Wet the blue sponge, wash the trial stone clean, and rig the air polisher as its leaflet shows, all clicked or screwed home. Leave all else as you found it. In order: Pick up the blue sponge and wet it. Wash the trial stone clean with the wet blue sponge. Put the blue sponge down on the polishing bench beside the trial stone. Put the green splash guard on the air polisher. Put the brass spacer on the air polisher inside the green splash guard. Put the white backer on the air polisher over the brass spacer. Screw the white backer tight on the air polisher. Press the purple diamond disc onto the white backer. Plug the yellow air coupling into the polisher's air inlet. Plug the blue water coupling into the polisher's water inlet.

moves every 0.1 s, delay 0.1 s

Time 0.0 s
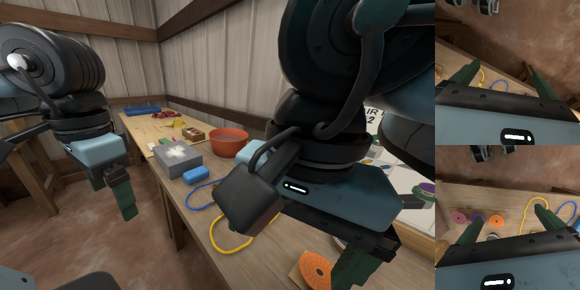C525 R520550275501600500417501556110e585518242 L453552299500600499417500556110e378507285 E534525

hold
E490509
E464531
E433558
E411578
E408580
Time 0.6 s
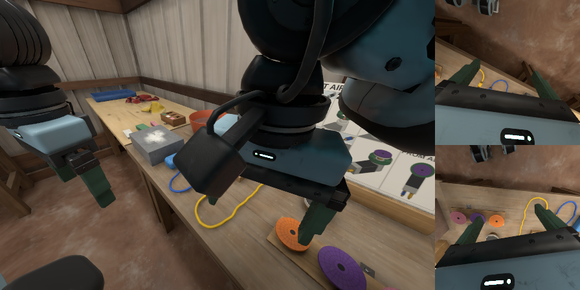C536 R508545279501600500407501536110e579514262 L437547287500600499406500535110e367502257 E521536

E427563
hold
hold
hold
hold
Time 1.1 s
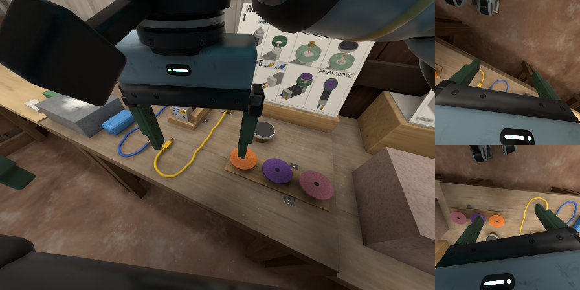C549 R494540282501600500401501511110e567509283 L424542272500600499401500511110e364497225 E506549

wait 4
B501502500
B501504499
B502506499
B502507499
B503509499
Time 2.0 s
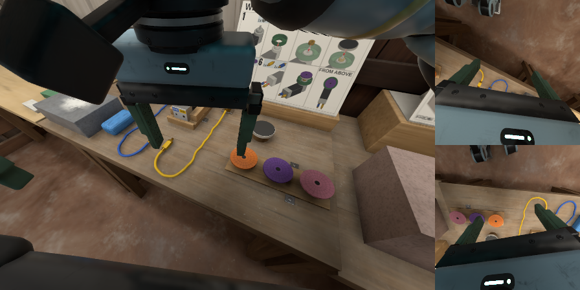C549 R494540282501600500401501511110e567509283 L424542272500600499401500511110e364497225 E506549

B504511498
B504514497
B505515497
B506517497
B506519497
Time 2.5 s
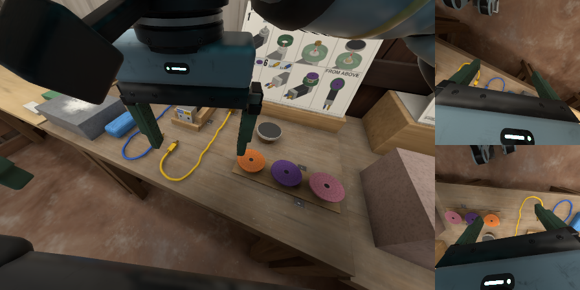C549 R494540282501600500401501511110e566509283 L424542272500600499401500511110e363497226 E506549

B506520497
B507522496
B508524496
B508525496
B509527496
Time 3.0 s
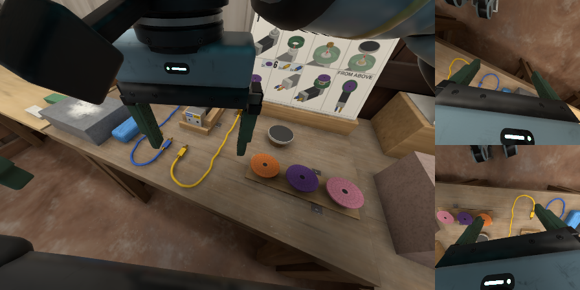C549 R494540282501600500401501511110e566509283 L424542272500600499401500511110e363497226 E506549

B509528495
B509529495
B510531495
B511532494
B511533494
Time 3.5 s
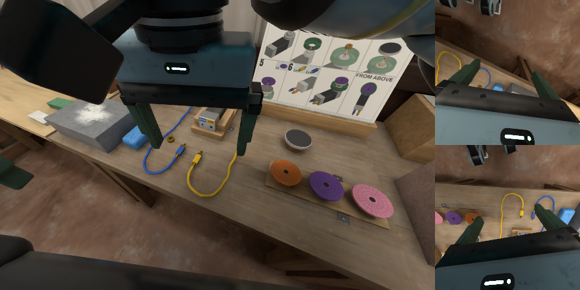C549 R494540282501600500401501511110e566509284 L424542272500600499401500511110e362497226 E506549

B511534494
B511536494
B512536494
B512537494
B512538494
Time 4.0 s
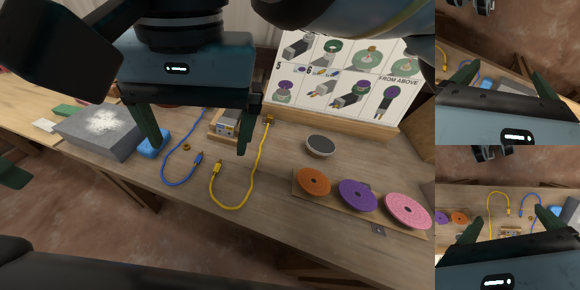C549 R494540282501600500401501511110e566509284 L424542272500600499401500511110e362497226 E506549

B513538493
B513539493
B513539493
B513539494
B513540494
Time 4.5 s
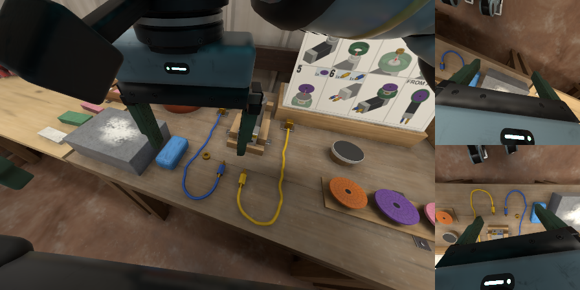C549 R494540282501600500401501511110e565509284 L424542272500600499401500511110e362497226 E506549

B513540493
B513540493
B513540493
B513540493
B513540493
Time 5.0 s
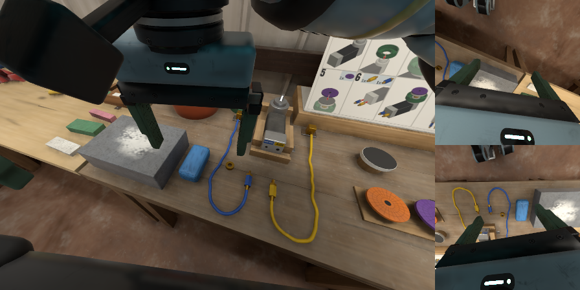C549 R494540282501600500401501511110e565509284 L424542272500600499401500511110e362497226 E506549

B513539493
B512539494
B512538494
B512538493
B512537493
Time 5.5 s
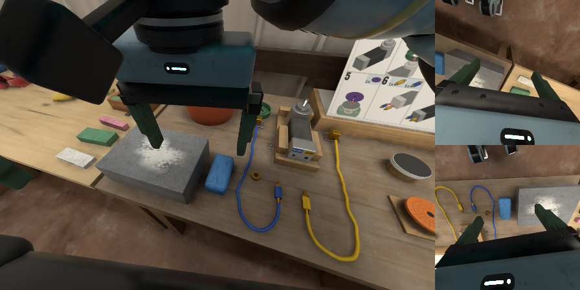C549 R494540282501600500401501511110e566509284 L424542272500600499401500511110e362497226 E506549

B512536494
B512535494
B511534494
B511534495
B511533495
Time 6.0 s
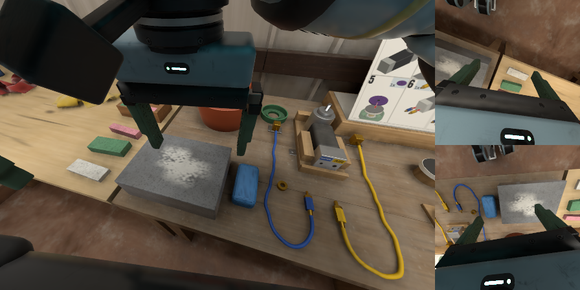C549 R494540282501600500401501511110e565509284 L424542272500600499401500511110e362497226 E506549

B510531495
B509529495
B509528495
B509527495
B508525495
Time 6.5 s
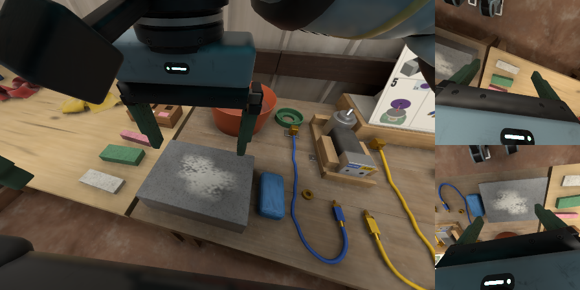C549 R494540282501600500401501511110e566509284 L424542272500600499401500511110e363497226 E506549

B508524496
B507522497
B507520497
B506519497
B505517497
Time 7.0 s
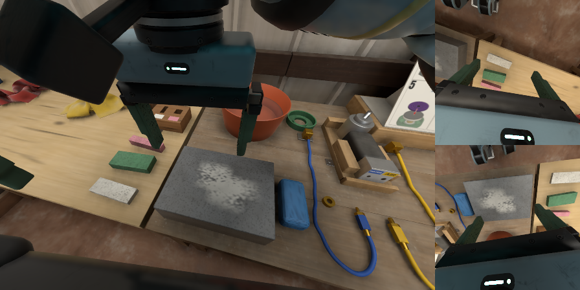C549 R494540282501600500401501511110e566509283 L424542272500600499401500511110e363497225 E506549

B505515497
B505513497
B504512498
B503510499
B502508499
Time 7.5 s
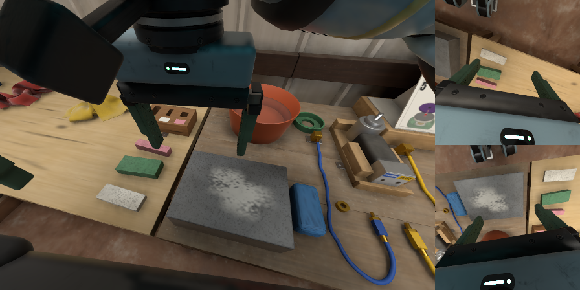C549 R494540282501600500401501511110e567509283 L424542272500600499401500511110e364497225 E506549

B501505499
B501503499
hold
hold
hold
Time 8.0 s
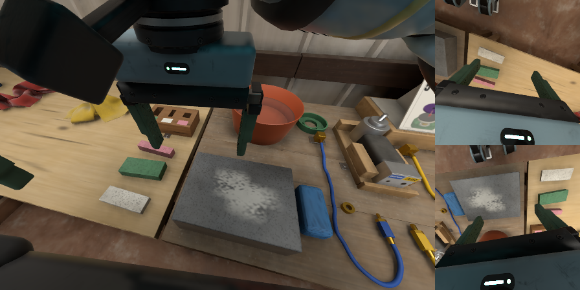C549 R494540282501600500401501511110e567509283 L424542272500600499401500511110e364497225 E506549

hold
E488499
E465498
E440497
E429496
E441496
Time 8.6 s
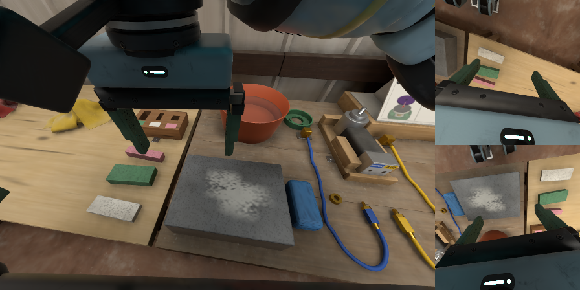C548 R486540280501600500400501495110e558509293 L418542259500600499400500495110e367497203 E497548

hold
hold
hold
hold
hold
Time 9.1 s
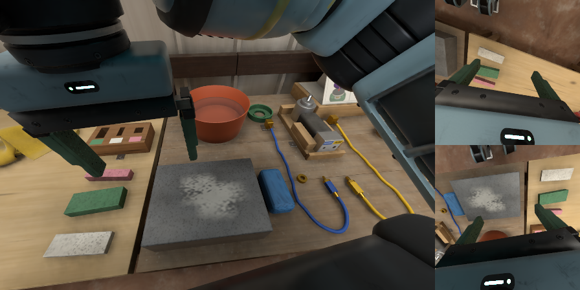C548 R478540277501600501402501479110e546509301 L414543245501600500402500478110e373498181 E487548

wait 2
R513506503500501500460e517495502
R527513506500501500460e533496505
R537517509500502501460e540505508
R541519509500502500474
R543520510500502500500
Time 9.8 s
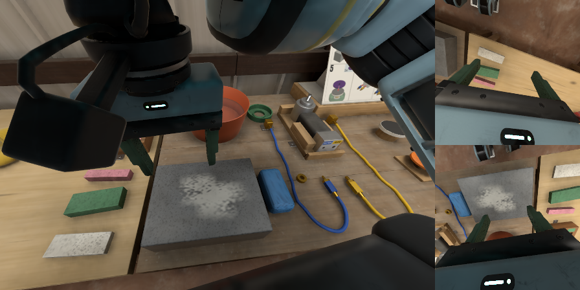C548 R493547280500600501402501481068e563511304 L414543245501600500402501478110e373498181 E487548

R543521510499502500500
R544521510499502500500
R544520510500502499500e548517497
R544520510500503499500e549514492
R543521509500503500500
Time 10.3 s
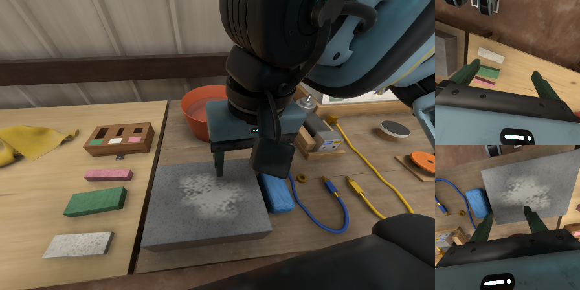C548 R517559286500600500401500486068e590521304 L414542245501600500402501478110e373498181 E487548

R543521510500502500500
R543520510500502499500
R537518509500502499500
R528516506
R515511503500501500500
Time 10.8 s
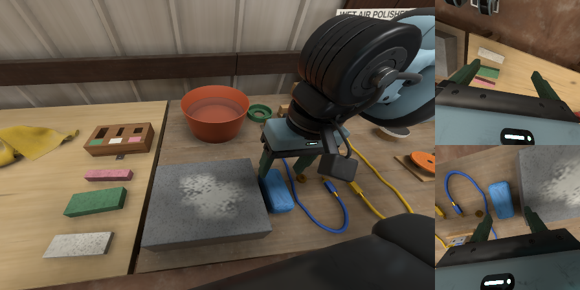C548 R537569290500600500401500489068e612532295 L414543245501600500402501478110e373498181 E487548

R505506501
hold
R500501500
hold
hold
hold
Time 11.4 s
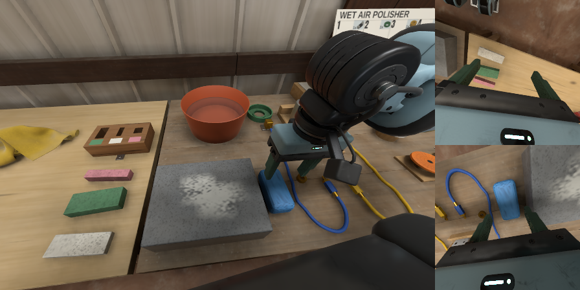C548 R539571290500600500401500490068e614533294 L414543245501600500402500478110e373498181 E487548

R500507500
R500516499e501505499
R500523498e502509499
R500526498500501500500e502511499
R501523499
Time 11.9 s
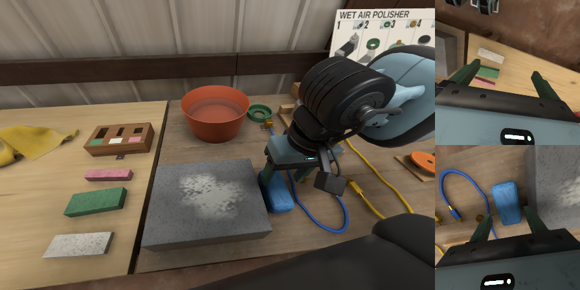C548 R539580289500600500400500490068e615537293 L414543245501600499402500478110e373498181 E487548

R501517500
R500515499
R500514500
R500512500
R500509500
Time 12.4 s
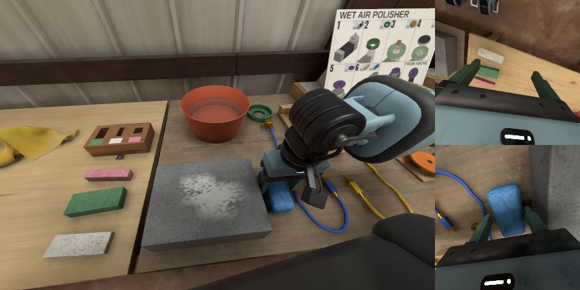C548 R539589289500600500400500490068e616541293 L414543245501600500402500478110e373498181 E487548

R500505500
R500502500
hold
R500500500501500500472
hold
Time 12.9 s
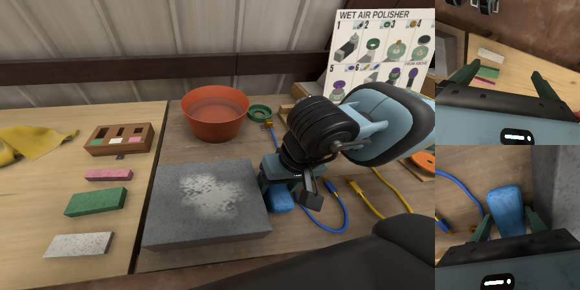C548 R539590289500600500400500490063e616542293 L414543245501600500402500478110e373498181 E487548

hold
hold
R500500500500500500496
hold
hold
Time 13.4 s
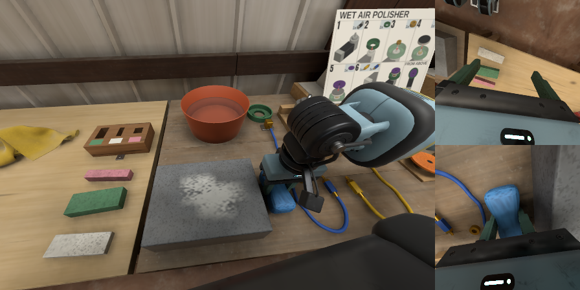C548 R539590289500600500400500490041e616542293 L414543245501600500402500478110e373498181 E487548

hold
R500489500
R500476500500500500496
R500465500499500500509
R499459500e496478502
R497459503e493476503
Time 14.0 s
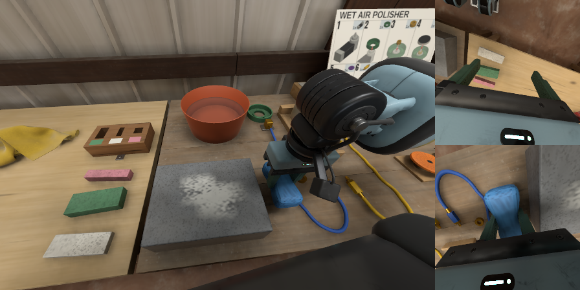C548 R539576289500600500400500490041e615535293 L414543245501600499402500478110e373498181 E487548

R497475504
R499492502
hold
R500500500
R497495504
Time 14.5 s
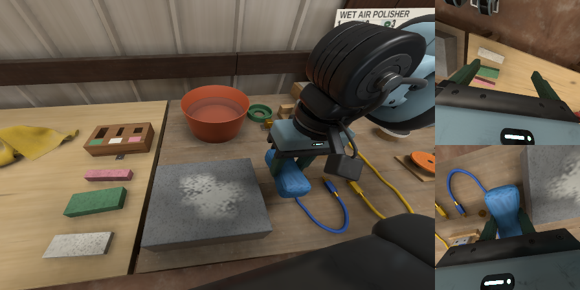C548 R538569290500600500400500491041e613531294 L414542245500600499402500478110e373498181 E487548

R493488511
R486485523
R480486536
R476488542e475485511
R475489543e474481510
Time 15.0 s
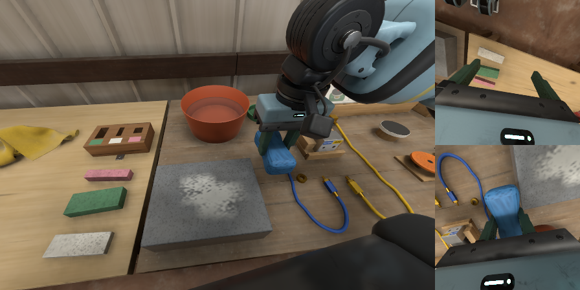C548 R530562305500600499400500490041e604526299 L414542245500600499402500478110e373497181 E487548

R474489544e472489511
R474492544e468490511
R474495544501500500500e469487508
R474495545e467488507
R475498544e463495508
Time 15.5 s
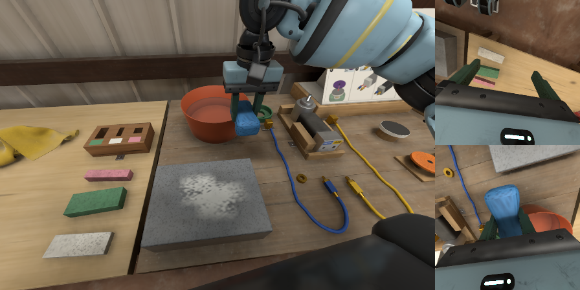C548 R516558329500600499400500491041e586520305 L414543245500600499402500478110e373497181 E487548

R474500545e459497507
R474503545
R475505544
R481515534
R488527521
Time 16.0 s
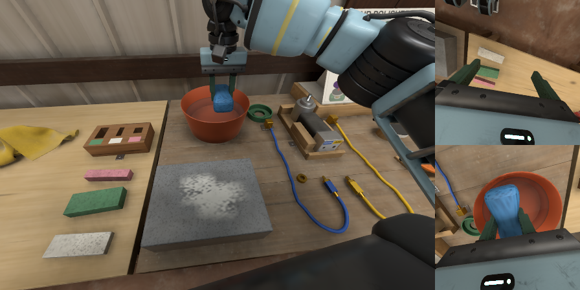C548 R502560352500600499400500490041e563521307 L414542245500600499402500478110e373497181 E487548

R495534510
R499537504
R500531501501500500500
R500523500
R500519500
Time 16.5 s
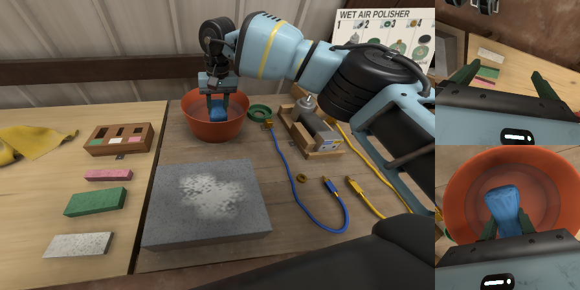C548 R501577354500600500400500490041e562530309 L414542245501600500402500478110e373498181 E487548

R500518500
R500517500
R501513500
R500508500
hold
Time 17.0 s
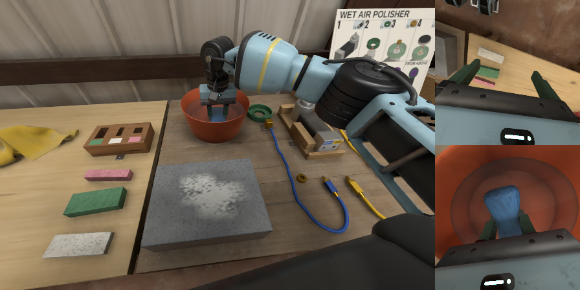C548 R501585354500600500400500490041e563533309 L414542245501600500402500478110e373498181 E487548

hold
hold
R500495500
R500489500
R500484500
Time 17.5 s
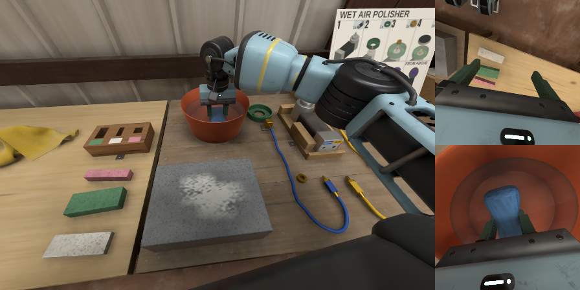C548 R501583354500600500400500490041e563532309 L414542245501600500402500478110e373498181 E487548

R500481500
R500478500
R500475500
R500467500
R499462497
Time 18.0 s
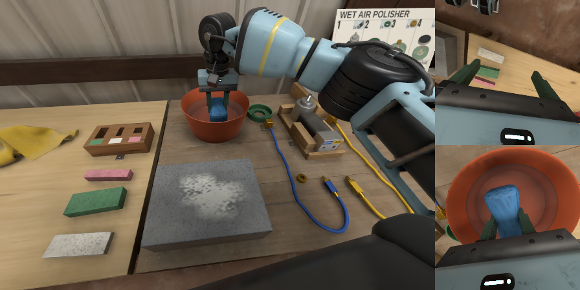C548 R501569354500600500400500491041e561526308 L414542245501600499402500478110e373498181 E487548

R496466486
R492474474
R489485462
R486495455e511492498
R486500452
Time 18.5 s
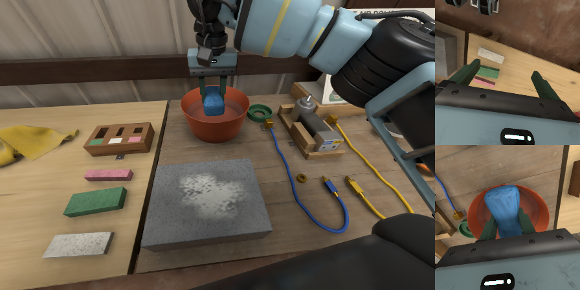C548 R496557339500600501400500490041e564519307 L414542245501600499402500478110e373498181 E487548

R485501451
R485502451
R485503451
R485505451
R485506451
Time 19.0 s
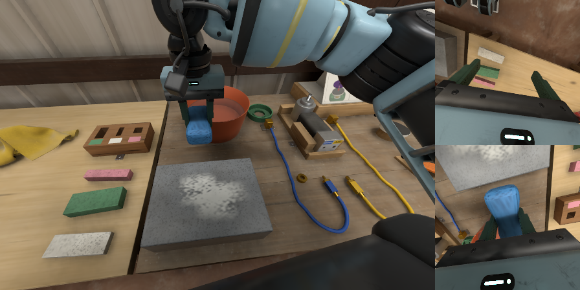C548 R488559312500600501400500491041e564517306 L414542245501600500402500478110e373497181 E487548

R486508452e489498499
R486509452e486496498
R486510452e483498498
R485510452e479498497
R485510452e476498496
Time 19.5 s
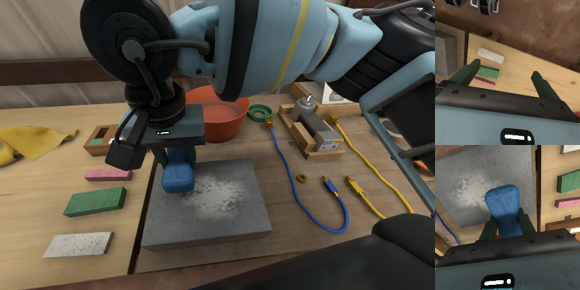C548 R481564285500600501400500491041e554516305 L414542245501600499402500478110e373497181 E487548

R487511456e475499495
R492515472e485503498
R497518489e493509501
R499516499e499507502
R500511500e501505502
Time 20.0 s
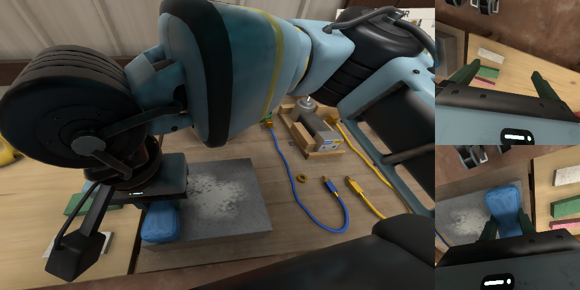C548 R477572272500600501400500491042e547518304 L414542245501600499402500478110e373497181 E487548

R500505500
R500504501499500500500
hold
hold
R520502503
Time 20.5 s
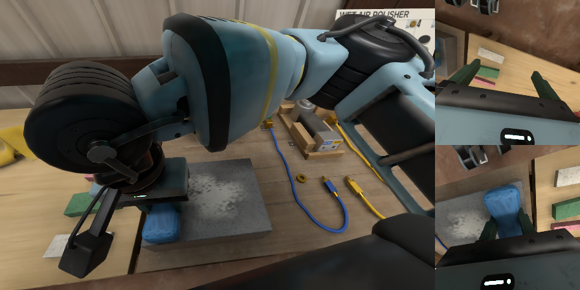C548 R477573273500600500400500491042e547519305 L414543245501600500402500478110e373498181 E487548

R541502505
R550502506500499500500
R550502506e549501503
R549503506
R549503505
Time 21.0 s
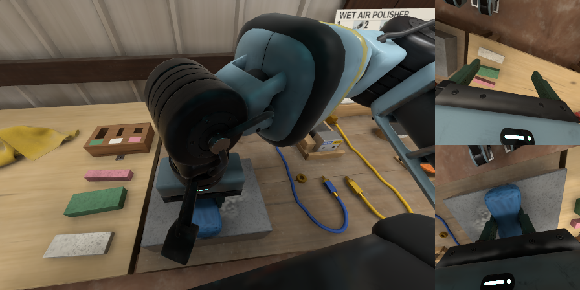C548 R501573275499600500401499490042e572520307 L414543245501600500402501478110e373498181 E487548

R550502505
R547502508500500499500
R529502517e535504491
R506502525
R480502518
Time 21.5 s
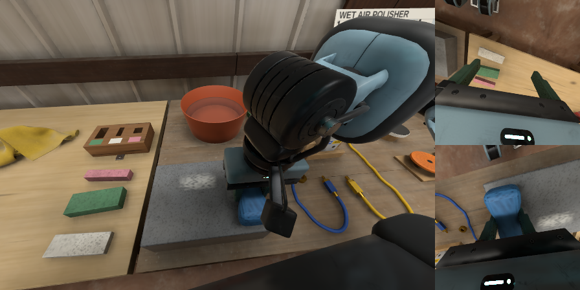C548 R517573282499600500401499490042e592523303 L414542245501600500402500478110e373498181 E487548

R461503505
R453502497
R451502495e448496506
R451502495e449495502
R451502495e451497499
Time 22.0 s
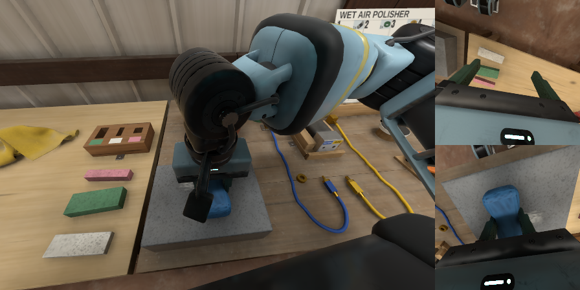C548 R494573282500600500401500490042e566521307 L414543245500600500402500478110e373497181 E487548

R451502495e452498496
R454502498
R469502511
R490503523
R517502522
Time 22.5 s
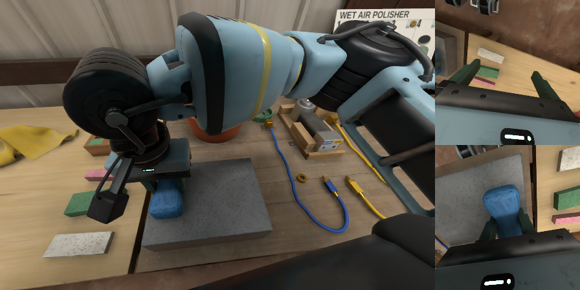C548 R476573285500600500401500490042e550521306 L414542245501600500402500478110e373498181 E487548

R538502514
R548502508
R550502506e550501501
R550503506
R550503506
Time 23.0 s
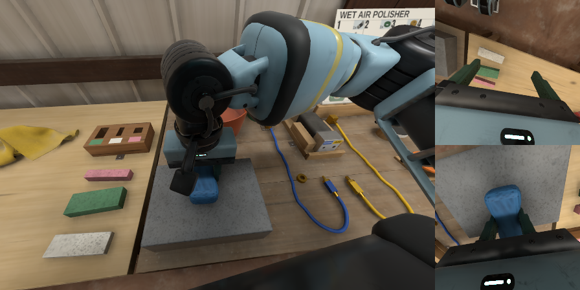C548 R499573289499600500401499490042e575522307 L414542245501600500402501478110e373498181 E487548

R550502506
R548502505
R535501503e535502490
R520498502e519498493
R516486504e513494493
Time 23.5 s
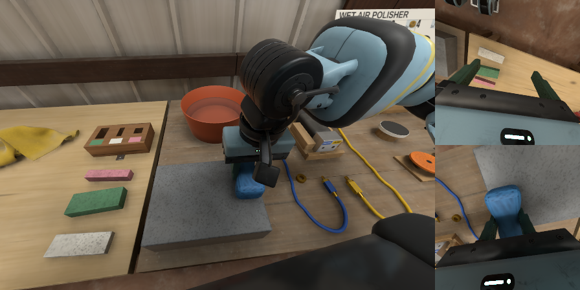C548 R519573291499600500401499490042e595525303 L414543245501600500402500478110e372498181 E487548

R518473505e516490491
R525470506e523487486
R528477507e525492485
R519488505e517500491
Re506500497
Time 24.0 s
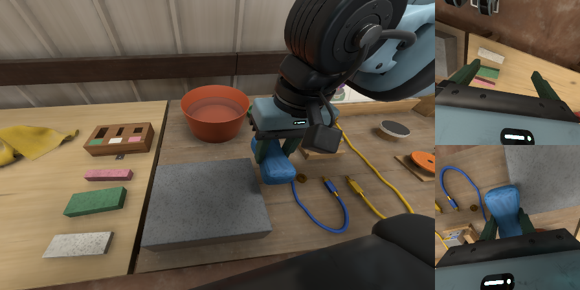C548 R530560294499600500401499490041e606520296 L414542245501600500402500478110e373498181 E487548

hold
hold
hold
hold
R510505495
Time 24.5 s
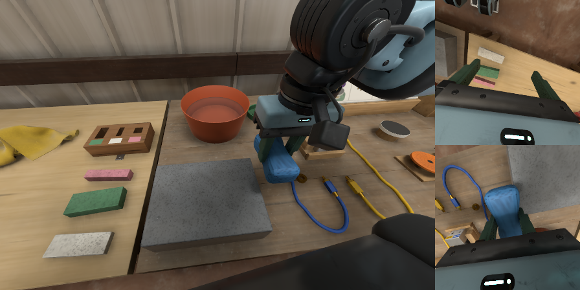C548 R531561294500600500401500490041e606520296 L414542245501600500402500478110e373498181 E487548

R519511491
R521520490500501500500
R518527491
R511531495500500499500
R504531499
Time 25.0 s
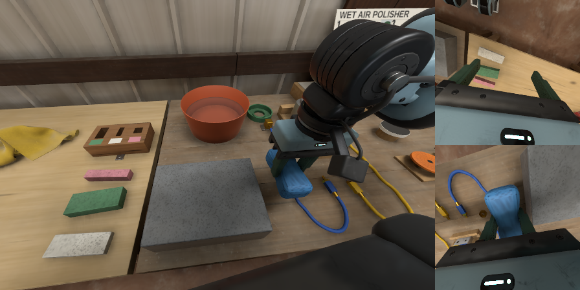C548 R540572290500600500400500490041e616528291 L414542245501600500402500478110e373498181 E487548

R500531500
R500531500e503511500
R500526500e502510500
R500520500e502508500
R500514500e501506500
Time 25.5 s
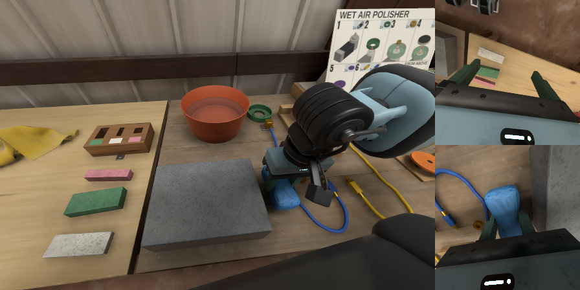C548 R540588289500600500400500490041e617535292 L414543245500600500402500478110e373498181 E487548

R500509500e501504500
R500505500e501503500
Re501501500
hold
hold
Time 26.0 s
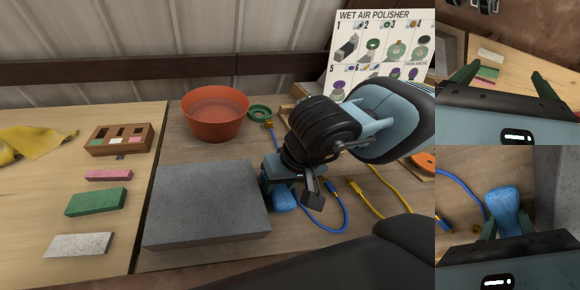C548 R540590289500600500400500490041e617536292 L414543245501600499402500478110e373498181 E487548

R500500500500500500527
hold
hold
hold
hold
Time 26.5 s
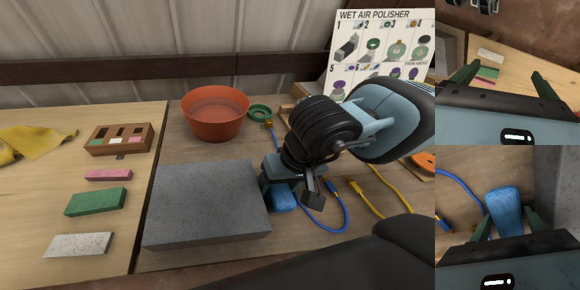C548 R540590289500600500400500490068e617536292 L414543245501600500402500478110e373498181 E487548

hold
R500486500
R500472500
R499462500
R499458501
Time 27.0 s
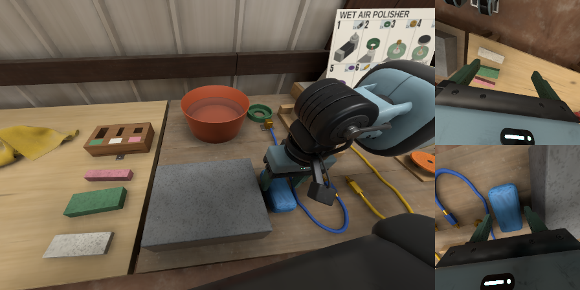C548 R540579290500600500400500490068e616531292 L414543245501600500402500478110e373498181 E487548

R500458507500501500500
R502463516500502500540e498484498
R503477533500502500540e499491499
R504491547500503500532e496498502
R505497553500504500500
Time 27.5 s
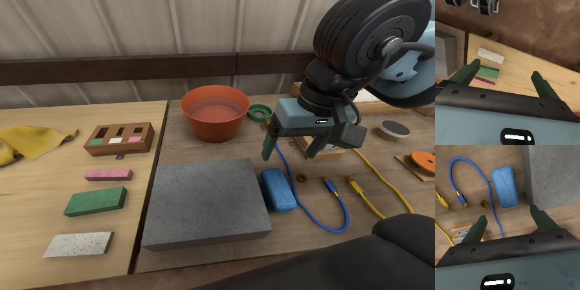C548 R541564303500600500400500494107e615525291 L414542245500600500402500478110e373498181 E487548

R505498554500505500500
R505498554500505500500
R505498554501504499500
R505499554501504499500e483497510
R504499554501504500500
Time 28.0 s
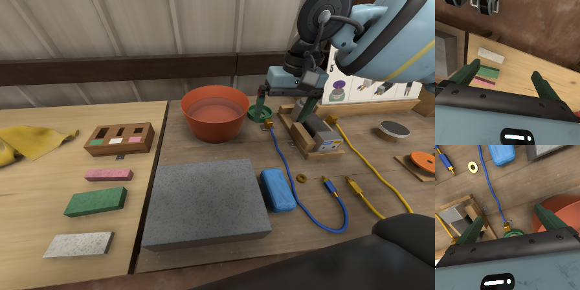C548 R543562333500600499400500502110e608526296 L414543245500600500402500478110e373498181 E487548

R504499554502505500500
R505501554501505500500
R505501554501504500500
R504502553501504499500
R503503546501504499500
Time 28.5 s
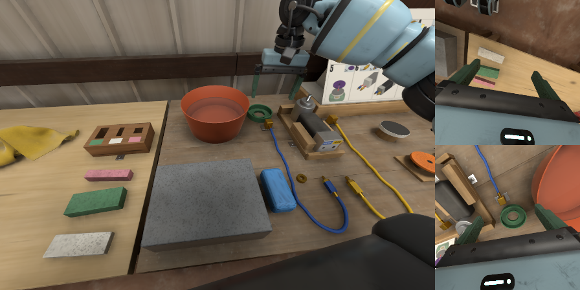C548 R546561362500600499401500511110e592525304 L414543245500600500402500478110e373498181 E487548

R503504539501503499500
R504506534502503499500
R502517523
R501529513
R501531506
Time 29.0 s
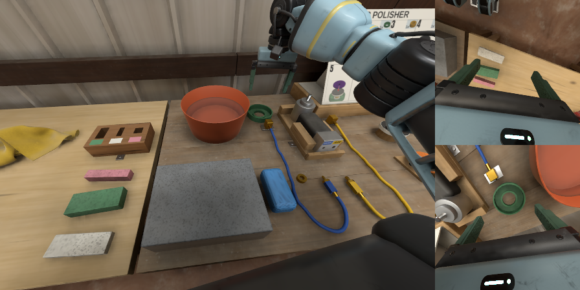C548 R547569377500600500401500515110e578527308 L414543245500600500402500478110e373498181 E487548

R501526502
R500517500
R500508500
R500503500
hold
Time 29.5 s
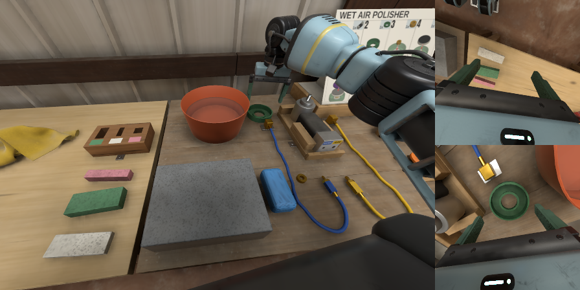C548 R547577377500600500401500515110e579531308 L414543245501600500402500478110e373498181 E487548

hold
hold
hold
R498508499
R497517499
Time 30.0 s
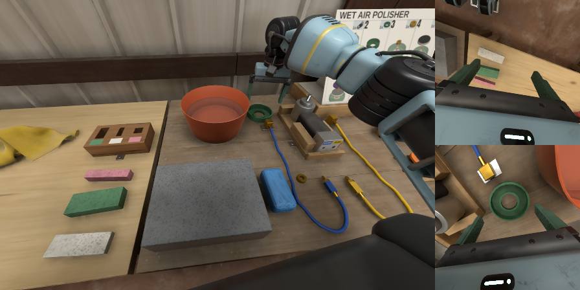C548 R547578377500600500401500515110e580532308 L414543245501600500402500478110e373498181 E487548

R497524499
R497525498
R498522499
R500518500
R500513500
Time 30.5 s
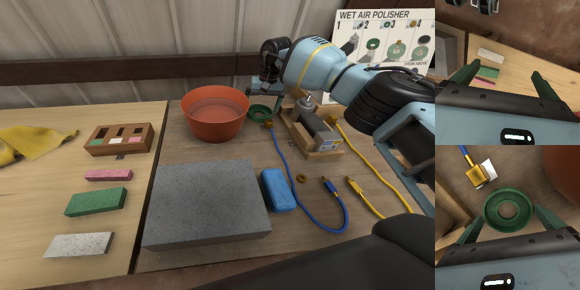C548 R545590377500600500401500515110e581538308 L414543245501600500402500478110e373498181 E487548

R501510500
R501506500
hold
hold
R499500500500500500475
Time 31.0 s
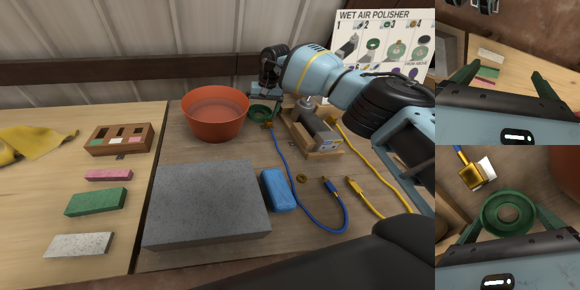C548 R546593377500600500401500515110e581539308 L414543245501600500402500478110e373498181 E487548

hold
R500500500
hold
hold
hold
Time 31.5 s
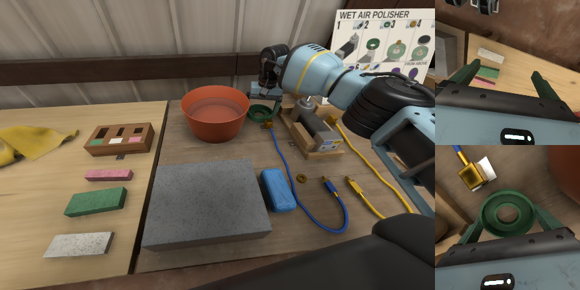C548 R545593377500600500401500515103e581539308 L414543245501600500402500478110e373498181 E487548

R500486500
R500472500
R503461499
R508458497499499500500
R519456494499496501500
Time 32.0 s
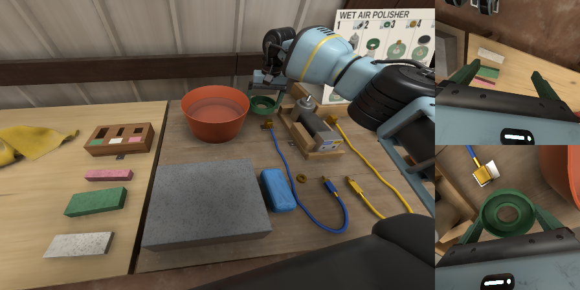C548 R547578376500600500401500514103e581532308 L414543245501600500402500478110e373498181 E487548

R528458491499494501500
R534461489500493500500
R537465488500493500500
R542475486500492500500e533487486
R546486485499491500500
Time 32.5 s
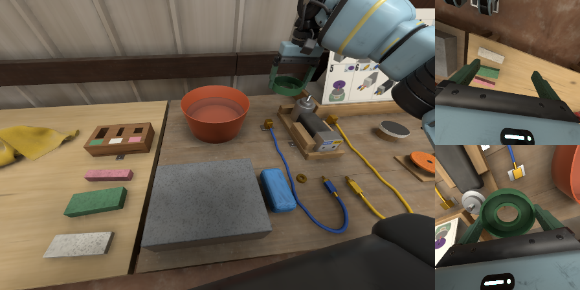C548 R566558370499600500400499501103e597523302 L414543245501600499402501478110e373498181 E487548

R546499486499491500500
R539509488500493500500
R523517493500496499500
R508519498
R500514500
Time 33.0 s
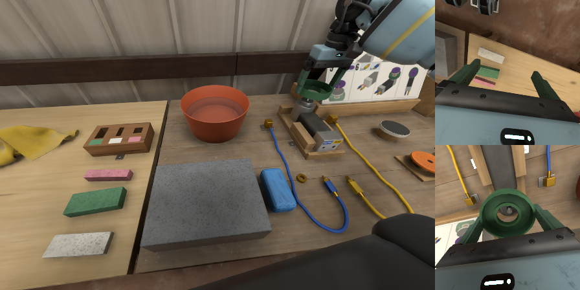C548 R582563365500600500401500490103e610526295 L414542245501600500402500478110e373498181 E487548

R500507500
hold
R500501500
hold
hold
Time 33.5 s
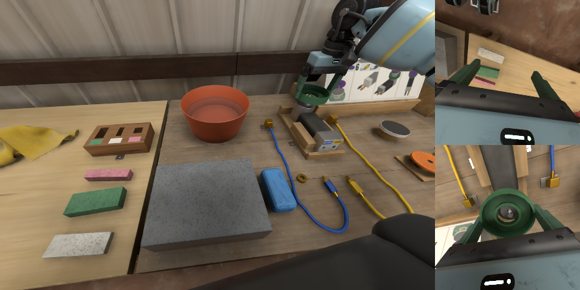C548 R583565365500600500400500490103e610527295 L414542245501600500402500478110e373497181 E487548

hold
R499500499
R498501498
R497502497
R497503497
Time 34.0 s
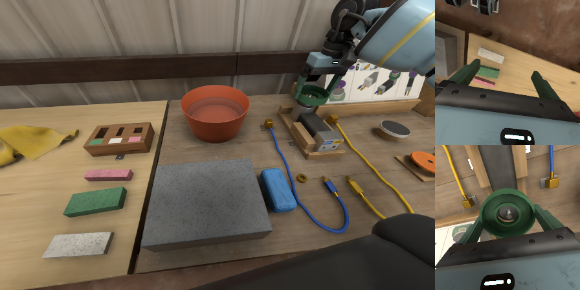C548 R582565364500600500400500490103e611528295 L414542245501600500402500478110e373497181 E487548

R498504498
R499504499
R500505500
R500505500
R500506500
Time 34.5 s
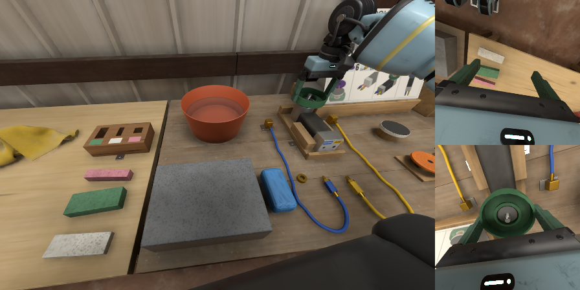C548 R581567364500600500400500490103e612529295 L414542245501600500402500478110e373498181 E487548

R500508500
R500510500
R501512500
hold
R500501501500500500500
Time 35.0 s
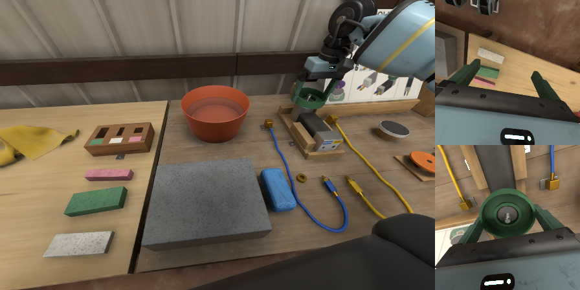C548 R581567364500600502400500490103e613529295 L414543245501600500402501478110e373498182 E487548

hold
R500501501
hold
hold
hold
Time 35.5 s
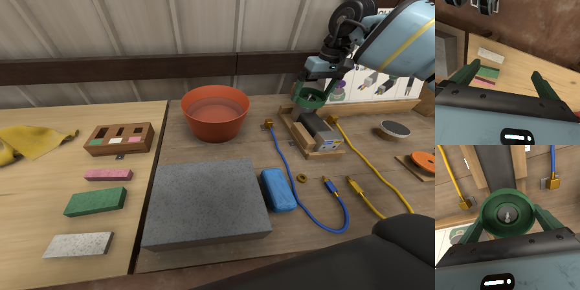C548 R581567364500600502400500490103e612529294 L414542245501600500402500478110e373498181 E487548

R500497500
R500495500
R500494500
R500494500
R500496500
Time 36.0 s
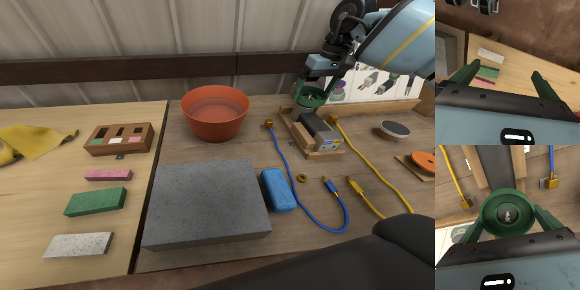C548 R581565364500600502400500490103e612528294 L414542245501600500402500478110e373497181 E487548

R500498500
hold
hold
hold
hold
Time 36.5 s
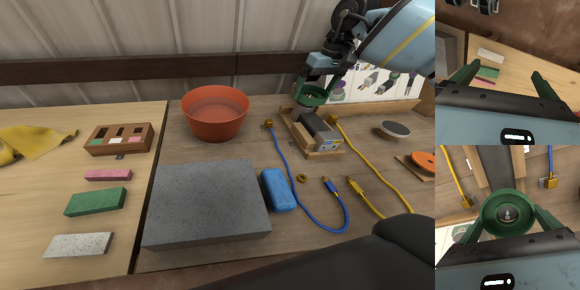C548 R581565364500600502400500490103e612528294 L414542245501600500402500478110e373497181 E487548

hold
hold
R500502501
R500504501
R500505501
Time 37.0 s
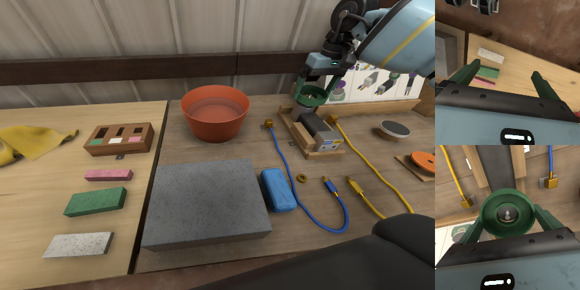C548 R581566364500600502400500490103e612528295 L414542245501600500402500478110e373498181 E487548

R500505500
R500505500
R500505500
R500505500
R500505500
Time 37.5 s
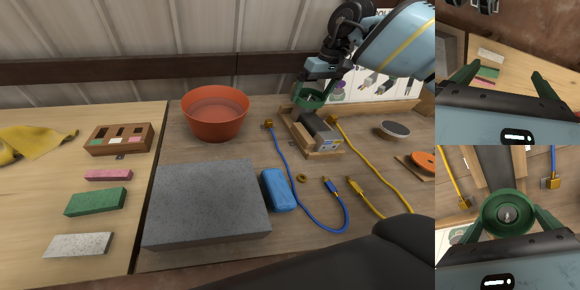C548 R581569364500600502400500490103e612529294 L414542245501600500402500478110e373497181 E487548

R500505500
R500505500
R500505500
R500505500
hold
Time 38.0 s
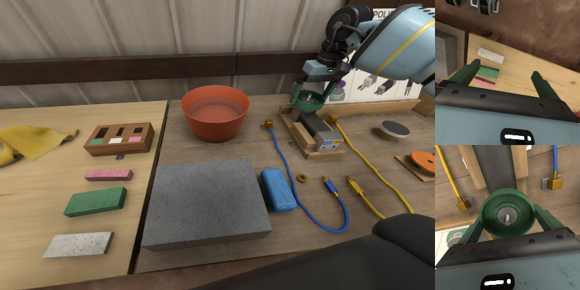C548 R581570364500600501400500490103e612530295 L414542245501600500402500478110e373498181 E487548

hold
hold
hold
hold
hold
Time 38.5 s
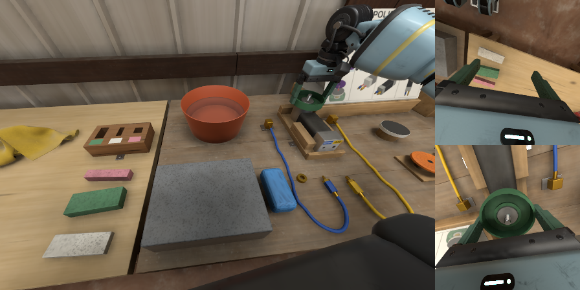C548 R581570364500600501400500490103e612530295 L414542245501600500402500478110e373498181 E487548

hold
hold
hold
R500503500
R500501500500500500514
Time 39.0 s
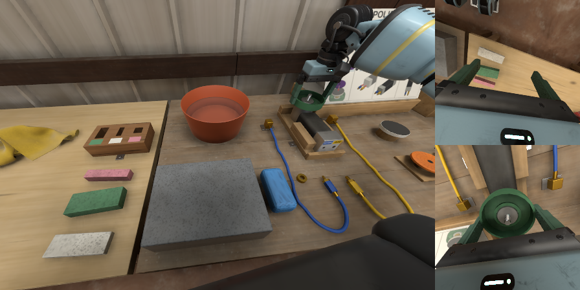C548 R581570364500600501400500490103e612530295 L414542245501600500402500478110e373498181 E487548

hold
hold
hold
R500499500
hold
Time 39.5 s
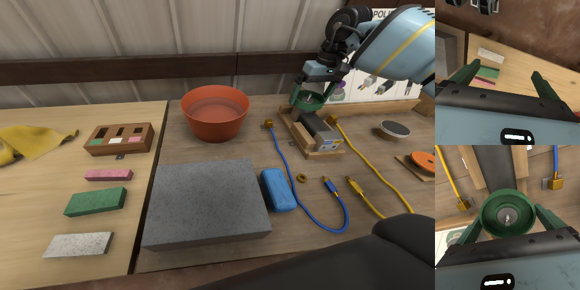C548 R581570364500600501400500490110e612530295 L414542245501600500402500478110e373497181 E487548

hold
hold
R500487500
R499475498500501500460
R496475489500505500460
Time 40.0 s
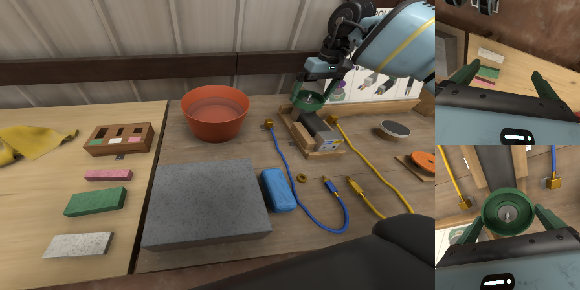C548 R581565364500600502400500491109e612528295 L414542245501600500402500478110e373497181 E487548

R493484478499510500460
R491493469499515500460
R489501464499517501460
R488506462499518501473
R488508461499518500500e519501483
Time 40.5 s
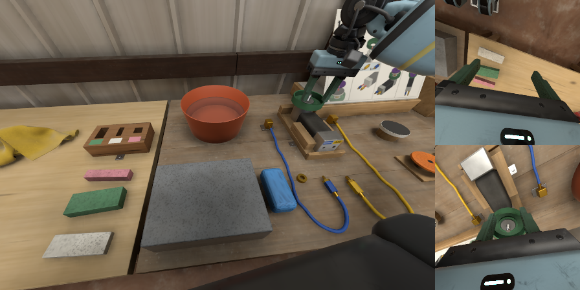C548 R576562347500600501402500518039e621529288 L414542245501600499402500478110e373498181 E487548

R488510461499518500500e517501484
R488510462499518501500
R489512462499518501500
R488513462499519501500
R488515462499519500500
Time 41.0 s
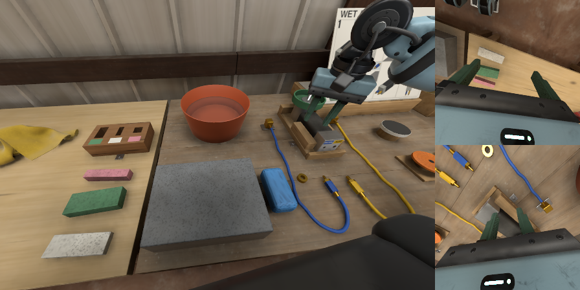C548 R570567326500600501414500551039e629530280 L414542245501600500402500478110e373497181 E487548

R488516462499518500500
R488518461499518501500
R488519462499518501500
R490518466500516500500
R492514473500513500500
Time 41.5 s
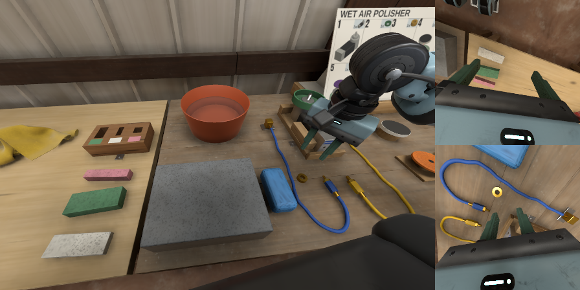C548 R564577305501600501435500576039e633533275 L414542245501600500402500478110e373497181 E487548

R495509483499508501500e502500498
R497505492499504500500e501499499
R499502497e500499501
Re500500500
hold
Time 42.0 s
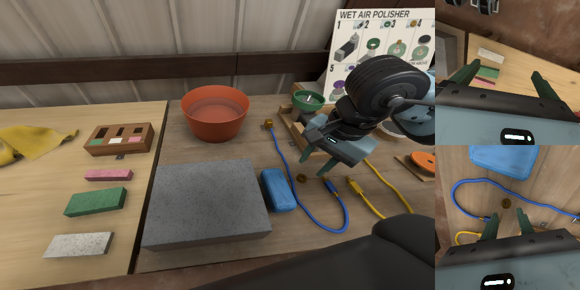C548 R562580300501600500442500581039e634534274 L414542245501600500402500478110e373498181 E487548

hold
hold
R499511498
R498522497500500501500
R499525497
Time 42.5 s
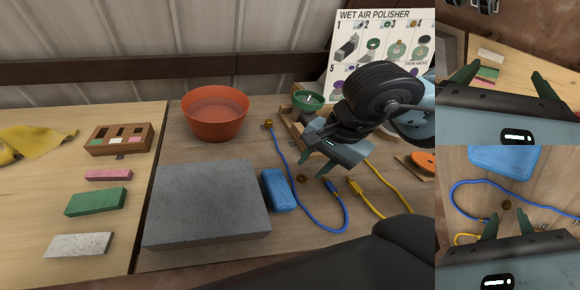C548 R562585300500600500442500581039e634536274 L414542245501600500402500478110e373498181 E487548

R499522498
R500518498
R500514499
R500507500
R500502500
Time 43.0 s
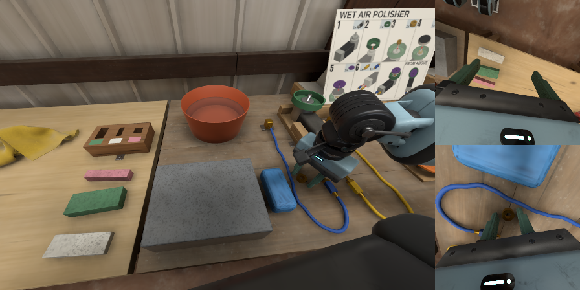C548 R561593299499600500442500581039e634539273 L414542245501600500402500478110e373498181 E487548

hold
R500500500500500500475
hold
hold
hold
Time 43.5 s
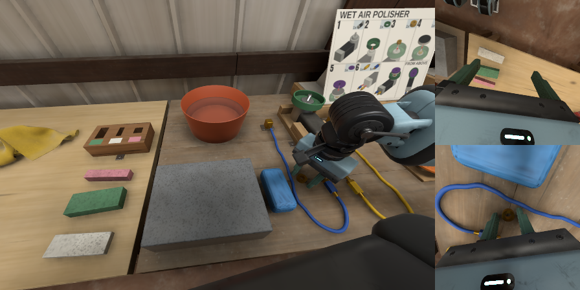C548 R561593299499600500442500581039e634539273 L414542245501600500402500478110e373498181 E487548

hold
hold
hold
hold
hold
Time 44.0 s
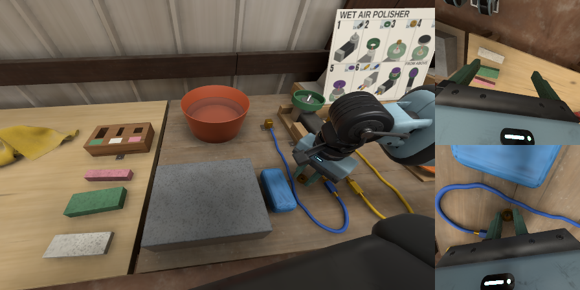C548 R561593299499600500442500581024e634539273 L414542245501600500402500478110e373498181 E487548

hold
R500487501
R501474503500499500500
R503468511500495500500e499487502
R506468521500490500500
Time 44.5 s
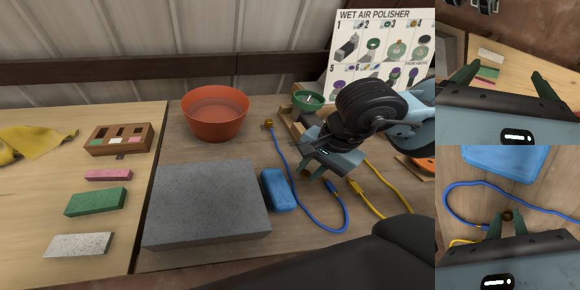C548 R562584301499600500439500579024e634535274 L414542245501600500402500478110e373498181 E487548

R509470531500486499500
R511474536500483499500
R512476539500483499500
R512478539501483500500
R512481538501482500500
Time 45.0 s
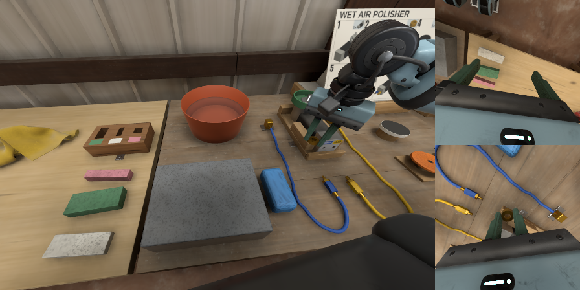C548 R568570321500600500418500558024e630532278 L414542245501600500402500478110e373497181 E487548

R512484537501482499500
R511486537501483499500e488493512
R511487538501483500500e486491513
R512488537501482500500e485493514
R512489538501482499500e482494516
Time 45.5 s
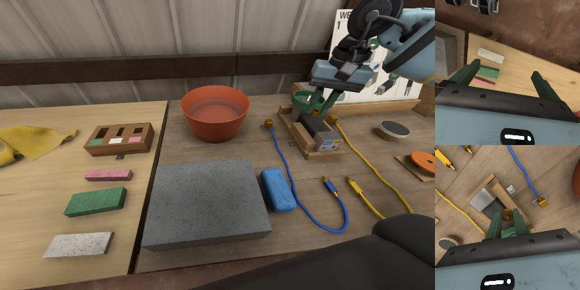C548 R574562341500600500404500527024e623528286 L414543245500600500402500478110e373498181 E487548

R511489538501483499500e480492516
R511489537501483499500
R512489537501482500500
R511492534501483500500
R507503523501490499500
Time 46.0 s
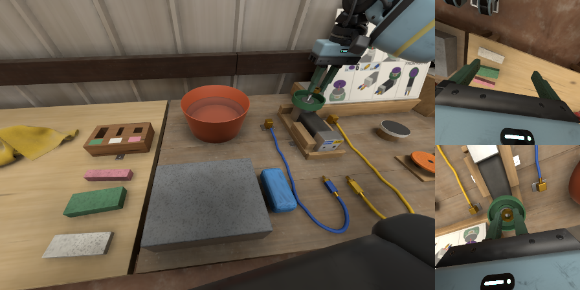C548 R581556361499600500400499494024e611524294 L414542245500600500402500478110e373497181 E487548

R502513510501496499500
R501513503
R501507501
R500503500
hold
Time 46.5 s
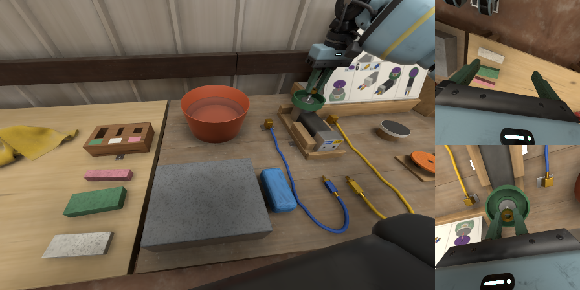C548 R581560364500600501400500491024e610526295 L414542245501600500402500478110e373497181 E487548

hold
hold
hold
R500501500
R500503500
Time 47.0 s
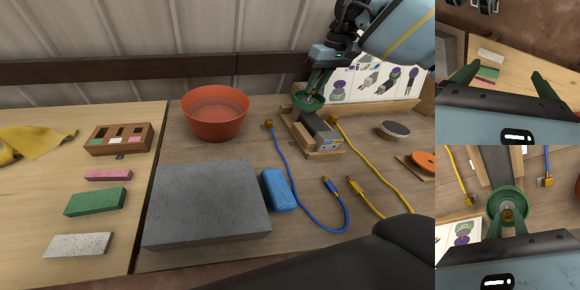C548 R581560364500600501400500491024e610526295 L414542245501600500402500478110e373497181 E487548

R501505501
R501504502
R500503501
R501502500
R502501498
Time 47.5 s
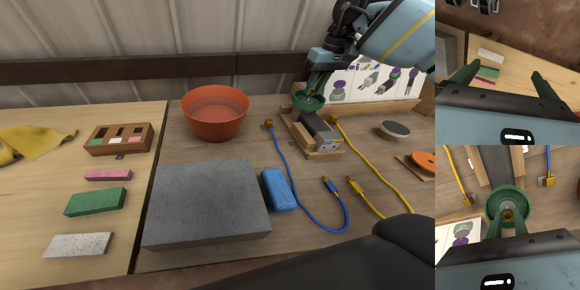C548 R581562365500600501400500491024e610527295 L414542245501600500402500478110e373497181 E487548

R500501498
R499502498
R498502500
R499502501
R500503501
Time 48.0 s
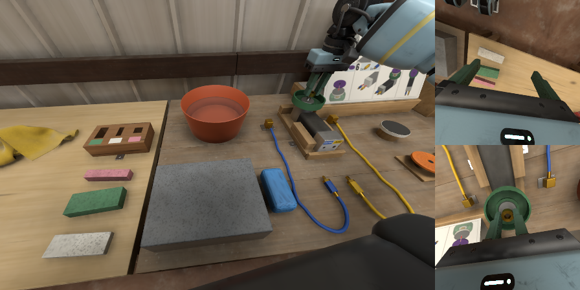C548 R581563364500600500400500491024e610527295 L414542245501600500402500478110e373497181 E487548

R501504500
R501505500
R500505500
R500505500
R500505500
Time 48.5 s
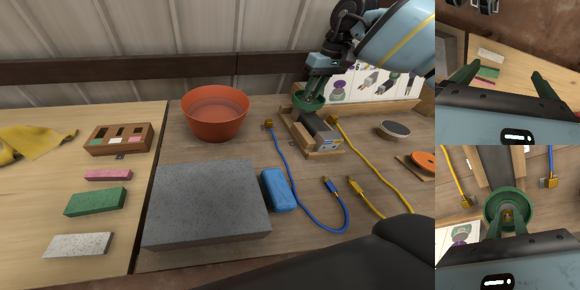C548 R581566364500600501400500491024e611528295 L414542245501600500402500478110e373497181 E487548

R500505500
R500505500
R500505500
R500504500
hold
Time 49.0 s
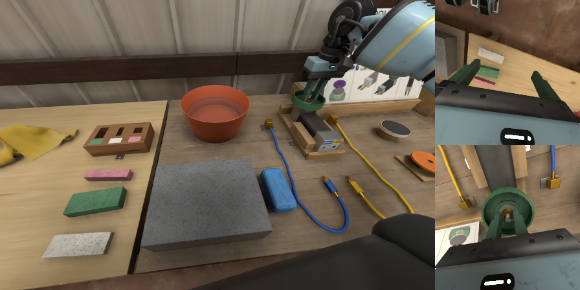C548 R581568364500600501400500491024e611529295 L414542245501600500402500478110e373497181 E487548

hold
R500502500
R500501500500500500514
R500500500
hold
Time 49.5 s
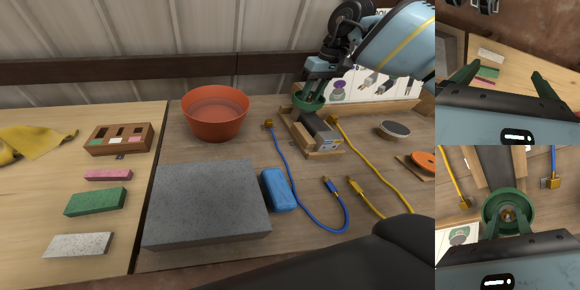C548 R581568364500600501400500491038e611529295 L414542245501600499402500478110e373497181 E487548

hold
hold
hold
R500488500
R503477500499501500540
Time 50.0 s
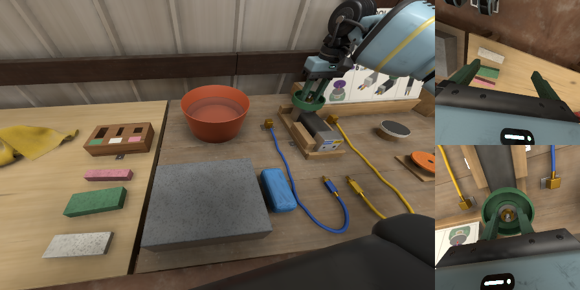C548 R582566364500600501400500491038e611529295 L414542245501600499402500478110e373497181 E487548

R516477496499504500540
R532484491499508500540
R543493489500511500540
R546499488500512500532
R546504488500512500500
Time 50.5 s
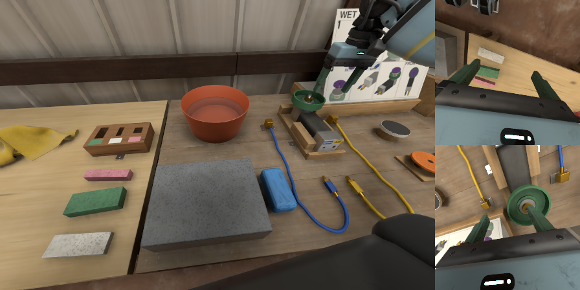C548 R599559360500600500400500506097e618527289 L414542245501600500402500478110e373497181 E487548

R545507489500512500500
R545510489500512500500e519502482
R546512488500512500500
R546512488500512500500
R545512488499511499500
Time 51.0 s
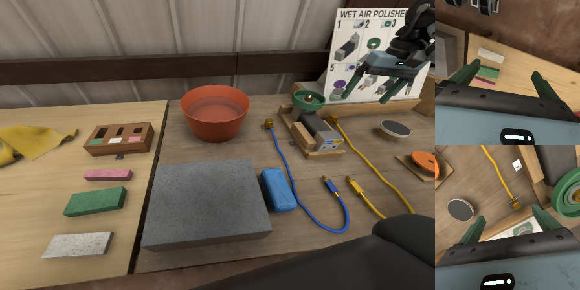C548 R624564353499600500404499529100e629529279 L414542245501600500402500478110e373497181 E487548

R544512489500511499500
R545512489500512500500
R545512488500512500500
R544512488500511499500
R539511490500510499500
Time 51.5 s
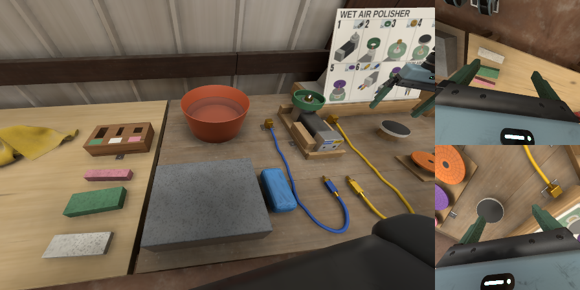C548 R648570347500600500413500549100e634532273 L414542245501600500402500478110e373497181 E487548

R532509492500508500500
R520505495500505500500
R510502497500503499500
R504501499
hold
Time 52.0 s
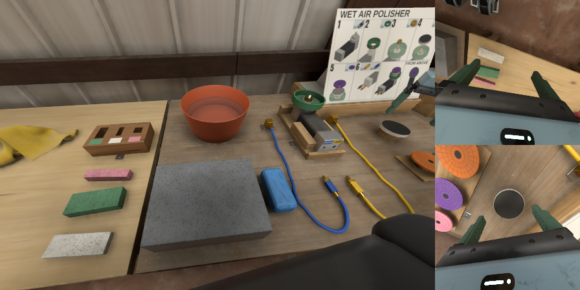C548 R659573344500600500418500557100e634533273 L414542245501600500402500478110e373497181 E487548

R500500500500500500500
hold
hold
R498512501
R496524501
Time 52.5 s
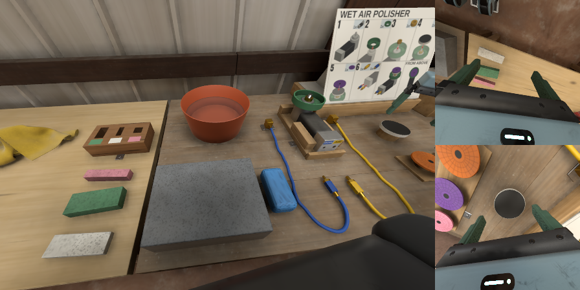C548 R658575345500600500418500557100e635534273 L414542245501600500402500478110e373497181 E487548

R497525501
R498519500
R499516500
R500514500
R500508500501500500500
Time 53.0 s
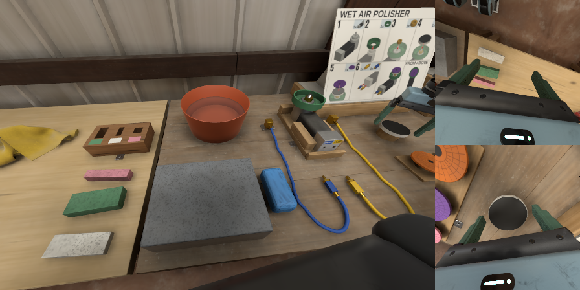C548 R657586345500600500418500557100e636537271 L414542245501600500402500478110e373497181 E487548

hold
hold
R500500501500500500466
hold
R500500500
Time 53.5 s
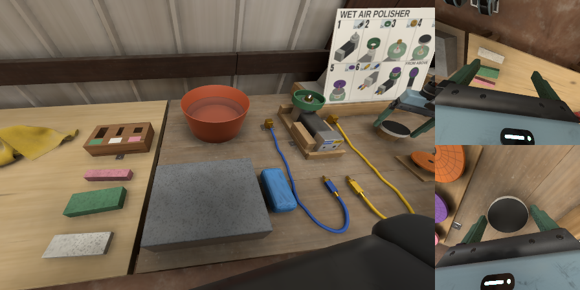C548 R657587345500600500418500557079e636538271 L414542245501600500402500478110e373497181 E487548

hold
hold
hold
R500487500
R497474501500499500500
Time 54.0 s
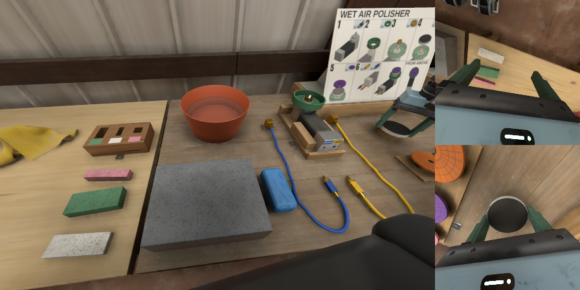C548 R657585345500600500418500557079e636537271 L414542245501600499402500478110e373497181 E487548

R482470504500494500500
R467472508500490500500e497490505
R458475511499487500500e494489508 Le500498500
R453478512499485501500
R452480513500485501500
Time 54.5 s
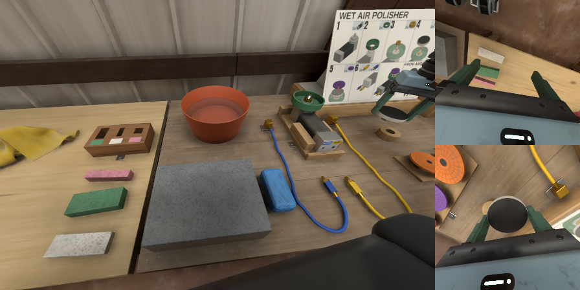C548 R640571349500600500408500540079e633533274 L414543245501600499402500478110e373498181 E487548

R452479513500485500500
R453479512500485500500
R453479512500485501500
R453480512500485501500
R452482513500485500500
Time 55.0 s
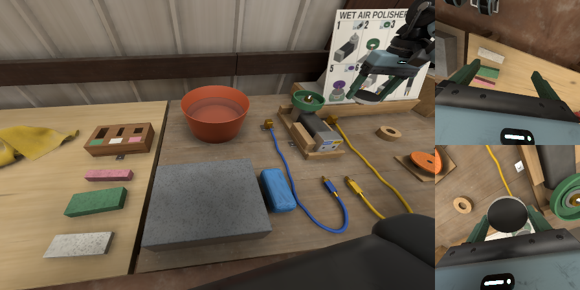C548 R614559356499600500401499512079e625528284 L414543245500600499402500478110e373497181 E487548

R451485513500485500500e476487520
R450488513500485500500
R449491512500484500500
R452495512500485500500
R466504509500489500500
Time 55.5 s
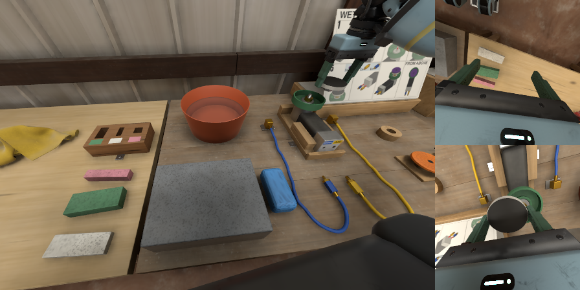C548 R586553363500600499401500483079e610523294 L414542245500600499402500478110e373497181 E487548

R481511505500494500500
R492510502
R498505501
R500502500
hold
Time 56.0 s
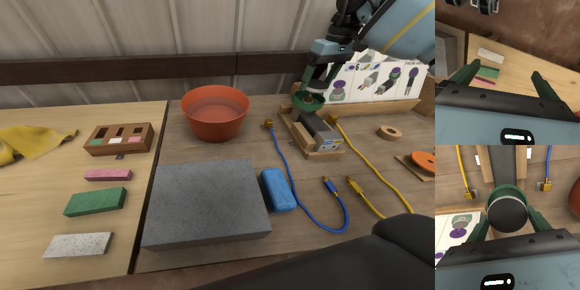C548 R581557364500600499403500478079e608525296 L414542245501600500402500478110e373497181 E487548

hold
hold
hold
R501501500
R501503500
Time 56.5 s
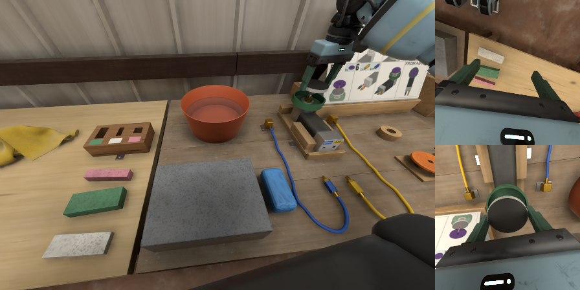C548 R581557364500600499403500478079e608525296 L414542245501600500402500478110e373497181 E487548

R501504500
R500504501
R500502501
R501501499
hold
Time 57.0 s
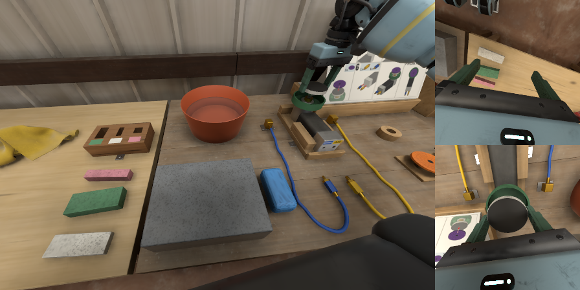C548 R582559365500600500403500478079e609525296 L414542245501600500402500478110e373497181 E487548

R500502498
R499502498500499500500
R498502499
R499503500
R500504500
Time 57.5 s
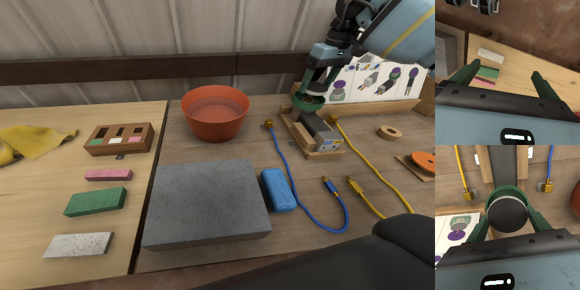C548 R581560364500600500403500477079e609526296 L414542245501600499402500478110e373497181 E487548

R501503500
R501502500
R501503500
hold
hold
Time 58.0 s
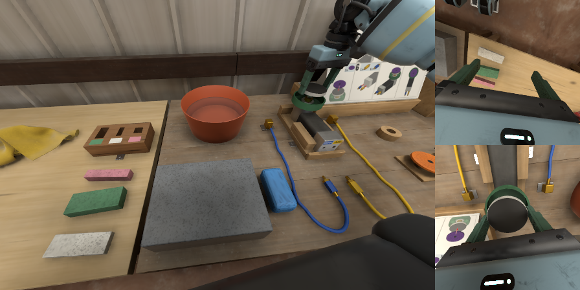C548 R581560364500600500403500477079e609526296 L414542245501600500402500478110e373497181 E487548

R501502500
R500501500500504500500
R500500500500523500500
R500500500500544500500
R500500500500553501500
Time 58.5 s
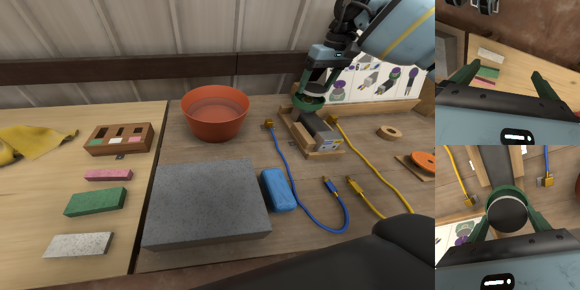C548 R581560364500600500401500511079e609526296 L414542245501600499402500478110e373497181 E487548

R500500500500554501500
R500500500500554501500e501497499
R500500500500554501500
R501500500500555501500
R501500500500555501500
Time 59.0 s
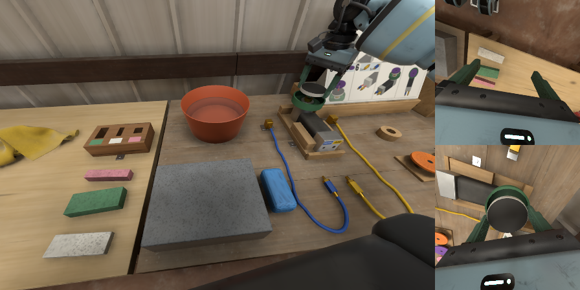C548 R581561364500600500459500591079e609526296 L414543245501600500402500478110e373497181 E487548

R500500500500554501500
R500500500500554501500
R501500499500554501500e503498497
R501500499500554501500
R501500499500555500500
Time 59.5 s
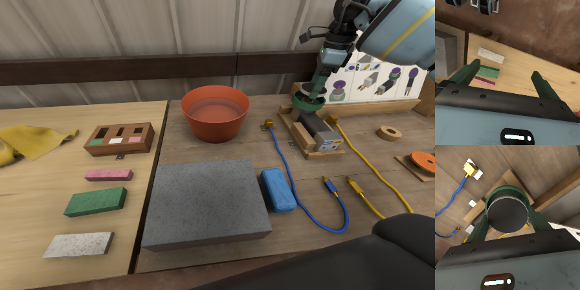C548 R581561364500600500557500582079e610526295 L414543245501600500402500478110e373497181 E487548

R501500499500555500500
R501500499500554500500
R501500499500554500500
R501500499500555500500e501496498
R500500499500555500500
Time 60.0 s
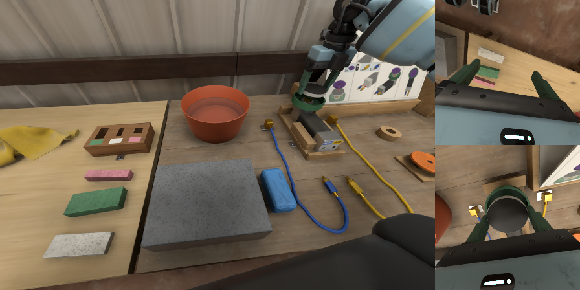C548 R581561364501600500600499491079e610525295 L414543245501600499402500478110e373497181 E487548

R500500499500554501500
R500500499500554501500
R500500499500554501500
R500500499500554501500
R500500499500555501500
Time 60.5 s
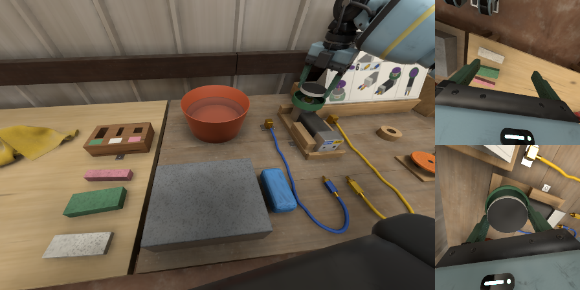C548 R581561364501600500544499410079e609525295 L414542245501600499402500478110e373497181 E487548

R500500499500555501500
R500500499500554501500
R500500499500554501500e502498498
R500500499500554501500
R500500500500551501500
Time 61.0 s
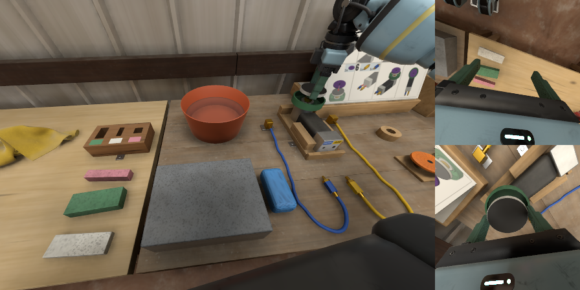C548 R581561364500600499444500417079e609525295 L414543245500600500402500478110e373498181 E487548

R500500500500531500500
R500500500500511500500
hold
hold
R500500500500499500514
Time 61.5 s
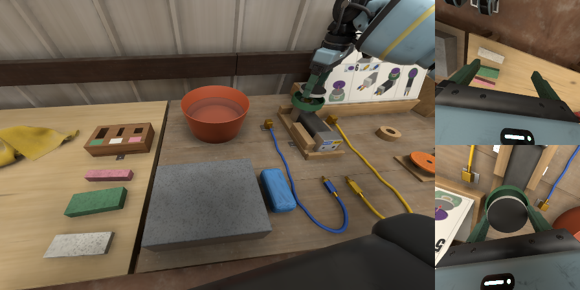C548 R581561364500600499423500436079e609525296 L414543245501600500402500478110e373498181 E487548

R500500500500499500511
hold
hold
R500500500500497500500
R500500500500477500500
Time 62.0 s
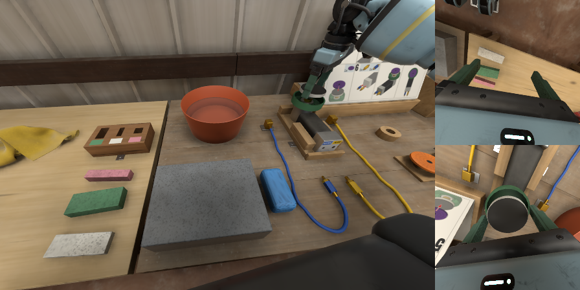C548 R581561364500600499425500434090e609525296 L414543245501600500402500478110e373498181 E487548

R500500499500456500500
R500500500500447500500
R500500500501446500500
R500501500501445500500e501498500
R501500500500445500500
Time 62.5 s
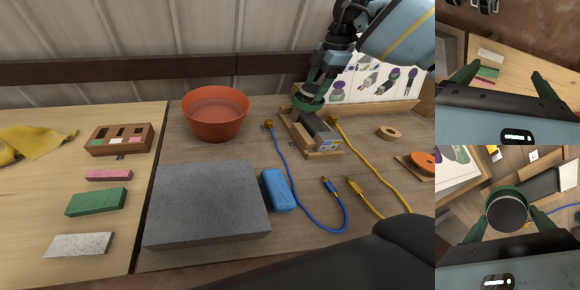C548 R581561364500600500510500401090e610525295 L414543245501600499402500478110e373498181 E487548

R500499500500446500500
R500500500500446500500
R500501500501445499500
R500500500501445499500
R500500500500446500500
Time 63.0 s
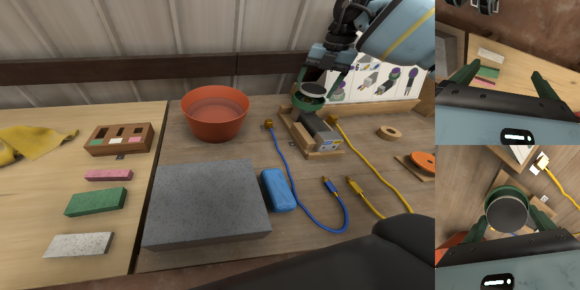C548 R581561364501600500591500459090e610526295 L414543245501600500402500478110e373497181 E487548

R500500500500446500500
R500500500500445500500e501497498
R500500500500445500500
R500499501500446500500
R500501500500445500500
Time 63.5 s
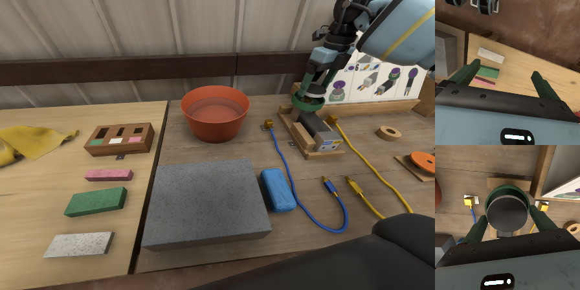C548 R581561364500600500582500558090e610526295 L414543245501600500402500478110e373498181 E487548

R500500500501445500500
R500500500501446500500
R500500500500446500500
R500500500500445499500
R500500500500445500500
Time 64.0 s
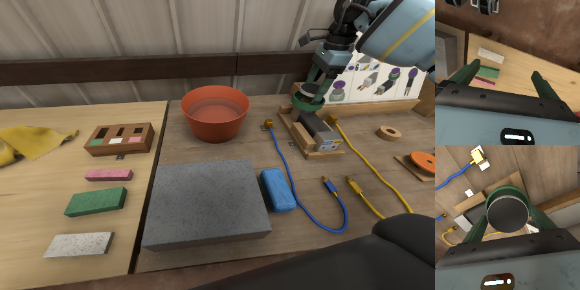C548 R581561364500600500491500600090e610527296 L414543245501600500402500478110e373498181 E487548

R500500500500445500500
R500500500500445500500e499497500
R500500500500446500500
R500500500501446500500
R500500500501445500500
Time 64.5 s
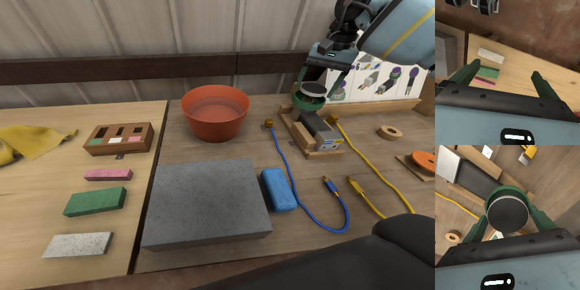C548 R581561364499600500409499542090e610526295 L414542245501600499402500478110e373497181 E487548

R500500500500445499500
R500500500500449499500
R500500500500469500500
R500500500500489500500
hold
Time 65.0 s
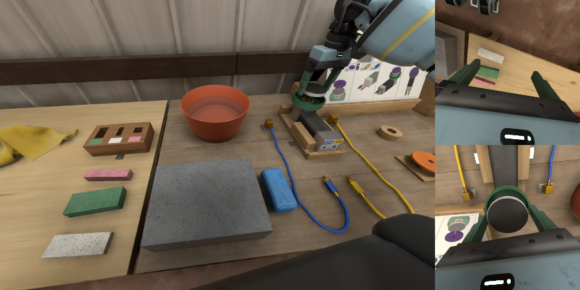C548 R581561364500600500404500473090e610526296 L414542245501600500402500478110e373497181 E487548

hold
R500500500500501500483
hold
hold
hold
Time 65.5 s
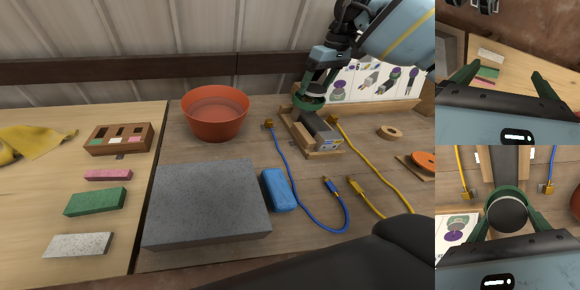C548 R581561364500600500403500474079e610526296 L414542245501600500402500478110e373497181 E487548

R500500500500504500492
R500500500500523500500
R500500500500544500500e501496498
R500500500500553500500
R500500500500554501500
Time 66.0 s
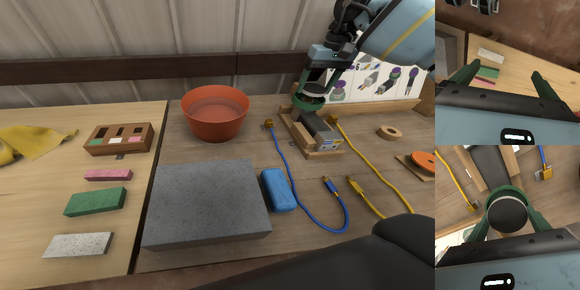C548 R581561364500600500404500529078e610526295 L414542245501600500402500478110e373497181 E487548

R500500500500554501500
R501500500500555501500
R501500500500555501500
R501500500500555501500
R500500500500555501500
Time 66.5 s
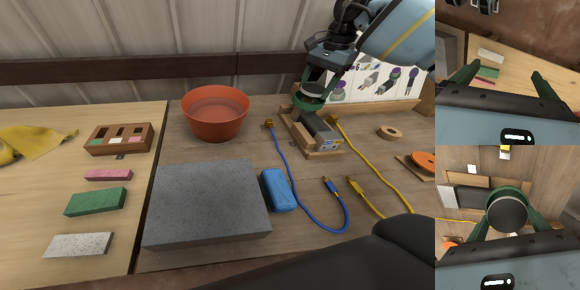C548 R581561364500600500476500597078e610526295 L414542245501600499402500478110e373497181 E487548

R500500500500555501500e501497499
R501500500500555501500
R501500499500554500500
R501500499500554500500
R501500499500555500500
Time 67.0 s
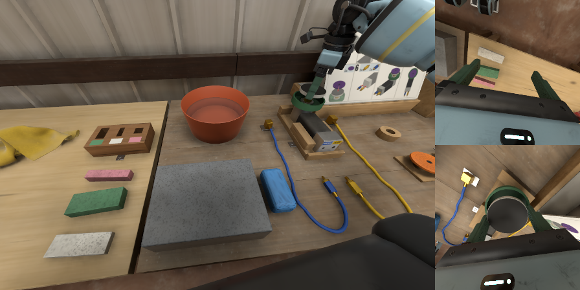C548 R581562365500600500572500570078e610526295 L414543245501600499402500478110e373498181 E487548

R501500499500555500500
R501500499500555501500
R501500499500555501500e501497499
R500500499500555501500
R500500499500555501500
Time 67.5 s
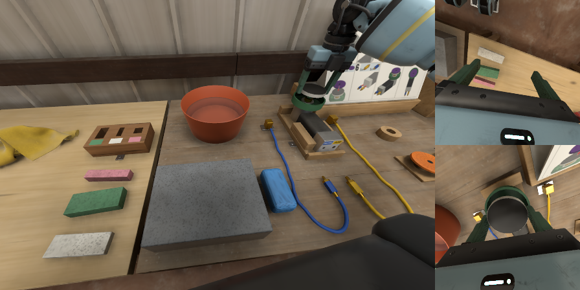C548 R581561364501600500596499472078e610525295 L414542245501600499402500478110e373497181 E487548

R500500499500554501500
R500500499500554501500
R500500499500555501500
R500500499500555501500
R500500499500555501500e502496497
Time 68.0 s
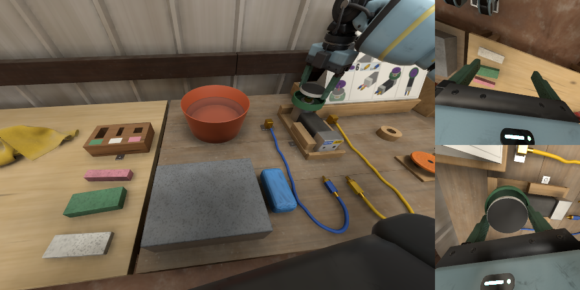C548 R581561364501600499524499403078e609526296 L414542245501600499402500478110e373497181 E487548

R500500499501555501500
R500500499501554501500
R500500500501554501500
R500500500500551500500
R500500500500532500500
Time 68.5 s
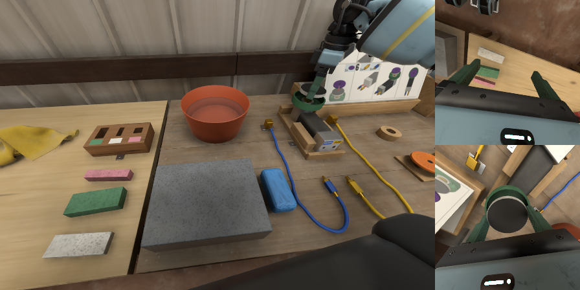C548 R581561364500600499430500429078e610525295 L414543245501600500402500478110e373497181 E487548

hold
hold
R500500500500500500500
R500500500500500500514
R500500500500500500512
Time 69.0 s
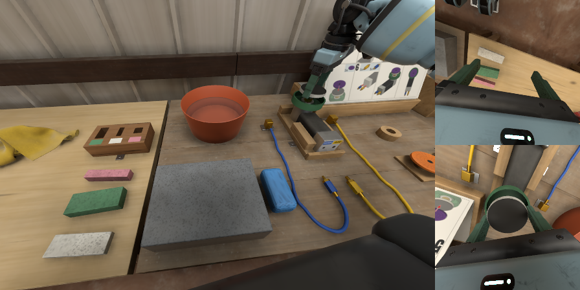C548 R581561364500600499424500435087e610525295 L414543245501600500402500478110e373497181 E487548

hold
hold
R500499500500496500500
R500500500500477500500
R500500500500456500500
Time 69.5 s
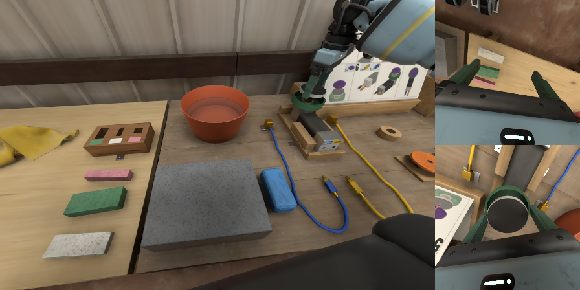C548 R581561364500600500434500425090e610525295 L414543245501600500402500478110e373497181 E487548

R500500500500447500500
R500500500501446500500
R500500500501446500500
R500500500500445499500e500499499
R500500500500445499500
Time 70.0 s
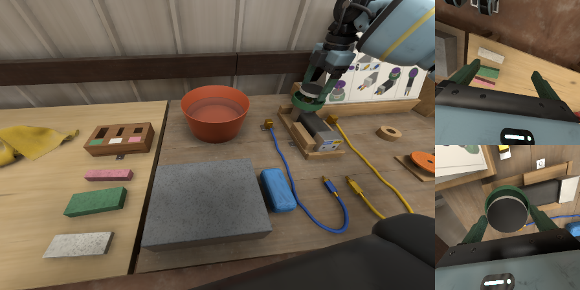C548 R581561364500600500530500405090e610526295 L414543245500600500402500478110e373497181 E487548

R500500500500445500500
R500501500500446500500
R500500500500446500500
R500500500501445500500
R500500500501445500500e502498498
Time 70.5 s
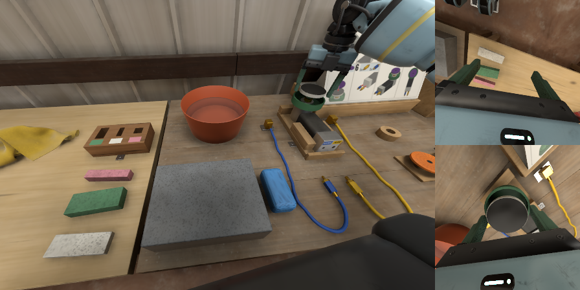C548 R581562364500600500598500479090e610527295 L414543245501600500402500478110e373498181 E487548

R500500500500445500500
R500499500500446500500
R500500500500446500500
R501501500501445499500
R500500500501445500500
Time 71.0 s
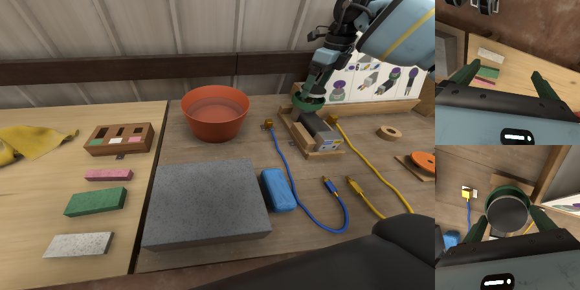C548 R581561364500600500568500574090e610526295 L414542245501600500402500478110e373497181 E487548

R500499500500446500500
R500500500500446500500
R500501500500445500500e499498501
R500500500500445500500
R500499500501445499500
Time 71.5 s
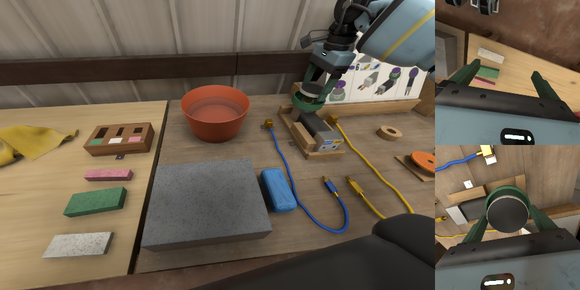C548 R581561364499600500470500595090e610526295 L414542245501600499402500478110e373497181 E487548

R500500500501445499500
R500500500500446500500
R500500500499446500500
R500500500500445500500
R500501500500445500500e500498499
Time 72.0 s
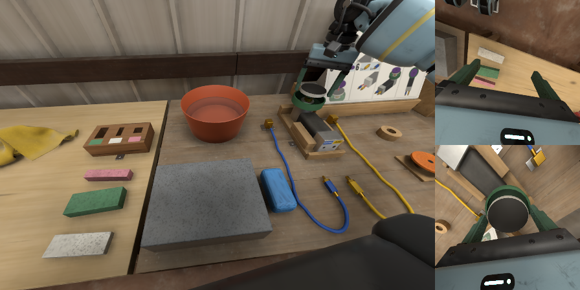C548 R581561364499600500402499522090e610527296 L414542245501600500402500478110e373497181 E487548

R500501500500449499500
R499499500500469500500
R499499500500490500500
R500500500
hold
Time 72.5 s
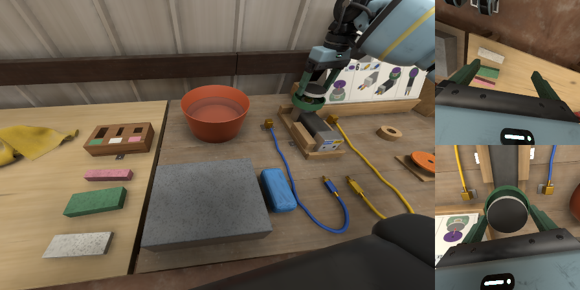C548 R581561364500600499403500474090e609526296 L414542245501600500402500478110e373497181 E487548

R500500500500500500483
hold
hold
hold
R500500500500504500500
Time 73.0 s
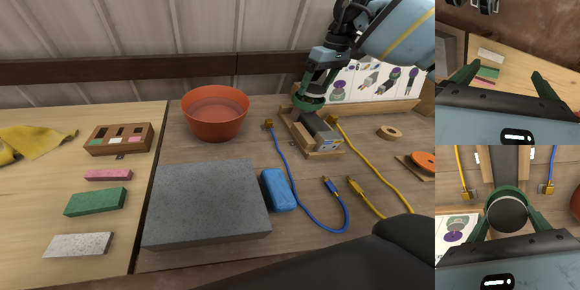C548 R581561364500600499403500474079e609526296 L414542245501600500402500478110e373497181 E487548

R500500500500523500491
R500500500500544500500
R500500500500553500500
R500500500500554500500
R500500500500555500500
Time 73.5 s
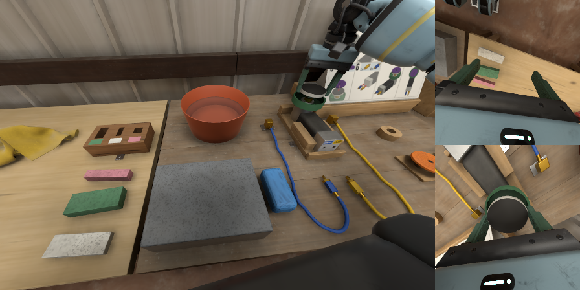C548 R581561364500600500412500547079e610527296 L414542245501600500402500478110e373497181 E487548

R501500500500555500500e501498499
R501500500500554500500
R501500500500555501500
R501500500500555501500
R501500500500555500500e501498498
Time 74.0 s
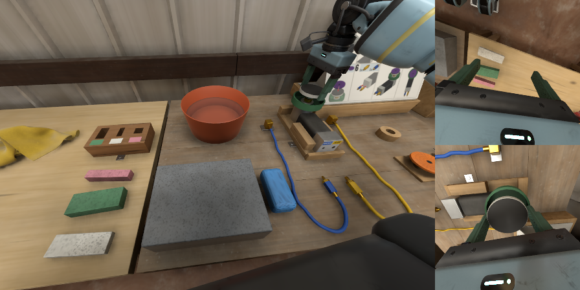C548 R581562364500600500497500600079e610527296 L414543245501600500402500478110e373498181 E487548

R501500500500555500500
R501500499500554501500
R501500499500554501500
R501500499500555500500
R501500499500555500500
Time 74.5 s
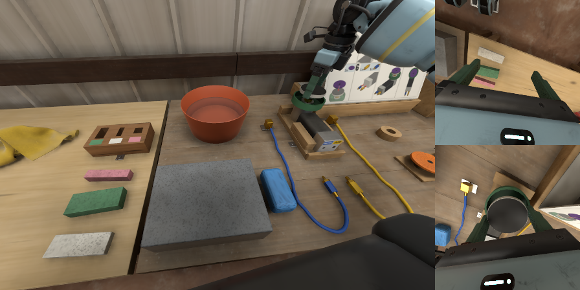C548 R581562365500600501585499553079e610526295 L414543245501600499402500478110e373497181 E487548

R501500499500555501500e501496499
R501500499500555501500
R501500499500554501500
R500500499500554501500
R500500499500555501500
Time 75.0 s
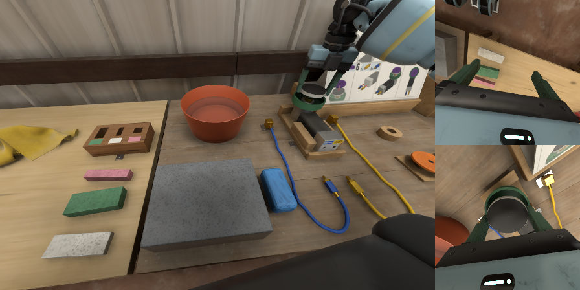C548 R581561364501600500589499454079e610525295 L414542245501600499402500478110e373497181 E487548

R500500499500555501500
R500500499500555501500
R500500499500555501500
R500500499500554501500e502496497
R500500499501554501500
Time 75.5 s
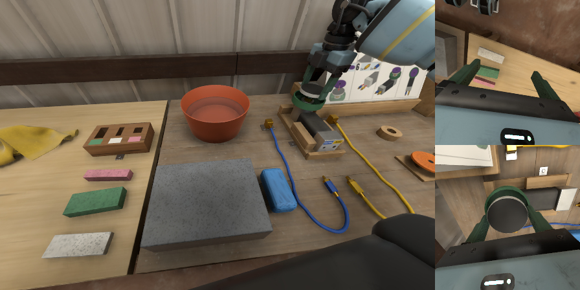C548 R581561364501600499505499400079e609525295 L414542245501600500402500478110e373497181 E487548

R500500499501555501500
R500500500501555501500
R500500500501551501500
R500500500501531500500
hold
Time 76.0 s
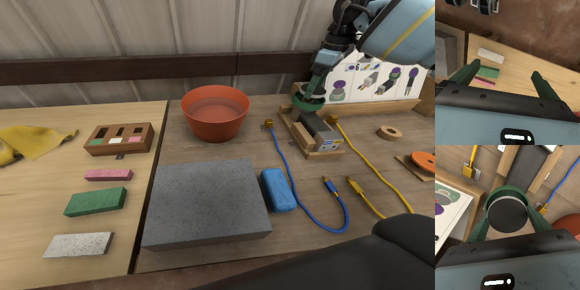C548 R581562364500600499425499434079e610525295 L414542245501600499402500478110e373497181 E487548

R500500500500502500500
hold
hold
R500500500500499500514
R500500500500499500511
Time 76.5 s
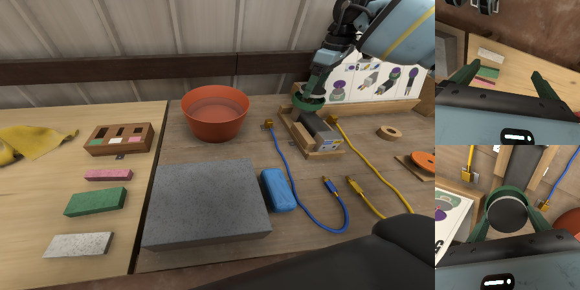C548 R581562364500600499424500435085e610525295 L414542245501600500402500478110e373497181 E487548

hold
hold
R500500500500497500500
R500500500500477500500
R500500500500456500500
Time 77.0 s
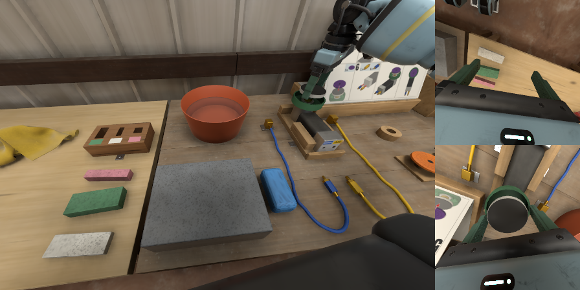C548 R581562364500600499435499424090e610525295 L414542245501600500402500478110e373497181 E487548

R500500500501447500500
R500500500501446500500
R500500500500445499500
R500500500500445499500e500499499
R500500500500446500500
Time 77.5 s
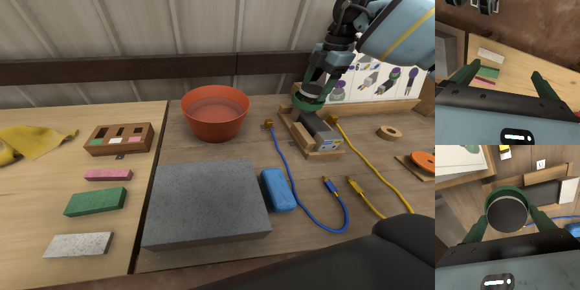C548 R581562364501600500531500405090e610525295 L414542245501600500402500478110e373497181 E487548

R500500500500446500500
R500500500500445500500
R500500500500445500500
R500500500501446500500
R500500500501445500500e502498498
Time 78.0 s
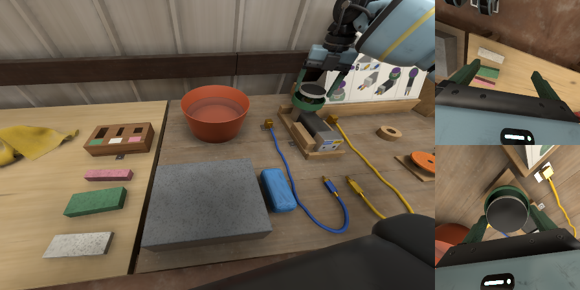C548 R581562364500600500598500479090e610526295 L414542245501600500402500478110e373497181 E487548

R500500500500445499500
R500500500500446499500
R500501500500446500500
R501500500500445500500
R500499500500445500500
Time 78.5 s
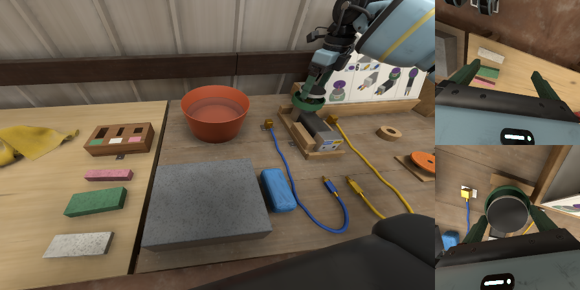C548 R581562364500600500567500574090e610526295 L414543245501600500402500478110e373497181 E487548

R500500500500446500500
R500500500500446500500
R500500500500445500500e501499498
R500500500500445500500
R500500500500445500500
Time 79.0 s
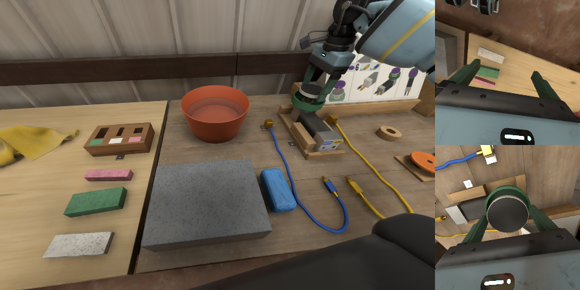C548 R581562364500600500470500595090e610527295 L414543245501600500402500478110e373498181 E487548

R500501500500445500500
R500500500500446500500
R500500500500446500500
R500500500501445500500
R500500500501445500500e500496500
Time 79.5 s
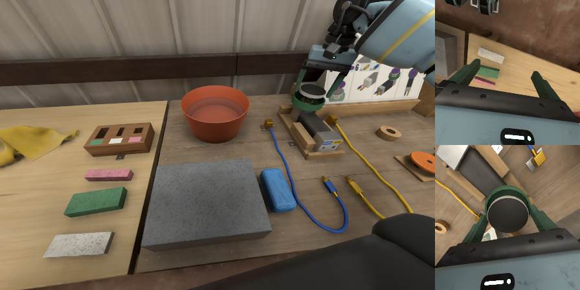C548 R581562364499600500402499522090e610528296 L414543245501600500402500478110e373498181 E487548

R500500500500449499500
R500499500500469499500
R500499500500489500500
hold
hold
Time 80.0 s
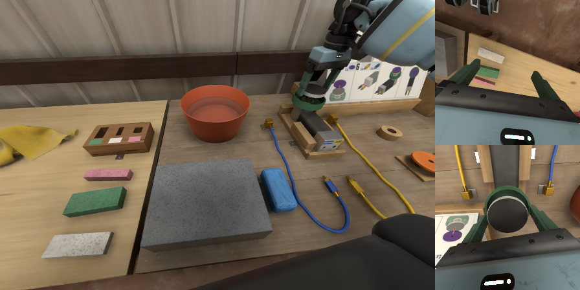C548 R581561364500600500404500472090e610526295 L414542245501600500402500478110e373497181 E487548

R500500500500501500483
hold
hold
hold
R500500500500504500500
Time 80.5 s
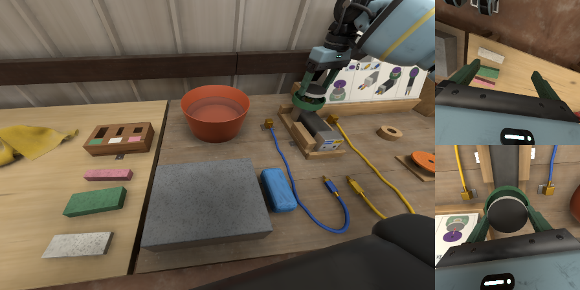C548 R581561364500600500404500473079e610526295 L414542245501600500402500478110e373497181 E487548

R500500500500523500492
R500501500500544500500
R500501500500553500500
R500501500500554500500
R501500500500554501500
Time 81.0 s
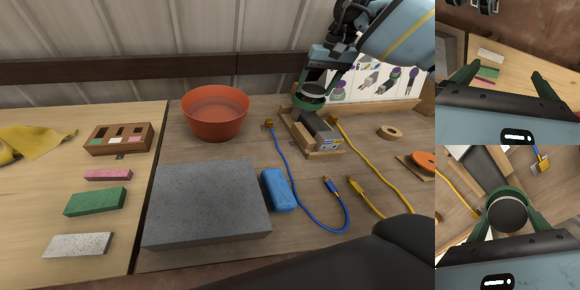C548 R581561364500600500412500547078e610526295 L414542245501600500402500478110e373497181 E487548

R501500500500555501500
R501501500500555501500e502497498
R501501500500555500500
R501501500500555501500
R501500500500555501500
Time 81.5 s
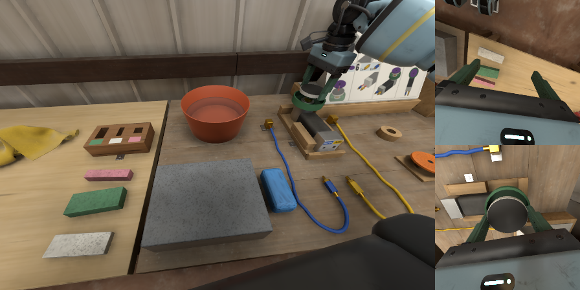C548 R581562364500600500496500600078e610526295 L414542245501600500402500478110e373497181 E487548

R501500500500555501500
R501500499500555500500
R501500499500555500500
R501500499500555500500
R501500499500554501500e502498498
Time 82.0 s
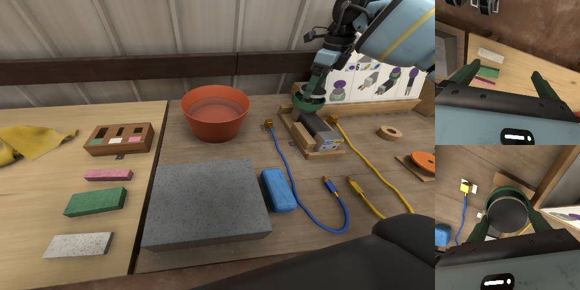C548 R581562364500600500585500553078e610526295 L414542245501600499402500478110e373497181 E487548

R501500499500554501500
R501500498500555500500
R500500498500555500500
R500500498500555501500
R500500498500555501500e501497499
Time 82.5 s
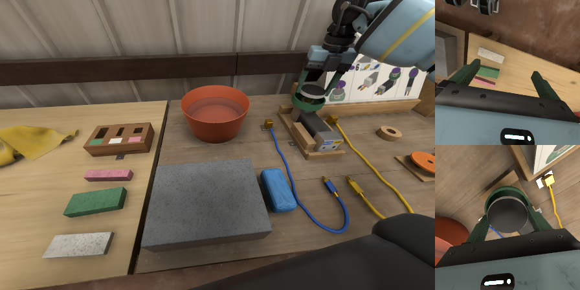C548 R581562365501600500589499454078e610526295 L414543245501600499402500478110e373497181 E487548

R500500498500554501500
R500500499500554501500
R500500499500555501500
R499500499500555501500
R499500499500554501500
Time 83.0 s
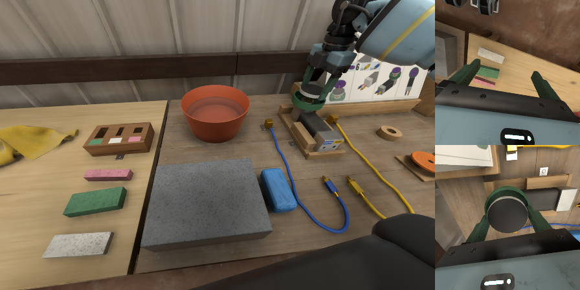C548 R582562364501600499504499400078e609525295 L414542245501600499402500478110e373497181 E487548

R499500499501554501500
R499500499501555501500e502497499
R500500500501551501500
R500500500501531501500
R500500500501511501500
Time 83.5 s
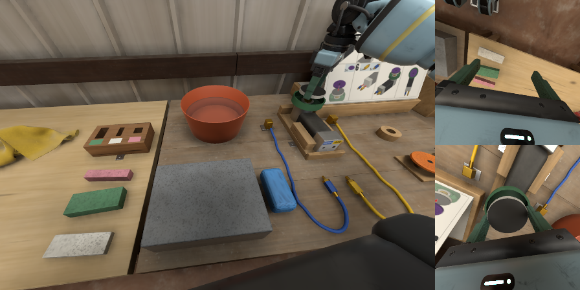C548 R581562364500600499425500434078e610525295 L414543245501600500402500478110e373497181 E487548

hold
hold
R500500500500500500514
R500500500500500500512
hold
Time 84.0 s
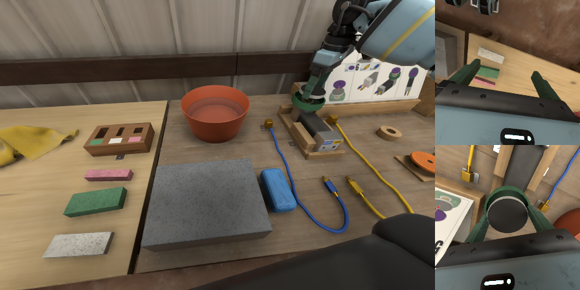C548 R581562364500600499424500435090e610525295 L414542245501600500402500478110e373497181 E487548

hold
R500500500501496500500
R500500500501478500500
R500500500500458500500
R500500500500449500500
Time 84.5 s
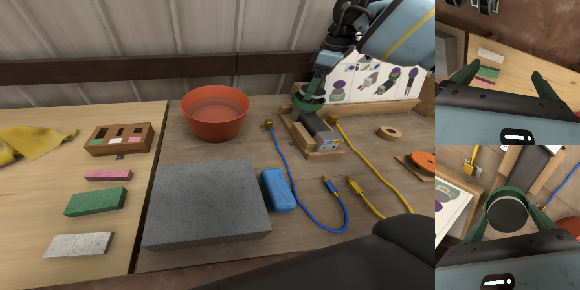C548 R581562364500600500449500414090e610525295 L414542245501600500402500478110e373497181 E487548

R500500500500448500500
R500500500500448499500
R500500500500447499500
R500500500500447500500e501498498
R500500500500448500500
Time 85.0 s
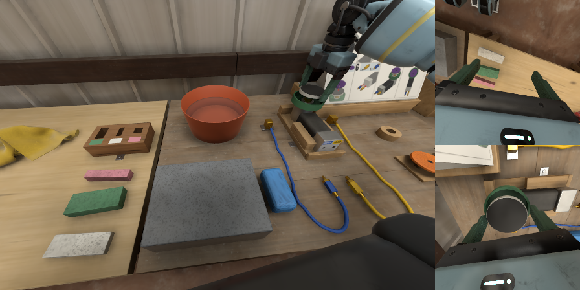C548 R581562364500600500546500411090e610526295 L414543245501600500402500478110e373497181 E487548

R500500500500448500500
R500501500500448500500
R500500501501448500500
R500500500501447500500
R500500500500447500500
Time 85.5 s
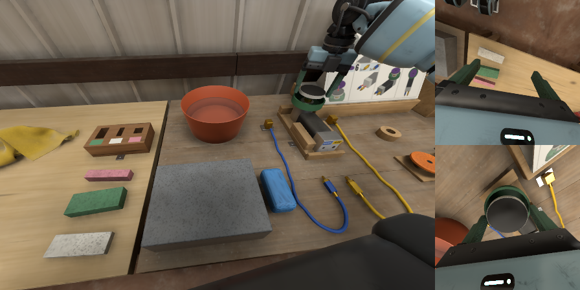C548 R581562364500600500600500490090e610527295 L414543245501600500402500478110e373498181 E487548

R500500500500448499500
R500500500500448500500
R500500500500448500500e501499498
R500500500501448500500
R500500500500447500500
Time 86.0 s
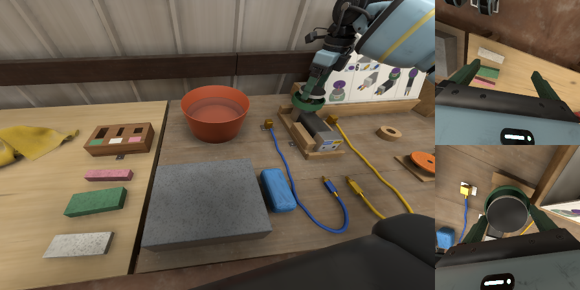C548 R581562364500600500562500578090e610526295 L414542245501600499402500478110e373497181 E487548

R500500500500447500500
R500500500500448500500
R500500500500448500500
R500500500500447500500e500498499
R500500500501447500500
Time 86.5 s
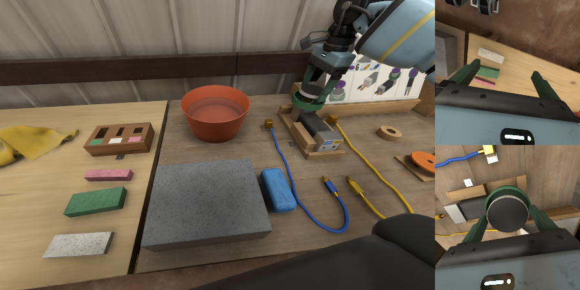C548 R581562364500600500467500594090e610527296 L414543245500600500402500478110e373497181 E487548

R500500500501448500500
R500501500500448499500
R500500500500448499500
R500500500500448500500
R500500500500451500500
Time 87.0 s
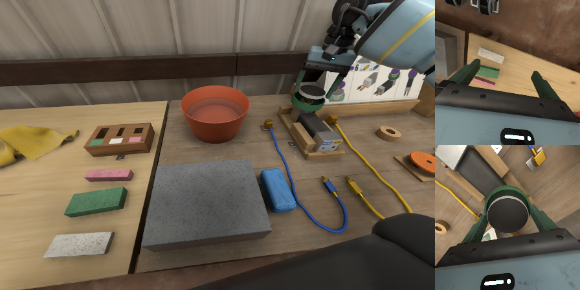C548 R581563364500600500403500523090e610528296 L414543245501600500402500478110e373498181 E487548

R500500500500470500500
R500500500500490500500
hold
hold
R500500500500500500483
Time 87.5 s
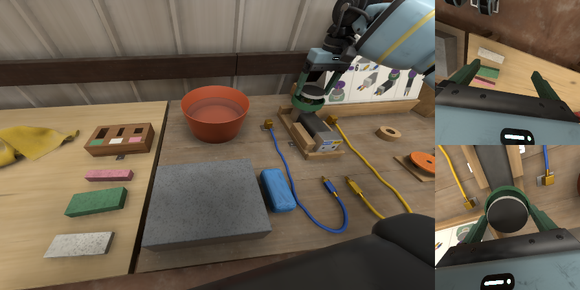C548 R581563364499600500400499496090e610528296 L414543245501600500402500478110e373498181 E487548

hold
hold
hold
R500500500500504500500
R500500500500521500492
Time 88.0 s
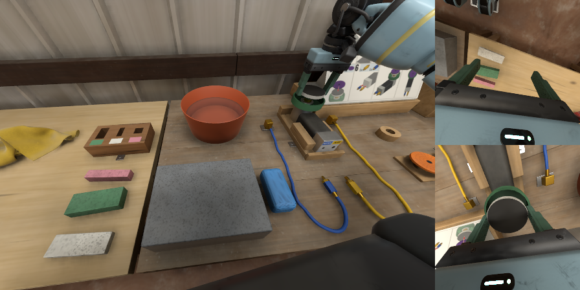C548 R581563364500600500400500498079e610528296 L414543245501600500402500478110e373498181 E487548

R500500500500540500500e501497498
R500500500500548500500
R501500500500550500500
R501500500500550500500
R501500500500550500500
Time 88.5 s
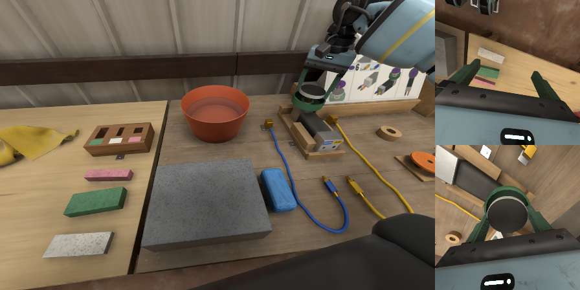C548 R581562364500600500434500575078e610527295 L414543245501600499402500478110e373497181 E487548

R501500500500550500500
R501500500500547501500
R501500500500535501500e501498499
R501500500500523500500
R501500499500517500500
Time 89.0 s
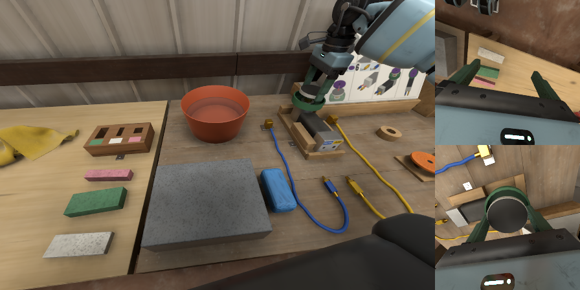C548 R581562364500600500502500600078e610527295 L414543245501600500402500478110e373497181 E487548

R501500499500516501500
R501500499500516501500
R501500499500516501500
R501500499500516500500
R501500499500516500500
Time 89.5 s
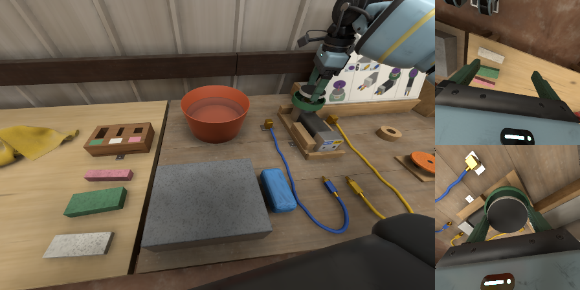C548 R581562364500600501531499595078e610527295 L414543245501600499402500478110e373497181 E487548

R501499499500516501500
R501499499500517501500
R500499499500517501500
R500499499500517501500
R500500500500500500500
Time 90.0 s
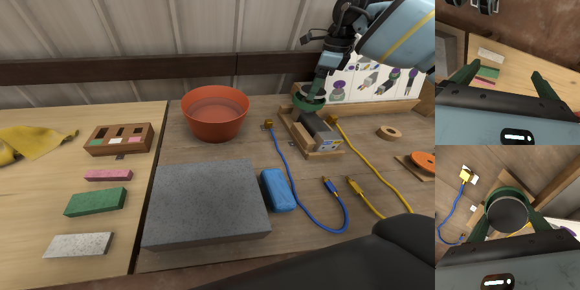C548 R581562364500600501556499583078e610527295 L414543245501600499402500478110e373497181 E487548

hold
hold
hold
hold
R500500500500500500500
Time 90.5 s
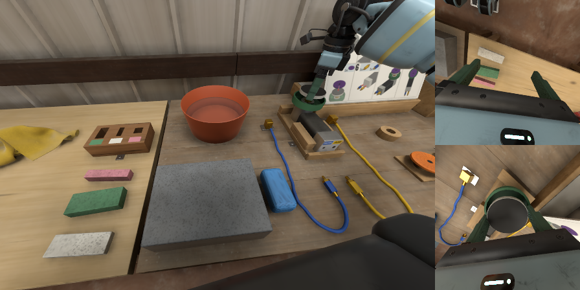C548 R581562365500600501553499585078e610527295 L414543245501600500402500478110e373497181 E487548

hold
hold
hold
hold
R500500500500500500517
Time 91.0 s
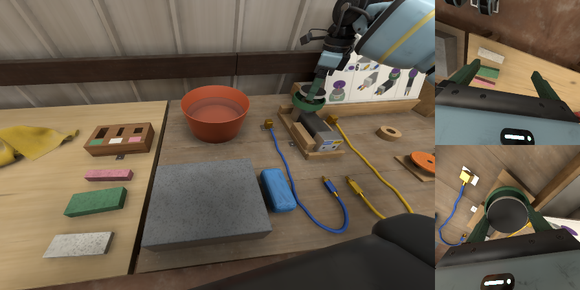C548 R581562365500600501553499585078e610527295 L414543245501600500402500478110e373497181 E487548

hold
hold
hold
hold
hold
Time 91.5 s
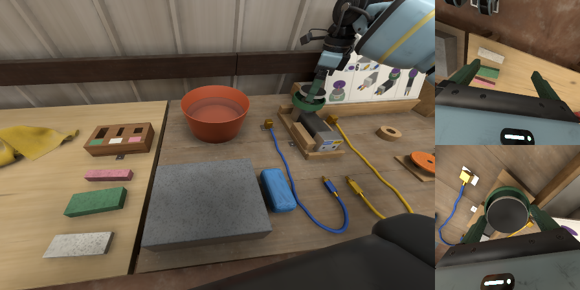C548 R581562365500600501553499585095e610527295 L414543245501600500402500478110e373497181 E487548

R500487500500498500500
R502475499
R510473494500497500500
R520479489499495500500
R532492483499493500500
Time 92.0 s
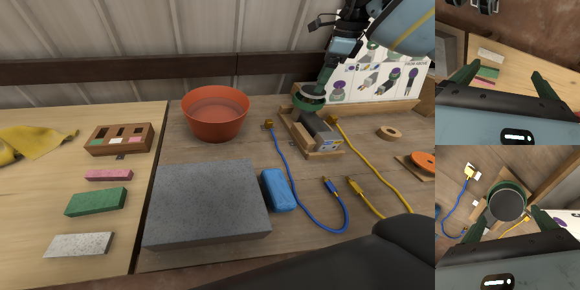C548 R586552362500600500549500587095e611523294 L414543245501600500402500478110e373497181 E487548

R540505479499491500500
R544511477500490500500
R544512477500490500500
R543512477500490500500
R543512477500490500500
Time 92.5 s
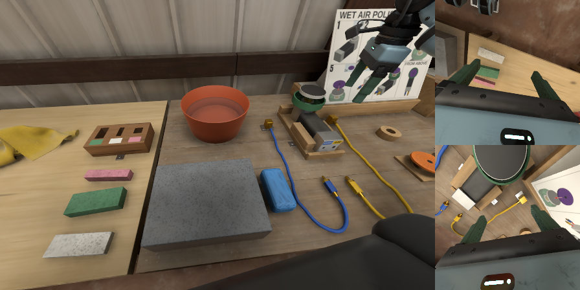C548 R609557350500600500532500595095e628529280 L414543245501600500402501478110e373498181 E487548

R543512477500491500500
R543511477499491500500
R543511477499490500500
R543512478500490499500
R544512477500490499500
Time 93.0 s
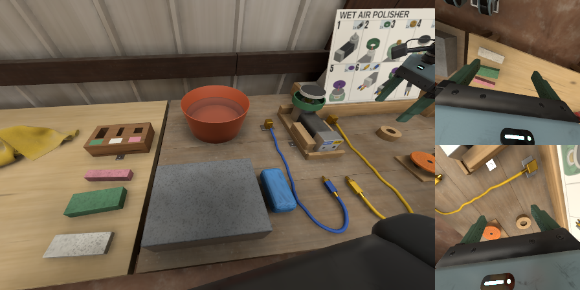C548 R633563337500600500513500599095e639534265 L414543245501600500402501478110e373498181 E487548

R543512477500491500500
R543512477500491500500
R544512477500490500500
R543511477500490500500
R543511477500490499500
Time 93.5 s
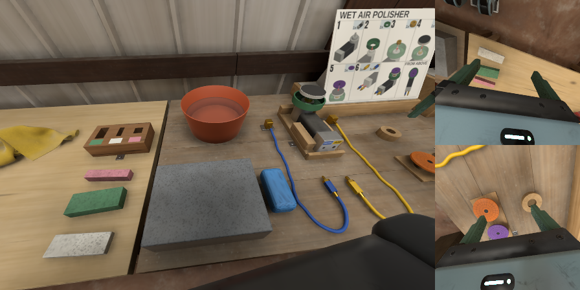C548 R657570324500600500495500600095e645537251 L414543245501600500402500478110e373498181 E487548

R543512477500491499500
R542512478500491500500
R538510480500491500500
R531508483500493499500
R519505489500496499500
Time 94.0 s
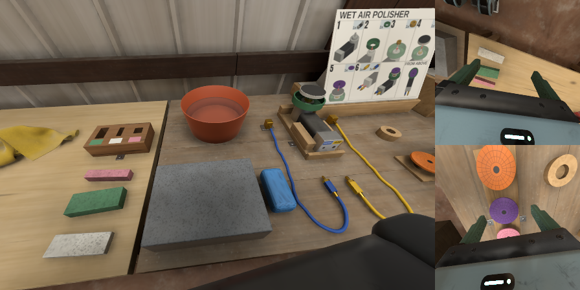C548 R678576313500600500478500598095e647539245 L414543245501600500402500478110e373498181 E487548

R509503495499498499500
R504501498
R501500500500500500500
R500500500
hold
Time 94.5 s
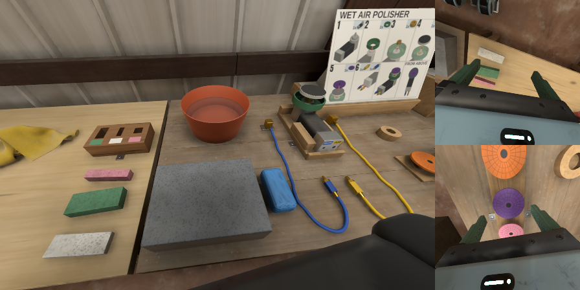C548 R681576312500600500476500597095e647539244 L414543245501600500402500478110e373497181 E487548

hold
R498513501500501500500
R496525501
R497524500500501500500
R498517500
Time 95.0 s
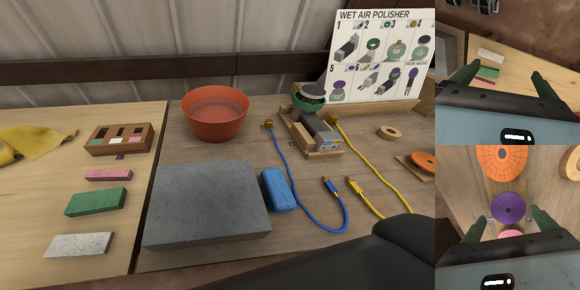C548 R679584312500600500478500597095e647539242 L414543245501600499402500478110e373497181 E487548

R499509500
R500503500
hold
R500500500500500500473
hold
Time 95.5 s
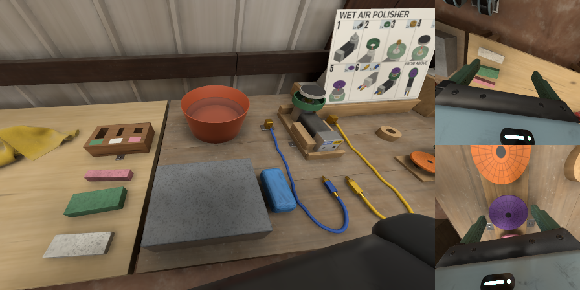C548 R679587312500600500478500598091e647539242 L414543245501600500402500478110e373497181 E487548

hold
hold
hold
hold
R499487501
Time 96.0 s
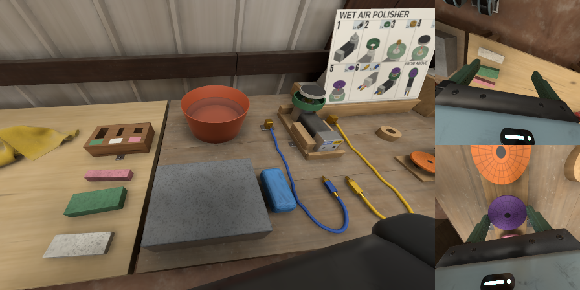C548 R679587312500600500478500598078e648539242 L414543245501600500402500478110e373497181 E487548

R495474503500499500500
R481474510500492500500
R466480518500485500500
R459483523500483500500
R457484523499482501500
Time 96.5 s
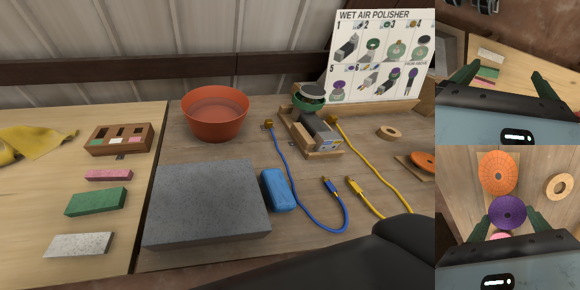C548 R667575319501600500461500592078e647538246 L414543245500600500402500478110e373497181 E487548

R456484524499482501500
R457485524500482500500
R457485523500482500500
R457485523500482501500
R457484524500482501500e488492525 Le500500500
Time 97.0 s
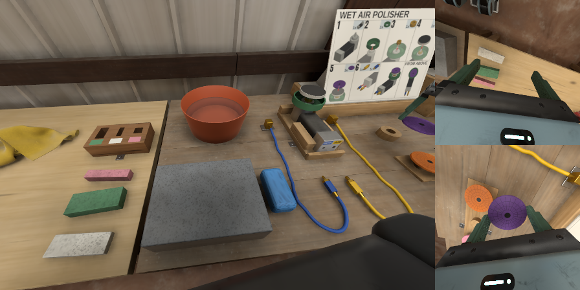C548 R643566331500600500431500573078e642537259 L414543245500600499402500478110e373497181 E487548

R457484523500482500500
R456484523501482500500
R456486523500482500500
R457485523500482500500
R457485523500482500500
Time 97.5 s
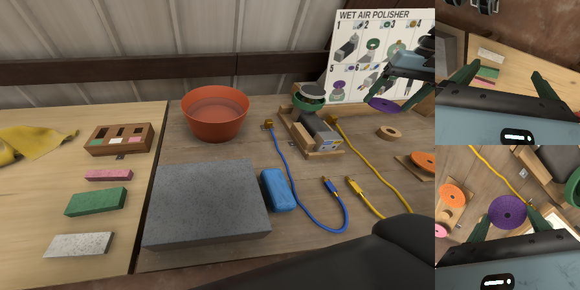C548 R619557344500600500411500545078e633532275 L414543245500600499402500478110e373497181 E487548

R456488523500481500500
R456490523500481501500e474485525
R457493523501482501500e474485524
R458495523501483500500e472485522
R458498523501482500500e470487522
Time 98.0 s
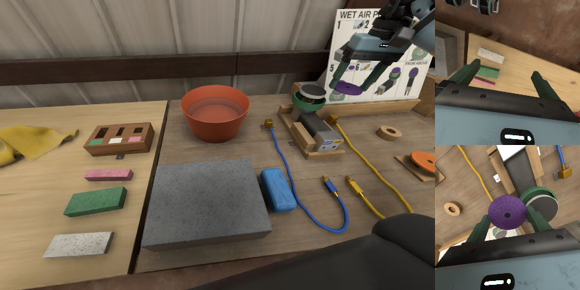C548 R595553357500600500401500511078e618525289 L414543245500600500402500478110e373497181 E487548

R460500522501483500500e469490521
R469505516500487500500e476496515
R482510510500492500500e487503508
R493509504e496506504
R499506501e501504500
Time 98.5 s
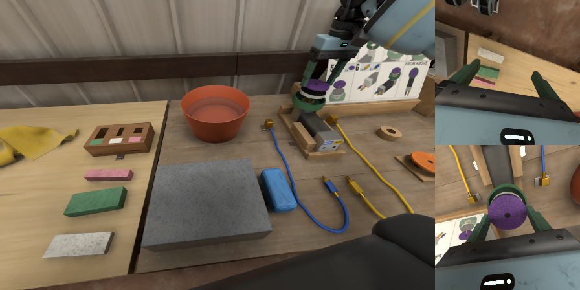C548 R581555365500600500400500490078e608523296 L414542245501600499402500478110e373497181 E487548

hold
hold
hold
hold
hold
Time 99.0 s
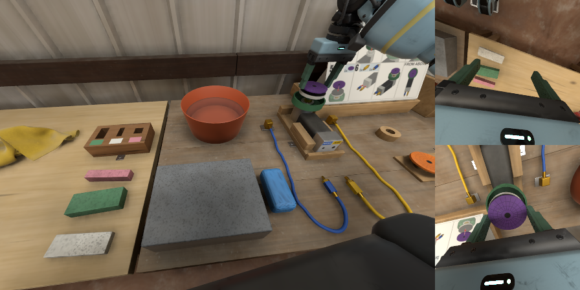C548 R581557365500600500400500490078e608524296 L414543245501600500402500478110e373498181 E487548

R501501500
R502502499
R502503499
R501504499
R500504499
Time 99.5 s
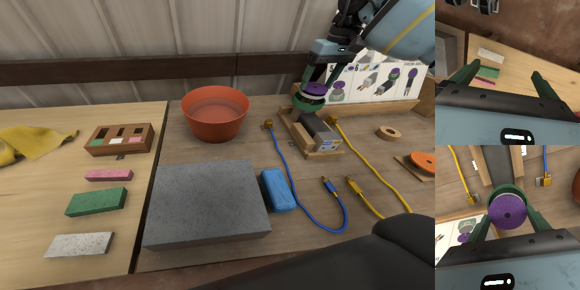C548 R582558364500600500400500490078e609525296 L414543245501600500402500478110e373498181 E487548

R499504500
R500504500
R500504500
R500504500
hold
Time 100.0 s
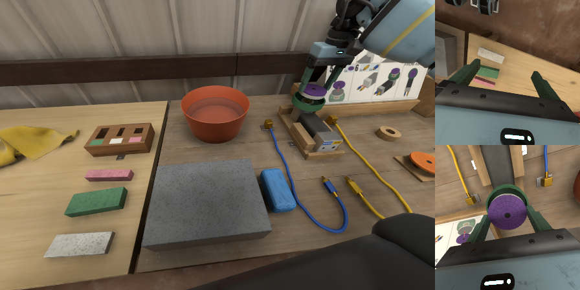C548 R582559365500600500400500491078e609525296 L414543245501600500402500478110e373498181 E487548

hold
hold
hold
hold
hold
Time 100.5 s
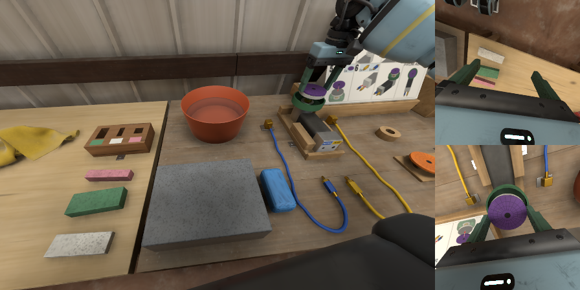C548 R582559365500600500400500491078e609525296 L414543245501600500402500478110e373498181 E487548

hold
hold
hold
R500502500
R500501500500500500517
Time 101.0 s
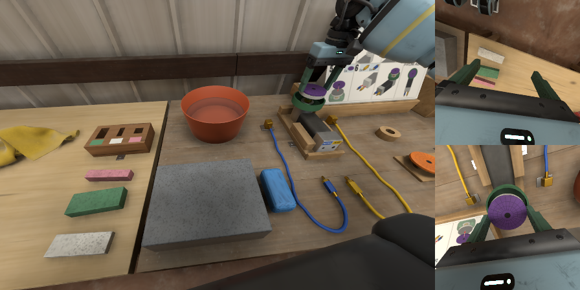C548 R582559365500600500400500491078e609525296 L414543245501600500402500478110e373498181 E487548

hold
hold
hold
R500499500
hold
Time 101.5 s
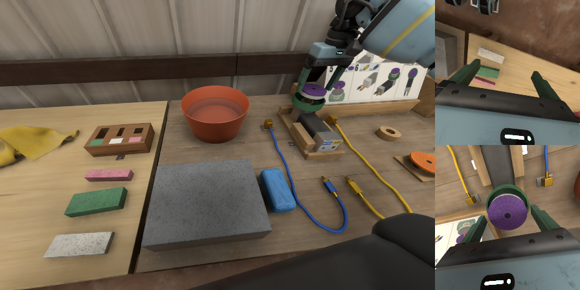C548 R582559365500600500400500491095e609525296 L414543245501600500402500478110e373498181 E487548

hold
hold
R500489496
R502480489500500500460
R505487473500499500460
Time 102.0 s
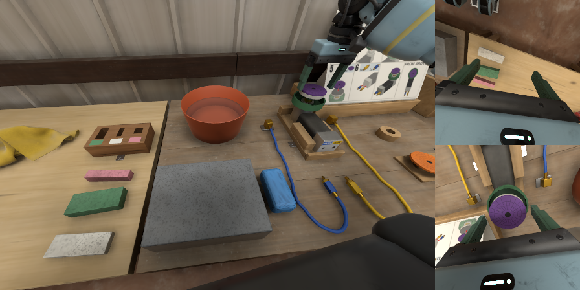C548 R582555362500600500400500490095e610524295 L414543245501600500402500478110e373498181 E487548

R508501459500499501460
R509511453499500501460
R509516452499500500465
R508518453
R508519453
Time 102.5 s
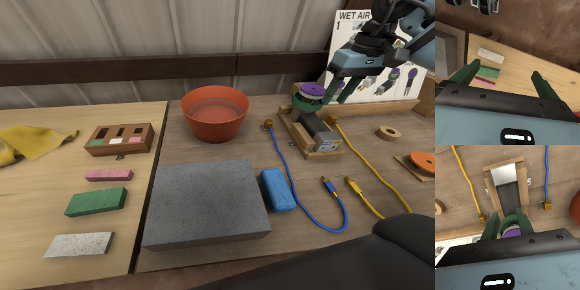C548 R586560338500600501401501490031e629530279 L414543245501600500402501478110e373498181 E487548

R509519453
R509519453499499501500
R508520454
R508521454
R509521454
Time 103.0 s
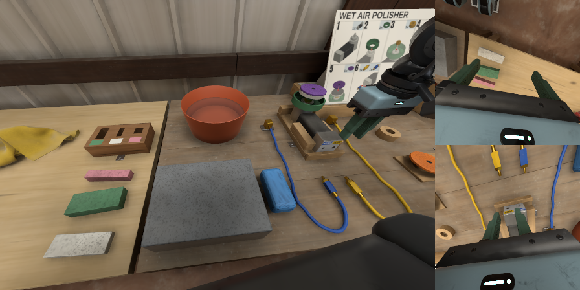C548 R591570312500600500401500489031e642536259 L414543245501600500402501478110e373498181 E487548

R508521455
R507520460e512509462
R506516468e508509469
R504510480e505506480
R502505490e503502490
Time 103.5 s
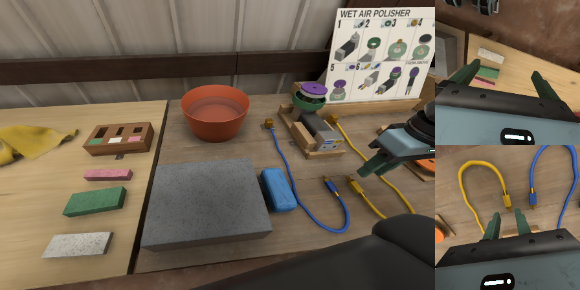C548 R594579293500600500401500489031e648540240 L414542245501600499402500478110e373497181 E487548

R501502496e501500496
Re501500499
hold
hold
hold
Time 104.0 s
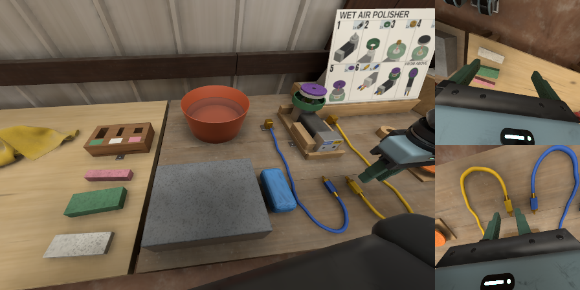C548 R595580292500600500401500489031e648540239 L414543245501600500402500478110e373497181 E487548

R499513499500499499500
R498525498
R499525498
R500519499
R500516500
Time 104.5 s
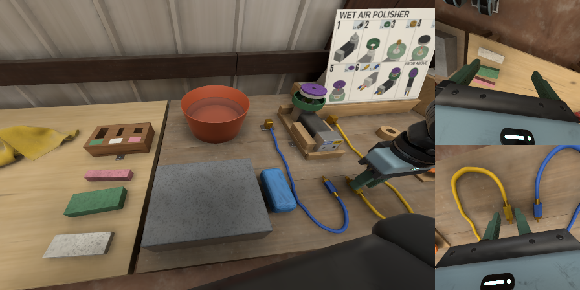C548 R594590291500600500401500488031e648541237 L414543245501600500402500478110e373497181 E487548

R500514500
R500509499
hold
R500500500
R500500501500500500477
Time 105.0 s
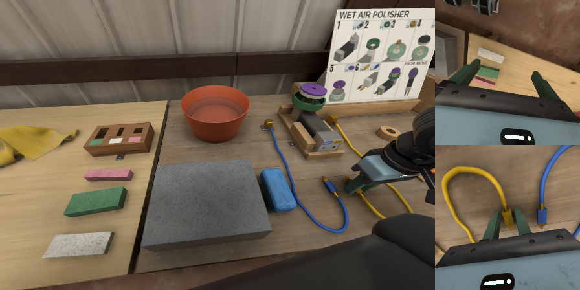C548 R594594291500600500401500488031e648541237 L414543245501600500402500478110e373497181 E487548

hold
R500500500
hold
hold
hold
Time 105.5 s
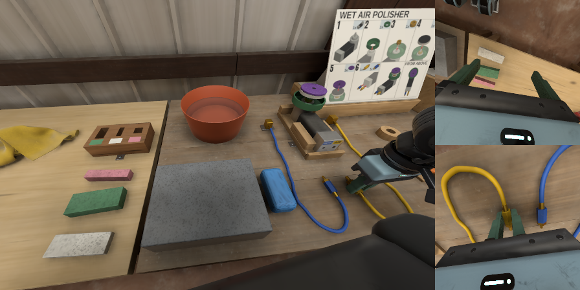C548 R594594291500600500401500488017e648541237 L414543245501600500402500478110e373497181 E487548

R500493502
R500486504
R499483509
R498483513500501500500
R497488518
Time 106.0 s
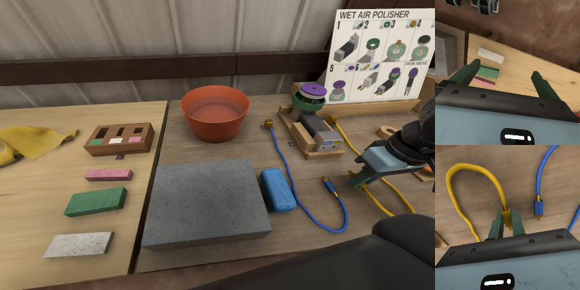C548 R594587295500600500401500488017e648540241 L414543245501600500402500478110e373497181 E487548

R497494522
R497497523501501500500
R498498523
R498499521
R498499517
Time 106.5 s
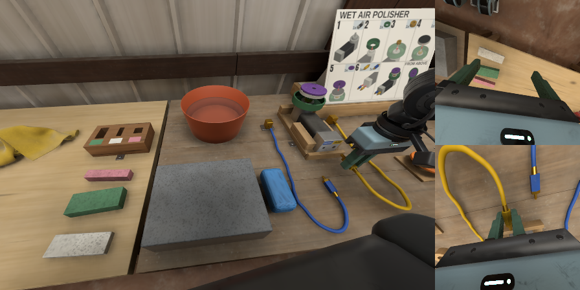C548 R592585307500600500401500490017e645539251 L414543245500600500402500478110e373497181 E487548

R499499511501501500500
R500499505
R500500502500500500500
hold
hold
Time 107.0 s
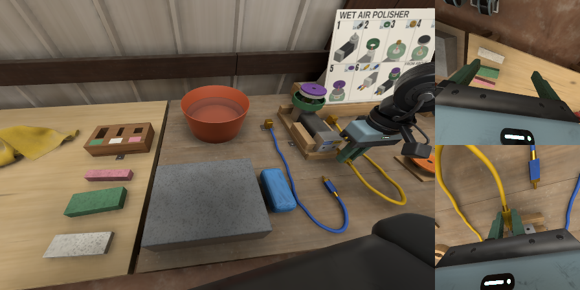C548 R592585310500600501400500491017e644539254 L414543245501600500402500478110e373497181 E487548

hold
hold
R499499501
R496499502500499500500
R496499503
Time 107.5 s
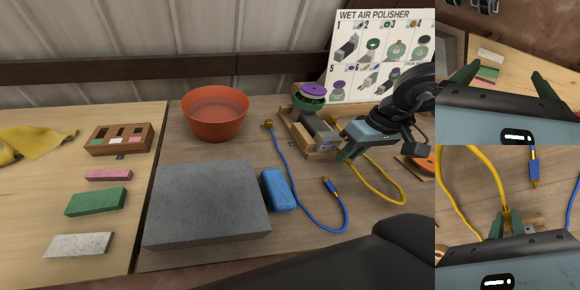C548 R591585310500600500400500490017e644539255 L414543245501600500402500478110e373497181 E487548

R498500504
R499500505
R499500505
R500500505
R500500506
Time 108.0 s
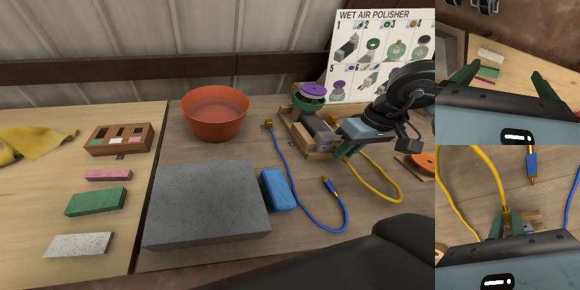C548 R591585313500600500401500490017e643539257 L414543245501600500402500478110e373497181 E487548

R500499506
R500499507
R499499507
R499499507
R499499508
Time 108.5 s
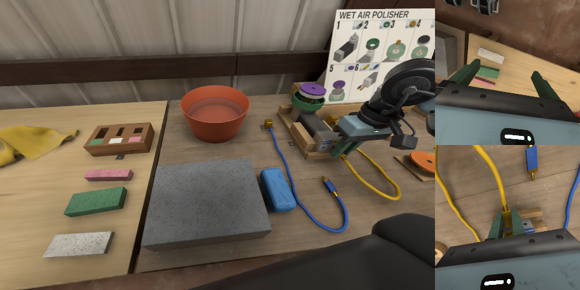C548 R590585315500600499401500490017e642539259 L414543245500600500402500478110e373498181 E487548

R499499509
R499499510
R499499510
R499499510
R500501501500500500500
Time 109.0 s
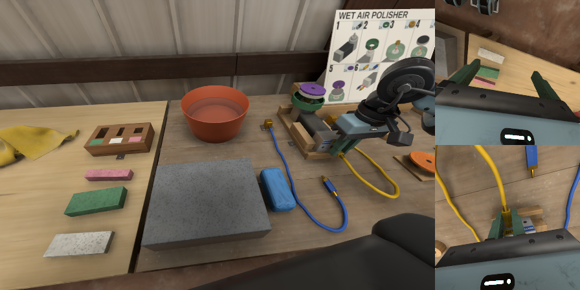C548 R590585316500600498401500490017e641539261 L414543245501600500402500478110e373498182 E487548

hold
hold
hold
hold
hold
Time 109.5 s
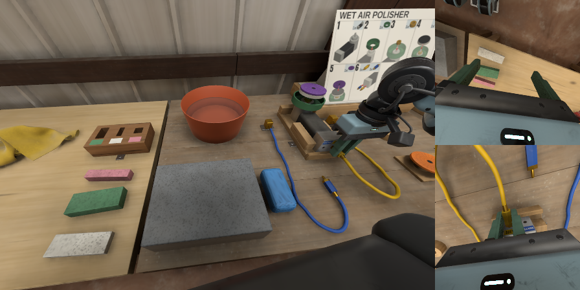C548 R590585316500600498400500490017e642539260 L414543245501600500402500478110e373497181 E487548

R500500501
hold
hold
hold
hold
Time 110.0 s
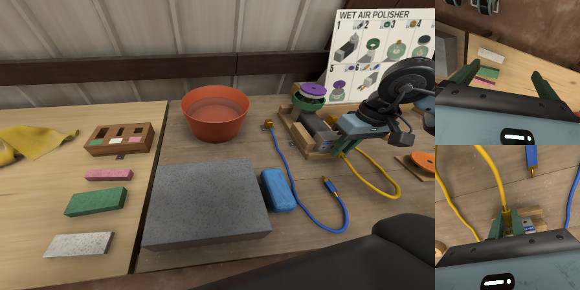C548 R590585316500600498400500490017e642539260 L414543245501600500402500478110e373497181 E487548

R500500500
hold
hold
hold
R500500500500500500515
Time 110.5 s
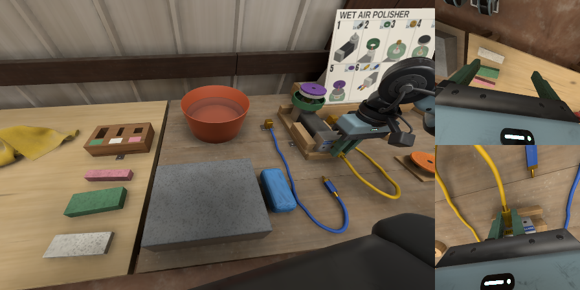C548 R590585316500600499400500490017e642539260 L414543245501600500402500478110e373497181 E487548

R500500500500500500506
hold
hold
hold
hold
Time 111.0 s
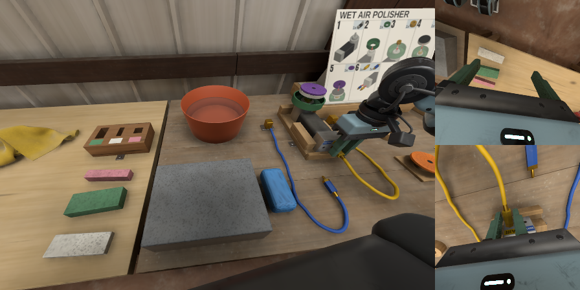C548 R590585316500600499400500490023e642539260 L414543245501600500402500478110e373497181 E487548

R500490501
R500478501
R498471498
R495471493500500500508
R489483482500499500500
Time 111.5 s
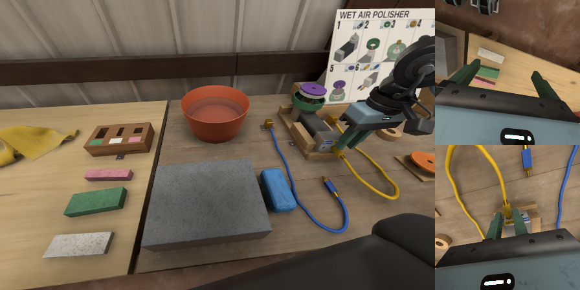C548 R590574315500600499400500490030e641537261 L414543245501600500402500478110e373497181 E487548

R484498471
R482509465500499500500
R482515466501499501500
R484516470500499501500
R487514476
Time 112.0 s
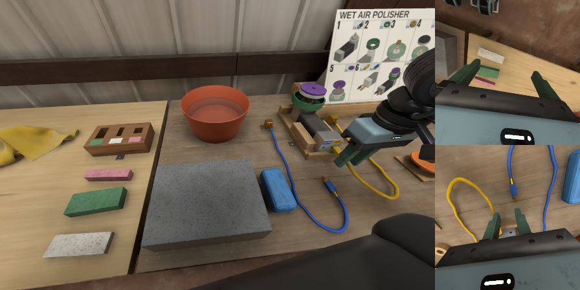C548 R581578298500600500401500488031e644538256 L414543245501600500402500478110e373497181 E487548

R492509485
R496505492500499500500
hold
hold
R500500500
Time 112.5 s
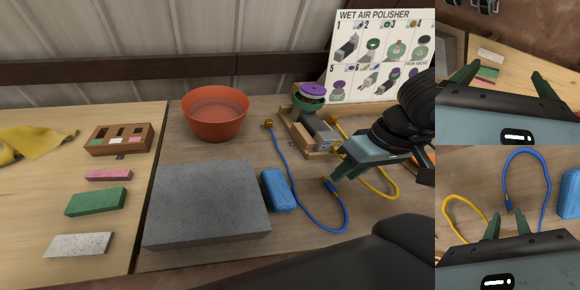C548 R578580293500600500401500487031e644538255 L414543245501600500402500478110e373497181 E487548

hold
hold
R499513498
R498524496500501501500
R498523497
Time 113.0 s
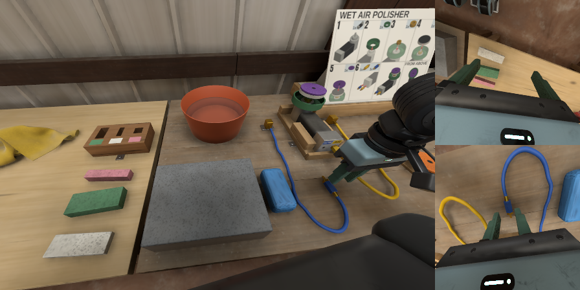C548 R578586292500600500401500488031e644539254 L414543245501600500402500478110e373497181 E487548

R499518499500500500500
R500516499
R500514500
R500508500
hold
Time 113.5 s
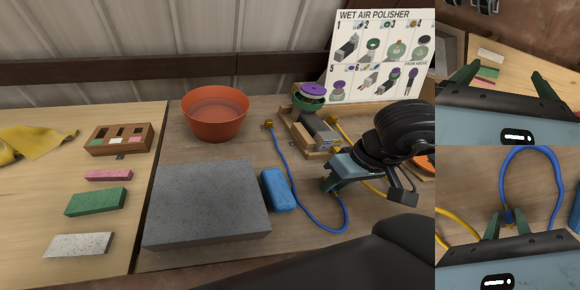C548 R578594292500600499401500488031e644540253 L414543245501600500402500478110e373497181 E487548

hold
R500500500500500500477
hold
hold
hold
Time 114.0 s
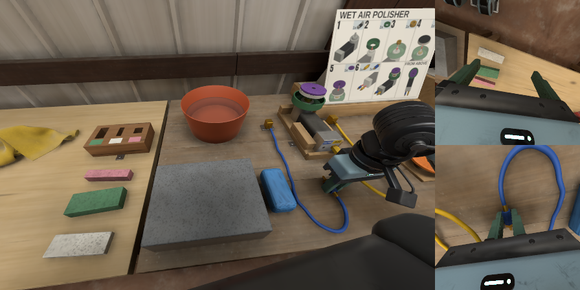C548 R578594292500600499401500488017e644540253 L414543245501600500402500478110e373497181 E487548

hold
hold
R501491502
R501483506
R503482511
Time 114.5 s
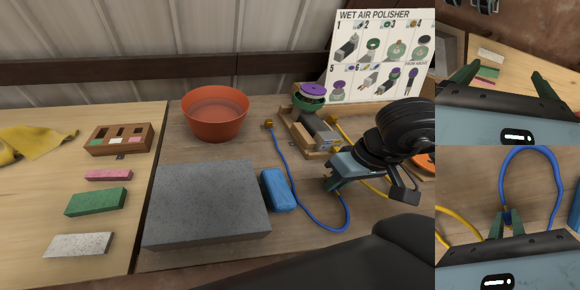C548 R578590293500600500401500488017e644540254 L414543245501600500402500478110e373497181 E487548

R505484517500501500500
R508489523
R508495525501501500500
R507498523
R506499519500501500500
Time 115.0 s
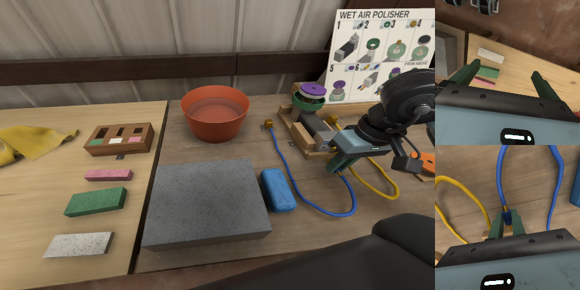C548 R582585304500600500401500489017e643539258 L414543245501600500402500478110e373497181 E487548

R504499513
R502499506
R501499502
hold
hold
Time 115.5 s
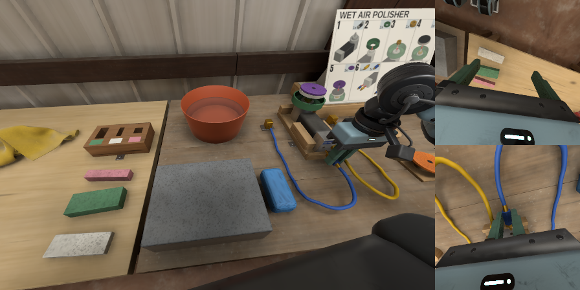C548 R583585308500600500401500489017e642539260 L414543245501600500402500478110e373497181 E487548

hold
hold
R500500501
R501501503501501500500
R501501504
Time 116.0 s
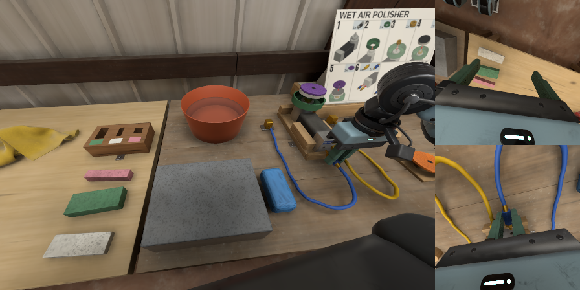C548 R583585309500600500401500490017e642539260 L414543245501600500402500478110e373497181 E487548

R500501504500501500500
R499500505e499497505
R500500506e498496505
R500499506
R499500505
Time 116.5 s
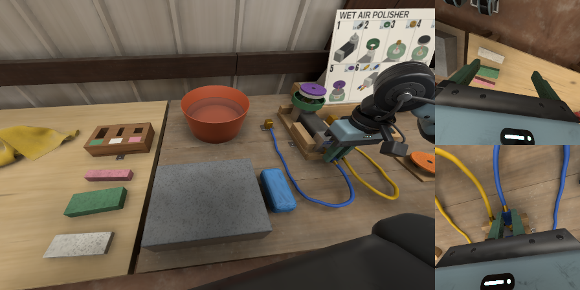C548 R583585311500600500400500491017e641538261 L414543245501600499402500478110e373497181 E487548

R499500505
R500500505
R500500506
R500500507
R500500507
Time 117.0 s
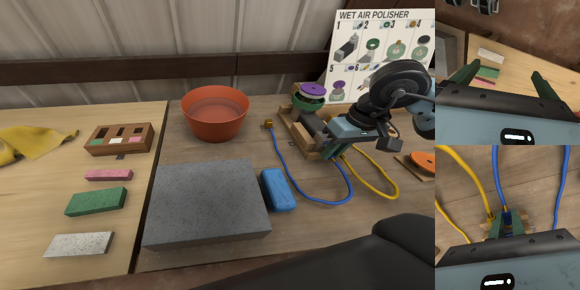C548 R583585314500600500400500490017e640538263 L414543245501600500402500478110e373497181 E487548

R500500508
R499500509
R499500511
R499500511
R499500511
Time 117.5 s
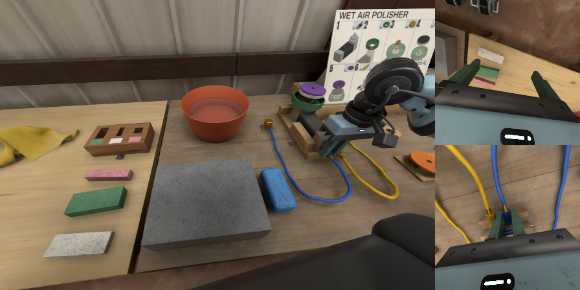C548 R582585315500600498400500490017e639539266 L414543245501600500402500478110e373498182 E487548

R500500501500500500500
hold
hold
hold
hold
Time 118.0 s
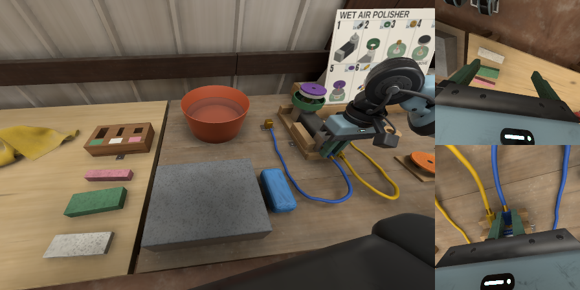C548 R582585315500600498400500490017e639539265 L414543245501600500402500478110e373497181 E487548

hold
R499500502
R499500504
R499500505
R499501507
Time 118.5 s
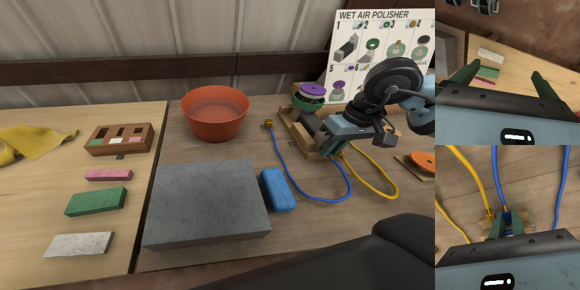C548 R582585315500600498400500490017e639539266 L414543245501600500402500478110e373498181 E487548

R499501509
R499501510
R499501511
hold
R500501502500500500500
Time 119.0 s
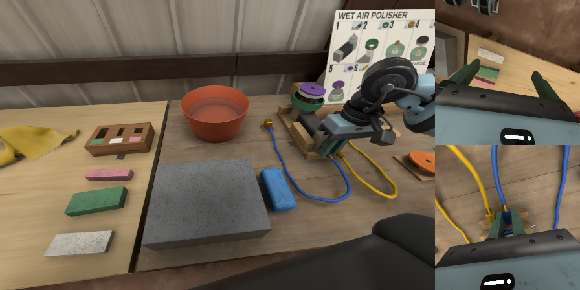C548 R582585316500600496401500490017e639539267 L414543245501600500402500478110e373498182 E487548

hold
hold
hold
hold
hold
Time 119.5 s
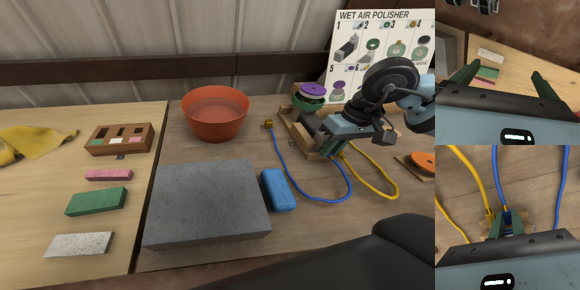C548 R583585315501600496401500490017e639539266 L414543245501600500402500478110e373498181 E487548

R500500501500500500500
hold
hold
hold
R500500500
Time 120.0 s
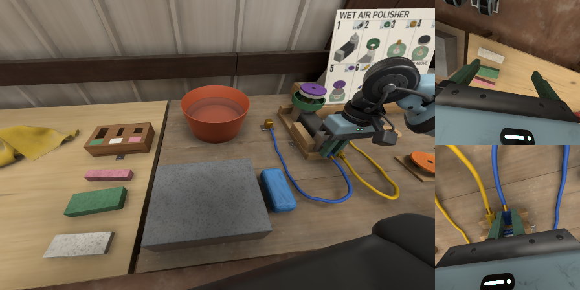C548 R583585315501600496401500490017e639539266 L414543245501600500402500478110e373497181 E487548

hold
hold
hold
R500500500500500500515
R500500500500500500506
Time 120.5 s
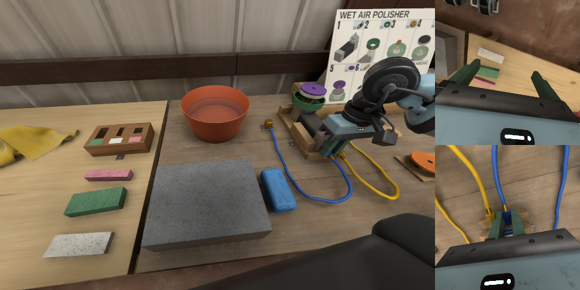C548 R583585315501600496401500490022e639539266 L414543245501600500402500478110e373497181 E487548

hold
hold
hold
hold
R500490501
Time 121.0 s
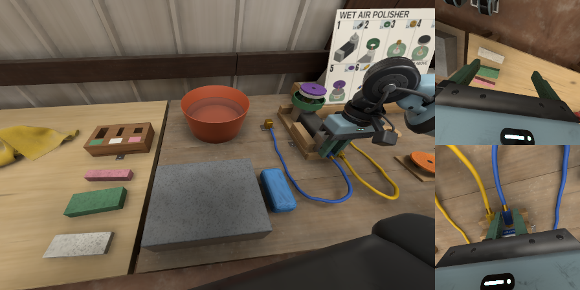C548 R583585315501600496401500490023e639539266 L414543245501600500402500478110e373497181 E487548

R500479501
R502470501
R507465501500500501540
R519467502501500501540
R532473504501500500540
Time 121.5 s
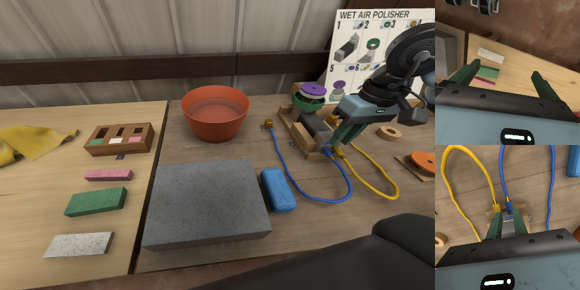C548 R587569316500600497401499490038e639536265 L414543245501600500402500478110e373497181 E487548

R540478505501500500540
R543482505502500500540
R544484505502500499533
R543485505502500499500
R536488504
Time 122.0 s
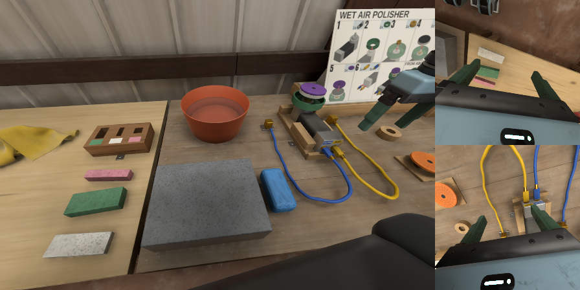C548 R610559319500600500401500490099e643536257 L414543245501600500402500478110e373498181 E487548

R528491503501501500500
R516495502
R506498501
hold
hold
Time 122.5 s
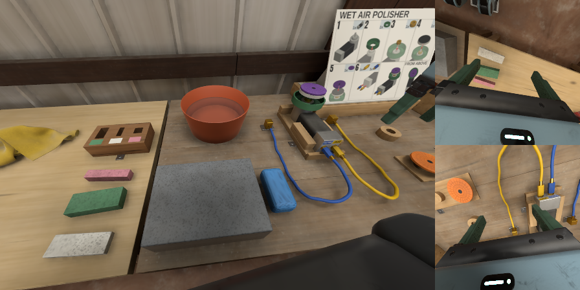C548 R618556319499600500400500490099e644536255 L414543245501600500402500478110e373497181 E487548

hold
hold
hold
R499500500
hold
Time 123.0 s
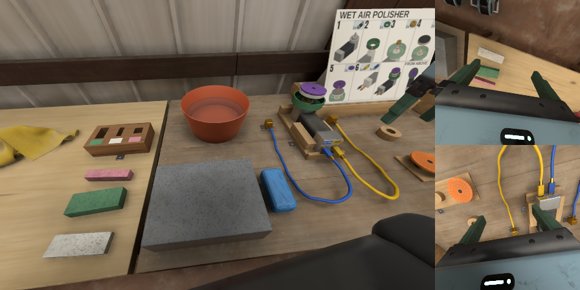C548 R617556319500600501400500490099e644536255 L414543245501600500402500478110e373497181 E487548

hold
hold
hold
hold
hold
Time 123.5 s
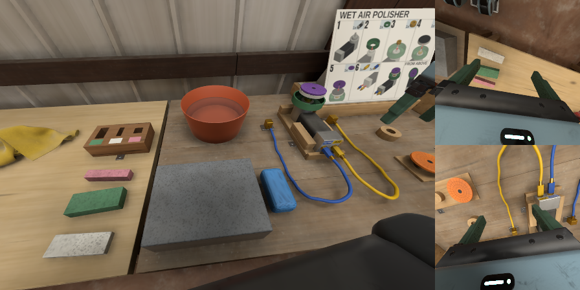C548 R617556319500600501400500490099e644536255 L414543245501600500402500478110e373497181 E487548

hold
hold
hold
hold
hold
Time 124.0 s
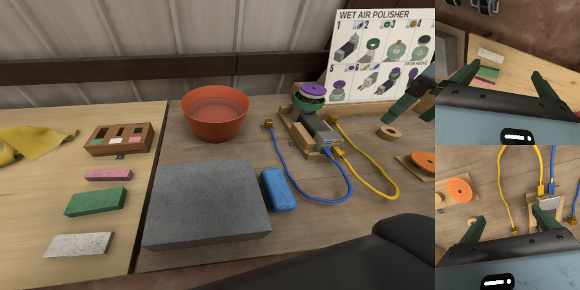C548 R617556319500600500400500490099e644536255 L414543245501600500402500478110e373497181 E487548

hold
hold
hold
hold
hold
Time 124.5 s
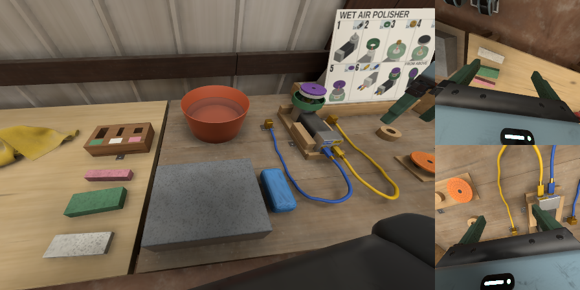C548 R617556319500600501400500490099e644536255 L414543245501600500402500478110e373497181 E487548

done
